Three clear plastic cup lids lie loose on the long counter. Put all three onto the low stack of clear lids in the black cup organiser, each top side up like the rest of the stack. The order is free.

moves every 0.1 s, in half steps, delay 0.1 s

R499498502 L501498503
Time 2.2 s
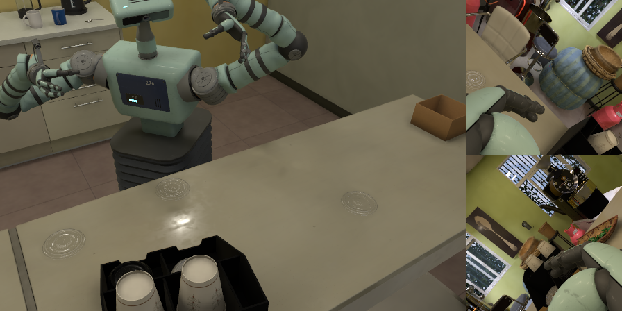C534 R391618510598493481482510402081t513490603i518589604m503590605e309670572 L497587494460526412413458528080t513510603i518411604m503411605e549608560

Lt500501500i500498500
Lt500507497i500492496m500495498
R500496504 L499496504t500513493i500486493m500489494
Lt499517489i500482488m500483489
Lt499514489i500485489
Lt499509492i500490492m500491493
Li500494494m500494495
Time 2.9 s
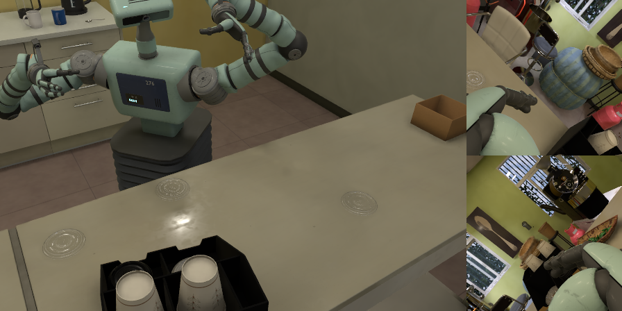C534 R391618510598493481482510402081t513490603i518589604m503590605e309670572 L496587494460526412413458528080t512527593i518395596m503395596e549608560

Li500495495
Lt501501499i500496496
Li500497495
L504500500t501497503i500512507m500505504
L516508491501498496500t501491507i500516509m500510508
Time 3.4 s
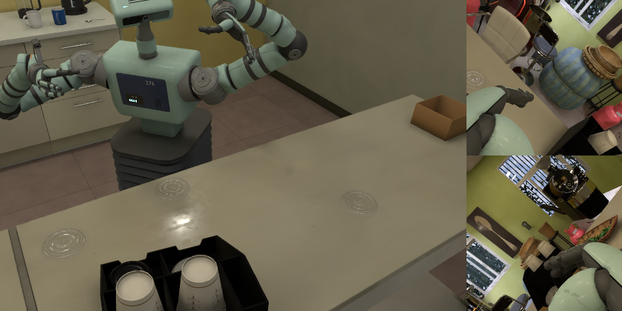C534 R391618510598493481482510402081t513490603i518589604m503590605e309670572 L496587494460526412413458528080t512531589i517390592m503389591e549608560

L529520481505496493500t500489509i500511507m500513509
L542532469510494491500t500490507i500506504m500512508
L556542466514490486500m500506504
L565554470519486484500t500495502m500504502
L573562479522484483500t500498501i500505501
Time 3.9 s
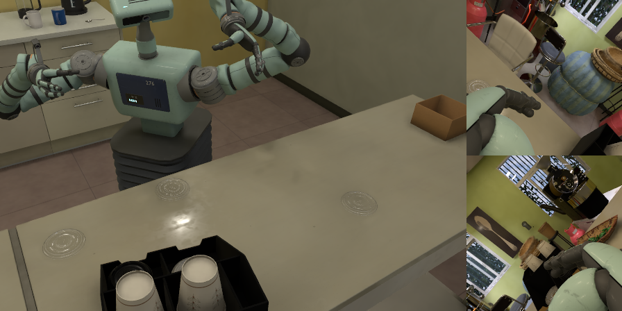C534 R391618510598493481482510402081t513490603i518589604m503590605e309670572 L506595487466535413409463521080t513519599i517404601m503404602e551613559

L575568489526484482500t500505497i500501500
L575570495528482483500t500501500
L574572497528480483500t500496502i500502501m500502501
L572572496528480483500t500484505i500510503m500506501e496492516
L572570496527482485500t501476505i500516503m500509501
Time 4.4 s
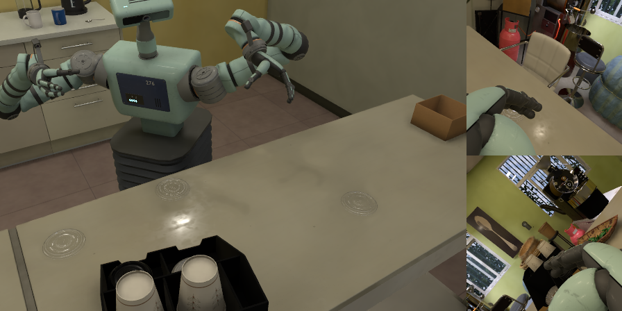C534 R391618510598493481482510402081t513490603i518589604m503590605e309670572 L527615483486559421403475499080t513518600i517407602m503406603e552612571

L572572496526482489500t500502499i501496498m500498499
L574572497522482487500m500494499
L574572499520486488500
L574572499517488489500
L574572499513490488500e504506491
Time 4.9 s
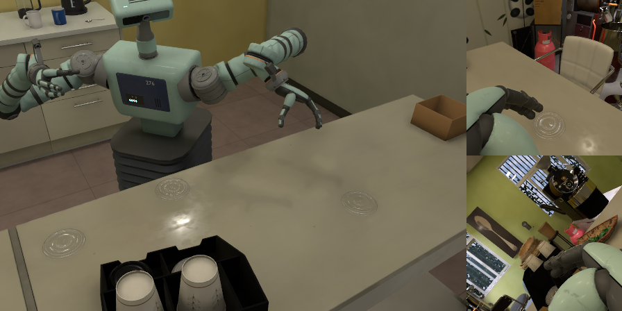C534 R391618510598493481482510402081t513490603i518589604m503590605e309670572 L547636481505576435403489480080t513514601i518408602m503406603e551610573

L572574496509492488500e506510490
L572576498506494490500e504510491
L569576499504496489500e504510491
L567576498502498490500e507512488
L565576498499500491500
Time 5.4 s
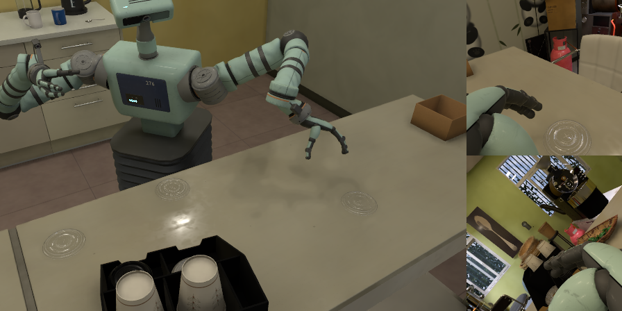C534 R391618510598493481482510402081t513490603i518589604m503590605e309670572 L566656480515581443403500474080t513515600i518407602m503405602e552613571

L563574497497502492500
L553564495498502495500
L542550493498500495500
L529536492
L517522494
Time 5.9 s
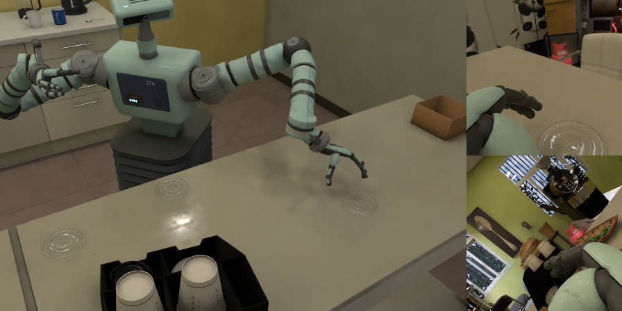C534 R392618510598493481482510402081t513490603i518589604m503590605e309670572 L584677478521579442404507475080t513515600i518407602m503405602e553616566

L507506498
hold
L499496504
L499496502
L503498499
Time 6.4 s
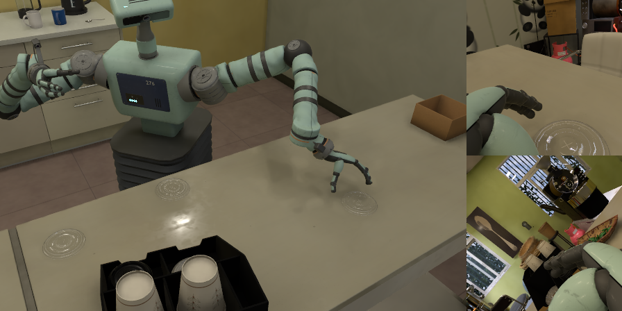C534 R391618510598493481482510402081t513490603i518589604m503590605e309670572 L586681477521579442404507474080t513515600i518407602m503405602e554617563

L509506493
L516514487
L522518481
L524518482t500497502i500502502m500504502
L518518488t500495502i500503502
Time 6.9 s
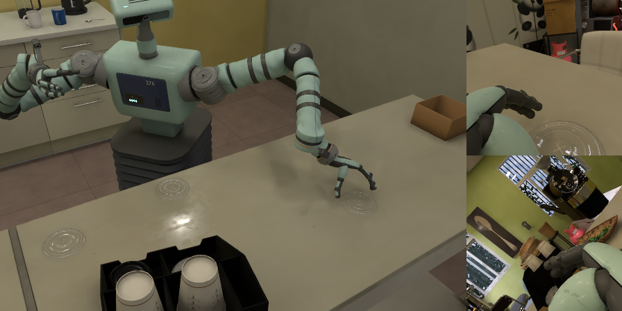C534 R391618510598493481482510402081t513490603i518589604m503590605e309670572 L590684474521579442404507474080t513515600i518407602m503405602e554618559

L508514495t500495502m500502501
L502508501t500495501i499504501m500501500
L499504502t500499501i500502501m500502501
L497502503t500500499m500501500
L499502504t500499500i500501501
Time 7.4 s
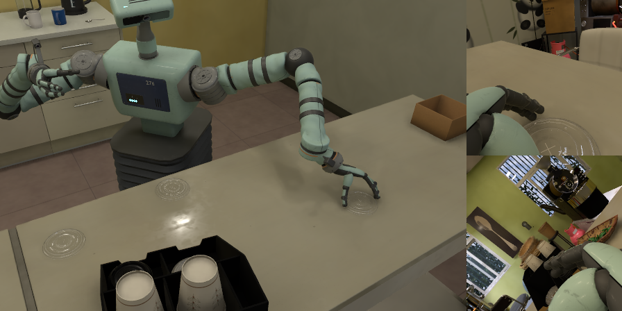C534 R391618510598493481482510402081t513490603i518589604m503590605e309670572 L593688471521579442404507474080t513510603i518411604m503409604e554620555

R499498502 Li500503501m500501501
hold
hold
L499500502t498498501
hold
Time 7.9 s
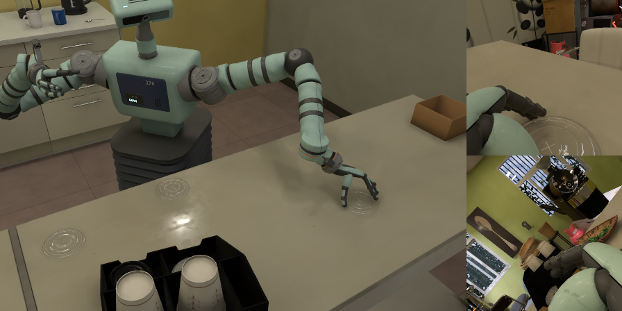C534 R391618510598493481482510402081t513490603i518589604m503590605e309670572 L592689472521579442404507474080t514510603i518415606m504409605e554620555

hold
Li500499500m499503501
Lt498494502i500503501m499507501
hold
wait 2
L494492498500502500500
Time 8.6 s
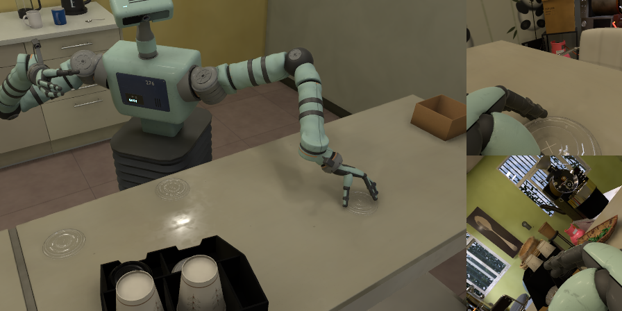C534 R391618510598493481482510402081t513490603i518589604m503590605e309670572 L592689472521579442404507474080t515508604i518418606m504411605e554620555

L488480493500504500500
L472470483499508502500
L452462475499512502500m500503500
L434458466499516504500
L424458458499520504500t500501499i500497499
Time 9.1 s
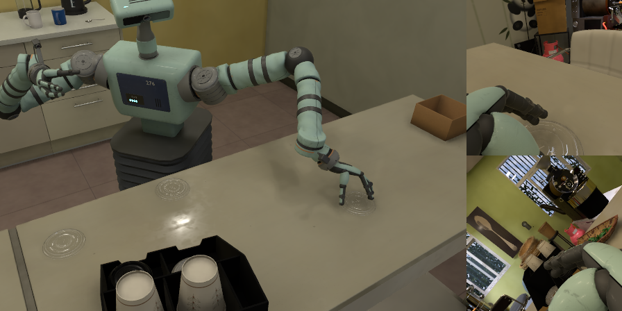C534 R392618510598493481482510402081t513490603i518589604m503590605e309670572 L586684468517579441402506480074t513504605i518418606m503416606e554619556

L449472471499514504500t500501500i500496499m500499500
L482490491499506502500t500498500i500498499m500501499
Lt500501499m500500499
Lt500499500i500499500
Lt500503499i500498499
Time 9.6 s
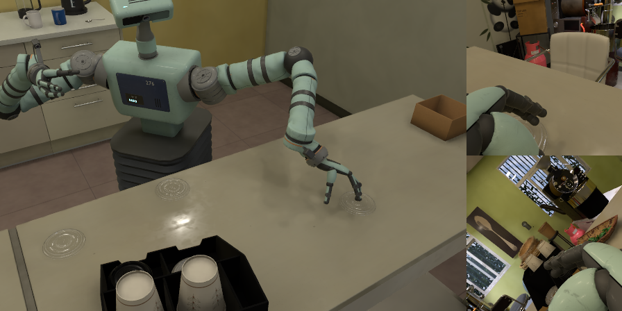C534 R391618510598493481482510402081t513490603i518589604m503590605e309670572 L575678461509579439401504490075t513504605i518416606m503417605e554619555

Lt500501500i500501500
L500496504t500505498i500497499m500495500
L506498513501498498500t500510496i500491496m500490498
L512500524501494498500m500490498
L522502537501494498500
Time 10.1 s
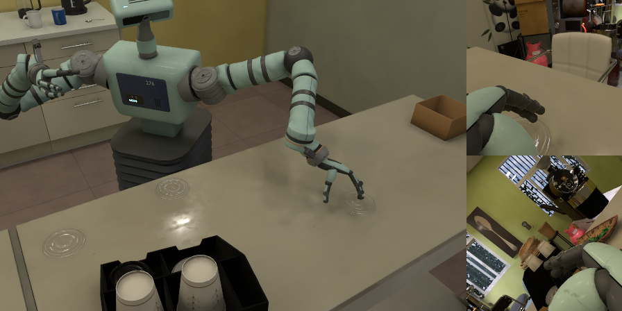C534 R391618510598493481482510402081t513490603i518589604m503590605e309670572 L577679463511579439401504489080t513511603i518410603m503410604e554619556

L529506546499494497500
L532508549499494497500
L531506547501494496500
L522506537
L514504525
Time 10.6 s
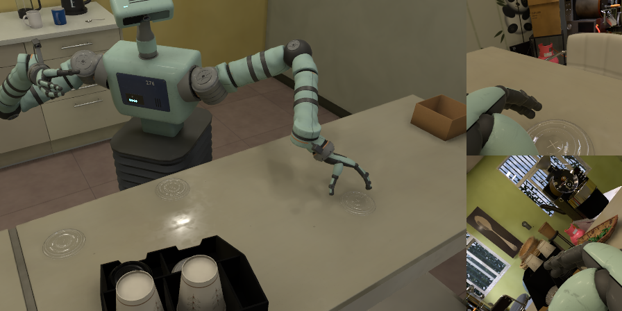C534 R392618510598493481482510402081t513490603i518589604m503590605e309670572 L585681474516579440402507483080t513515601i518407601m503406603e553616562

L506500513500498500500
hold
hold
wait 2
L499494504
L499492504
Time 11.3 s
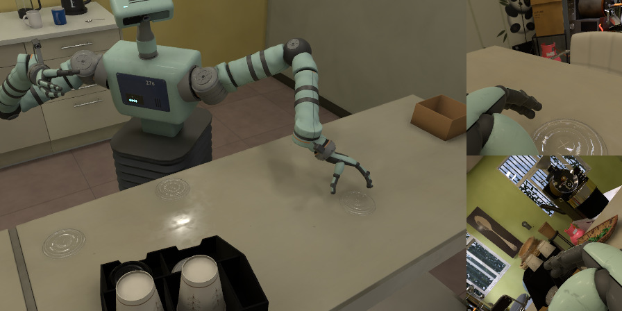C534 R392618510598493481482510402081t513490603i518589604m503590605e309670572 L586682476516579441402507482080t513515601i518407601m503406603e553615564

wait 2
L499496504
hold
L499496502
L506502496
L513508490
L517514483
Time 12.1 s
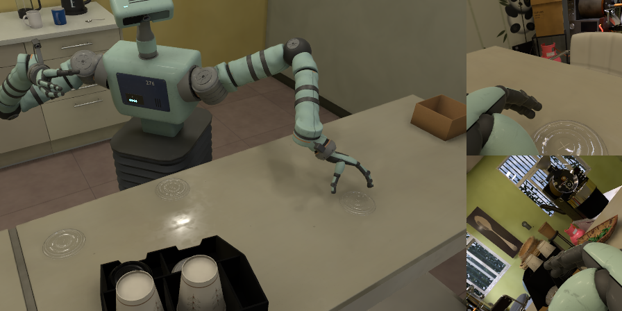C534 R391618510598493481482510402081t513490603i518589604m503590605e309670572 L587682476516579441402507482080t513515601i518407601m503406603e553616563

L520516482t500498502i500501501m500503502
L513514488t500495502i500503502m500505502
L506510496t500495502
L502506501i500501500m500501500
L499504502t500496502i500501500m500501500
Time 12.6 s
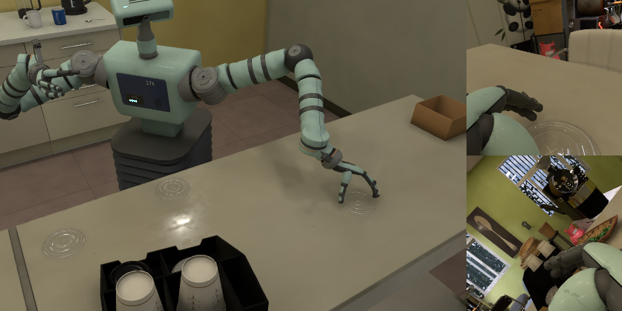C534 R392618509598493481482510402081t513490603i518589604m503590605e309670572 L591687472516579441402507482080t513511603i518409603m503410605e554618558

L499504502t500501500m500499500
L499502502t500498500i500502501m500501500
L499500504t500498500
Li500502501
Lt499495502i500504502m500505501
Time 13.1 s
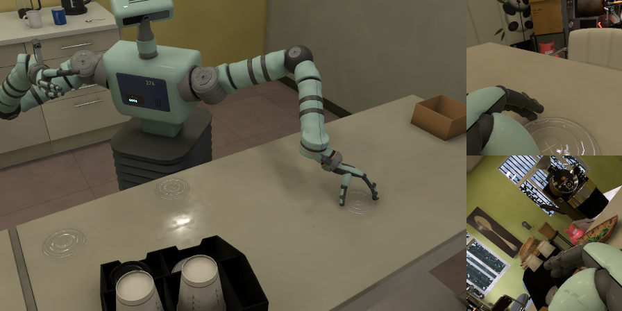C534 R391618510598493481482510402081t513490603i518589604m503590605e309670572 L591689472516579441402507482080t513509603i518410603m504410605e554619557

Li500504502
Lt499495502i500504502m500505501
Lt499494501i500504501m500506500
hold
hold
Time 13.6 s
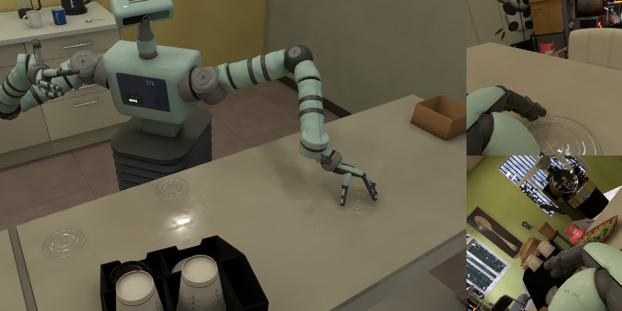C534 R391618510598493481482510402081t513490603i518589604m503590605e309670572 L591688472516579441402507482080t514508604i518416606m504412605e554619557

hold
L499494502
L498490499
L493480497500502500500
L481472493500504500500
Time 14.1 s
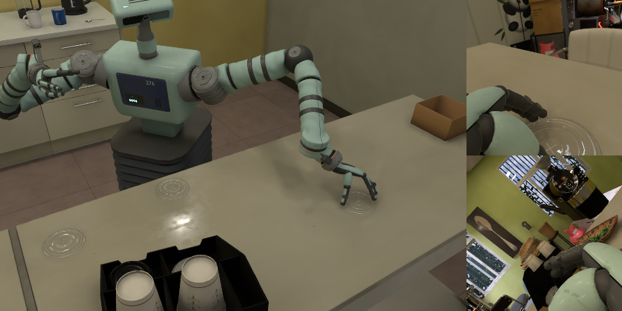C534 R391618510598493481482510402081t513490603i518589604m503590605e309670572 L591688472516579441402507482079t514507604i518417606m504413604e554619557

L464466482499508502500t499498501
L447462471499510504500t500498501i500501500
L434462461498514506500t500502499i500500499e502508494
L453476473499512504500t500501500i500501500
L482490491t500504499i500498500m500499501
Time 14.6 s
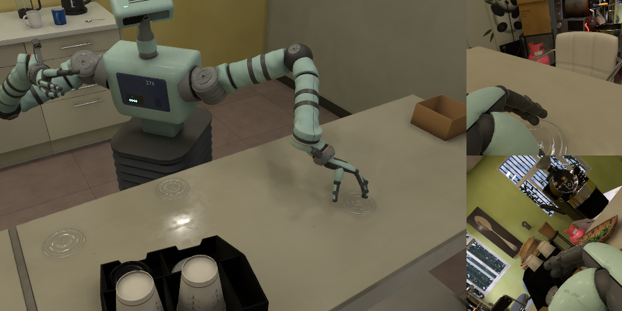C534 R391618510598493481482510402081t513490603i518589604m503590605e309670572 L580680465509579439401504490071t513502606i518418606m504417605e554618558

Lt500502499
hold
L500496504t500505499i500496499m500495500
L508498507500498500500t500511496i500491496m500490497
L516500513501496498500t500515494i500487493m500486494
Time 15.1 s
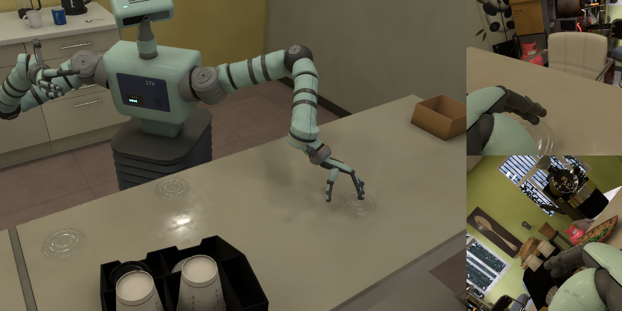C534 R392618510598493481482510402081t513490603i518589604m503590605e309670572 L578679463507579439400504493078t513506604i518415606m504415606e554619558

L527504519501496498500t498512494i500487493m500489494
L534510524499494497500t498507496i500489494
L537512525500492496500t499503498
L535512525501494496500t501501499
L529516520501496498500i500496497
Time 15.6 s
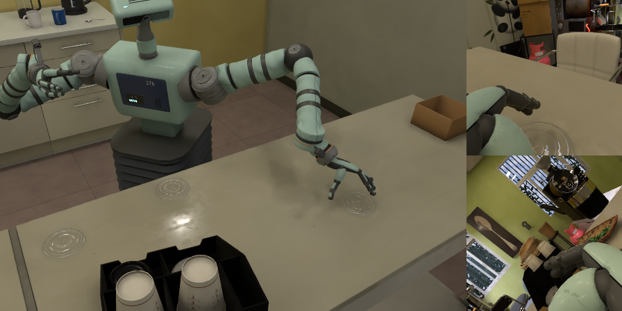C534 R391618510598493481482510402081t513490603i518589604m503590605e309670572 L584681467511579439401505488080t511520598i518403601m504401600e554618559

L521520517499496497500t501497502i500502500m500502502
L515522512501496498500t503497502i500503501
L508520507t503498501i500503500
L501514503t500499500i500502500
L499508504i501496497
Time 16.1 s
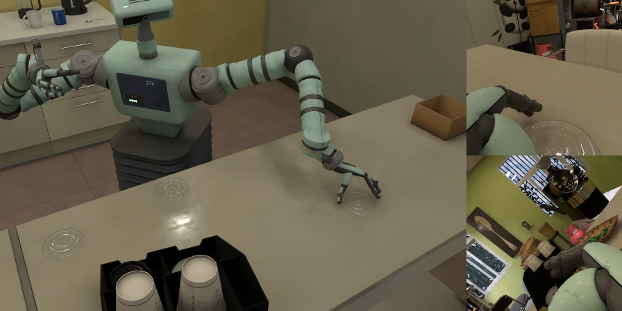C534 R391618510598493481482510402081t513490603i518589604m503590605e309670572 L592688471515579441401507485080t514518599i517407603m504402601e554619557

L499504504i501495497
Lt499498502i501500500m500505503
L499500502t499496503m500506503
Lt499495502
Lt499494502i500501500
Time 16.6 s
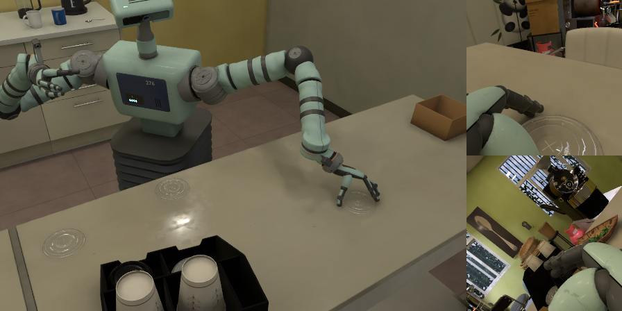C534 R391618510598493481482510402081t513490603i518589604m503590605e309670572 L592690471515579441401507484080t514517600i518410604m504404603e554619557

Lt498494502
hold
Lt498494502
Lt498495502i500501501
Lt498496501
L499498502t499498501i500501500m499502501
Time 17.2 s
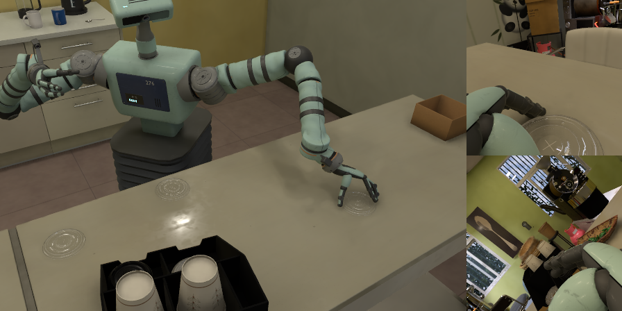C534 R391618510598493481482510402081t513490603i518589604m503590605e309670572 L591690471515579441401507485080t515515601i518414605m505406603e554619557

L497490503500502500500t500499500i500499500m500501500
L497484503t498498501m499505502
L499484504498502499500t499496502m499502501
Lm499501500
L499496504i500498499m500502500
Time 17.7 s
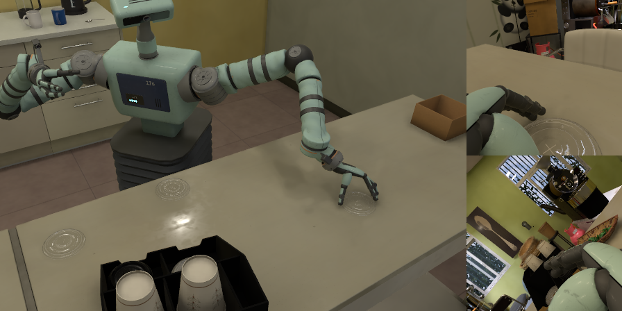C534 R392618509598493481482510402081t513490603i518589604m503590605e309670572 L591688471514579440401507486080t513513602i518413605m504409605e554619558

L499500504
L499500502
L499500502i499500500
Li500501500
Lt499499501i500501501
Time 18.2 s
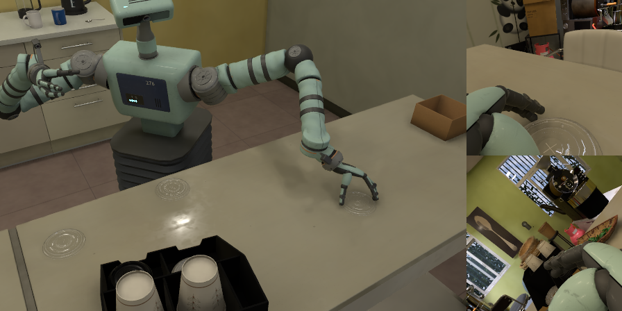C534 R392618510598493481482510402081t513490603i518589604m503590605e309670572 L591688472514579440401507486080t513510603i518411604m504411605e554619558

Lt499494501m500505500
Lt499500500i500504501m500501500
Lt499498501i500506501m500502501
L497496501
hold
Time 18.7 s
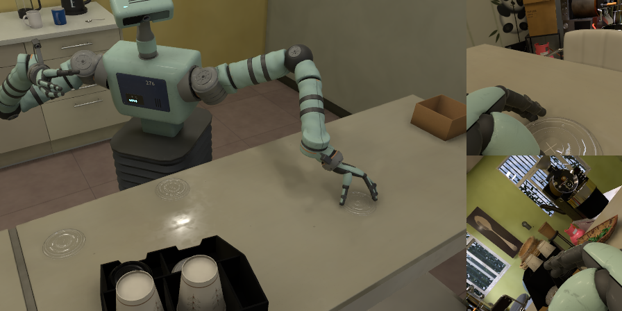C534 R391618510598493481482510402081t513490603i518589604m503590605e309670572 L591688472514579440401507486080t513509604i518416605m504412605e554619558

L499496502i500501500
Lt499497501i500502500m500504500
hold
hold
Lm500502500
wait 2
L499494502
L499492502
L499490504
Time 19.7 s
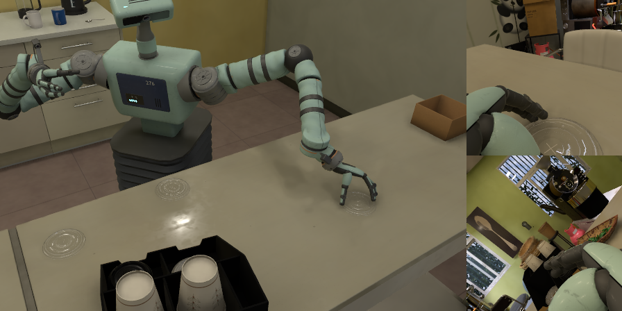C534 R391618510598493481482510402081t513490603i518589604m503590605e309670572 L591688472514579440401507486079t513509604i518420606m504413605e554619558

L499490504t500498501
L499488504m500503500
L499486502t500498500i500498500
Lt500500499i500496500
Lt500499500
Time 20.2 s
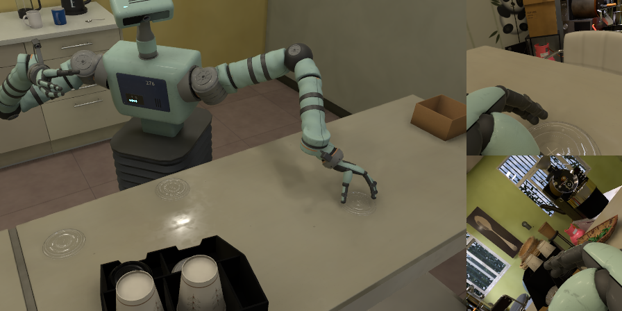C534 R391618510598493481482510402081t513490603i518589604m503590605e309670572 L591686472514579440401507486075t513506605i518420606m504416605e554618559

hold
hold
hold
L499492504496494499500t500505499i500495499m500495500
L497490503492486499500t500511496i500490496m500489498
L497490503488480498500t500515493i500486493m500485494
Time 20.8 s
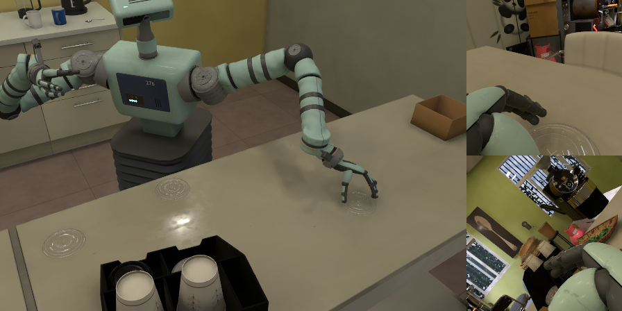C534 R392618510598493481482510402081t513490603i518589604m503590605e309670572 L591686472516578439402508484078t513506604i518415605m504415605e554618559

L497492501483476493500t499511494
L497494501480476492500t500507496
L497496503480476492500
L497498503481480493500e495502470
L499502504484484492500e487492463
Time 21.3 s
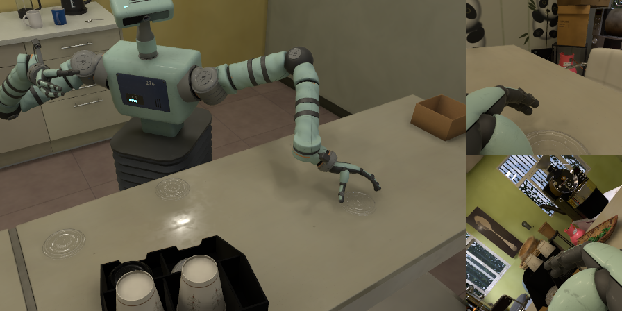C534 R391618510598493481482510402081t513490603i518589604m503590605e309670572 L591684471533567433408508462080t513521598i518401599m504401599e554620555

L499506504484486492500e484492459
L497508503486488492500e483496461
L496508505488488493500e483500461
L498510506490492494500t500497502i500501501e485502466
L499512504491496495500t500496502i500503502m500501501e489504474
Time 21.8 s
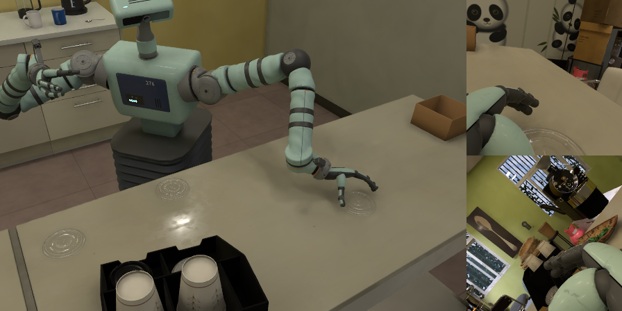C534 R391618510598493481482510402081t513490603i518589604m503590605e309670572 L591686471547554430414508449080t513521598i518401598m504400599e549618545

L499512504t500499501e492506482
L499508504t500499500i500503501m500501500e495506490
L499504504t500498501i500503501m500501500e498504495
Lt500497501i500506503m500505503
L499498504t500492504i500509505m500510506
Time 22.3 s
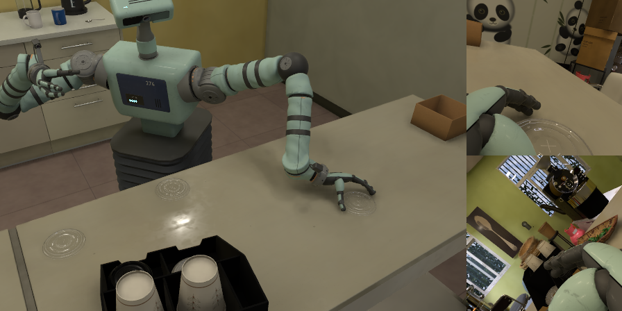C534 R392618510598493481482510402081t513490603i518589604m503590605e309670572 L591689471549550429415508447080t513518599i518405601m504402600e547619540

Lt499490505i500508504m500511505
Lt499491504i500504502m500505503
Lt499498500i500499499m499501500
Lt499496501i500499500m499502500
hold
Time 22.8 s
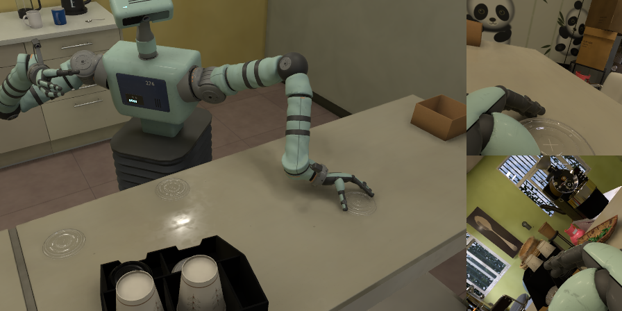C534 R391618510598493481482510402081t513490603i518589604m503590605e309670572 L591689472549550429415508447080t514513603i518412605m504407604e547619540

Lt498495502i500501500m499504501
hold
hold
L501496503
L501494503
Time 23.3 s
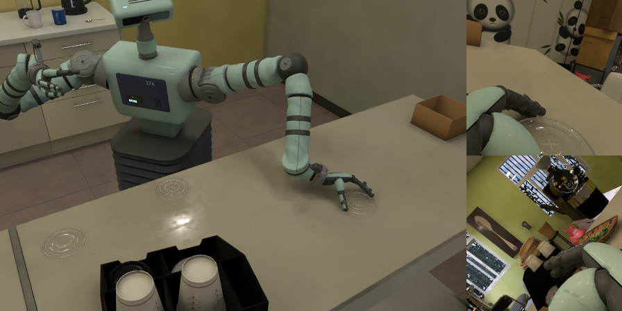C534 R391618510598493481482510402081t513490603i518589604m503590605e309670572 L591690472549550429415508447080t514512603i518414605m504407604e547619540

L501492503
L499488504m500505501
L499486504t498496501i500501500m500506501
L499484502t499495502i500502501
Lt500494501i500503501m500504500
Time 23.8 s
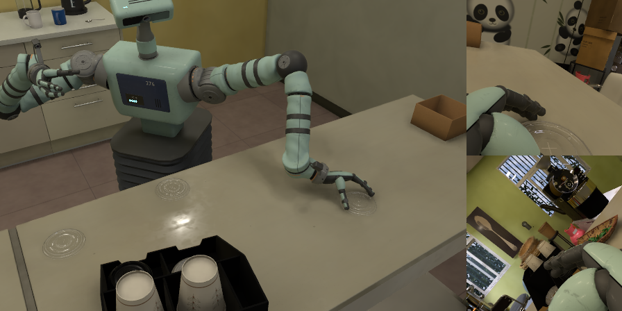C534 R391618510598493481482510402081t513490603i518589604m503590605e309670572 L591688472549550429415508447080t513509604i518414605m504411605e546617540

L499492504t500496501i500502501
Lt500501500i500499500m500501500
hold
hold
hold
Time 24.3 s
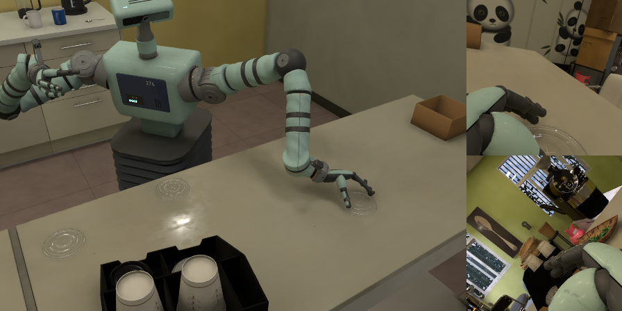C534 R391618510598493481482510402081t513490603i518589604m503590605e309670572 L591687472549550429415508447078t513506605i518415606m504415605e545615540

hold
L501494503
L507490505500498500500
L515484506501494498500e508506507
L524478505501490498500e515512512
L531476508501488498500e516512515
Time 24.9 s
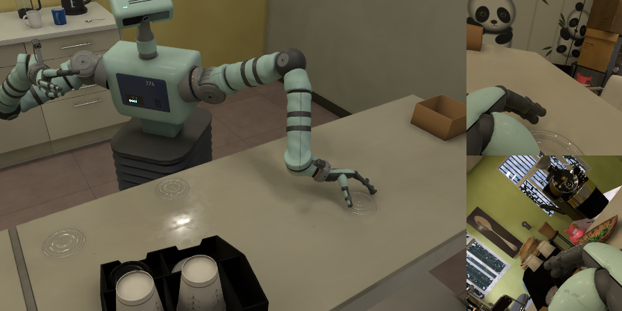C534 R391618510598493481482510402081t513490603i518589604m503590605e309670572 L593685472551550430417509446080t513507604i518415606m504414605e546615541

L537474510503486499500e516516513
L537478510504484501500e518520514
L537482510505482504500e518526509
L531488508508482507500e516528504
L524496505511484511500e514532497
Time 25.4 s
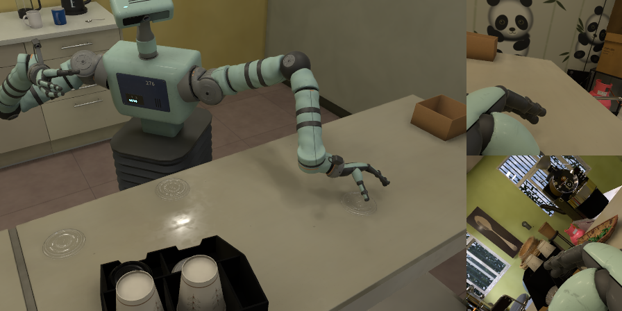C534 R392618510598493481482510402081t513490603i518589604m503590605e309670572 L604680474559553439425510435080t513507604i518415606m504414605e550620544

L517500500512486513500e511532494
L507504492514490514500
L497502486513494516500
L488500480512496518500
L483496476513498516500e493518474
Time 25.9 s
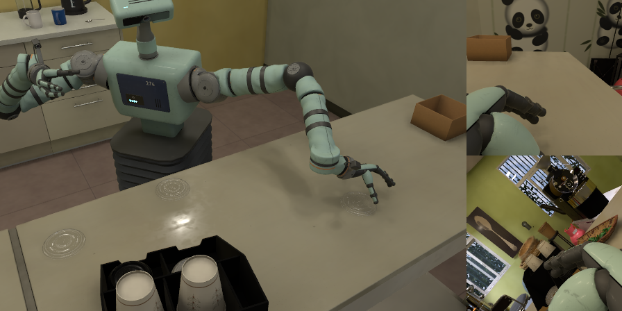C534 R392618510598493481482510402081t513490603i518589604m503590605e309670572 L608682473559566453431509428080t513507604i518415606m504414605e552627542

L482494476511500515500e490510470
L477488472509502514500e488506472
L477484476506504511500e491504475
L483486483505504508500e491502484
L489486489504502506500
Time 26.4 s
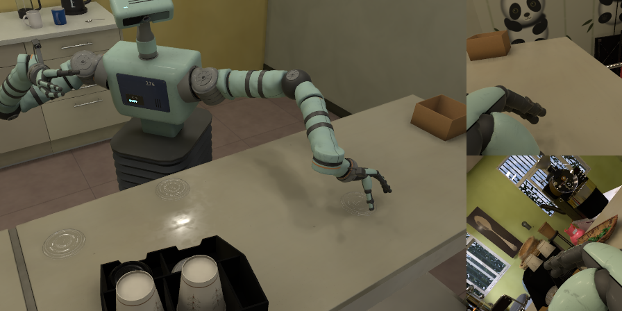C534 R391618510598493481482510402081t513490603i518589604m503590605e309670572 L603682466548578461430507428080t513507604i518415606m504414605e550630536

L493490495
L496494500
hold
hold
L497510503t500497500i500501500m500503500
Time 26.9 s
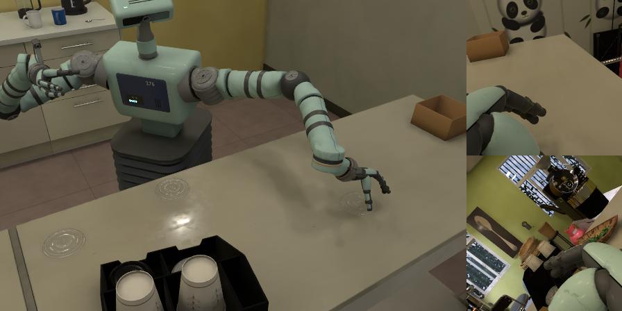C534 R392618510598493481482510402081t513490603i518589604m503590605e309670572 L601680464545581462429506430080t513507604i518415606m504414605e549630534

L496522505t500498501i500499500m500501500
L496530505t500496501i500501500m500502500
L493530506t500499500i500501500
L486518509501498503500t500498500i500502500m500502500
L480504514t500502499m500501500
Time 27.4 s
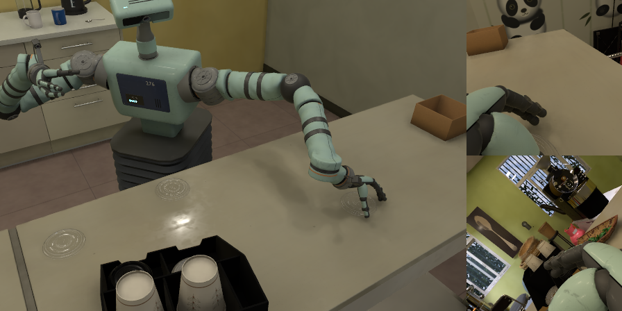C534 R392618510598493481482510402081t513490603i518589604m503590605e309670572 L600688464545581462429506429074t513503605i518416606m504417605e549632533

L475498514503496503500t500499500i500501500m500501500
L472496512503494503500t500501500
L464496514504494506500
L458494514506492507500
L447494516505492508500
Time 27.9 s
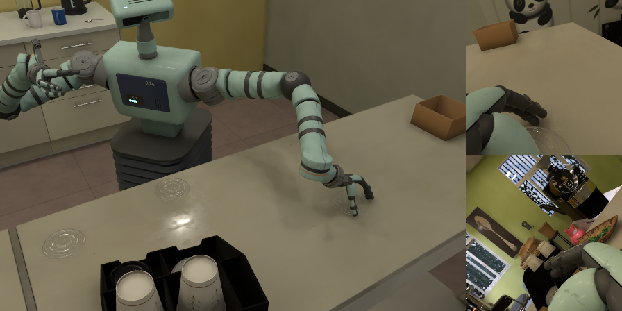C534 R391618510598493481482510402081t513490603i518589604m503590605e309670572 L592688468543584467433506426074t513504605i518417606m504418605e550631535

L435496518506492511500
L424496520510492513500
L415496519509492514500
L413496520509496514500
L412498522510500513500
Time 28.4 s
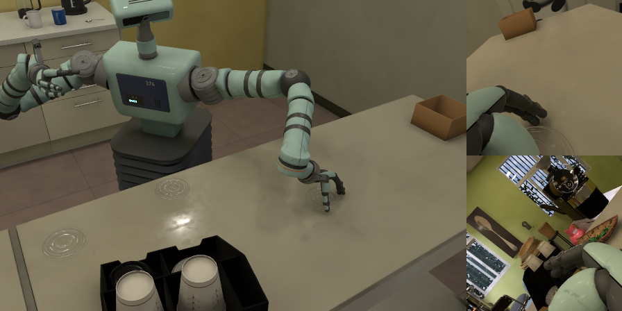C534 R391618510598493481482510402081t513490603i518589604m503590605e309670572 L572688472536590476437504422074t513504605i518417606m504418605e549629534

L410498521508502512500
L410498521508504512500
L410498521508508512500m499500501
L411498523506510511500
L411498523506512511500m499501500
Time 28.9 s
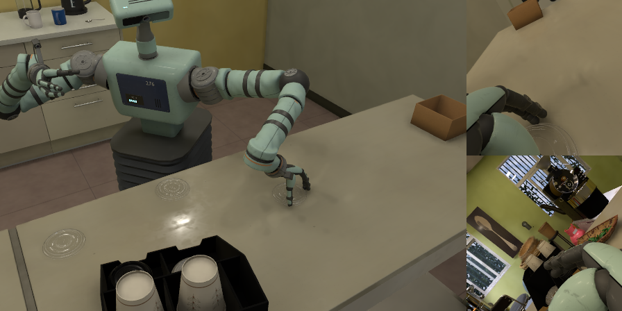C534 R391618510598493481482510402081t513490603i518589604m503590605e309670572 L547688478526595481433504426074t513504605i518417606m504416605e548628533

L411498525507514509500t500497501i500502501m499503500
L411498525507514509500e483494476
L411498525507516509500e480492473
L412498528507518509500i500501500e476494469
L413498530508516507500e474488468
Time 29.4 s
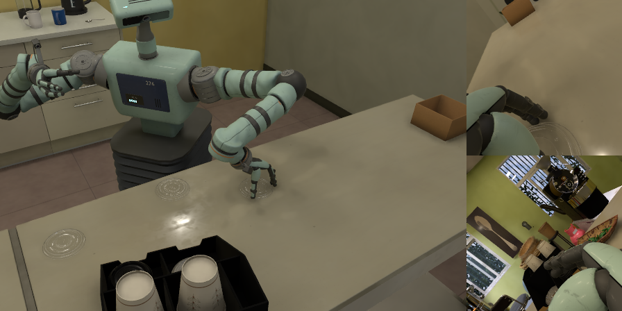C534 R391618510598493481482510402081t513490603i518589604m503590605e309670572 L523688484516597484423502436072t513503605i517419607m503417605e545627528

L414498533508516507500e467488464
L416498534508516507500e467492464
L417498536508516507500
L419498537508516507500
L425500537509514505500
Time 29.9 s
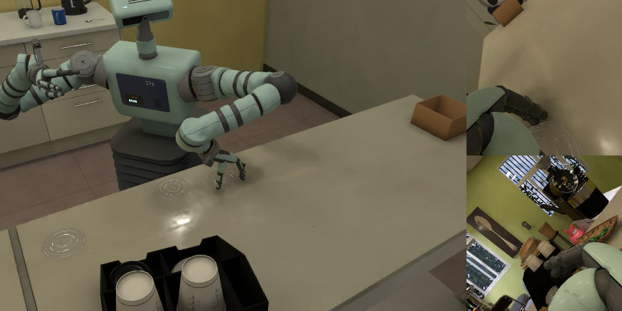C534 R391618510598493481482510402081t513490603i518589604m503590605e309670572 L499688494508599489414502449071t514503606i517420606m503417605e537625519

L433500534509512505500
L443498529507508505500
L456498526505506504500
L468500522505504504500
L479500515503502503500
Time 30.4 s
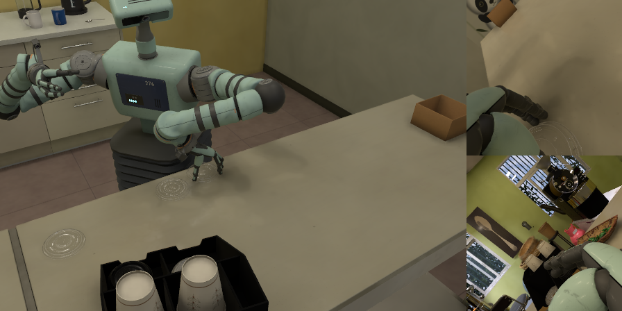C534 R391618510598493481482510402081t513490603i518589604m503590605e309670572 L483688502504600494409501457071t514502606i517420606m503418605e528627510

L490498509
hold
hold
hold
L497500507
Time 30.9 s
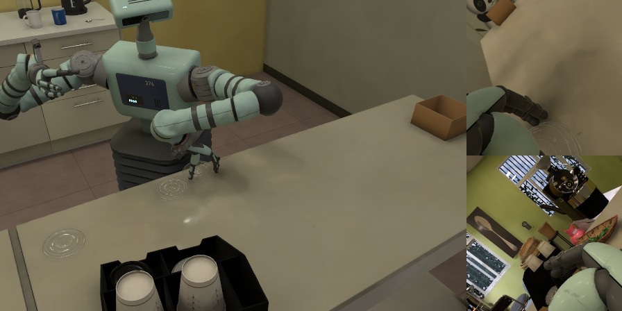C534 R391618510598493481482510402081t513490603i518589604m503590605e309670572 L481688503503600495409500458071t513502606i517420606m503418605e526628509

L492498514
L491498518
L489498522
L491498518
L493498512
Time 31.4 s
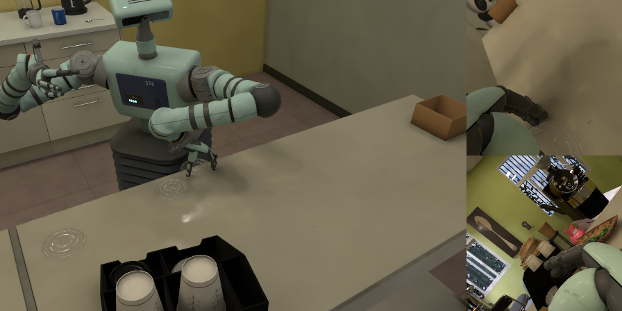C534 R391618510598493481482510402081t513490603i518589604m503590605e309670572 L479688507503600495409500458071t513502606i517420606m503418605e525629507

L496496509t499504499i500495498m500496499
L498492506t500512496i500487495m500488497
L499488504t499518493i500482493m500484495
L498486506t498515493i500486494m500486495
L491488518502494501500i500492496
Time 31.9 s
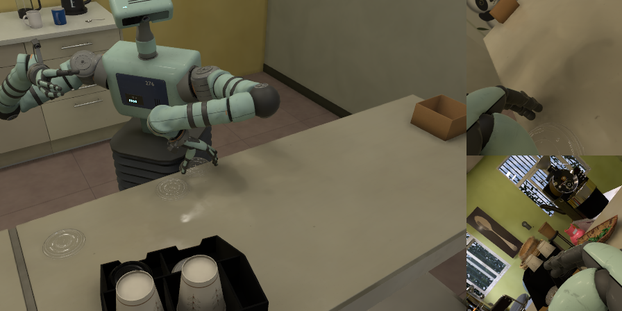C534 R391618510598493481482510402081t513490603i518589604m503590605e309670572 L478687508503600495409501458080t513515601i518405601m503405602e524629507

Re500500500 L483490532502488501500t500504497e486500492
L478494539502484501500i500499499
L478496541502484501500
L483500532502488501500
L488504521502492501500
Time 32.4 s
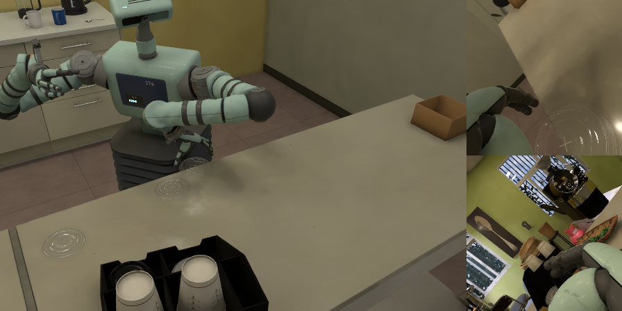C534 R391618510598493481482510402081t513490603i518589604m503590605e309669572 L473686517503600497415501448080t512521597i518400598m503400599e521631505

L495502513
hold
L501498503
hold
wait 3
L502500501
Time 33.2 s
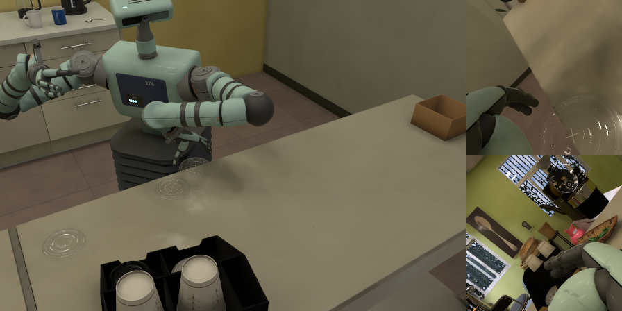C534 R391618510598493481482510402081t513490603i518589604m503590605e309669572 L472686519503600498416501445080t512521597i518400598m503400599e520634503

hold
hold
hold
L499504502
L500512500t500498501i500502501m500502501
L502516501t500497501i500503501
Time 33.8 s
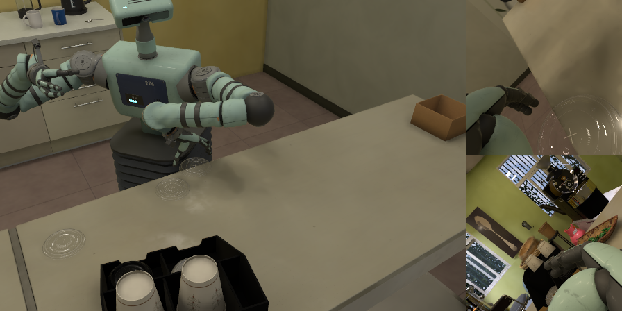C534 R391618510598493481482510402081t513490603i518589604m503590605e309669572 L472687518503600498416501446080t512521597i518400598m503400599e520634503

L502514501t500499501i500502501
L502510501t500499501
L501506503t500498501i500501501m500501500
L501502503t501500500i500499500m501500500
Li500499500
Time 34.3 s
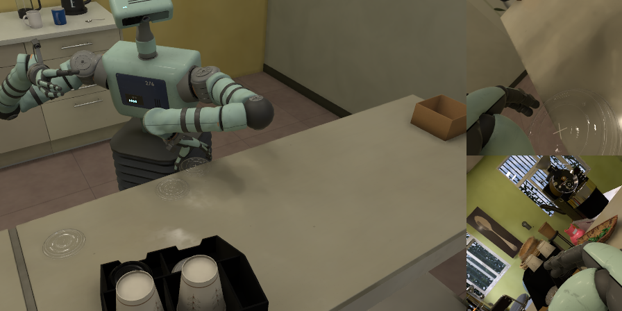C534 R391618510598493481482510402081t513490603i518589604m503590605e309669572 L472691518503600498416501446080t512519599i518403599m503402600e520636503

Lt500499501i500502502m500502502
Lt500493504i500506504m500508505
Lt500491505i500508504m500505503
Lt500496502i500508504m500506503
Lt500497501i500504502m500501500
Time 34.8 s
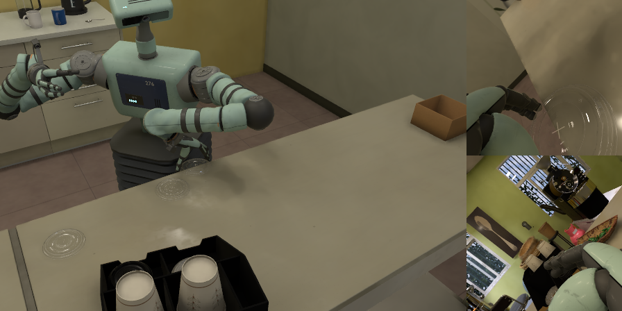C534 R391618510598493481482510402081t513490603i518589604m503590605e309669572 L472691518503600498416501446080t513514602i517407603m504408604e520636503

Lt500494502i500505502m500501500
Li500503501
Lt501494502i500504501m500501500
hold
Li501503501
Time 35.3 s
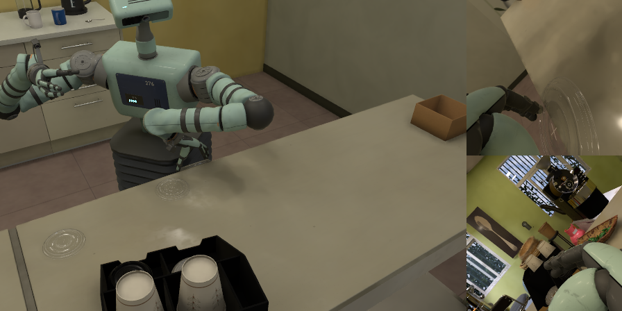C534 R391618510598493481482510402081t513490603i518589604m503590605e309669572 L472691518503600498416501445080t513513602i517410604m504409604e520636503

Lt500495502
hold
hold
hold
L503496499
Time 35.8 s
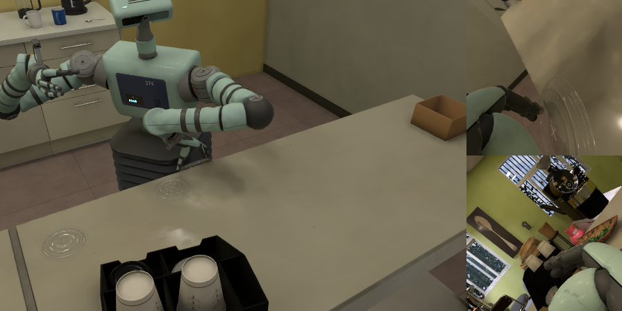C534 R391618510598493481482510402081t513490603i518589604m503590605e309669572 L472691518503600498416501445080t512513602i516411604m504410604e520636503

L503492499
L503492497
L504492495
L504492495i501500500
L505494493t501499500
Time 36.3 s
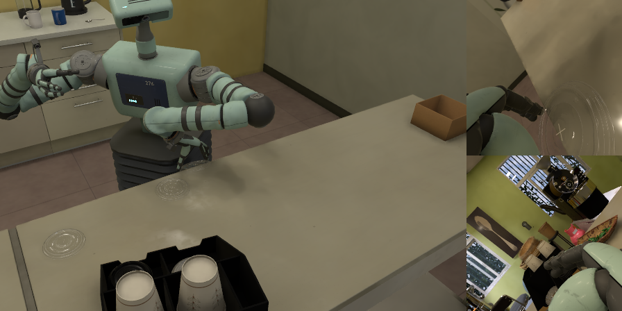C534 R391618510598493481482510402081t513490603i518589604m503590605e309669572 L473690517503600498416501445080t511512603i517412605m504410604e520635504

L507498494t500501500i500499500m500499500
L507498494t500502499i499498499m500498499
L507494494t500503499i499497499m500497499
L507488492498508499500i500497499m500499499
L508486490498514499500t501501499i500496498
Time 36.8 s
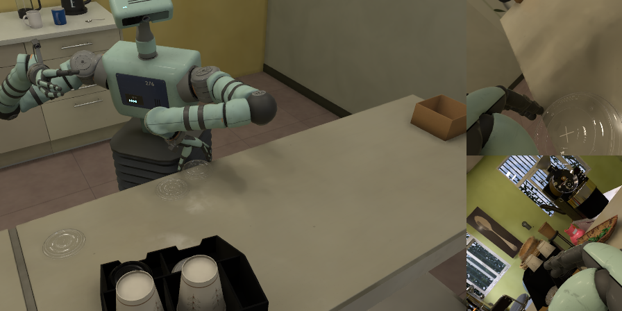C534 R391618510598493481482510402081t513490603i518589604m503590605e309669572 L474689515503600498416501446080t511514602i516410604m504408604e522633505

L504490495498510499500i501498499
Lt501499500
hold
hold
L508492486500508500500t500495502i501506501m500504502
L516488470498516499500t500490503m500509502
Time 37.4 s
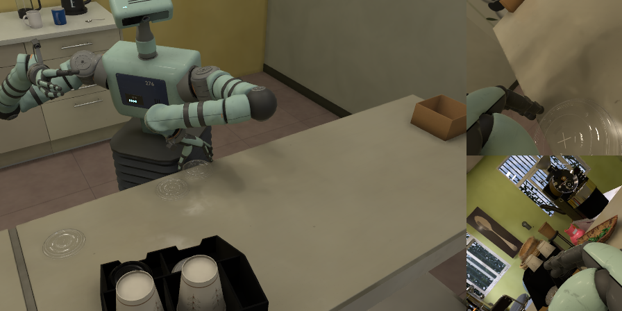C534 R391618510598493481482510402081t513490603i518589604m503590605e309669572 L475688513503600496413501451080t512514602i517411604m504408603e522630505

L522492461498512499500t500498501m500501501
L523498462t500497501i499500500
L521504469t500503499i500496498m500503500
L515508478t500497501i500498498m500506500
L505508493t500496501m500501501
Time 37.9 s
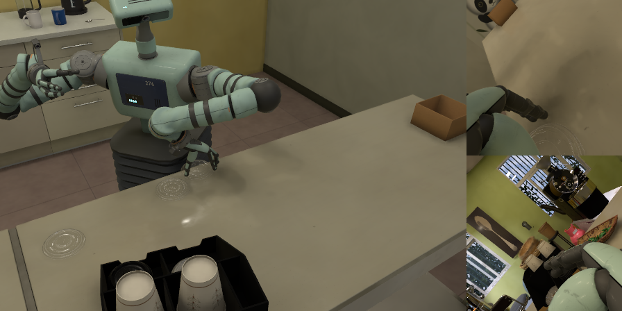C534 R391618510598493481482510402081t513490603i518589604m503590605e309669572 L480687504503600496409501458080t513508604i517419607m504412605e525626508

L497504507t500491502i500498500m500500501
L490500520t500497500i500495498m500502500
L486498525t500499500m500500499
L487498523t500497501i500498500m500501500
L490498520t500496501i500501501m500502500
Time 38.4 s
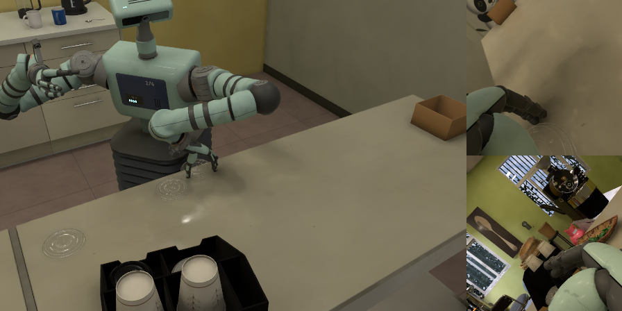C534 R391618510598493481482510402081t513490603i518589604m503590605e309669572 L479689505503600495409501458074t513503605i517417606m504416605e524627507

L495498513t500495500
Lt500497500m500502500
L499496504t500503499i500497498m500497499
L499492502t499513497i500488495m500489497
L501488503t499519493i500484492m500485494
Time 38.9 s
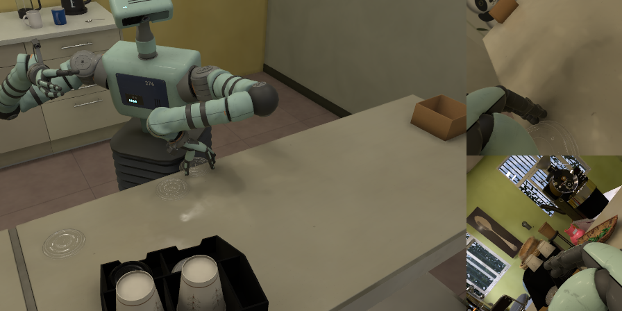C534 R391618510598493481482510402081t513490603i518589604m503590605e309669572 L477688508503600496409501458071t513500605i517417606m504416605e523628507

L500486506500498500500t498516494m500487495
L491486518500494500500t499510495i501489494m500493497
L484490530502488501500t501505497i501492495
L480494535502484501500
L480496535502484501500
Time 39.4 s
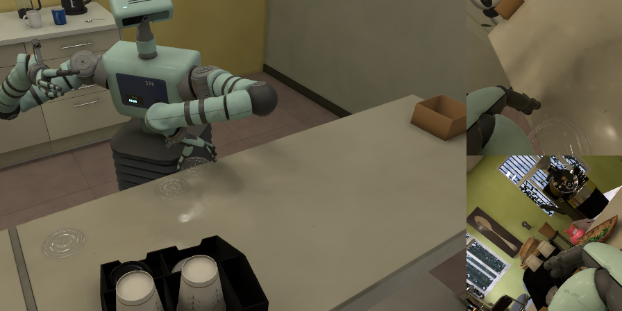C534 R391618510598493481482510402081t513490603i518589604m503590605e309669572 L475686511503600496411501454080t512520598i518403601m504400599e522628506

L485500528502488501500i500496497
L490504520502492501500i500497497
L496502511i500497497
L500500506
hold
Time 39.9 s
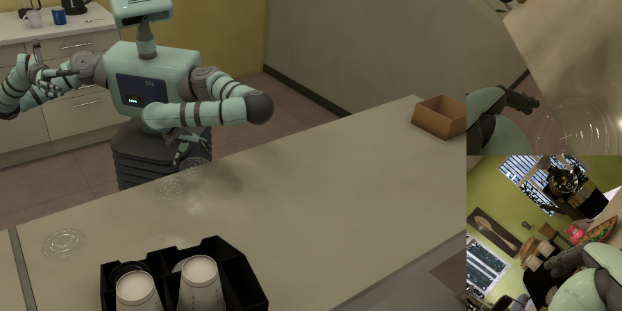C534 R391618510598493481482510402081t513490603i518589604m503590605e309669572 L472686517503600498416501445080t513521597i518401600m504400599e520633504

hold
L503504503
L505512504
L505518504
L503522503t500499501i500498498m500501500
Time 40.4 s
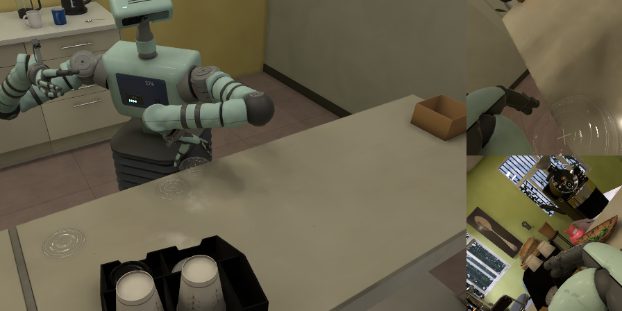C534 R391618510598493481482510402081t513490603i518589604m503590605e309669572 L472689518503600498416501445080t513521597i518401600m504400599e520634504

L501518503i500498498
L501512503i500498498
L501506503
hold
hold
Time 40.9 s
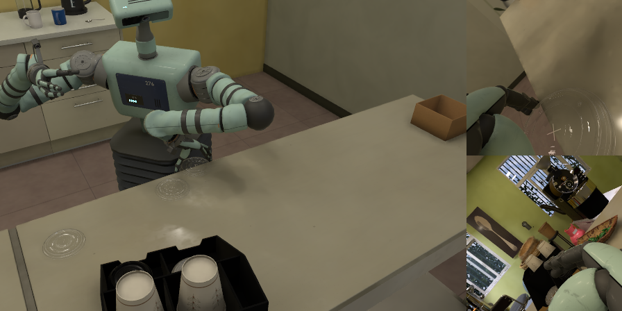C534 R391618510598493481482510402081t513490603i518589604m503590605e309669572 L473693518503600498416501446080t512520598i517402600m504401599e520637503

Lt500497501i500506503m500502502
L499496502t500492504i500509504m500508505
Lt500495503i500509504m499500500
Lt501499501i500507503m500499499
hold
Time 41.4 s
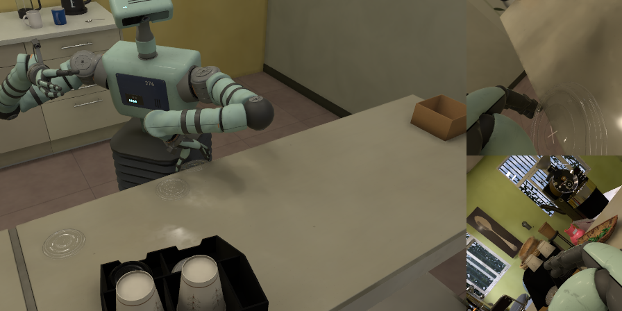C534 R391618510598493481482510402081t513490603i518589604m503590605e309669572 L472693518503600498416501445080t512518600i517408603m503404602e520637503

Lm500499499
Lt500497500i501503501
L502496501
hold
hold
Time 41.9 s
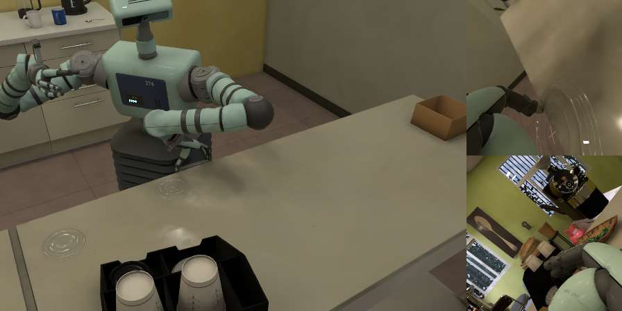C534 R391618510598493481482510402081t513490603i518589604m503590605e309669572 L472692518503600498416501445080t512517599i518410604m503402600e520636503

hold
L501496503
L501494503
L502490501
L502488501t500498501m500501500
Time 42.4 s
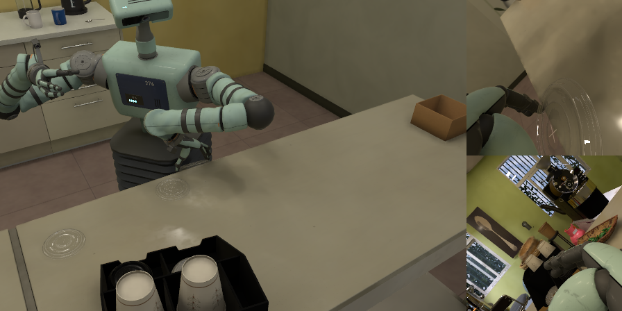C534 R391618510598493481482510402081t513490603i518589604m503590605e309669572 L473692518503600498416501445080t512517599i518410604m503402600e520636503

L503484499i500502501
L503482497
L505480491i500502501m500500501
L510478485t500499501m500501502
L514482482i500499499m500500501
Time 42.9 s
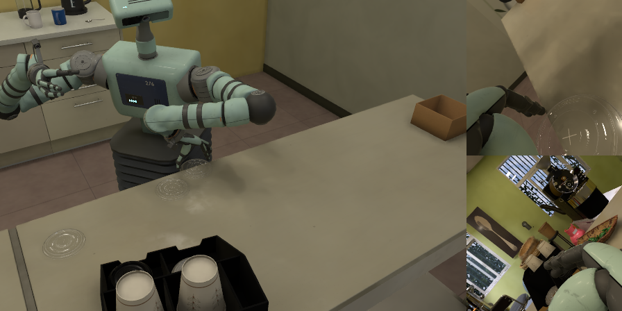C534 R391618510598493481482510402081t513490603i518589604m503590605e309669572 L473688517503600498416501445080t512515600i518413605m503403600e521633504

L509488488t501497503m500505503
Lt501497502m500505503
Lt500496502m500505503
Rt500501500i500499500m500499500 Lt500497501m500502501
R501502503503500499500t500506501i500494501m500493500 L499492502500504500500t499500500i500495498m500499499
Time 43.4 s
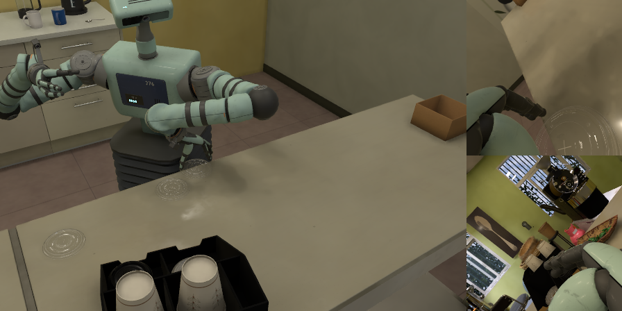C534 R391618510598493481482510402081t513490603i518589604m503590605e309669572 L475686514503600498416501445080t513512603i518415606m503408604e523630506

R503508503507500498500t500511501i500489501m500488500 L499486502500510500500t500506497i500489495m500495496
R506514502511500500500t500515501i500486501m500488500 L498480499500518500500t501511494i500486493m500491494
R507520503513500499500t500513500i500488500m500488500 L495474496500526500500t500510494i500486492m500492495
R509526504517500496500t500511500i500489500m500488500 L492470493500532500500i500491494
R514534503521500495500t500510500i500490500m500488500 L489470489500534500500i500493495
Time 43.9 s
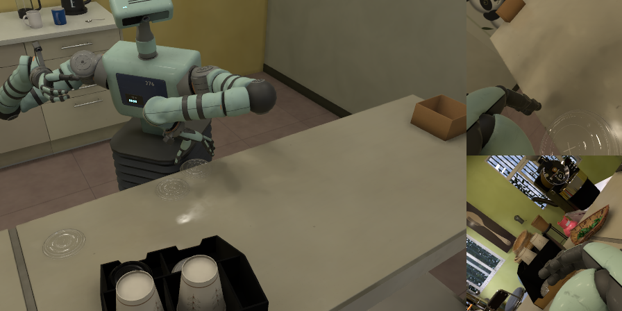C534 R392621510598493481482518403058t513505605i518574606m503576605e309670573 L474682513502600498410501457080t513520598i517405602m503401599e521625506

R517536505523500496500i500497500m500498500 L488472487501536498500t500501499i501495496
R519536507525498497500t500499500i500499500m500499500 L487472484501536498500i501496497e474454505
R520538508525498497500t500502500i500498500m500497500 L485474483500536500500i501497497e477454508
R522538509525500497500t501510498i500491498m500494499 L483476483500536500500i500497497
R525540508525500497500t500500499i500499500m500499500 L483478483500536500500i500497497
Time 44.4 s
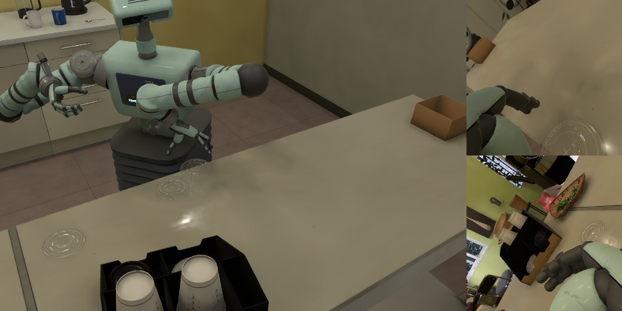C534 R397633511598493480484542410040t513513605i518565606m503566605e310672572 L470674508502600498400502493080t513522596i518401600m503399598e515614508

R525538508525500497500t499500500i500501500m500499500 L483478483500536500500i500497497
R527538508525500497500t499497501i500502501 L483478483500536500500i500497497
R530538512525498497500 L484480481500536500500i500497497
R532538512525498497500 L484482481500536500500i500497497
R532538510525500497500 L483482483499536502500i500497497
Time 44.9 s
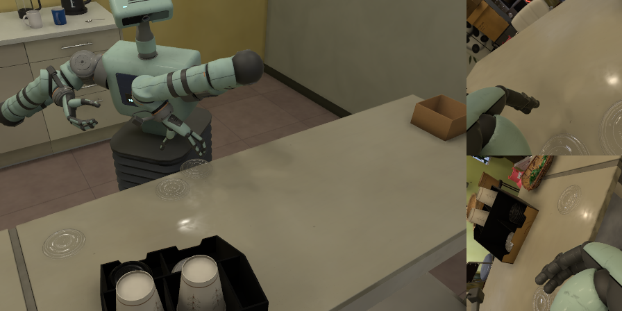C534 R404645513597494478487562423036t512515605i518563606m503563605e312675570 L465669502502600498404502528080t513522596i518401600m503399598e511606510

R532540510527500498500 L483482483499536502500i500497497
R534540511527500498500 L484482481500536500500i500497497
R538540513525500497500 L484484481500536500500i500497497
R539542515526498495500 L484484481500536500500i500497497
R539542515525498497500 L483484483500536500500i501497497
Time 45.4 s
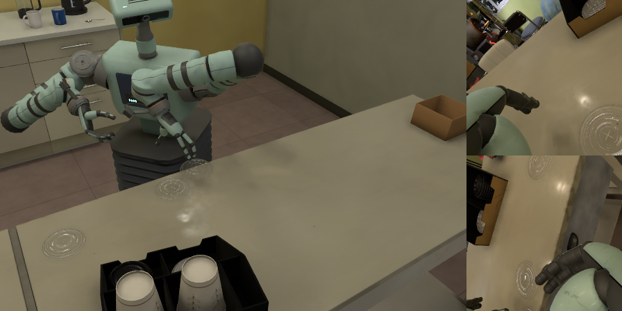C534 R414657515597496477490580440036t512515605i518563606m503563605e317678565 L460665496501600498419502559080t513522596i517401600m503399598e512602512

R542542514525500497500e533528481 L483484483500536500500i501497497
R544542513525500497500 L484486481500536500500i500497497
R546544514525500497500 L484486481500536500500i500497497
R550544515525500497500 L483486483499536502500i500497497
R552544516525500497500 L483486483499534502500i500497497
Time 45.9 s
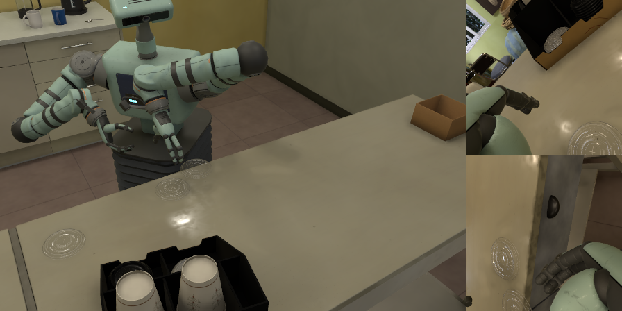C534 R426670518597497477493592461036t512515605i518563606m503563605e326686560 L456662491501600498445502583080t513522596i517401600m503399598e514602514

R552542516523500496500 L483488483500536500500i500497497
R552540516521500495500 L483488483502536501500i500497497
R554540515520498497500 L483488483502536501500i500497497
R557538514520498497500 L483488483500536500500i501497497
R555534513519500497500 L484490481500536500500i501497497
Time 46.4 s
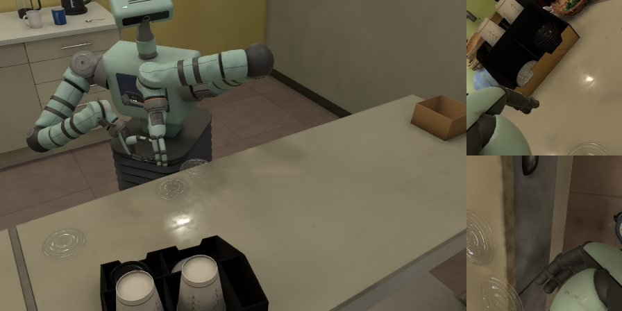C534 R440681522597498477497598480036t512515605i518563606m503563605e338693557 L451660486500600500473500596080t513522596i517401600m503399598e519604515

R553530512516500498500 L481492482500536500500i500497497e515520495
R548524510515500500500 L481492484499534502500i500497497e511522494
R542520508511500498500 L485492483499532502500i500497497e514520497
R536514506509500499500 L486496486500528500500i500497497
R533508504507500498500 L487498490500524500500i500497497
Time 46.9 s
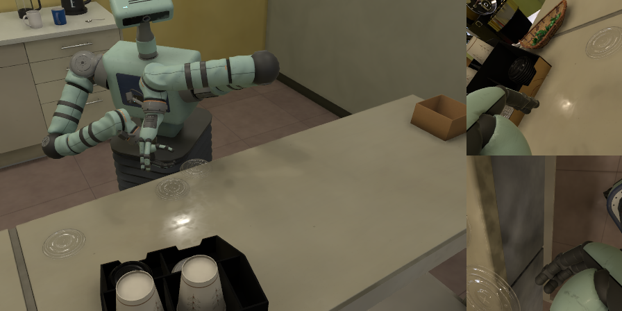C534 R455690524597500477500600496036t512515605i518563606m503563605e351699555 L447658480500600500509500600080t513522596i517401600m503399598e522608515

R525504503505500498500e517494489 L490500494499518502500i500497497
R517502505504500500500e507488488 L494502498499512502500i500497497
R509502504e504492491 L497500501500508500500i501497497
Li501497497
Li500497497
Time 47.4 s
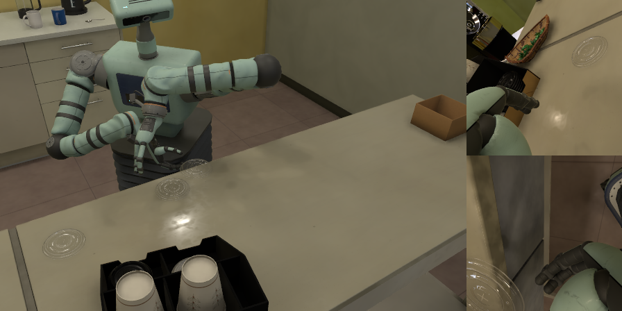C534 R461691524597500477500600500036t512515605i518563606m503563605e355697553 L445659478500600500522500598080t513522596i517401600m503399598e524610515

Li500497497
Li500497497
Li500497497
R499496504 Li500497497
R499494504 L499496504i500497497
Li500497497
R499496504 Li501497497
Li501497497
Li500497497
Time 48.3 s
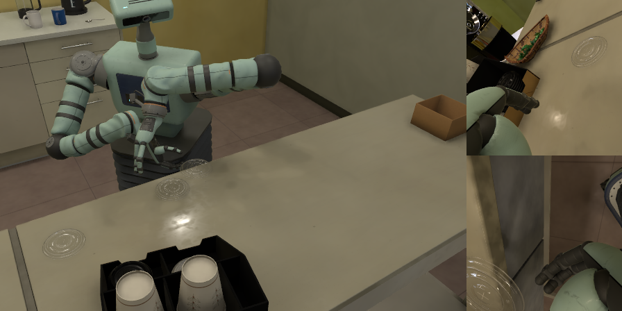C534 R461691524597500477500600500036t512515605i518563606m503563605e355697552 L445659478500600500522500598080t513522596i518401600m503399598e524611515

R502496501t500505500i500495500m500496500 Li500497497
R510496495t500506500i500494500m500495500e503484486 Li500497497
R521496489t500506500m500495500e507472477 Li500497497
R530496484t500504499i500497499m500499500e515468472 Li500497497
R533496483t500501500i500499500m500499500e520470471 Li500497497
R527496487t500501500m500499500e518476477 Li500497497
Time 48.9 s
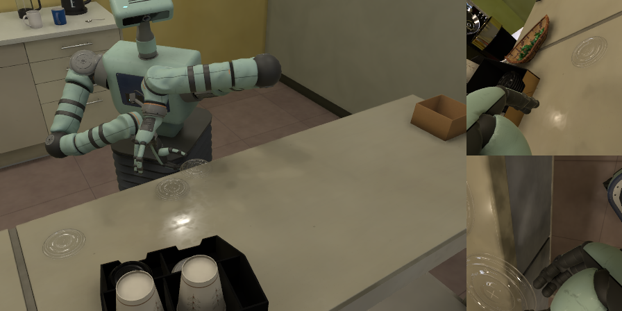C534 R465691522597500477500600500024t513521605i518557605m504558605e358692548 L445659478500600500522500598080t513522596i517401600m503399598e524610515

R516496491t500503500i500496500m500496500e510480485 Li501497497
R508496497t500505500i500494500m500495500e504484489 Li501497497
R502496501i500494500m500495500e500488494 Li500497497
Rt500504500i500494500m500495500e500494496 Li500497497
R499496502t500504500i500494500m500495500 Li500497497
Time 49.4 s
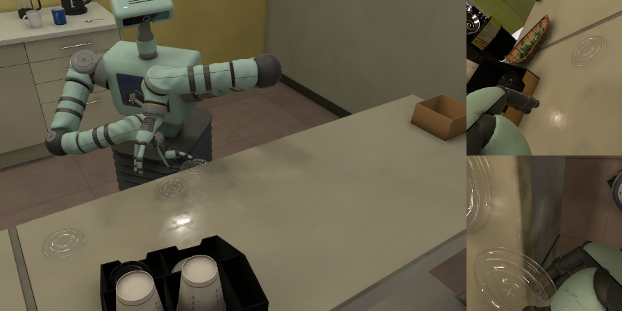C534 R470691519597500477500600500015t513525604i518552606m504554605e360687544 L445659478500600500522500598080t513522596i518401600m503399598e524610515

Rt500504500i500494500m500495500 Li500497497
Rt500504500i500494500m500495500 Li500497497
Rt500505500i500495499m500495500 Li500497497
Rt500505500i500496499m500495500 Li500497497
R499494504t500502499m500499499 Li501497497
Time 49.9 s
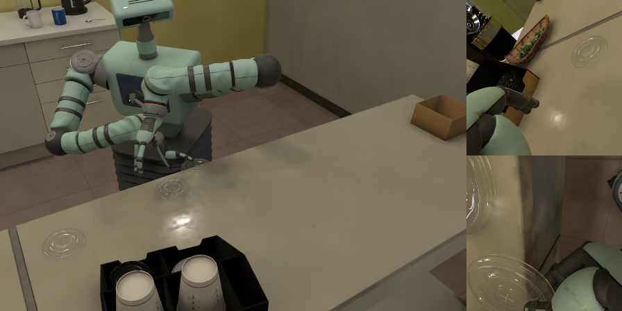C534 R470690519597500477500600500003t513530605i518545606m504547606e360687543 L445659478500600500522500598080t513522596i517401600m503399598e524611515

R499486504t501506497i499494498e497486492 Li501497497
R496474499m500500499e493470484 Li500497497
R488460491t501507498m500498499e483448476 Li500497497
R479450481e475436475 Li500497497
R468450466e470444484 Li500497497
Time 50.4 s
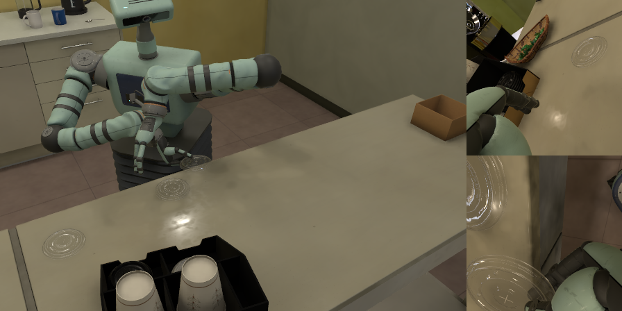C534 R469685518597500477500600500002t513530604i517543606m503546605e358680540 L445659478500600500522500598080t513522596i517401600m503399598e524610515

R457454455 Li500497497
R451464449 Li500497497
R449472444 Li500497497
R449478444 Li501497497
R447486443 Li501497497
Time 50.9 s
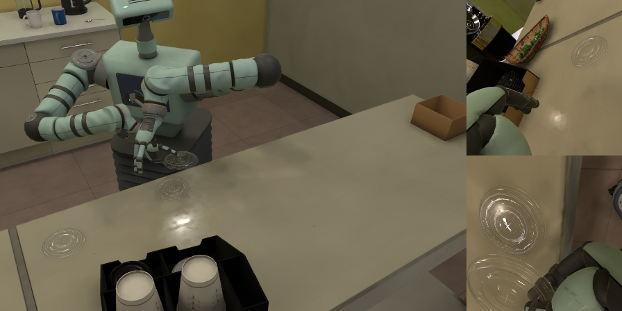C534 R458675505597500477500600500002t513530604i517544606m503546605e349669538 L445659478500600500522500598080t513522596i517401599m503399598e524610515

R447490443 Li500497497
R450492446 Li500497497
R455494455 Li500497497
R465496463 Li500497497
R474496473 Li500497497
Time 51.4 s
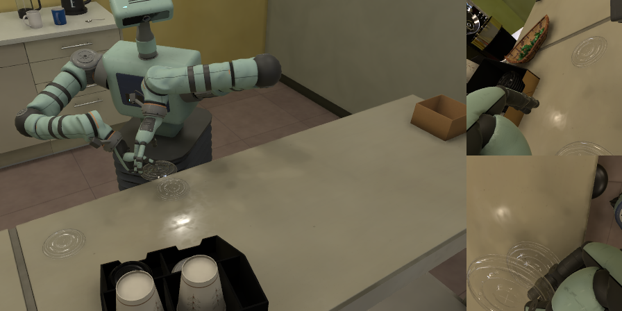C534 R445673490597500477500600500002t513530604i517544606m503546605e343666540 L445659478500600500522500598080t513522596i517401599m503399598e524610515

R482498485 Li500497497
R491498495 Li500497497
Li501497497
Li501497497
Li500497497
L499500504498500499500i500497497
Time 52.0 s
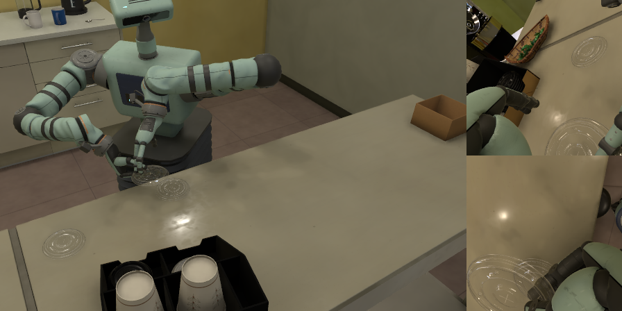C534 R440673485597500477500600500002t513530604i517544606m503546605e342665540 L445659478500600500522500598080t513522596i518401599m503399598e524610515

L498508506496500499500i500497497
L500518506492500499500i500497497
L502532507489500500500i500497497
L502542507487500499500i500497497
L500544504490500498500i500497497
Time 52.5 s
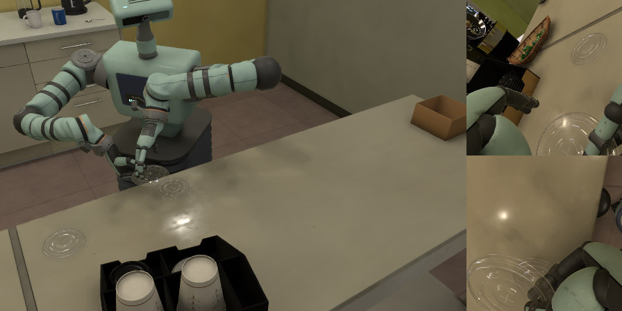C534 R440673485597500477500600500002t513530604i517544606m503546605e342665540 L445665478500600494522506597080t513522596i517401599m503399598e524612514

L499538504t501498501i501500498m500502501
L499528502498500499500
L499516502i500501499
L499506504
hold
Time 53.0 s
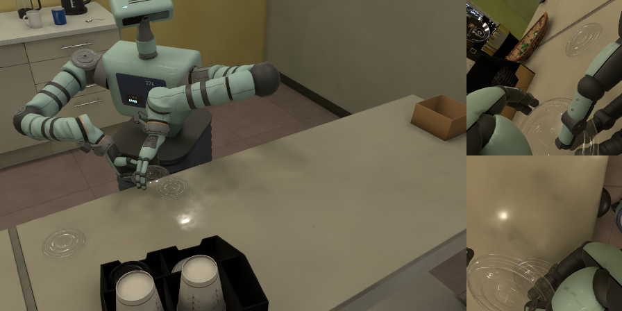C534 R440673485597500477500600500002t513530604i517544606m503546605e342665540 L445674478501599490522509597080t514521597i518401598m503400599e523615512

hold
Lt499498502i500503502m500503502
L499496502t499492505i500508505m500509505
L499498502t499495503i500503502m500499500
Lt500502499i501500500m500499500
Li500500499m500504503
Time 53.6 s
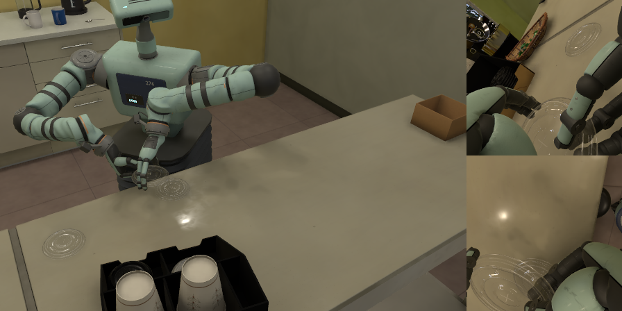C534 R440673485597500477500600500002t513530604i517544606m503546605e342666540 L445674478501599490522509597080t513516600i518405601m503404601e523615511

Li500501500m500505503
Lt500502499i500499500m500506503
Lt500497501i500500501m500500499
Lt500496501i500501500m500500499
Lt500495502i500503501
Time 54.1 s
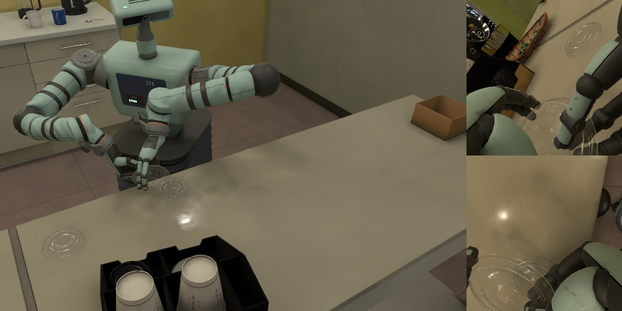C534 R440673485597500477500600500002t513530604i517544606m503546605e342665540 L445674478501599490522509597080t513518599i518404601m503407604e523615511

Lm500501501
hold
hold
Rt500507498m500499500 Li500502501
Lm500502500
hold
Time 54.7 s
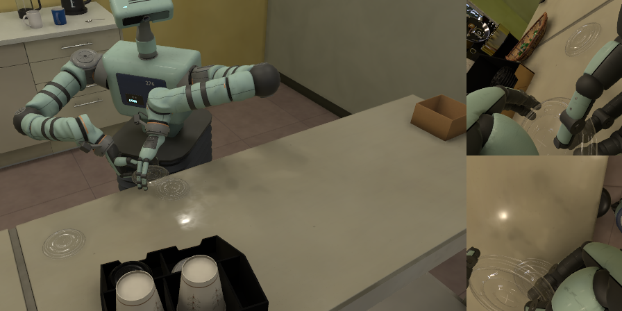C534 R440673485597500477500600500002t513530604i517544606m503546605e342665540 L445674478501599490522509597080t513515600i518405601m503407604e523615511

hold
Rt500504499i500496499
R499498502t500501500i500499500m500499500
R497500503t500499500i500501500m500501500
Rt500499500i500502500m500502500
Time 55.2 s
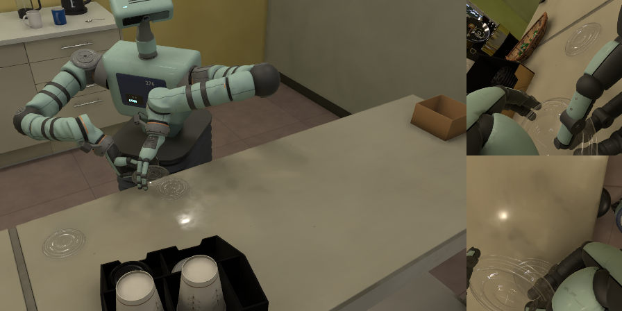C534 R440673485597500477500600500003t512530605i518544606m503546605e342666540 L445674478501599490522509597080t513516600i518405601m503408604e523615511

R496498505t500498500i500505501m500503500
R493498506t500498499i500505500m500503500
R488498508t500494499i500512499m500507500
R481496510t501489500i500513499m500511500
R470496516t501491500i500515499m500510500
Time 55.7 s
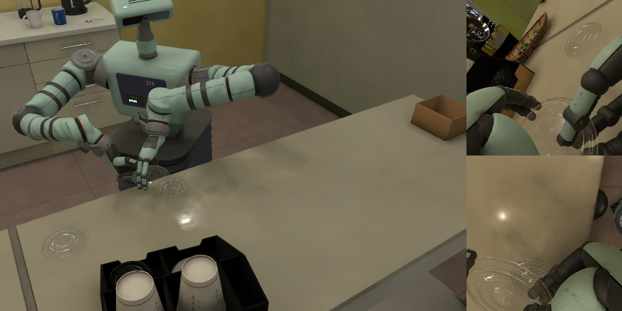C534 R439674485597500477500600500010t512526604i517547607m503550605e341666541 L445674478501599490522509597080t513516600i518405601m503408604e523615511

R462498521t501495500i500509500m500507500
R460496521t500499500
R463496518
R479496511
hold
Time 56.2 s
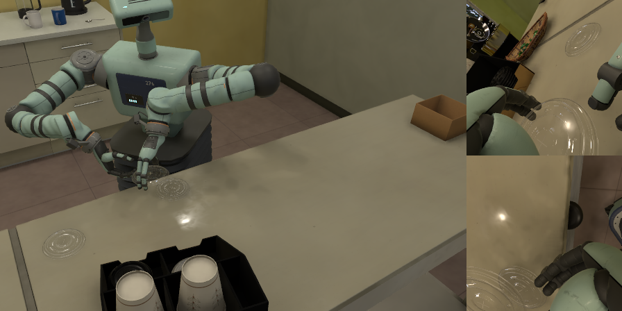C534 R429674490597500477500600500030t513518604i517560606m503561605e332667546 L445674478501599490522509597080t513516600i518405601m503408604e523615511

hold
hold
R498498516 L504484495500498500500
R494500532 L509474482
R493502546 L519470462500494500500
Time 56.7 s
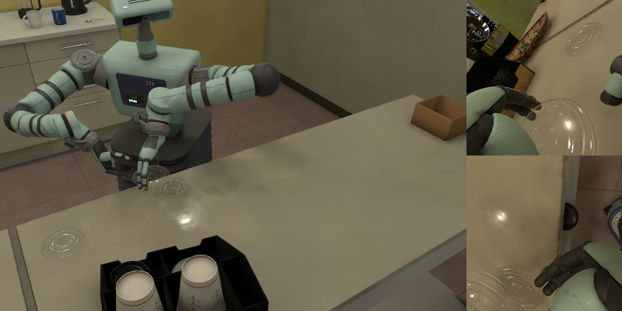C534 R429674491597500477500600500030t513518604i517560606m503561605e331667546 L446673478501600490521509597080t513516600i518405601m503408604e523615512

R493504557e478520524 L530472441500490500500
R492516564e476526529 L539476423500488500500
R491528563 L546480410501486498500
R492540553 L550482406501486498500
R494546538 L549484403500486500500t498499500i499503501m501501500
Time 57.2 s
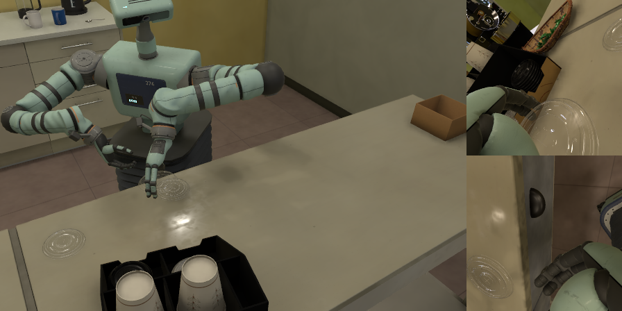C534 R427678506597500477500600500030t513518604i517560606m503561605e324672554 L455666460502600492513508599080t513516600i518405601m503408604e526616514

R497544525 L549486403500486500500
R499538513500500500500 L550488404500486500500
R500530506 L548490405502488501500
R499520504 L545492406504490501500t501498501i500502501
R499510504 L541500411502492501500
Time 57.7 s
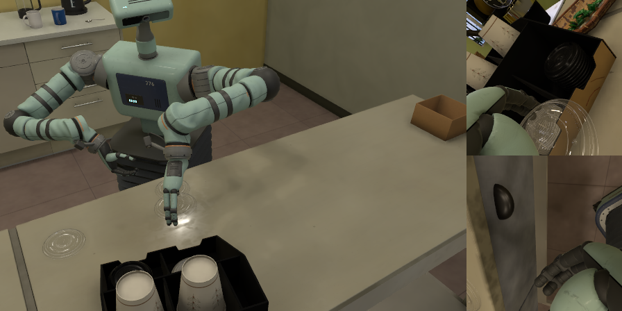C534 R426689511597500477500600500030t513518604i517560606m503561605e322679560 L468664433503600495500505600080t512516600i518406601m504408604e522618510

L536512418502494501500
L531520426501496503500
L525528435501496503500
L520536448
L513542460500498500500
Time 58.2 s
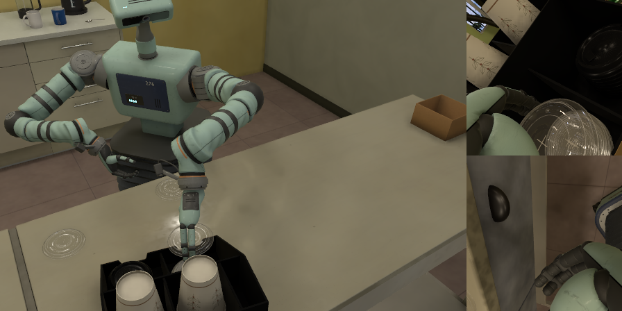C534 R426691511597500477500600500030t513518604i517560606m503561605e322680560 L478668410500600500495500600080t513515600i518406601m504408604e510626501

L507540477
L501532492
L500516500
hold
hold
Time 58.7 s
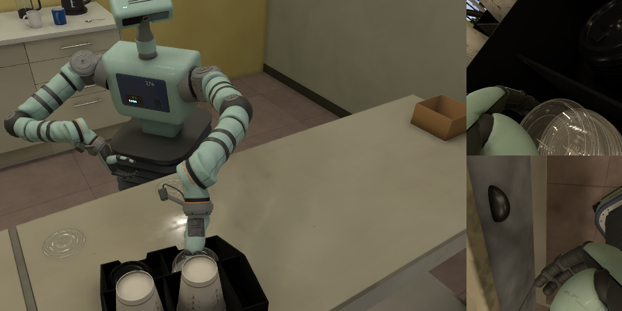C534 R426691511597500477500600500030t513518604i517560606m503561605e322680560 L480678404500600500494500600080t513515600i518406601m504408604e505632497

R499498502
hold
hold
L496504505
L493510506
L493516506
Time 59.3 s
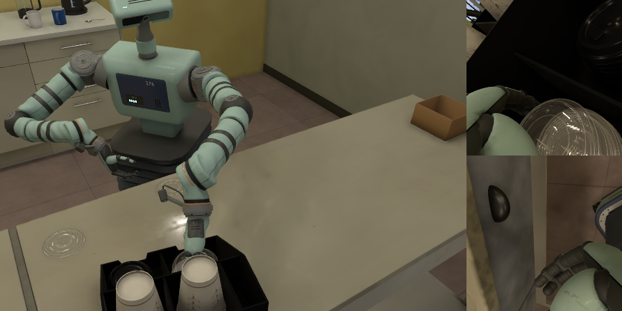C534 R426691511597500477500600500030t513518604i517560606m503561605e322680560 L480679404500600500494500600080t513515600i518406601m504408604e505633497

L493520506
L496518505t500499500m499501501
L499514504
L499508504
L499504504i500502501m500501500
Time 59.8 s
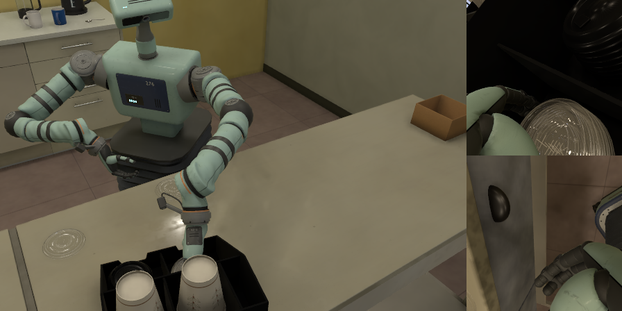C534 R426691511597500477500600500030t513518604i517560606m503561605e322680560 L479684404500600500494500600080t513516600i518406601m503408604e505635497

L498502506t500499500i500501500
Lt500501500i500499500m500499500
Lt499501500i500498499m500498499
Lt500502499i500498498
Lt498502499i500498498m500498498
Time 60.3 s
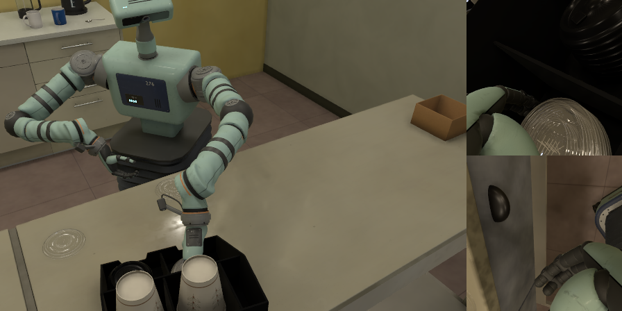C534 R426691511597500477500600500030t513518604i517560606m503561605e322680560 L479685404500600500494500600080t513517600i518404601m503406603e505636497

Lt500502499m500497498
Li500499500m500496498
hold
hold
L500484504
L500472504500502500500
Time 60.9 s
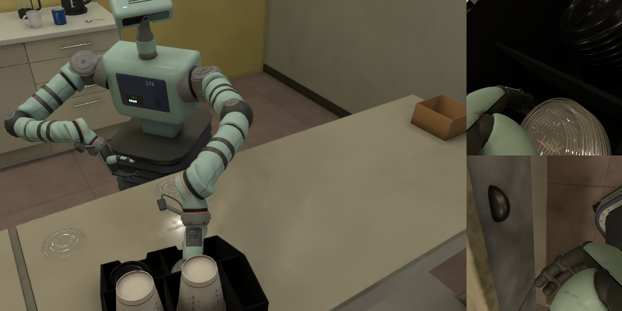C534 R426691511597500477500600500030t513518604i517560606m503561605e322680560 L479685404500600500494500600080t513519599i518402599m503402601e505636497

L498460506499504497500
L497450507496506494500t500496502i500503502m501504502
L497446514494510493500t500491505i500509505m501509505
L496442522495512492500t500488505i500513505m500513504
L494444538494514489500t500490504i500511504m500512502
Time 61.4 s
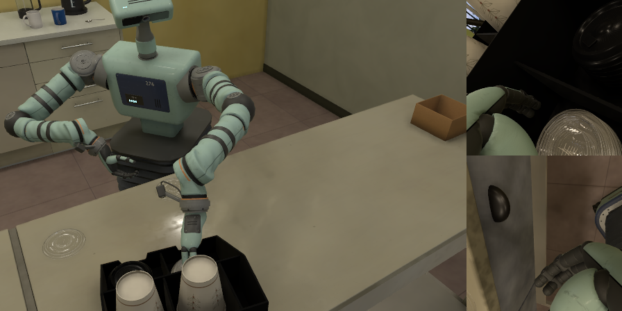C534 R426691511597500477500600500030t513518604i517560606m503561605e322680560 L479675405504600497499503600080t513516601i518405602m504405603e507630499

L490450554492518488500t500496501i500504501m500504500
L486456568491522490500i500503500m500503500
L483460577491524490500i500502500
L481468587491528490500t500499500
L478474595493530491500t500497501
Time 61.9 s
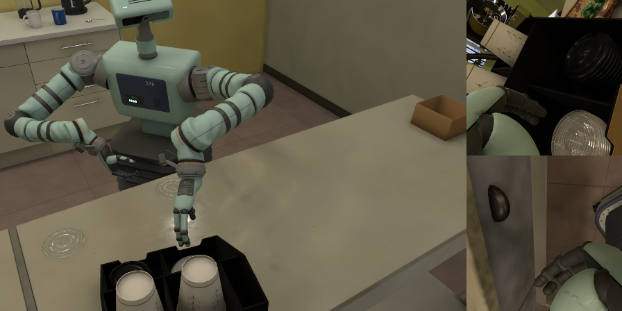C534 R426691511597500477500600500030t513518604i517560606m503561605e322680560 L476663419513598487518511598078t513507604i518417605m504416605e520621507

L476484600496534494500
L475496604499536497500
L476508605504536500500
L478516601508538501500t500499500
L477526598514536503500
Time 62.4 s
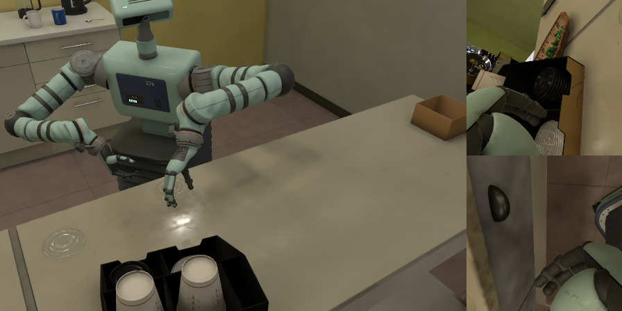C534 R426691511597500477500600500030t513518604i517560606m503561605e322680560 L470660446512597478548513587075t513505605i518417605m503417605e535619520

L479534597516534504500
L483546592518532503500
L488556581518530503500
L492558564514524501500e508502512
L498556544511518500500e498486506
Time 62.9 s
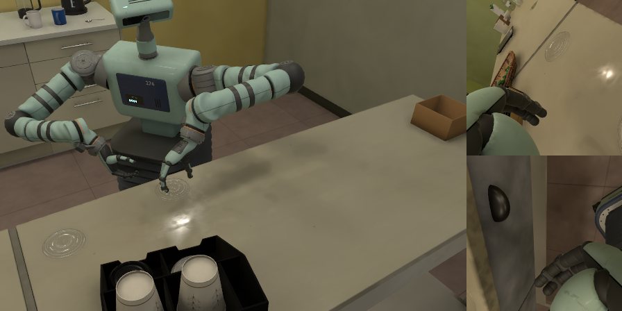C534 R426691511597500477500600500030t513518604i517560606m503561605e322680560 L465672471504599488573505569074t513504605i518417605m503417605e544621529

L501546526508514501500e491478501
L499532513504510500500e489480496
L500516506503504499500
hold
hold
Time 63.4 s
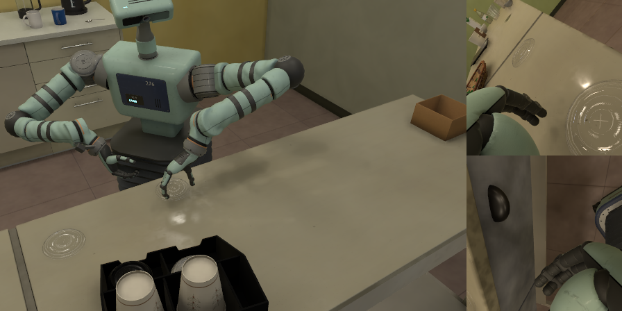C534 R426691511597500477500600500030t513518604i517560606m503561605e322680560 L465683477503600493580501560074t513504605i518417605m503417605e543618530

hold
L500506506502494501500
L501514509502490501500
L503518510502486501500
L503518510503484503500
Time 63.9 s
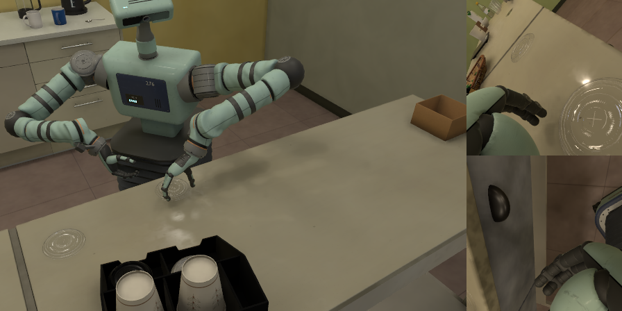C534 R426691511597500477500600500030t513518604i517560606m503561605e322680560 L466686478503600495577501564074t513504605i518417605m503417605e543618530

L499512513503486503500
L494506515502490501500
L486500518502494501500
L476498523502494501500
L467496530500492500500
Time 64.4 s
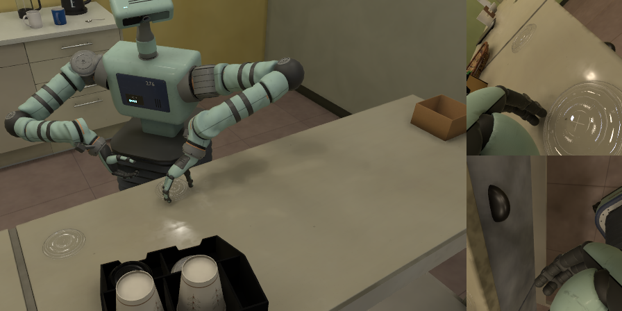C534 R426691511597500477500600500030t513518604i517560606m503561605e322680560 L465689481502600498570501571074t513504605i518417605m503417605e542619529

L460496536501490503500
L458498535501490503500
L461498534501490503500
L468496528501490503500
L478496519501492503500t500503500i500497500m500497500
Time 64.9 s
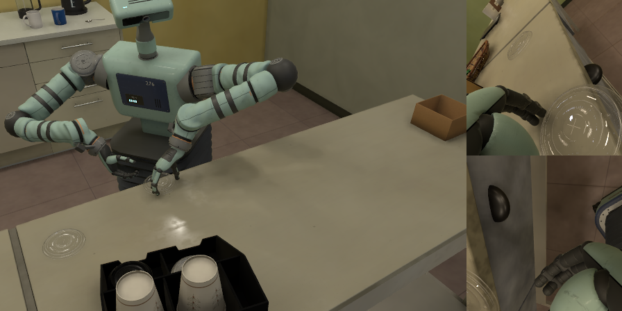C534 R426691511597500477500600500030t513518604i517560606m503561605e322680560 L454689490500600499562501578074t513504605i518417605m503417605e537617523

R502496501 L489494511t500509497i500492498m500492499
R505496498 L499492504t500503499i500498500m500498500
R510498497 L502486501t500505499i500496499m500495500
R510498497 L503478499500498500500t500508496i500492496m500491496e502488507
R510496497 L501464498500492500500t502513493i500487492m500487493e495480509
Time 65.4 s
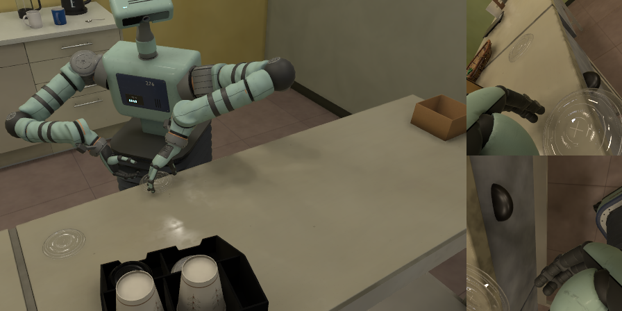C534 R427691510597500477500600500030t513518604i517560606m503561605e323680559 L452687491499600499560501580080t513510603i518411604m503411605e535616521

R510496497 L496450494500484500500m500489494e492478505
R508498497 L489436485498474499500t500506496
R508498497 L483428476498470499500
R508498497 L479430470498470499500i500499500
R508496497 L478434468497470501500
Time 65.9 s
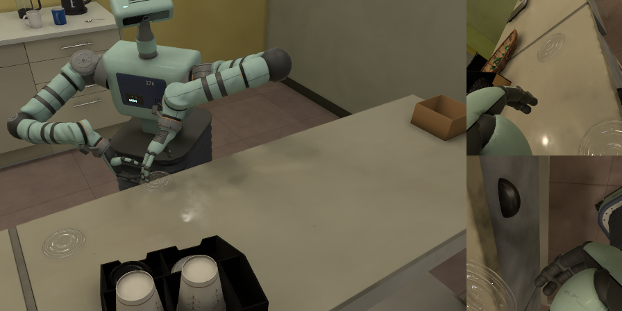C534 R430691509597500477500600500030t513518604i517560606m503561605e326680557 L450673487499600499545501589080t514522597i518399597m503398598e532609522

R507496498 L479444470497474501500
R507498498 L484456475500480500500
R504498500 L488468480500484500500
R504496501 L492476488498488499500
R502496501 L495486496
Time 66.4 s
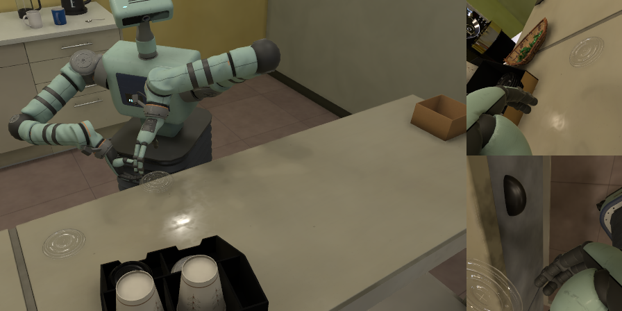C534 R432691508597500477500600500030t513518604i517560606m503561605e328680555 L445660479499600498523502597080t513522596i518399597m503398598e523602520

hold
hold
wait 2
R512496496t500502500i500498500m500499500
R523496490t500506499i500495499m500498499
R532496485t500503500i501497500m500497500
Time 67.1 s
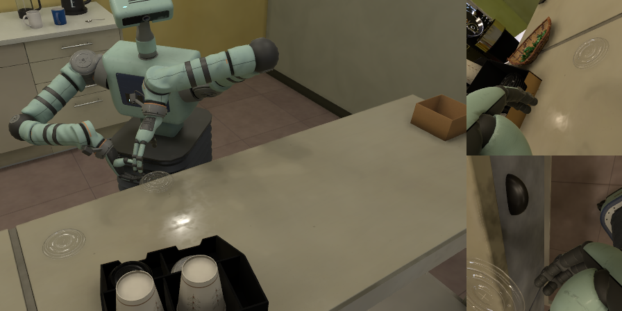C534 R433691507597500477500600500030t513518604i517560606m503561605e329680554 L445659478500600498521502598080t513522596i518399597m503398598e522601520

R535496482t500502500i500498500m500499500
R529496486t500504499i500497499m500498500
R521496491t500503500i500497500m500496500
R510496495t500503500i500495500m500495500
R504496500m500495500
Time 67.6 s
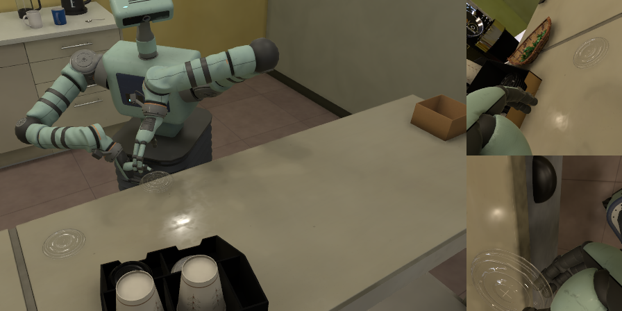C534 R441691502597500477500600500020t513524604i517555605m503557605e336679549 L445659478500600498522502598080t513522596i518399597m503398598e522601520

Rt500503500i500495500m500495500
Ri500495500m500495500
Rt500503500i500495500m500495500
Rt500503500i500494500m500495500
Rt500503500i500494500m500495500
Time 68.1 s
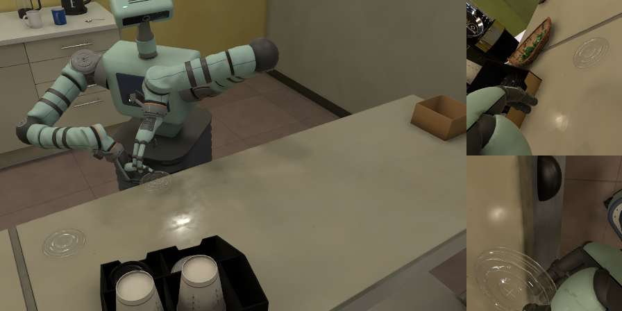C534 R442691502597500477500600500009t513527604i518548606m503549605e337679548 L445659478500600498522502598080t513522596i518399597m503398598e522601520

Rt500503501m500495500
R499494504t500504500m500495500
R499486502t500503499i500496498m500499499
R500474500t500505498i500495498
R500456496
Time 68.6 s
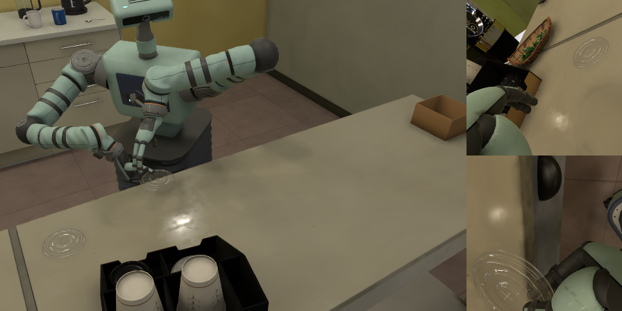C534 R442690502597500477500600500002t513529605i518544606m503544606e337679548 L445659478500600498522502598080t513522596i518399597m503398598e522601520

R499440487t501507498i499495498m500497499
R497438469
R496442451
R495460447
R496476449
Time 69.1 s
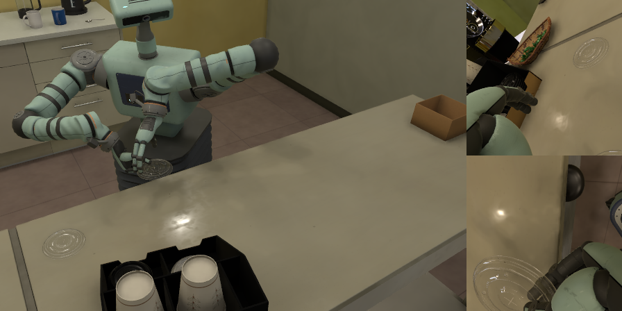C534 R441676495597500477500600500001t513529604i517543605m503544605e339669543 L445659478500600498522502598080t513522596i518399597m503398598e522601520

R497488458
R496494471
R496496488
R498496499
hold
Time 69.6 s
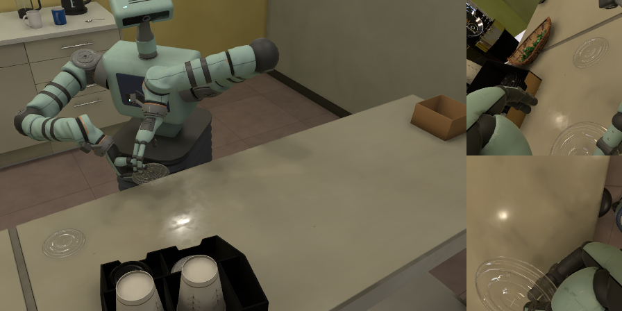C534 R440673484597500477500600500001t513529605i517543605m503544605e343666540 L445659478500600498522502598080t513522596i518399597m503398598e522601520

hold
L499506504
L500516506
L500530511499500497500
L500542511
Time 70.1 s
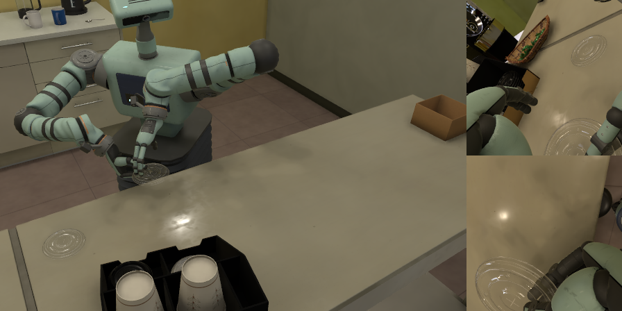C534 R440673484597500477500600500001t513529605i517543605m503544605e343666540 L445662479500600498521502598080t513522596i518399597m503398598e522602519

L501544509499500497500
L501540509t500499501i500502501m500502501e485506488
L500530506t500497502i500503502
L499518504t500499501i500502501
L499508502t500498501i500502501m500502500
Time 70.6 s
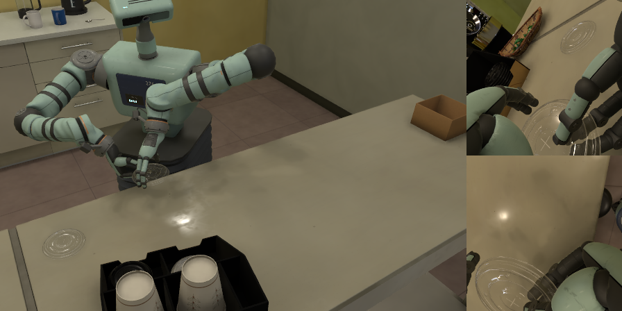C534 R440673484597500477500600500001t513529605i517543605m503544605e343666540 L445673480502600497522503598080t513521598i518401598m503400599e520604516

Lt499500500i499500500m500501500
Li500499500
Lt500499501i500502502m500501502
L499498504t500493504i500506504m500507505
Lt500491505i500507504
Lt500497501i500508504m500506503
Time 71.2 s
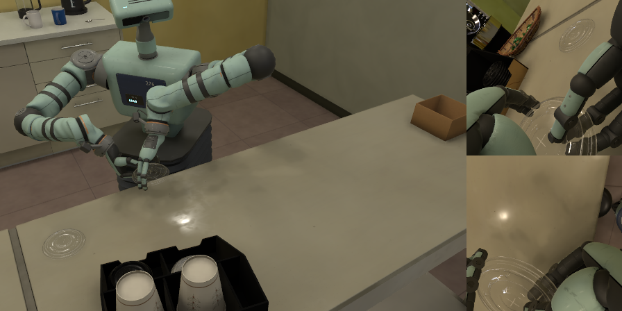C534 R440673484597500477500600500001t513529604i517543605m503544605e343666540 L445674480502600497522503598080t512517600i518404601m503404602e519605516

Lt501502498i500505502m500501500
Lt501501498i500506502
Lt500499500
Rt500508498i500496499m501499500 Li500503501
Li500504502
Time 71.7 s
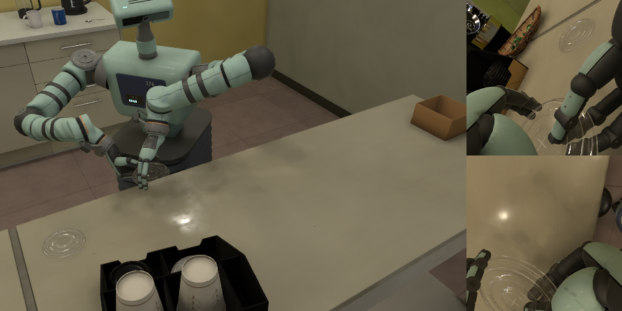C534 R441673484597500477500600500001t513529605i517543605m503543605e343666540 L445674480502600497521503598080t513517599i517407602m503407603e519605515

Lt501500500
Lt501501500
hold
hold
R499498502t501503499i500497499m500499499 Lt500499500
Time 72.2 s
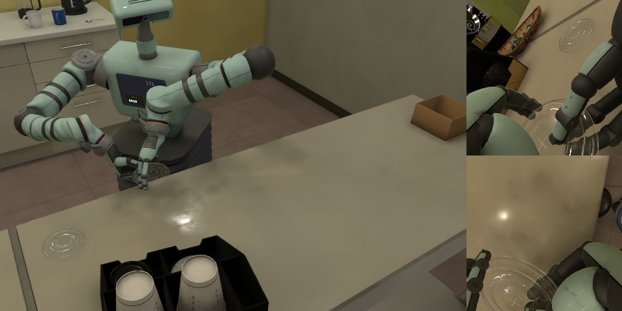C534 R440673484597500477500600500001t512530604i518544606m504544606e343666540 L445674480502600497521503598080t513518599i517407602m503407603e519605515

R499500502t501500500i500499500m500499500
Rt500499500i500501500m500501500
R497498503t500499500i500502500m500502500
R496498505t500498500i500505501m500503500 Lt499499500
R493498506t500498500i500505501m500504500 Li500502501
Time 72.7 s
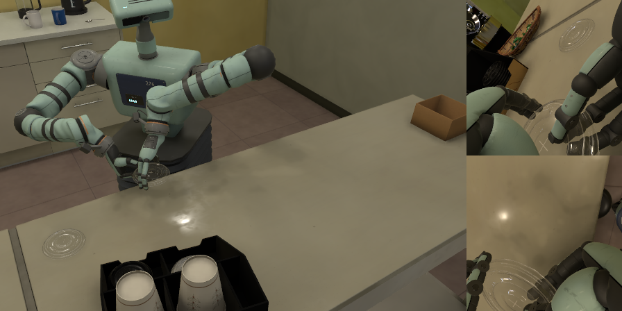C534 R440674484597500477500600500004t512527605i518543606m504545606e342666540 L445674480502600497522503598080t514518599i518408603m503407603e519605515

R488498508t501492500i500515500m500510500
R483496511t501488500i500517500m500512500 Lt500498501i500504501m500502501
R470496516t501491500m500511500 Lt500497502i500505502
R460496521t500497500i500507499 Lm500502501
R460496521 Li500502501
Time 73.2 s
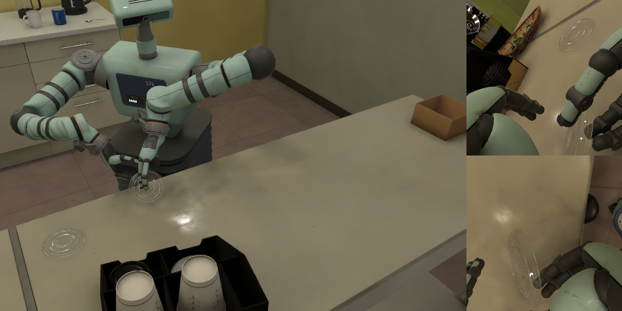C534 R435674487597500477500600500030t513517605i518560606m504559606e338667542 L445674480502600497522503598080t513516600i518411604m503408604e519605515

R470498516 Lt500496502i500499500m500502501
R486498509 Lt500497501i500501500m500501500
Lt501500500i500499499
Lt500498501
R499500504t500501500i500499500m500499500 L499494502t500499500i500497499m500499500
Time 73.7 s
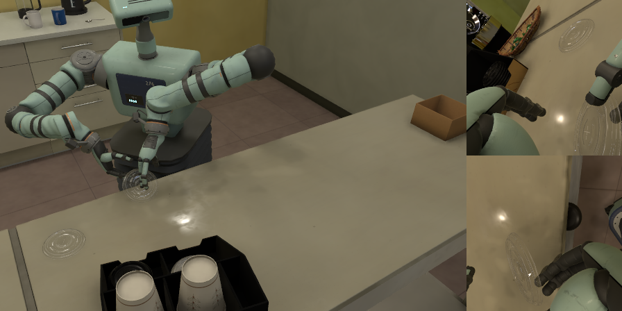C534 R430674489597500477500600500030t513518605i518561606m504560606e333667545 L445674480502600497522503598080t513513602i517415605m503410604e519605515

R496506509 L499488502t500502499i500493497m500496498
R492514514 L499482502t498507496i500486493m500491495
R490520515 L499474504t500510494i500486492m500490494
R491522518 L499470504499500502500t501508496i500488493
R490524520 L500466500501500503500t500504498i501492495m500496498
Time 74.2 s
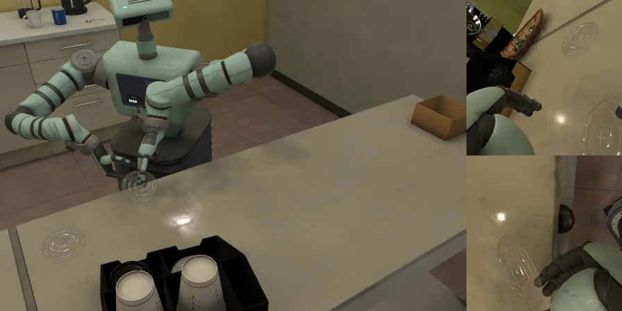C534 R428678492597500477500600500029t513518605i518560606m504559606e331670547 L445670480501600497522503598080t512520598i517404601m503401599e520604517

R491524518 L500464500t500502499i501495496
R492524516 L499466502i500496497
R492526514 L499470502i500497497
R493528512 L500474500499500502500i500497497
R494526510 L500478500i500497497
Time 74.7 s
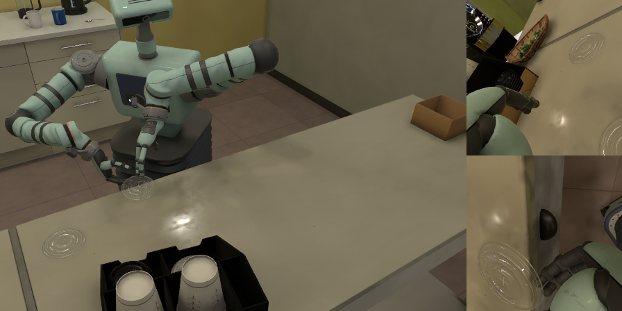C534 R426685495597500477500600500029t513518605i518560606m504559606e328674552 L445662480500600498522502598080t513523597i517401600m503398598e522602519

R497524507 L501482503i500497497
R498518506 L501486503i500497497
R499510504 Li500497497
Li501497497
Li501497497
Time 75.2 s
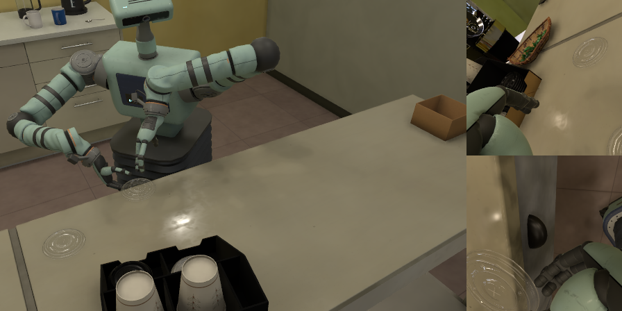C534 R425691496597500477500600500029t513518605i518560606m504559606e327678554 L446659479499600497522503598080t513523597i517401600m503398598e523601520

Li500497497
Li500497497
Li500497497
Li500497497
Li500497497
Li500497497
Li500497497
Li501497497
Li501497497
Li500497497
Li500497497
Li500497497
Li500497497
Li500497497
Li500497497
Li500497497
Li501497497
Li501497497
Li500497497
Li500497497
Li500497497
Li500497497
Li500497497
Li500497497
Li500497497
Li501497497
Li501497497
Li500497497
Li500497497
Li500497497
Li500497497
Li500497497
Li500497497
Li500497497
Li501497497
Li501497497
Li500497497
Li500497497
Li500497497
Li500497497
Li500497497
Li500497497
Li500497497
Li501497497
Li501497497
Li500497497
R502496501t500502500i500499500m500499500 Li500497497
R508496497t500506499i500496499m500498499 Li500497497
R512496492t500504500i500496500m500497500 Li500497497
R512496492t500503500i500498500m500499500 Li500498497
R509496493t500505499i500497500m500498500
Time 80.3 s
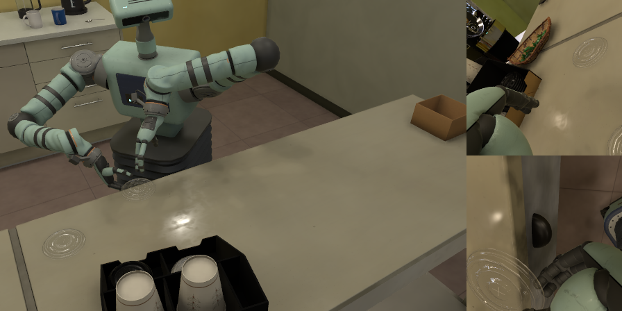C534 R427691495597500477500600500022t513522605i518557605m504558605e329677553 L445659479499600497522503598080t513523597i517401599m503398598e523601520

Rt500501500i500499500m500499500
Rt500505499i500496499m500498499 L499496504
R499498502t500501500i500498500m500497500
Rt500504500i500496500m500495500
hold
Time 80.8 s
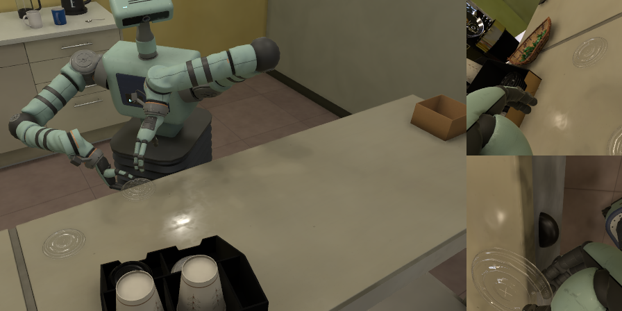C534 R428691494597500477500600500015t513527604i517553605m504555605e330677551 L445659479499600497522503598080t513523597i518399596m503398598e523601520

Rt500503500i500496500m500495500
Rt500504500i500496500m500495500
Ri500495500m500495500
Rt500504500i500495500m500495500
Rt500504500i500495500m500495500
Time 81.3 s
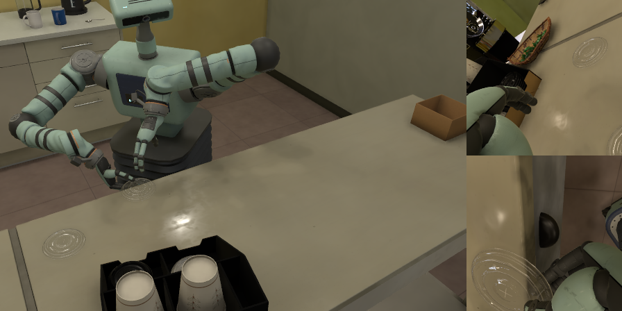C534 R428691494597500477500600500004t513531604i517548605m504548605e330677551 L445659479499600497522503598080t513523597i518399596m503398598e523601520

Rt500501500i500498500m500499500
Rt500505498i500497499m500499499
Rt500506497
Rt500508498i500495499m500497499
Ri500495498
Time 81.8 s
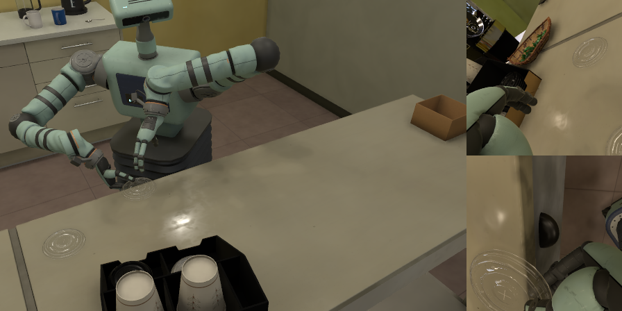C534 R428691494597500477500600500002t513532604i518546606m504546606e330677551 L445659479499600497522503598080t513523597i518399596m503398598e523601520

hold
hold
R499486502
R501474503499500502500
R504458501500500504500
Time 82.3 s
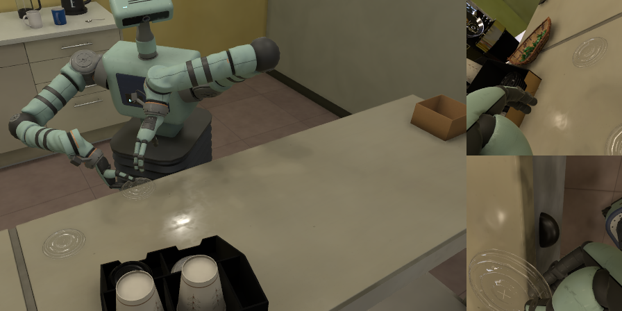C534 R428690494597500477500600500001t513532605i518545605m504546606e330677551 L445659479499600497522503598080t513523597i518399596m503398598e523601520

R508444497500500504500
R519434490502500505500
R529434486502498505500
R536450480500500504500
R538468479500500504500
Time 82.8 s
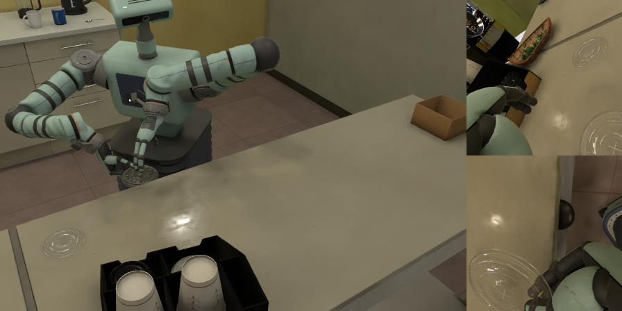C534 R432676491597505477495600502001t513532605i518545605m504546606e334666544 L445659480500600497522503598080t513523597i518399596m503398598e523601520

R531482482500500504500
R521490489
R510494495
hold
hold
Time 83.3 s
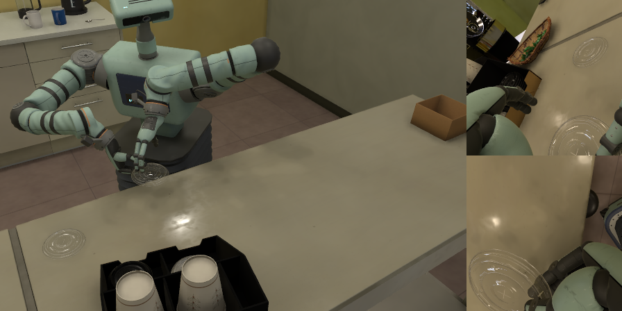C534 R440672486597508477492600502001t513532605i518545605m504546606e342661539 L446659479499600497522503598080t513523597i518399596m503398598e523601520

Rt502507498m500496498 L499506502501500503500
L499516502502500505500
L501528503504500506500
L501540503504500506500
L499542502502500505500
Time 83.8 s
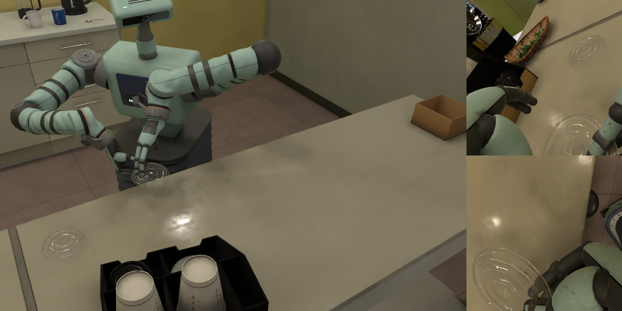C534 R440671486597508477492600502001t514532605i518545605m504545606e342661539 L446663479496600500521501598080t513523597i518399596m503398598e524603520

L499540504500500504500t500498501i500502501m500502501
L497530503t500497501i500501500
L497518503t500496502i500501501
Lt500499500i500498499
Lt500498501i500500501m500501500
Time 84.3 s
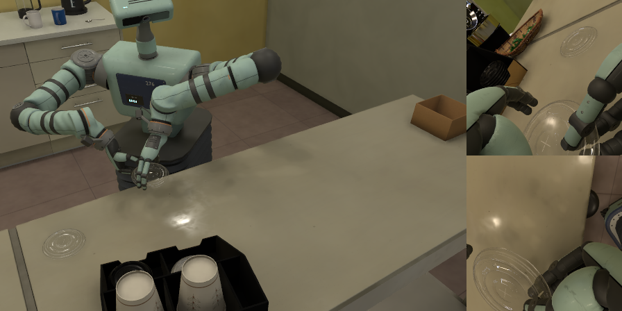C534 R440672486597508477492600502001t514532605i518545605m504545606e342661539 L445673479493600500521501598080t513520597i518400597m503400599e524607517

Li500501501
L499498502t500498501i500505503m500504503
Lt500493505i500510506m500509506
Lt500497502i500504502m500499499
Lt500499500m500498498
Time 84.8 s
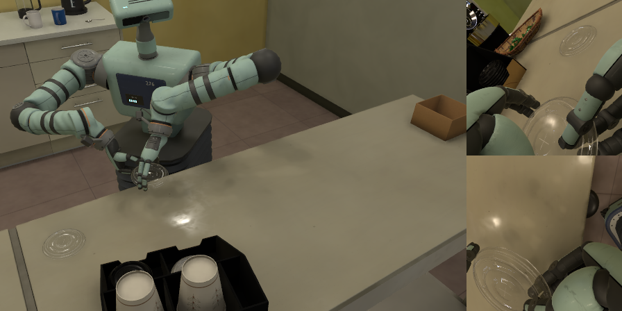C534 R440672486597508477492600502001t514532605i518545605m504545606e342661539 L445673479493600500521501598080t513516601i517405601m503406603e524607516

Rt500507498m500498499 Lt500499500i500501500m500499499
Lt500493502i500506503m500505503
hold
Lm500504502
Lt500495502
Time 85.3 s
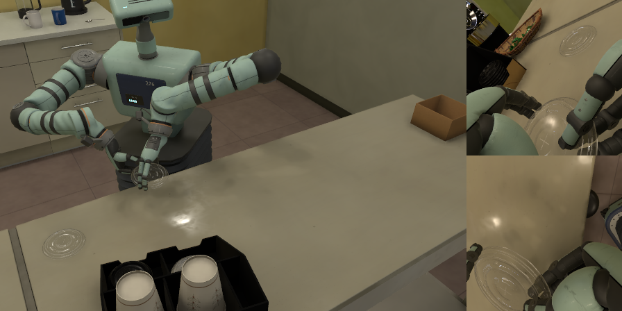C534 R440672486597508477492600502001t514532605i518545605m504545606e342661539 L445673479493600500521501598080t513515601i518406602m503406603e524607516

hold
hold
hold
Lt500496501i500503501m500501500
Lt500499500i500501500
Lt500501500i500499500m500499500
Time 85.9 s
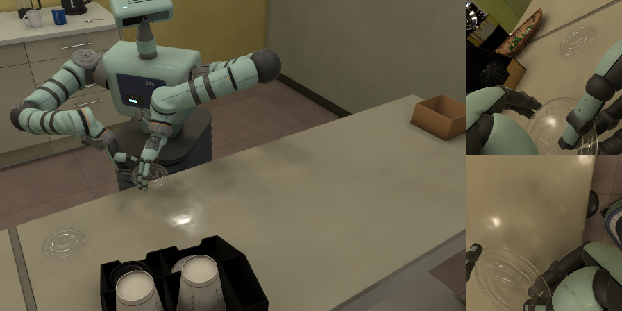C534 R440672486597508477492600502001t514532605i518545605m504545606e342661539 L445673479493600500521501598080t513515601i518406602m503406603e524607516

Lt500502499i500499499m500499499
Lt500502499i500498499m500498499
Lt500503498i500498498m500497498
Rt499508498 Lt499504497i500495496m500495496
Lt498504498i500496497
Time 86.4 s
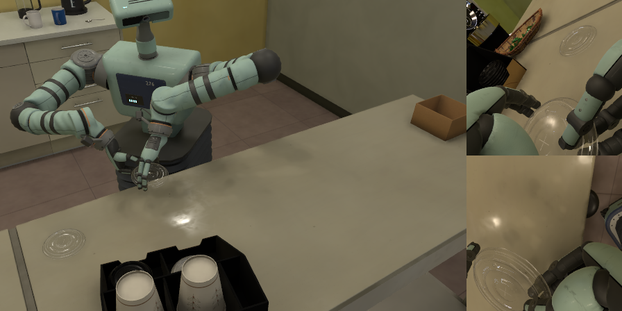C534 R440671486597508477492600502001t514532605i518545605m504545606e342661539 L445673479493600500521501598080t513518599i518403600m503403601e524607516

Lt499502498m500497498
Lt501501499
L499496504501500503500
L500496504503500510500
L501496503503502519500
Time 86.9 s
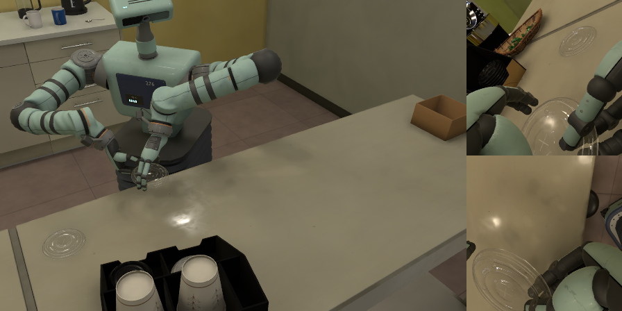C534 R440671486597508477492600502001t513532605i518545605m504546606e342661539 L445673479491600501521501598080t513521597i518400597m503400599e524608517

L502496501504502527500
L504498501505504532500
L503498503507504533500
L501496503507502533500
L499496502507502533500
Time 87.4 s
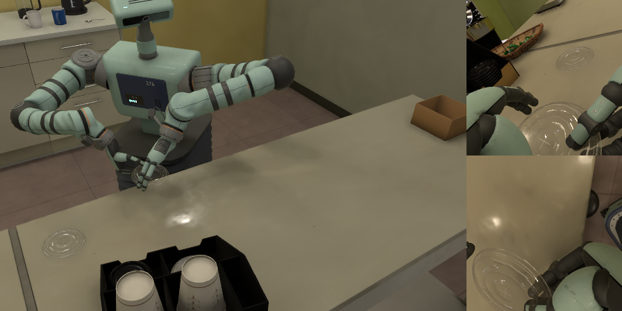C534 R440672486597508477492600502001t513532605i518545605m504546606e342661539 L445673479465594507524502597080t513521597i518400597m503400599e534614521

L501498503507504533500
L502498501505502530500
L502496501504502527500
L501498503505502526500
L499498502503502519500
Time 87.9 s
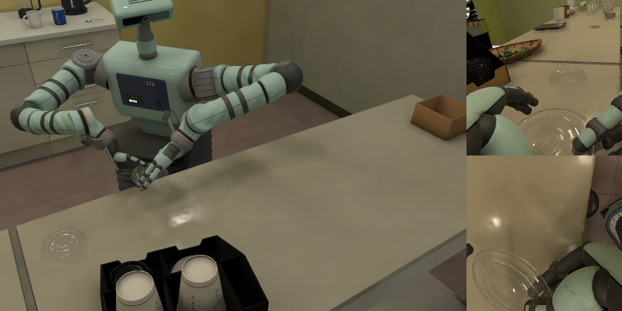C534 R440672486597508477492600502001t513532605i518545605m504546606e342661539 L445673479442581512525503597080t513521597i518400597m503400599e541620527

L499498502503500510500
L499496504500500504500
hold
hold
Lt500498502i500502502m500502502
L499498504499500502500t500492505i500508505m500508505
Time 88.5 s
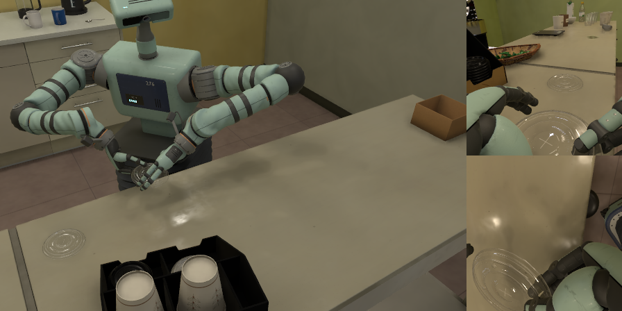C534 R440672486597508477492600502001t513532605i518545605m504546606e342661539 L445672479435575514525504597080t513521597i518400597m503400599e543622528

Rt501508497 Lt500492505m500504503
Lt500497501i500502501m500501500
Lt500499500i500500499m500500499
Lt500494502i500504502m500506503
Lm500506503
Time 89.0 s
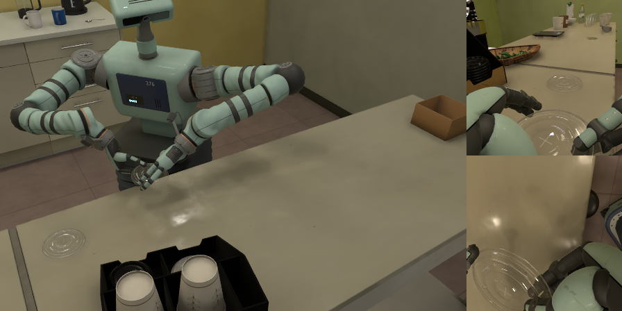C534 R440672486597508477492600502001t513532605i518545605m504546606e342661539 L445673480434574514525504597080t513516600i518406601m503403601e543622528

Lt500494502
hold
hold
R499498502t500504499i499498499m500499499
Rt500499500i500499500m500499500
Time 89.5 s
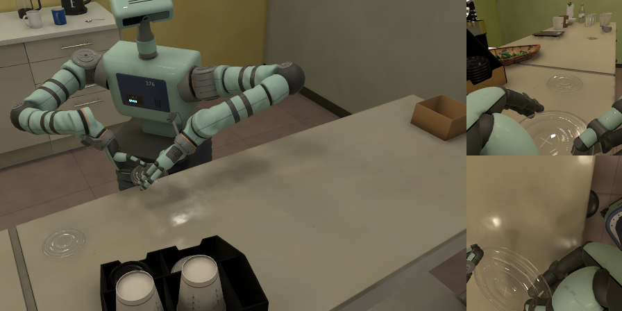C534 R440672486597508477492600502001t514532605i518546606m504546606e342661539 L445673480434574514525504597080t513514601i518410603m503404603e543622528

R499500504i500501500m500501500
Rt500499500i500502500m500502500
Rt500498500i500503500m500503500
Rt500497500i500503500m500503500
Rt500492500i500508500m500508500
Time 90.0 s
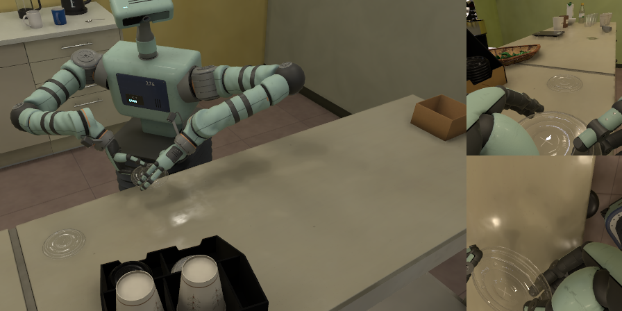C534 R440672486597508477492600502005t513530605i518548606m504548606e341661539 L445673480434574514525504597080t513514601i518410604m503404603e543622528

Rt500488500i500512500m500513500
Ri500511500
hold
hold
hold
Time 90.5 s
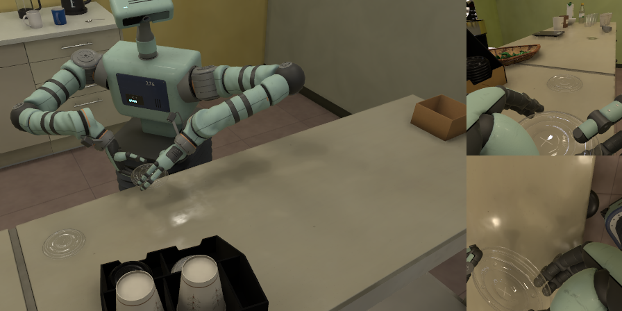C534 R440672486597508477492600502030t513518605i518561606m504561606e342661539 L445673480434574514525504597080t513514601i518410604m503404603e543622528

hold
R491498507t499501500i500499500m500499500
R479496511 L500496500
R459496516 L508494495498498499500
R441498518499500497500 L520492486498494499500
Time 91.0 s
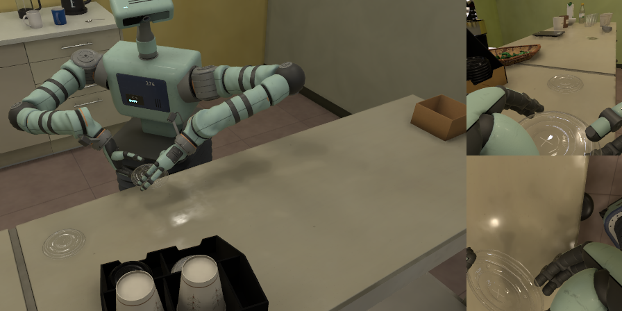C534 R436672488597508477492600502030t512518605i518561606m504561606e340661540 L445672479434574514525504597080t513514601i518410604m503404603e543622528

R422498519 L531484469500486500500
R408502516499500497500 L540478453501480498500
R401506511500500496500e441520552 L546474438501472496500
R400512504500500496500 L545472428501464496500e493488495
R400518497500500496500 L542470426501462496500
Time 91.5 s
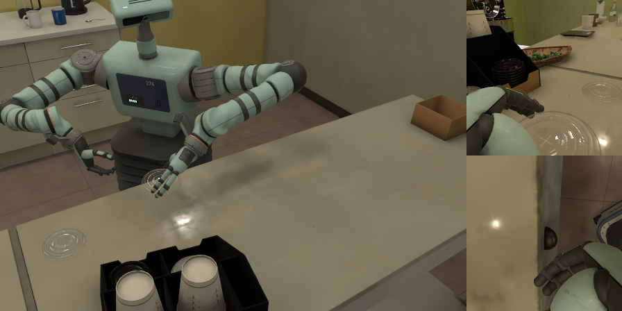C534 R413673491597505476495600501030t512518605i518560606m504560606e324664551 L456668466434575502507503600080t513514601i518410604m503404603e545622531

R403524494500498496500 L538470431501462496500
R412534494500498496500 L532474433501460496500
R424542492499500497500 L528474434500460496500
R443546491499500497500 L525478435500460496500
R464546494 L525480435500460496500
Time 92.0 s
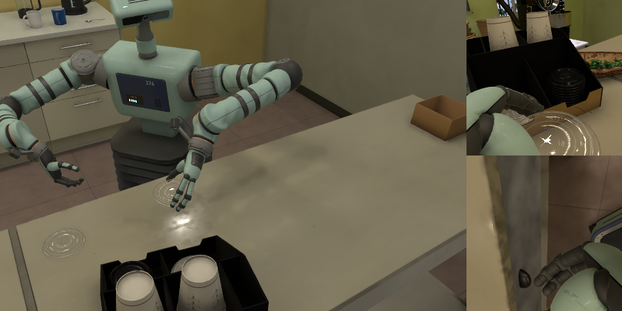C534 R389683489597501477499600500030t512518605i518560606m504560606e314668564 L466662446440577480471502596080t513514601i518410604m503404603e541619527

R481538499 L524486434500462496500
R493526502498502499500 L524492434500462496500
R499514502 L522498433498462493500e448488456
R501502503500500500500 L521504435498464493500e444490457
L520510439498468495500
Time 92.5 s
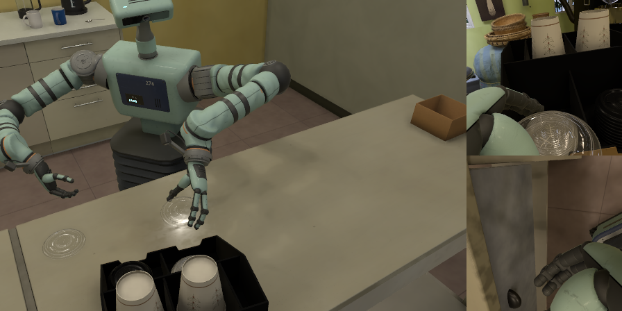C534 R386691488597500477500600500030t512518605i518560606m504560606e314673567 L473660426453580462440503580080t513514601i518410604m503404603e531616517

L519516441498470495500
L518522443500470496500
L515528446500474496500
L514536452498478495500
L511538461498480495500
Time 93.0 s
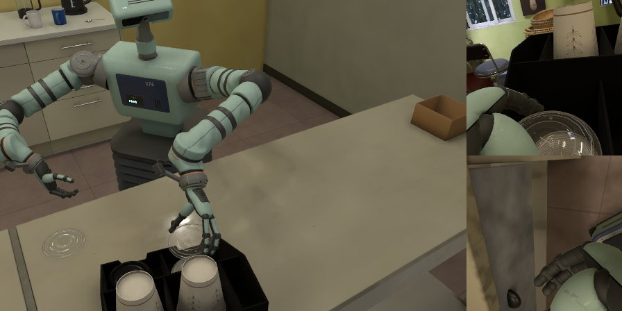C534 R386691488597500477500600500030t512518605i518560606m504560606e313673567 L478667409468582452421505562080t513514601i518410604m503404603e517618507

L507536477499484497500
L502530490498490499500
L501516498
hold
hold
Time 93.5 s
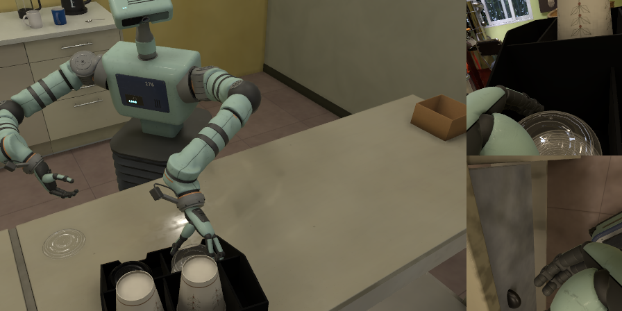C534 R386691488597500477500600500030t512518605i518560606m504560606e313673567 L480675404474582448416507553080t513514601i518410604m503404603e510624501

hold
R499498502 L497504503498500499500
L495512502496500500500
L496518500496500500500
L497520501496500500500
L499516504
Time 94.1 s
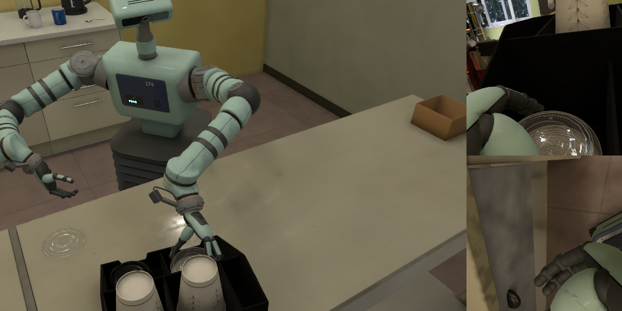C534 R386691488597500477500600500030t512518605i518560606m504560606e313673567 L479678404474580447416508553080t513514601i518410604m503404603e510625501

L500514504498500499500
L501510503
L499504502m501503501
L499500504t500499500m500501500
Lt500501500i500499500m500500499
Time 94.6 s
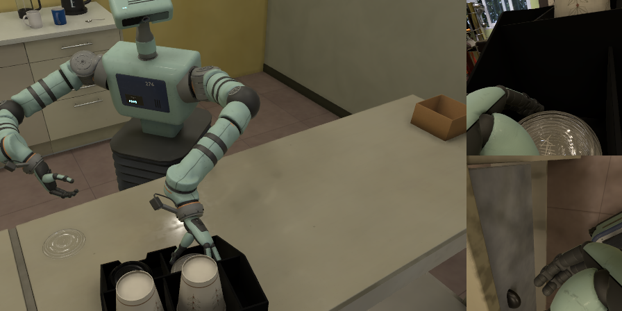C534 R386691488597500477500600500030t512518605i518560606m504560606e313673567 L479682404474580445416509553080t513514601i518410604m503404603e509627500

Lt500502499i500498499m500499499
Lt500502499i500498499m500498499
Lt498502499i500497498m500497499
Lt499503498i500495497m500497498
L499498502t498502499i500495497
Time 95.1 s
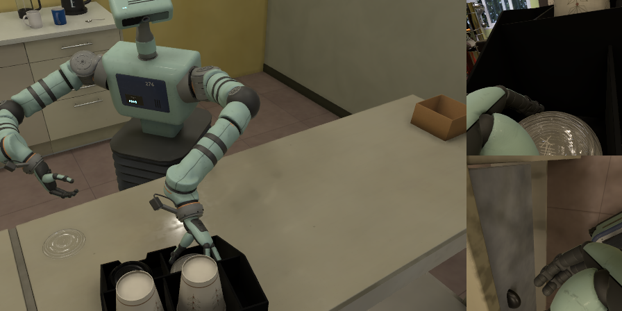C534 R386691488597500477500600500030t512518605i518560606m504560606e313673567 L479682404474580445416509553080t512517600i518410604m503401601e509627500

Lt501501499i500492495m500500499
Li500492495
Lt501501500m500501500
Lt500501500
Li500496497
Li500496497
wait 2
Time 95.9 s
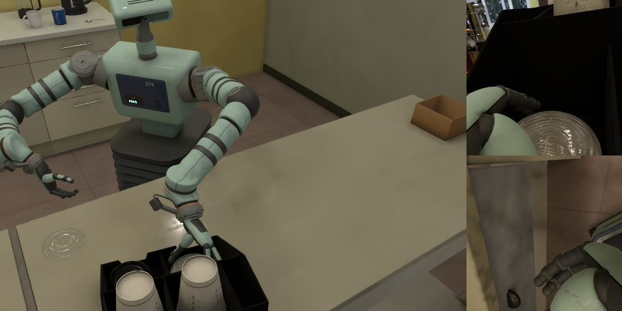C534 R386691488597500477500600500030t512518605i518560606m504560606e313673567 L479683404474580445416509553080t513520599i518403601m503401600e509627500

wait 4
L499484504500502500500
L498472506500504500500
L493464508500508500500
L486460509500510500500t500496502i500503501m500504502
L476458512500512500500t500497501i500505501m500502500
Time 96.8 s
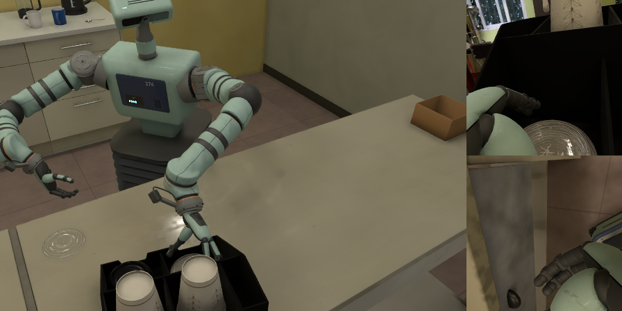C534 R386691488597500477500600500030t512518605i518560606m504560606e313673567 L478677405472580447418509557080t513520599i518403601m503401600e511625501

L467456517500516500500t500495501i500505501m500502500
L460460521500520500500t500499500i500499499
L455462523500522500500t500498501i500499499m500501501
L450464523501524498500
L447466526503526499500t500500501i501495497m500502502
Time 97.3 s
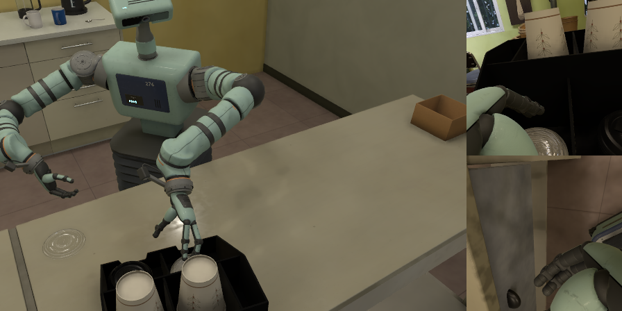C534 R386691488597500477500600500030t512518605i518560606m504560606e313673567 L467667409463580452429509570080t513515601i517412604m503404601e512620504

L442470529502530501500
L437476529500532500500
L433484530500534500500
L428492530502536501500i500500499e483496493
L428500530502536501500i500497498
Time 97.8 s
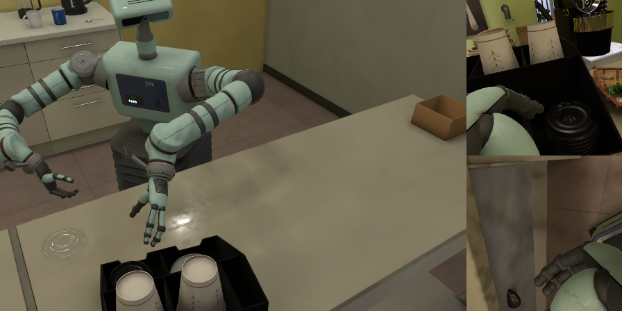C534 R386691488597500477500600500030t512518605i518560606m504560606e313673567 L449662417452581466453509588080t512516601i518410604m503406603e512618505

L428506530500538500500i500496498
L428514530501538498500
L428520530503536499500
L426522531502538501500
L423526532500538500500i500500499
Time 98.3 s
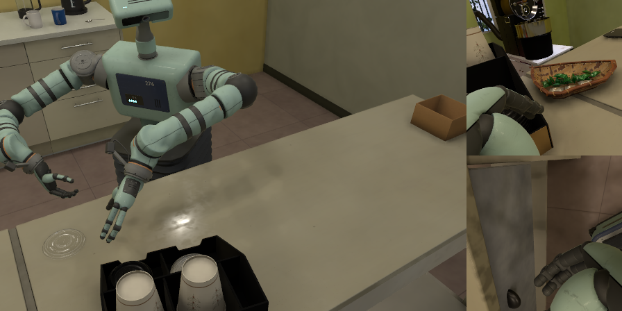C534 R386691488597500477500600500030t512518605i518560606m504560606e314673567 L428666425444582486487508599080t513515601i518410604m503406603e507619502

L419532533500536500500i500496498
L419538533502534501500
L428536530502528501500
L443534525500520500500
L463530518499514502500i500500499
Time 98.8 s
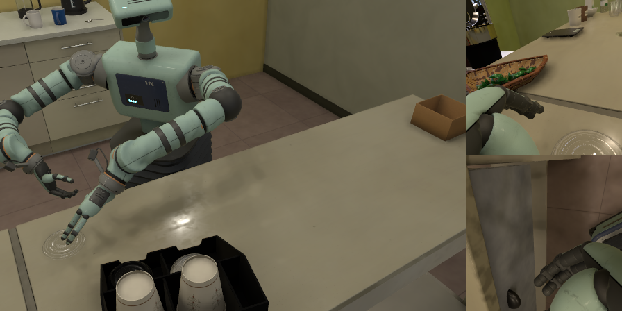C534 R386691488597500477500600500030t512518605i518560606m504560606e313673567 L407676433443582504517507598080t513515601i518410604m503406603e497626497

L480524514499508502500i500497498
L493514508500504500500i500496498
hold
hold
hold
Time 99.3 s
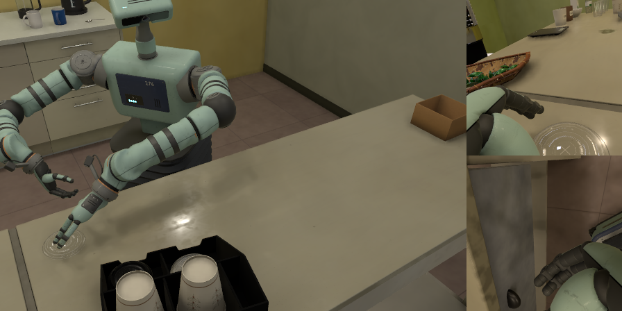C534 R386691488597500477500600500030t512518605i518560606m504560606e313673567 L403681435443582508523507597080t513515601i517411604m503406603e493630496

Li500500499
Li500496498
L503496503
hold
L503496503
Li500500499
Li500497498
L499498502
L493504502
L485512500
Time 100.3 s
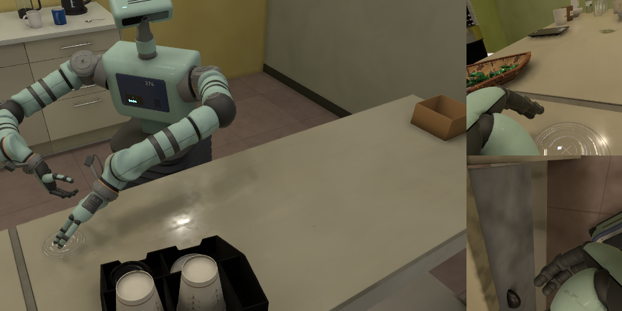C534 R386691488597500477500600500030t512518605i518560606m504560606e313673567 L403681435443582508523507597080t513515601i517411604m503406603e494630496

L477518498500502500500i501496498
L476520495t500496502i501501501m500503502
L484518498t500495502m500505502
L491514501m501500500
L497510503t500495502i500502501m500500499
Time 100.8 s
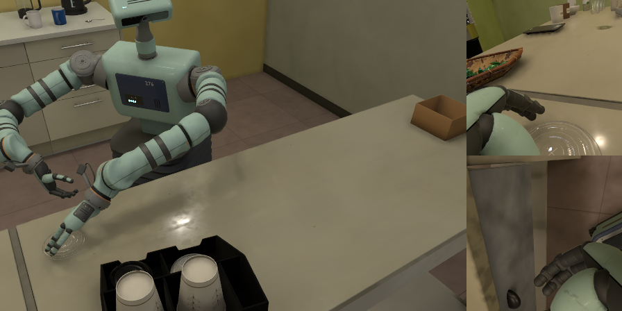C534 R385691488597500477500600500030t512518605i518560606m504560606e313673567 L398686434443582508524507597080t513512603i518411604m503409604e488634494

L500508504t500499500i499500500m500502501
L502506505t500498501m500501501
Lt500501500i500499500m500502502
L501500503t500502500
Lt500497501i500503501m500503501
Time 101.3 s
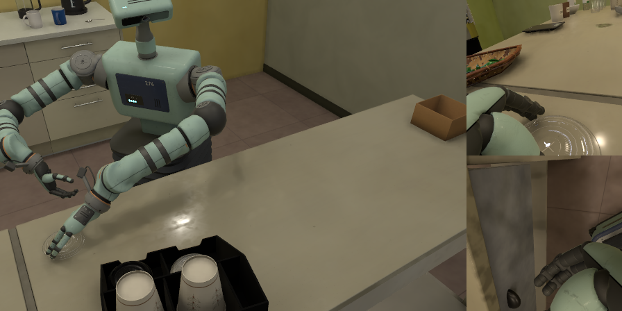C534 R386691488597500477500600500030t512518605i518560606m504560606e313673567 L397688434443582508524507597080t513510604i517412605m504409605e487636494

Lt500494501m500506500
Lt500499501i500504501
Lt499498500i500501500m500501500
L500500504t499496501i500501500
Lt499493502m500503501
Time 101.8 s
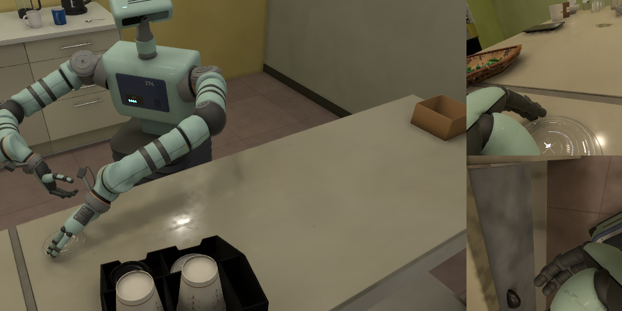C534 R386691488597500477500600500030t512518605i518560606m504560606e313673567 L397689434443582508524507597080t514509604i517416606m504411605e487636494

Li500503501
hold
hold
hold
R503498499 L501498513
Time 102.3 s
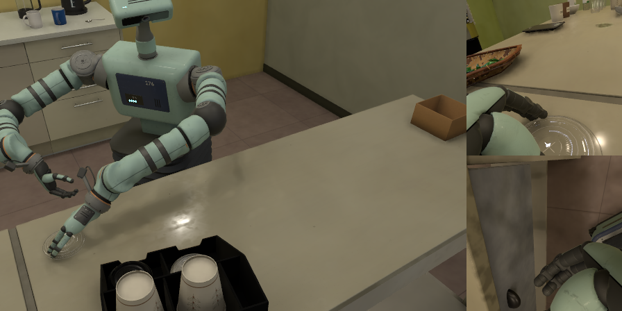C534 R386691488597500477500600500030t512518605i518560606m504560606e314673567 L397689434443582508524507597080t514507604i517418606m504411605e487636494

R505498498 L505498526
R505496498 L509498542
R506496496 L512498556
R508496497 L513498565
R508496495 L512500569500502500500
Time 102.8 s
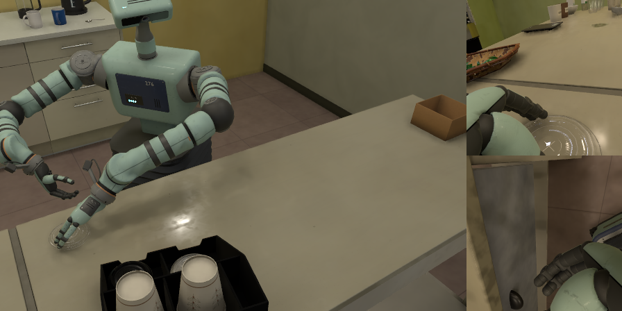C534 R387691487597500477500600500030t512518605i518560606m504560606e314673566 L399688443443582508524507597079t515506605i517418606m504410605e492633495

R507496494 L512500567
R507498494 L512500567
R507498494 L512500567
R506496496 L511498565t497498500e519496505
R505496498 L511500560e517496505
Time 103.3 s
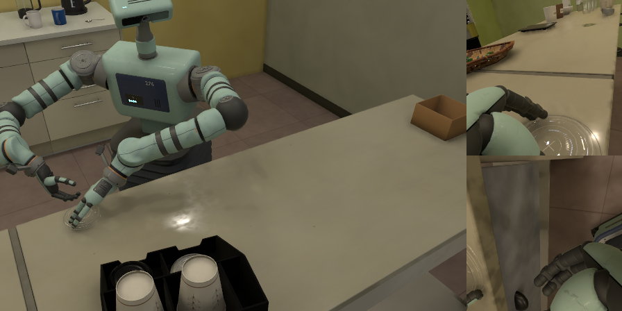C534 R388691485597500477500600500030t512518605i518560606m504560606e316673563 L402688459443582508524507597079t515506605i517418606m504410605e502633497

R505496498 L509500553e514502503
R506498496 L507500537e504502501
L504498523t499498501m500503501
R503498499 L501498513t500499500m500501500
R503496499 Lt501500500m500499500
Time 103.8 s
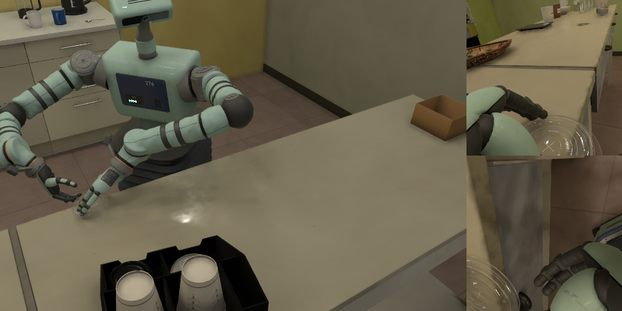C534 R389691483597500477500600500030t512518605i518560606m504560606e317673562 L404688471443582508524507597079t514507604i517418606m504410605e505632498

Lt500501500i500498500m500498499
Lt500502500m500498499
Lt500503499i500497499m500497498
Lt500506498i500493497m500494496
Lt499514493i500486494m500490493
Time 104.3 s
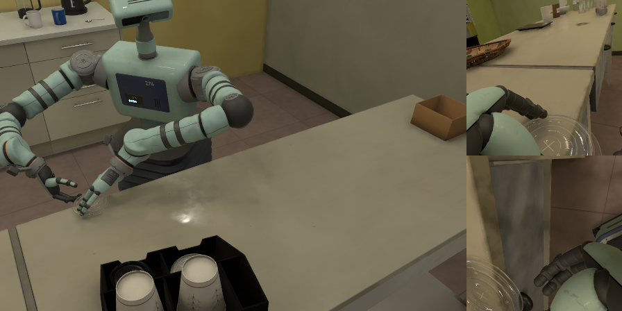C534 R390691483597500477500600500030t512518605i518560606m504560606e317673562 L404689471443582509524507597080t515509604i517417606m504407603e505632498

Li500484492m500491494
Lt498508495i500487493m500495497
R504496501 Li501489494m500500501
hold
R501498503
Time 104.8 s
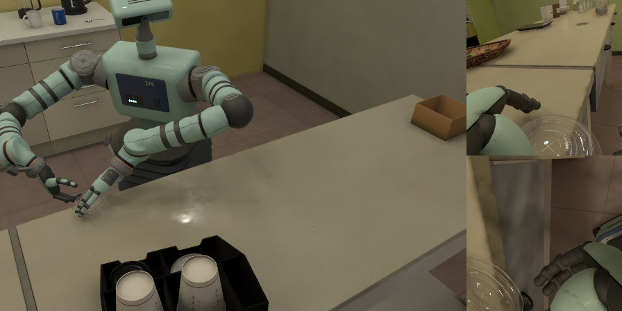C534 R390691483597500477500600500030t512518605i518560606m504560606e317673561 L404689471443582508524507597080t513521597i518402600m504398598e505632498

Li500496497
Li500497497
R504496500t500504499i500498499m500498499 Li500497497
R516496493t501508498i499495499m500497499 Li500497497
R524496488t500503500i500499500m500499500 Li500497497
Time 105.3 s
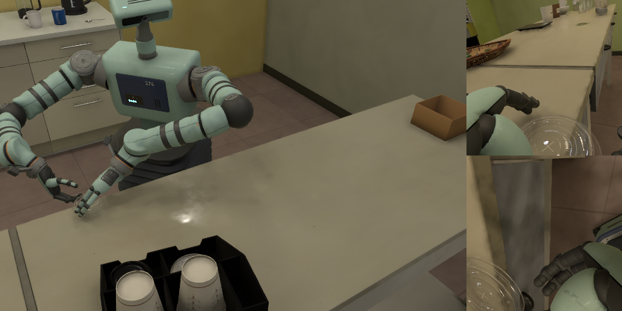C534 R391691482597500477500600500027t512520605i518559605m504560605e318673561 L404689471443582508524507597080t512522597i518401600m504399599e505632498

R530496484t500504499i500498500m500499500 Li500497497
R530496484t500499500m500498500 Li500497497
R524498488t500501500i500499500m500499500 Li500497497
R515496495t500503500i500498500m500498500 L501496503i500497497
Rt500499500i500501500m499500500
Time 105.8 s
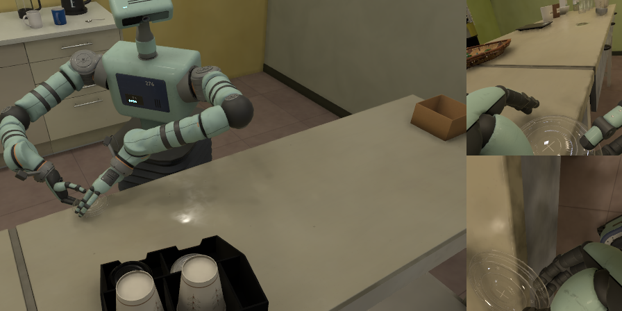C534 R397691478597500477500600500021t513523604i518557605m504557605e323673556 L404689471443582508524507597080t512522597i517401600m504399599e505632498

R501496503t500503500i500498500m500498500
Rt500500501m500498500
Rt500503500i500496500m500495500
Rt500504500i500496500m500495500
Rt500505500i500496500m500495500
Ri500496500m500495500
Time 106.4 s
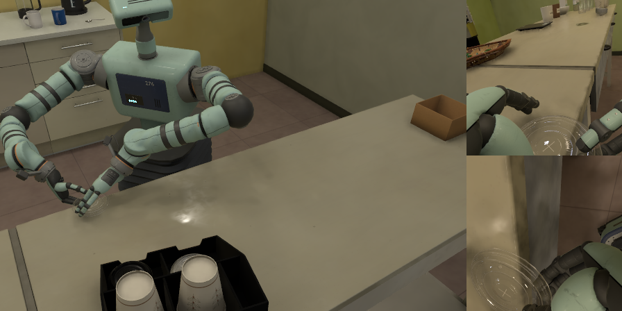C534 R398691478597500477500600500013t513527604i518553605m503553605e323673555 L404688471443582508524507597080t512522597i517401600m504399599e505632498

Rt500504500i500496500m500495500
Rt500504500i500496500m500495500
Rt500504500i500495500m500495500
Rt500499500i500495500m500499500
Ri500495500
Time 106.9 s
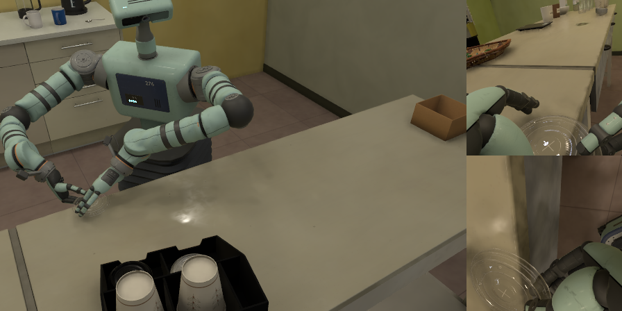C534 R398691478597500477500600500003t513531605i518547605m503546606e323673555 L404688471443582508524507597080t512522597i517401600m504399599e505632498

Rt500506498i500499499m500497499
Rt500510497i499498498m500496498
Ri499499499m500497499
Rt501508498
Rt501507498i500497499
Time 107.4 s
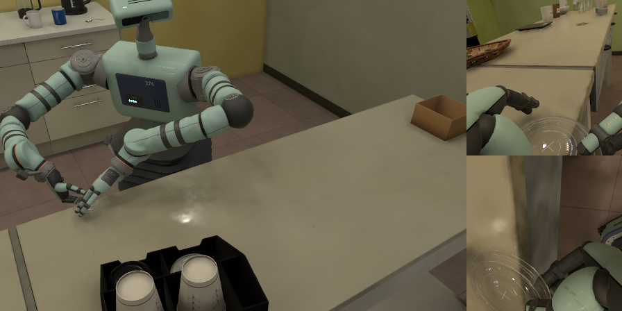C534 R398691478597500477500600500001t513532605i517546605m503546606e323673555 L404688471443582508524507597080t512522597i517401600m504399599e505632498

hold
hold
R499490502
R499486502
R501488503
hold
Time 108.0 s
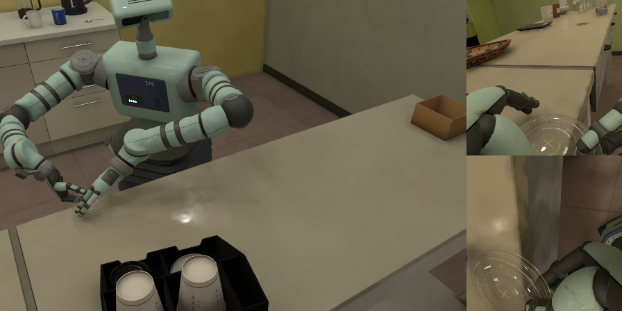C534 R398690478597500477500600500001t513532605i518546605m503546606e323672555 L404688471443582508524507597080t512522597i517401600m504399599e505632498

hold
hold
R501494503499500504500
R501492503495500507500
R503490503494500510500
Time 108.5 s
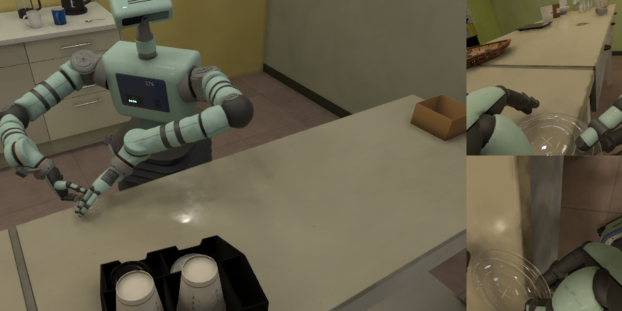C534 R398689478597502477498600499001t513532605i518546605m503546606e323671555 L404688471443582509524507597080t512522597i517401600m504399599e505632498

R503490503494500510500
R503492503495500509500
R500494504495500507500
hold
hold
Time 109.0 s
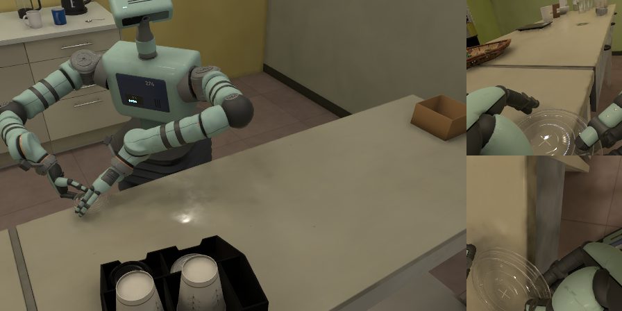C534 R398688478597508477490599494001t513532605i518546605m503546606e322668555 L404688471443582508524507597080t512522597i517401600m504399599e505632498

R501496503
hold
Rt500506498m501497498 Lt500498501i500505502m500504502
L499496502497498501500t500491505i500510505m500506504
Lt500489506m500506503
L500496504498498499500m500506503
Lt501503499m500506503
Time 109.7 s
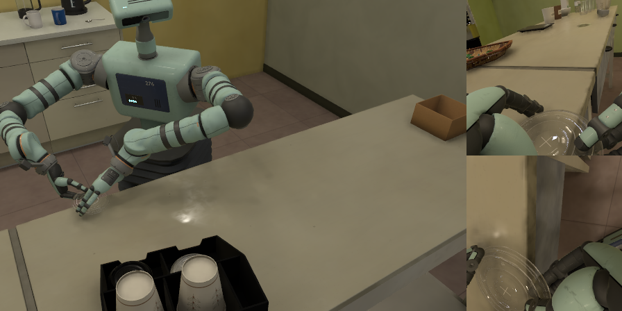C534 R398688478597508477490599494001t513532605i518546605m504545605e322668555 L404688471443582507523508597080t512515601i517410604m504405602e505632498

Lt501494502i500503501m500501500
Lt501492502
Lt500491503i500503501
Lm500502500
Lt500495502i500503501
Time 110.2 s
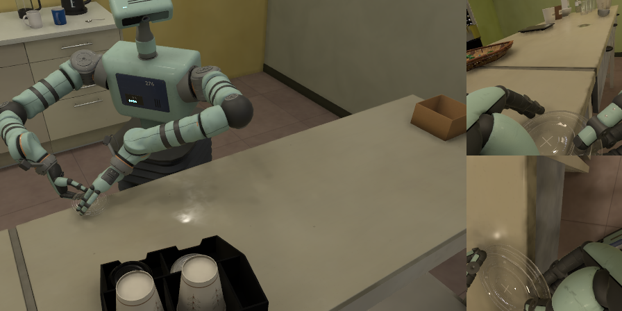C534 R398688478597508477490599494001t514532605i518547605m504545605e322668555 L404688471443582506523508597080t512512602i518412605m504406603e505632498

hold
Li500501500
Lt500499500i500497499m500498499
Lt501505497i500491495m500494497
Lt501509495i500489494m500492496
Rt498505498i500495498 Lt505510494i500489493
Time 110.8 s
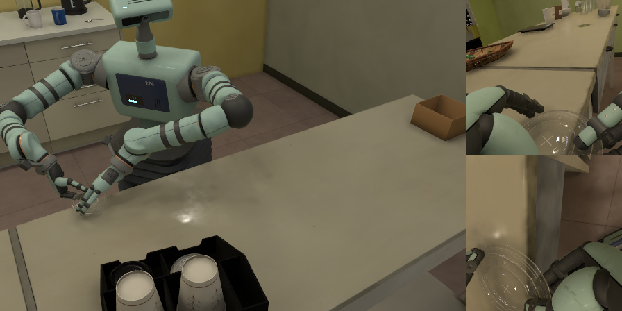C534 R398688478597508477490599494001t514532604i518547605m504545605e322668555 L404688471443582506523508597080t512514601i518408603m504404601e505632498

Lt500507496i500493496
Lt499503498
hold
R499498502498500499500i500497499m500498499 L499496502501500503500
R499498502495500496500 L500496500501500509500
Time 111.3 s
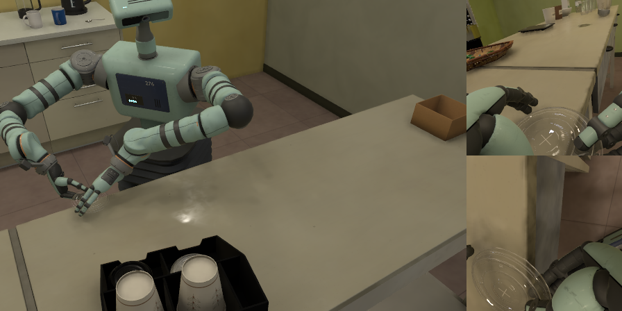C534 R398688478597508477490599494001t513531604i518546605m504545605e322668555 L404688471443582506523508597080t513522597i518399597m504399599e505632498

R499498502494500493500 L502496501502500516500
R501498503490500492500 L501496503503500519500
R500498504489500489500 L502496501503500519500
R500498504491500490500 L502496501503500519500
R499498502494500493500t500506499i499497499m500497499 L499496502502500516500
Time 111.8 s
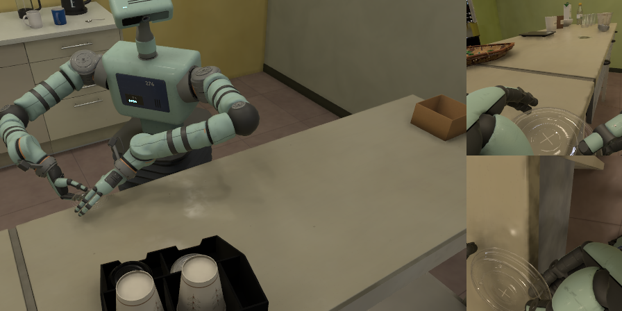C534 R398688478597499476498599487002t513532604i518546605m504546605e321672557 L404688471432572509522509597080t513522597i518399597m504399599e509638498

R499498502497500497500 L499496502501500509500
hold
hold
hold
L500494504491500495500t500497501i500502501m500501500e496514499
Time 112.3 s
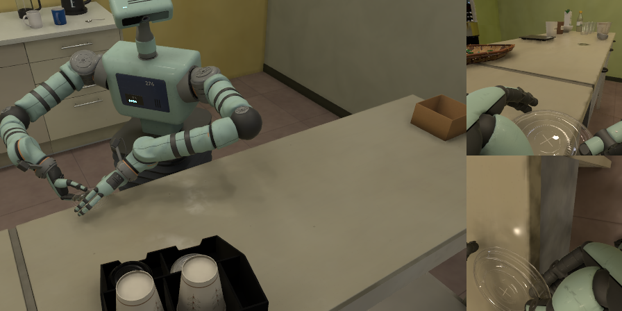C534 R398688478597496477500599485001t513532605i518546605m504545605e321674558 L404687471428568509521509597080t513522597i518399597m504399599e511642499

L500492506483500489500t500496502i500504502m500502501e498544499
L499492504488500491500t500498501i500503502m500502502e500544500
Lt500494504i500507505m500507505
Lt500491505i500505503m500505503
L501498503i500508504m500506503
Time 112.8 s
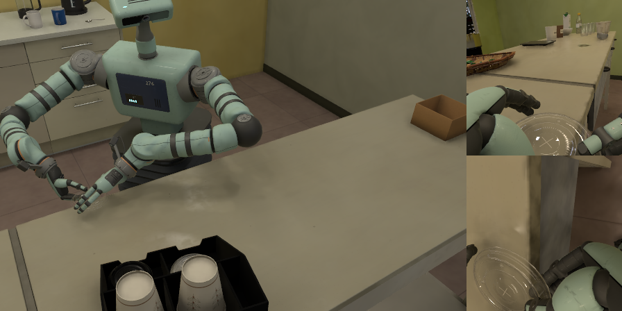C534 R398688478597496477500599485001t513532605i518546605m504545606e321674558 L404687471432573504522515596080t513517600i518404601m504404602e512648499

Lt500497502
Lt500498500i500507503m500506503
Li500504501m500506502
Lt500495501i500505501m500507501
Li500503501m500506501
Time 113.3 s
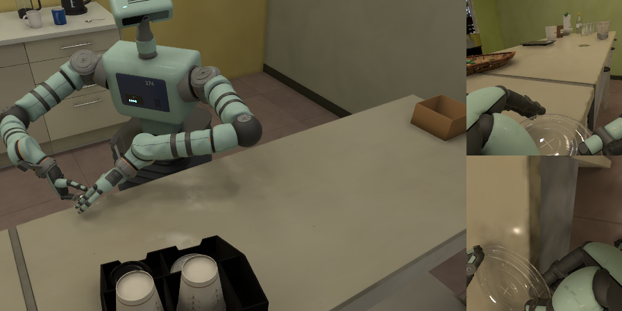C534 R398688478597496477500599485001t513532605i518546605m504545605e321674558 L404687471432573504522515596080t513515601i518413605m504407605e512648499

Lt499496501
hold
hold
R501498503t500505498i500497499m500498499
Rt500502500i500499500m500499500
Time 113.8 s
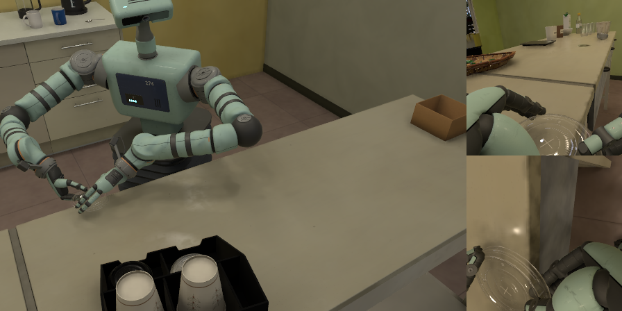C534 R398688478597496477500599485001t513532605i518546605m504545605e321674558 L404687471432573504522515596080t514514601i518414605m503407604e512648499

R501498503t500499500i500501500m500501500
R501500503t500499500i500501500m500502500 Lt498496501m501506501
Rt500498500i500502500m500502500
Rt500497500i500503500m500503500
Rt500494500i500506500m500506500
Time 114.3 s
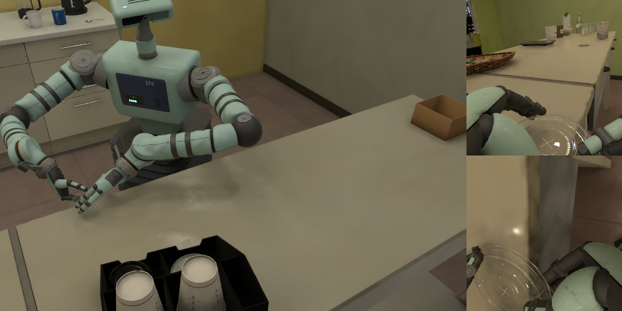C534 R398688478597496477500599485005t513530605i518548605m504547606e321674558 L404687471432573504522515596080t513514602i518414605m504407604e512648499

Rt500490500i500511500m500511500
Rt500489499i500512500m500512500
Ri500508500
hold
hold
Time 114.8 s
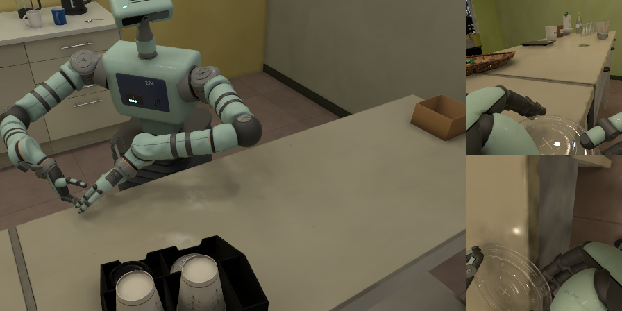C534 R398688478597496477500599485030t513518604i518561605m504561606e321674558 L404687471432573504522515596080t513514602i518414605m504407604e512648499

R499496504
R493496508 Lt500496501i499502500
R482496514 L502496501
R465498523 L510494495498498499500
R452498530t500498501i500503500m500503500 L520490488500496500500
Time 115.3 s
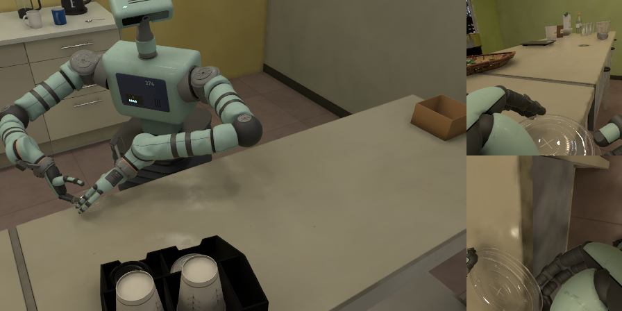C534 R395688480597496476500599485032t513517604i518561605m504561606e320674560 L404687470432573504522515596080t513513602i518414605m504407604e512648499

R441496537t500492501i500508500m500508500 L535482475503492499500
R435496541t500487500i500513500m500513500 L548474461503488497500
R440498539t500484500i500516500m500516500 L557464447506480496500
R451498532 L565458437508474495500
R465496523 L567456434508468495500
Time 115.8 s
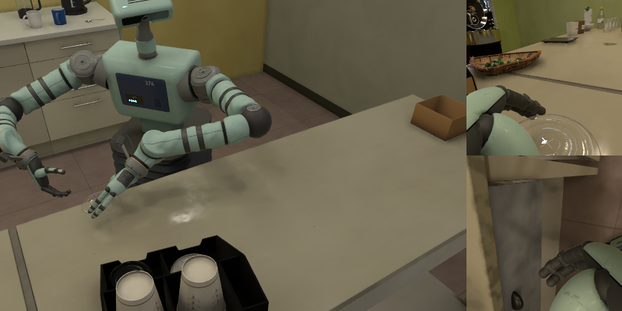C534 R379688490597496476500599485062t513503605i518577606m504577606e310673572 L416680459433574498509511599080t513513602i518414605m504407604e519642502

R476496517 L565456433510464497500
R487498510 L564458435510464497500
L563460439507464498500
L559462442504464500500
L560462444503462499500
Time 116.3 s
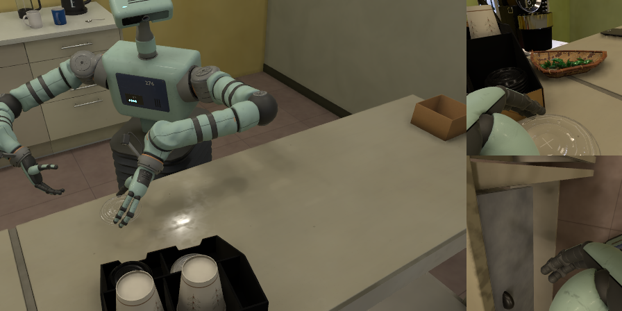C534 R374688492597496476500599485069t512498605i518580606m503580606e307672577 L432671442437577485480503598080t513513602i518414605m504407604e522634505

L562464445502462501500
L563468447500462500500
L568470452497462501500
L570472452496464500500e496486500
Re503508497 L570478452494464500500
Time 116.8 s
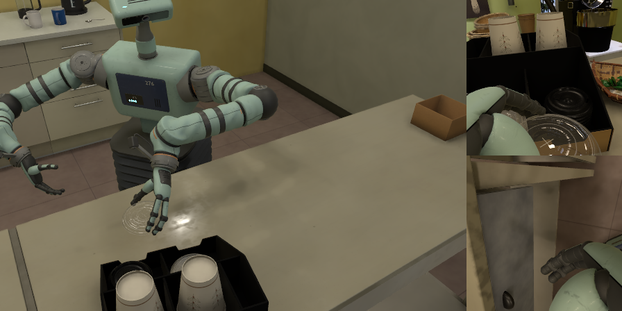C534 R374688492597496477500599485069t512498605i518580606m503580606e307672577 L452662425447576463444501583080t513513602i518414605m504407604e522630506

L569486454494466500500
L567502455494470500500
L562510456492472499500
L556524460493474497500
L548532465494478498500
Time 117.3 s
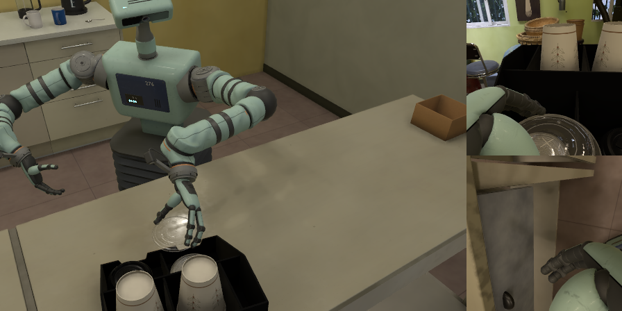C534 R374688492597496476500599485069t512498605i518580606m504580606e308673577 L471662411460574445423505563080t513513602i518414605m504407604e522630505

L537538471494482500500
L528540479496484499500
L517536489498486499500
L508530497498490499500
L502514501
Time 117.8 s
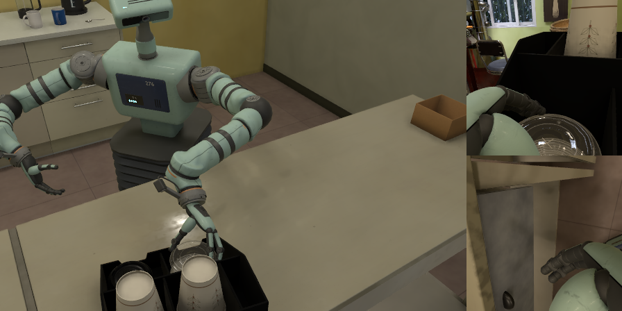C534 R375688492597496477500599485069t512498605i518580606m504580606e308673577 L480672404470572438414507550080t513513602i518414605m504407604e518636502

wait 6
L499496502
hold
hold
hold
L499504504
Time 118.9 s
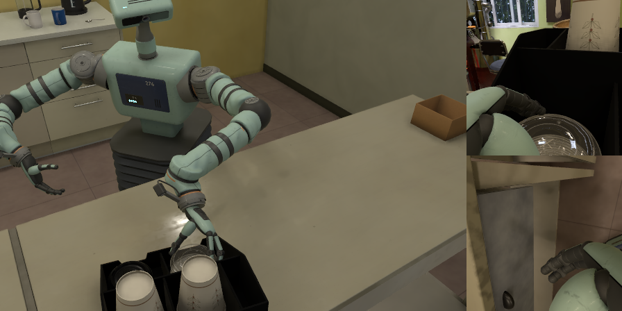C534 R375688492597496477500599485069t512498605i518580606m504580606e308673577 L480674404471572437413508549080t513513602i518414605m504407604e518637502

L497510503498500499500
L497516503
L499518504
L499516504
L499514504
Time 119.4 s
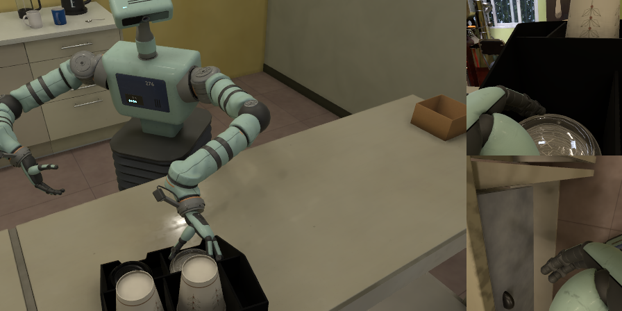C534 R375688492597496477500599485069t512498605i518580606m504580606e308673577 L479678404471572437413508549080t513513602i518414605m504407604e517639502

L501510503
L501504503t499497501m501504501
L499500502t500499500i500501500m500501500
Lt500501500i500499500m500499500
Lt500501499i500498500m500499499
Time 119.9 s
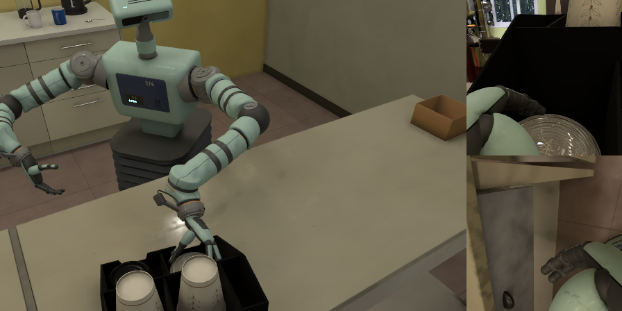C534 R375688492597496477500599485069t512498605i518580606m504580606e308673577 L479681404471572437413508549080t513514601i518413605m504406604e517640501

Lt500502499i500498500m500498499
Lt500502498i500498499m500498498
Lt500505497i500495497m500495496
Lt498505497i500488493m500496497
Lt500502499i500488493
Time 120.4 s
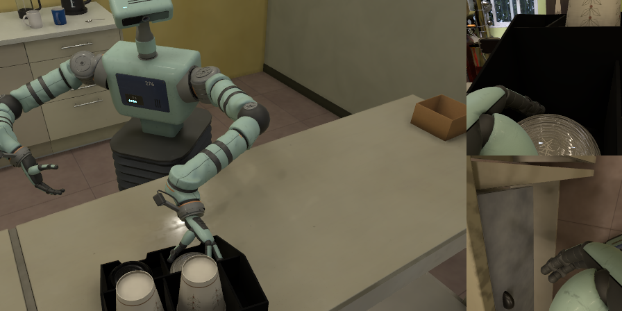C534 R375688492597496477500599485069t512498605i518580606m504580606e308673577 L479681404471572437413508549080t513518599i518411604m503402601e517640501

hold
Li500495497
hold
Lm500501500
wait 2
L500484504t499500500
L500472504
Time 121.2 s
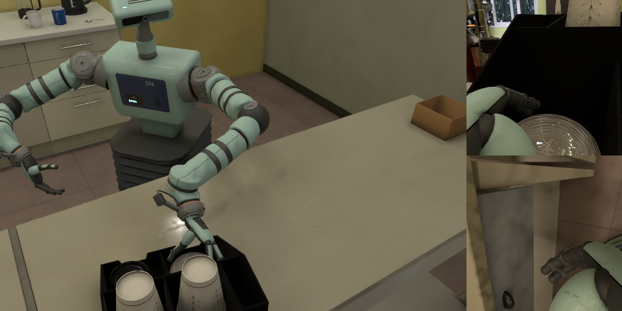C534 R375688492597496477500599485069t512498605i518580606m504580606e308673577 L479680404471572437413508549080t513519598i518403601m503402600e517640501

L500462506502500501500
L499454508
L498446510
L496444516
L492440520
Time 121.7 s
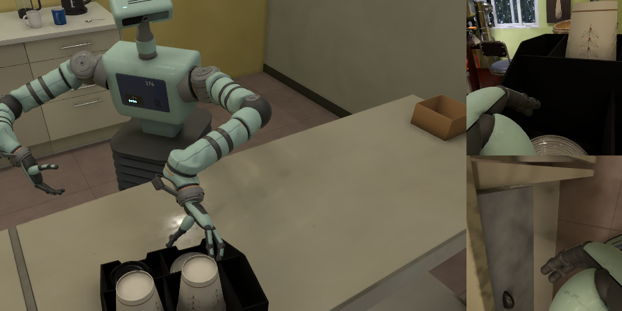C534 R375688492597496477500599485069t512498605i518580606m504580606e308673577 L479669405471572437413508549080t513519599i518403601m503402600e518635502

L488434525
L487434529
L487436527
L489448522
L491464518
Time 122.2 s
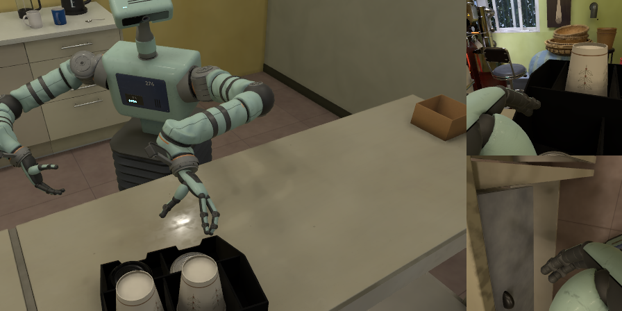C534 R375688492597496477500599485069t512498605i518580606m504580606e308673577 L476653412471572437413508549080t513519599i518403601m503402600e520627505

L496482511
L500492504
hold
hold
hold
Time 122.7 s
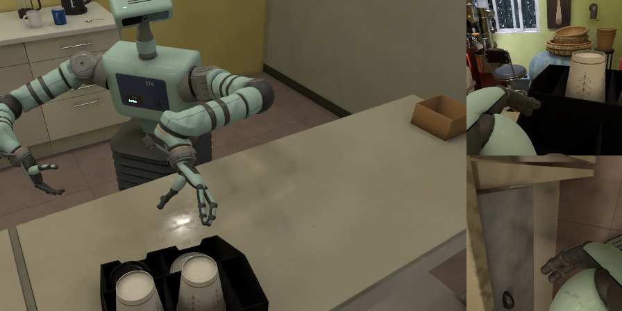C534 R375688492597496477500599485069t512498605i518580606m504580606e308673577 L475650413471572437413508549080t513519599i518403601m503402600e520625506

hold
hold
hold
hold
hold
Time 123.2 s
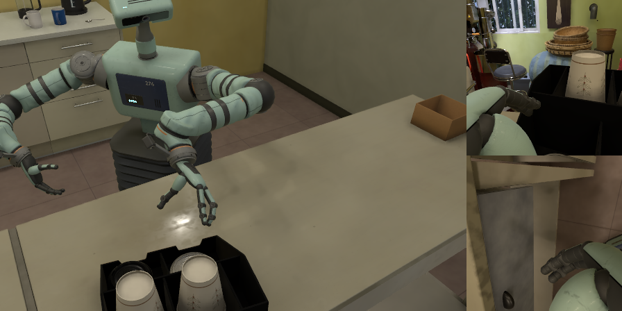C534 R375688492597496477500599485069t512498605i518580606m504580606e308673577 L475650413471572437413508549080t513519599i518403601m503402600e520625506

done
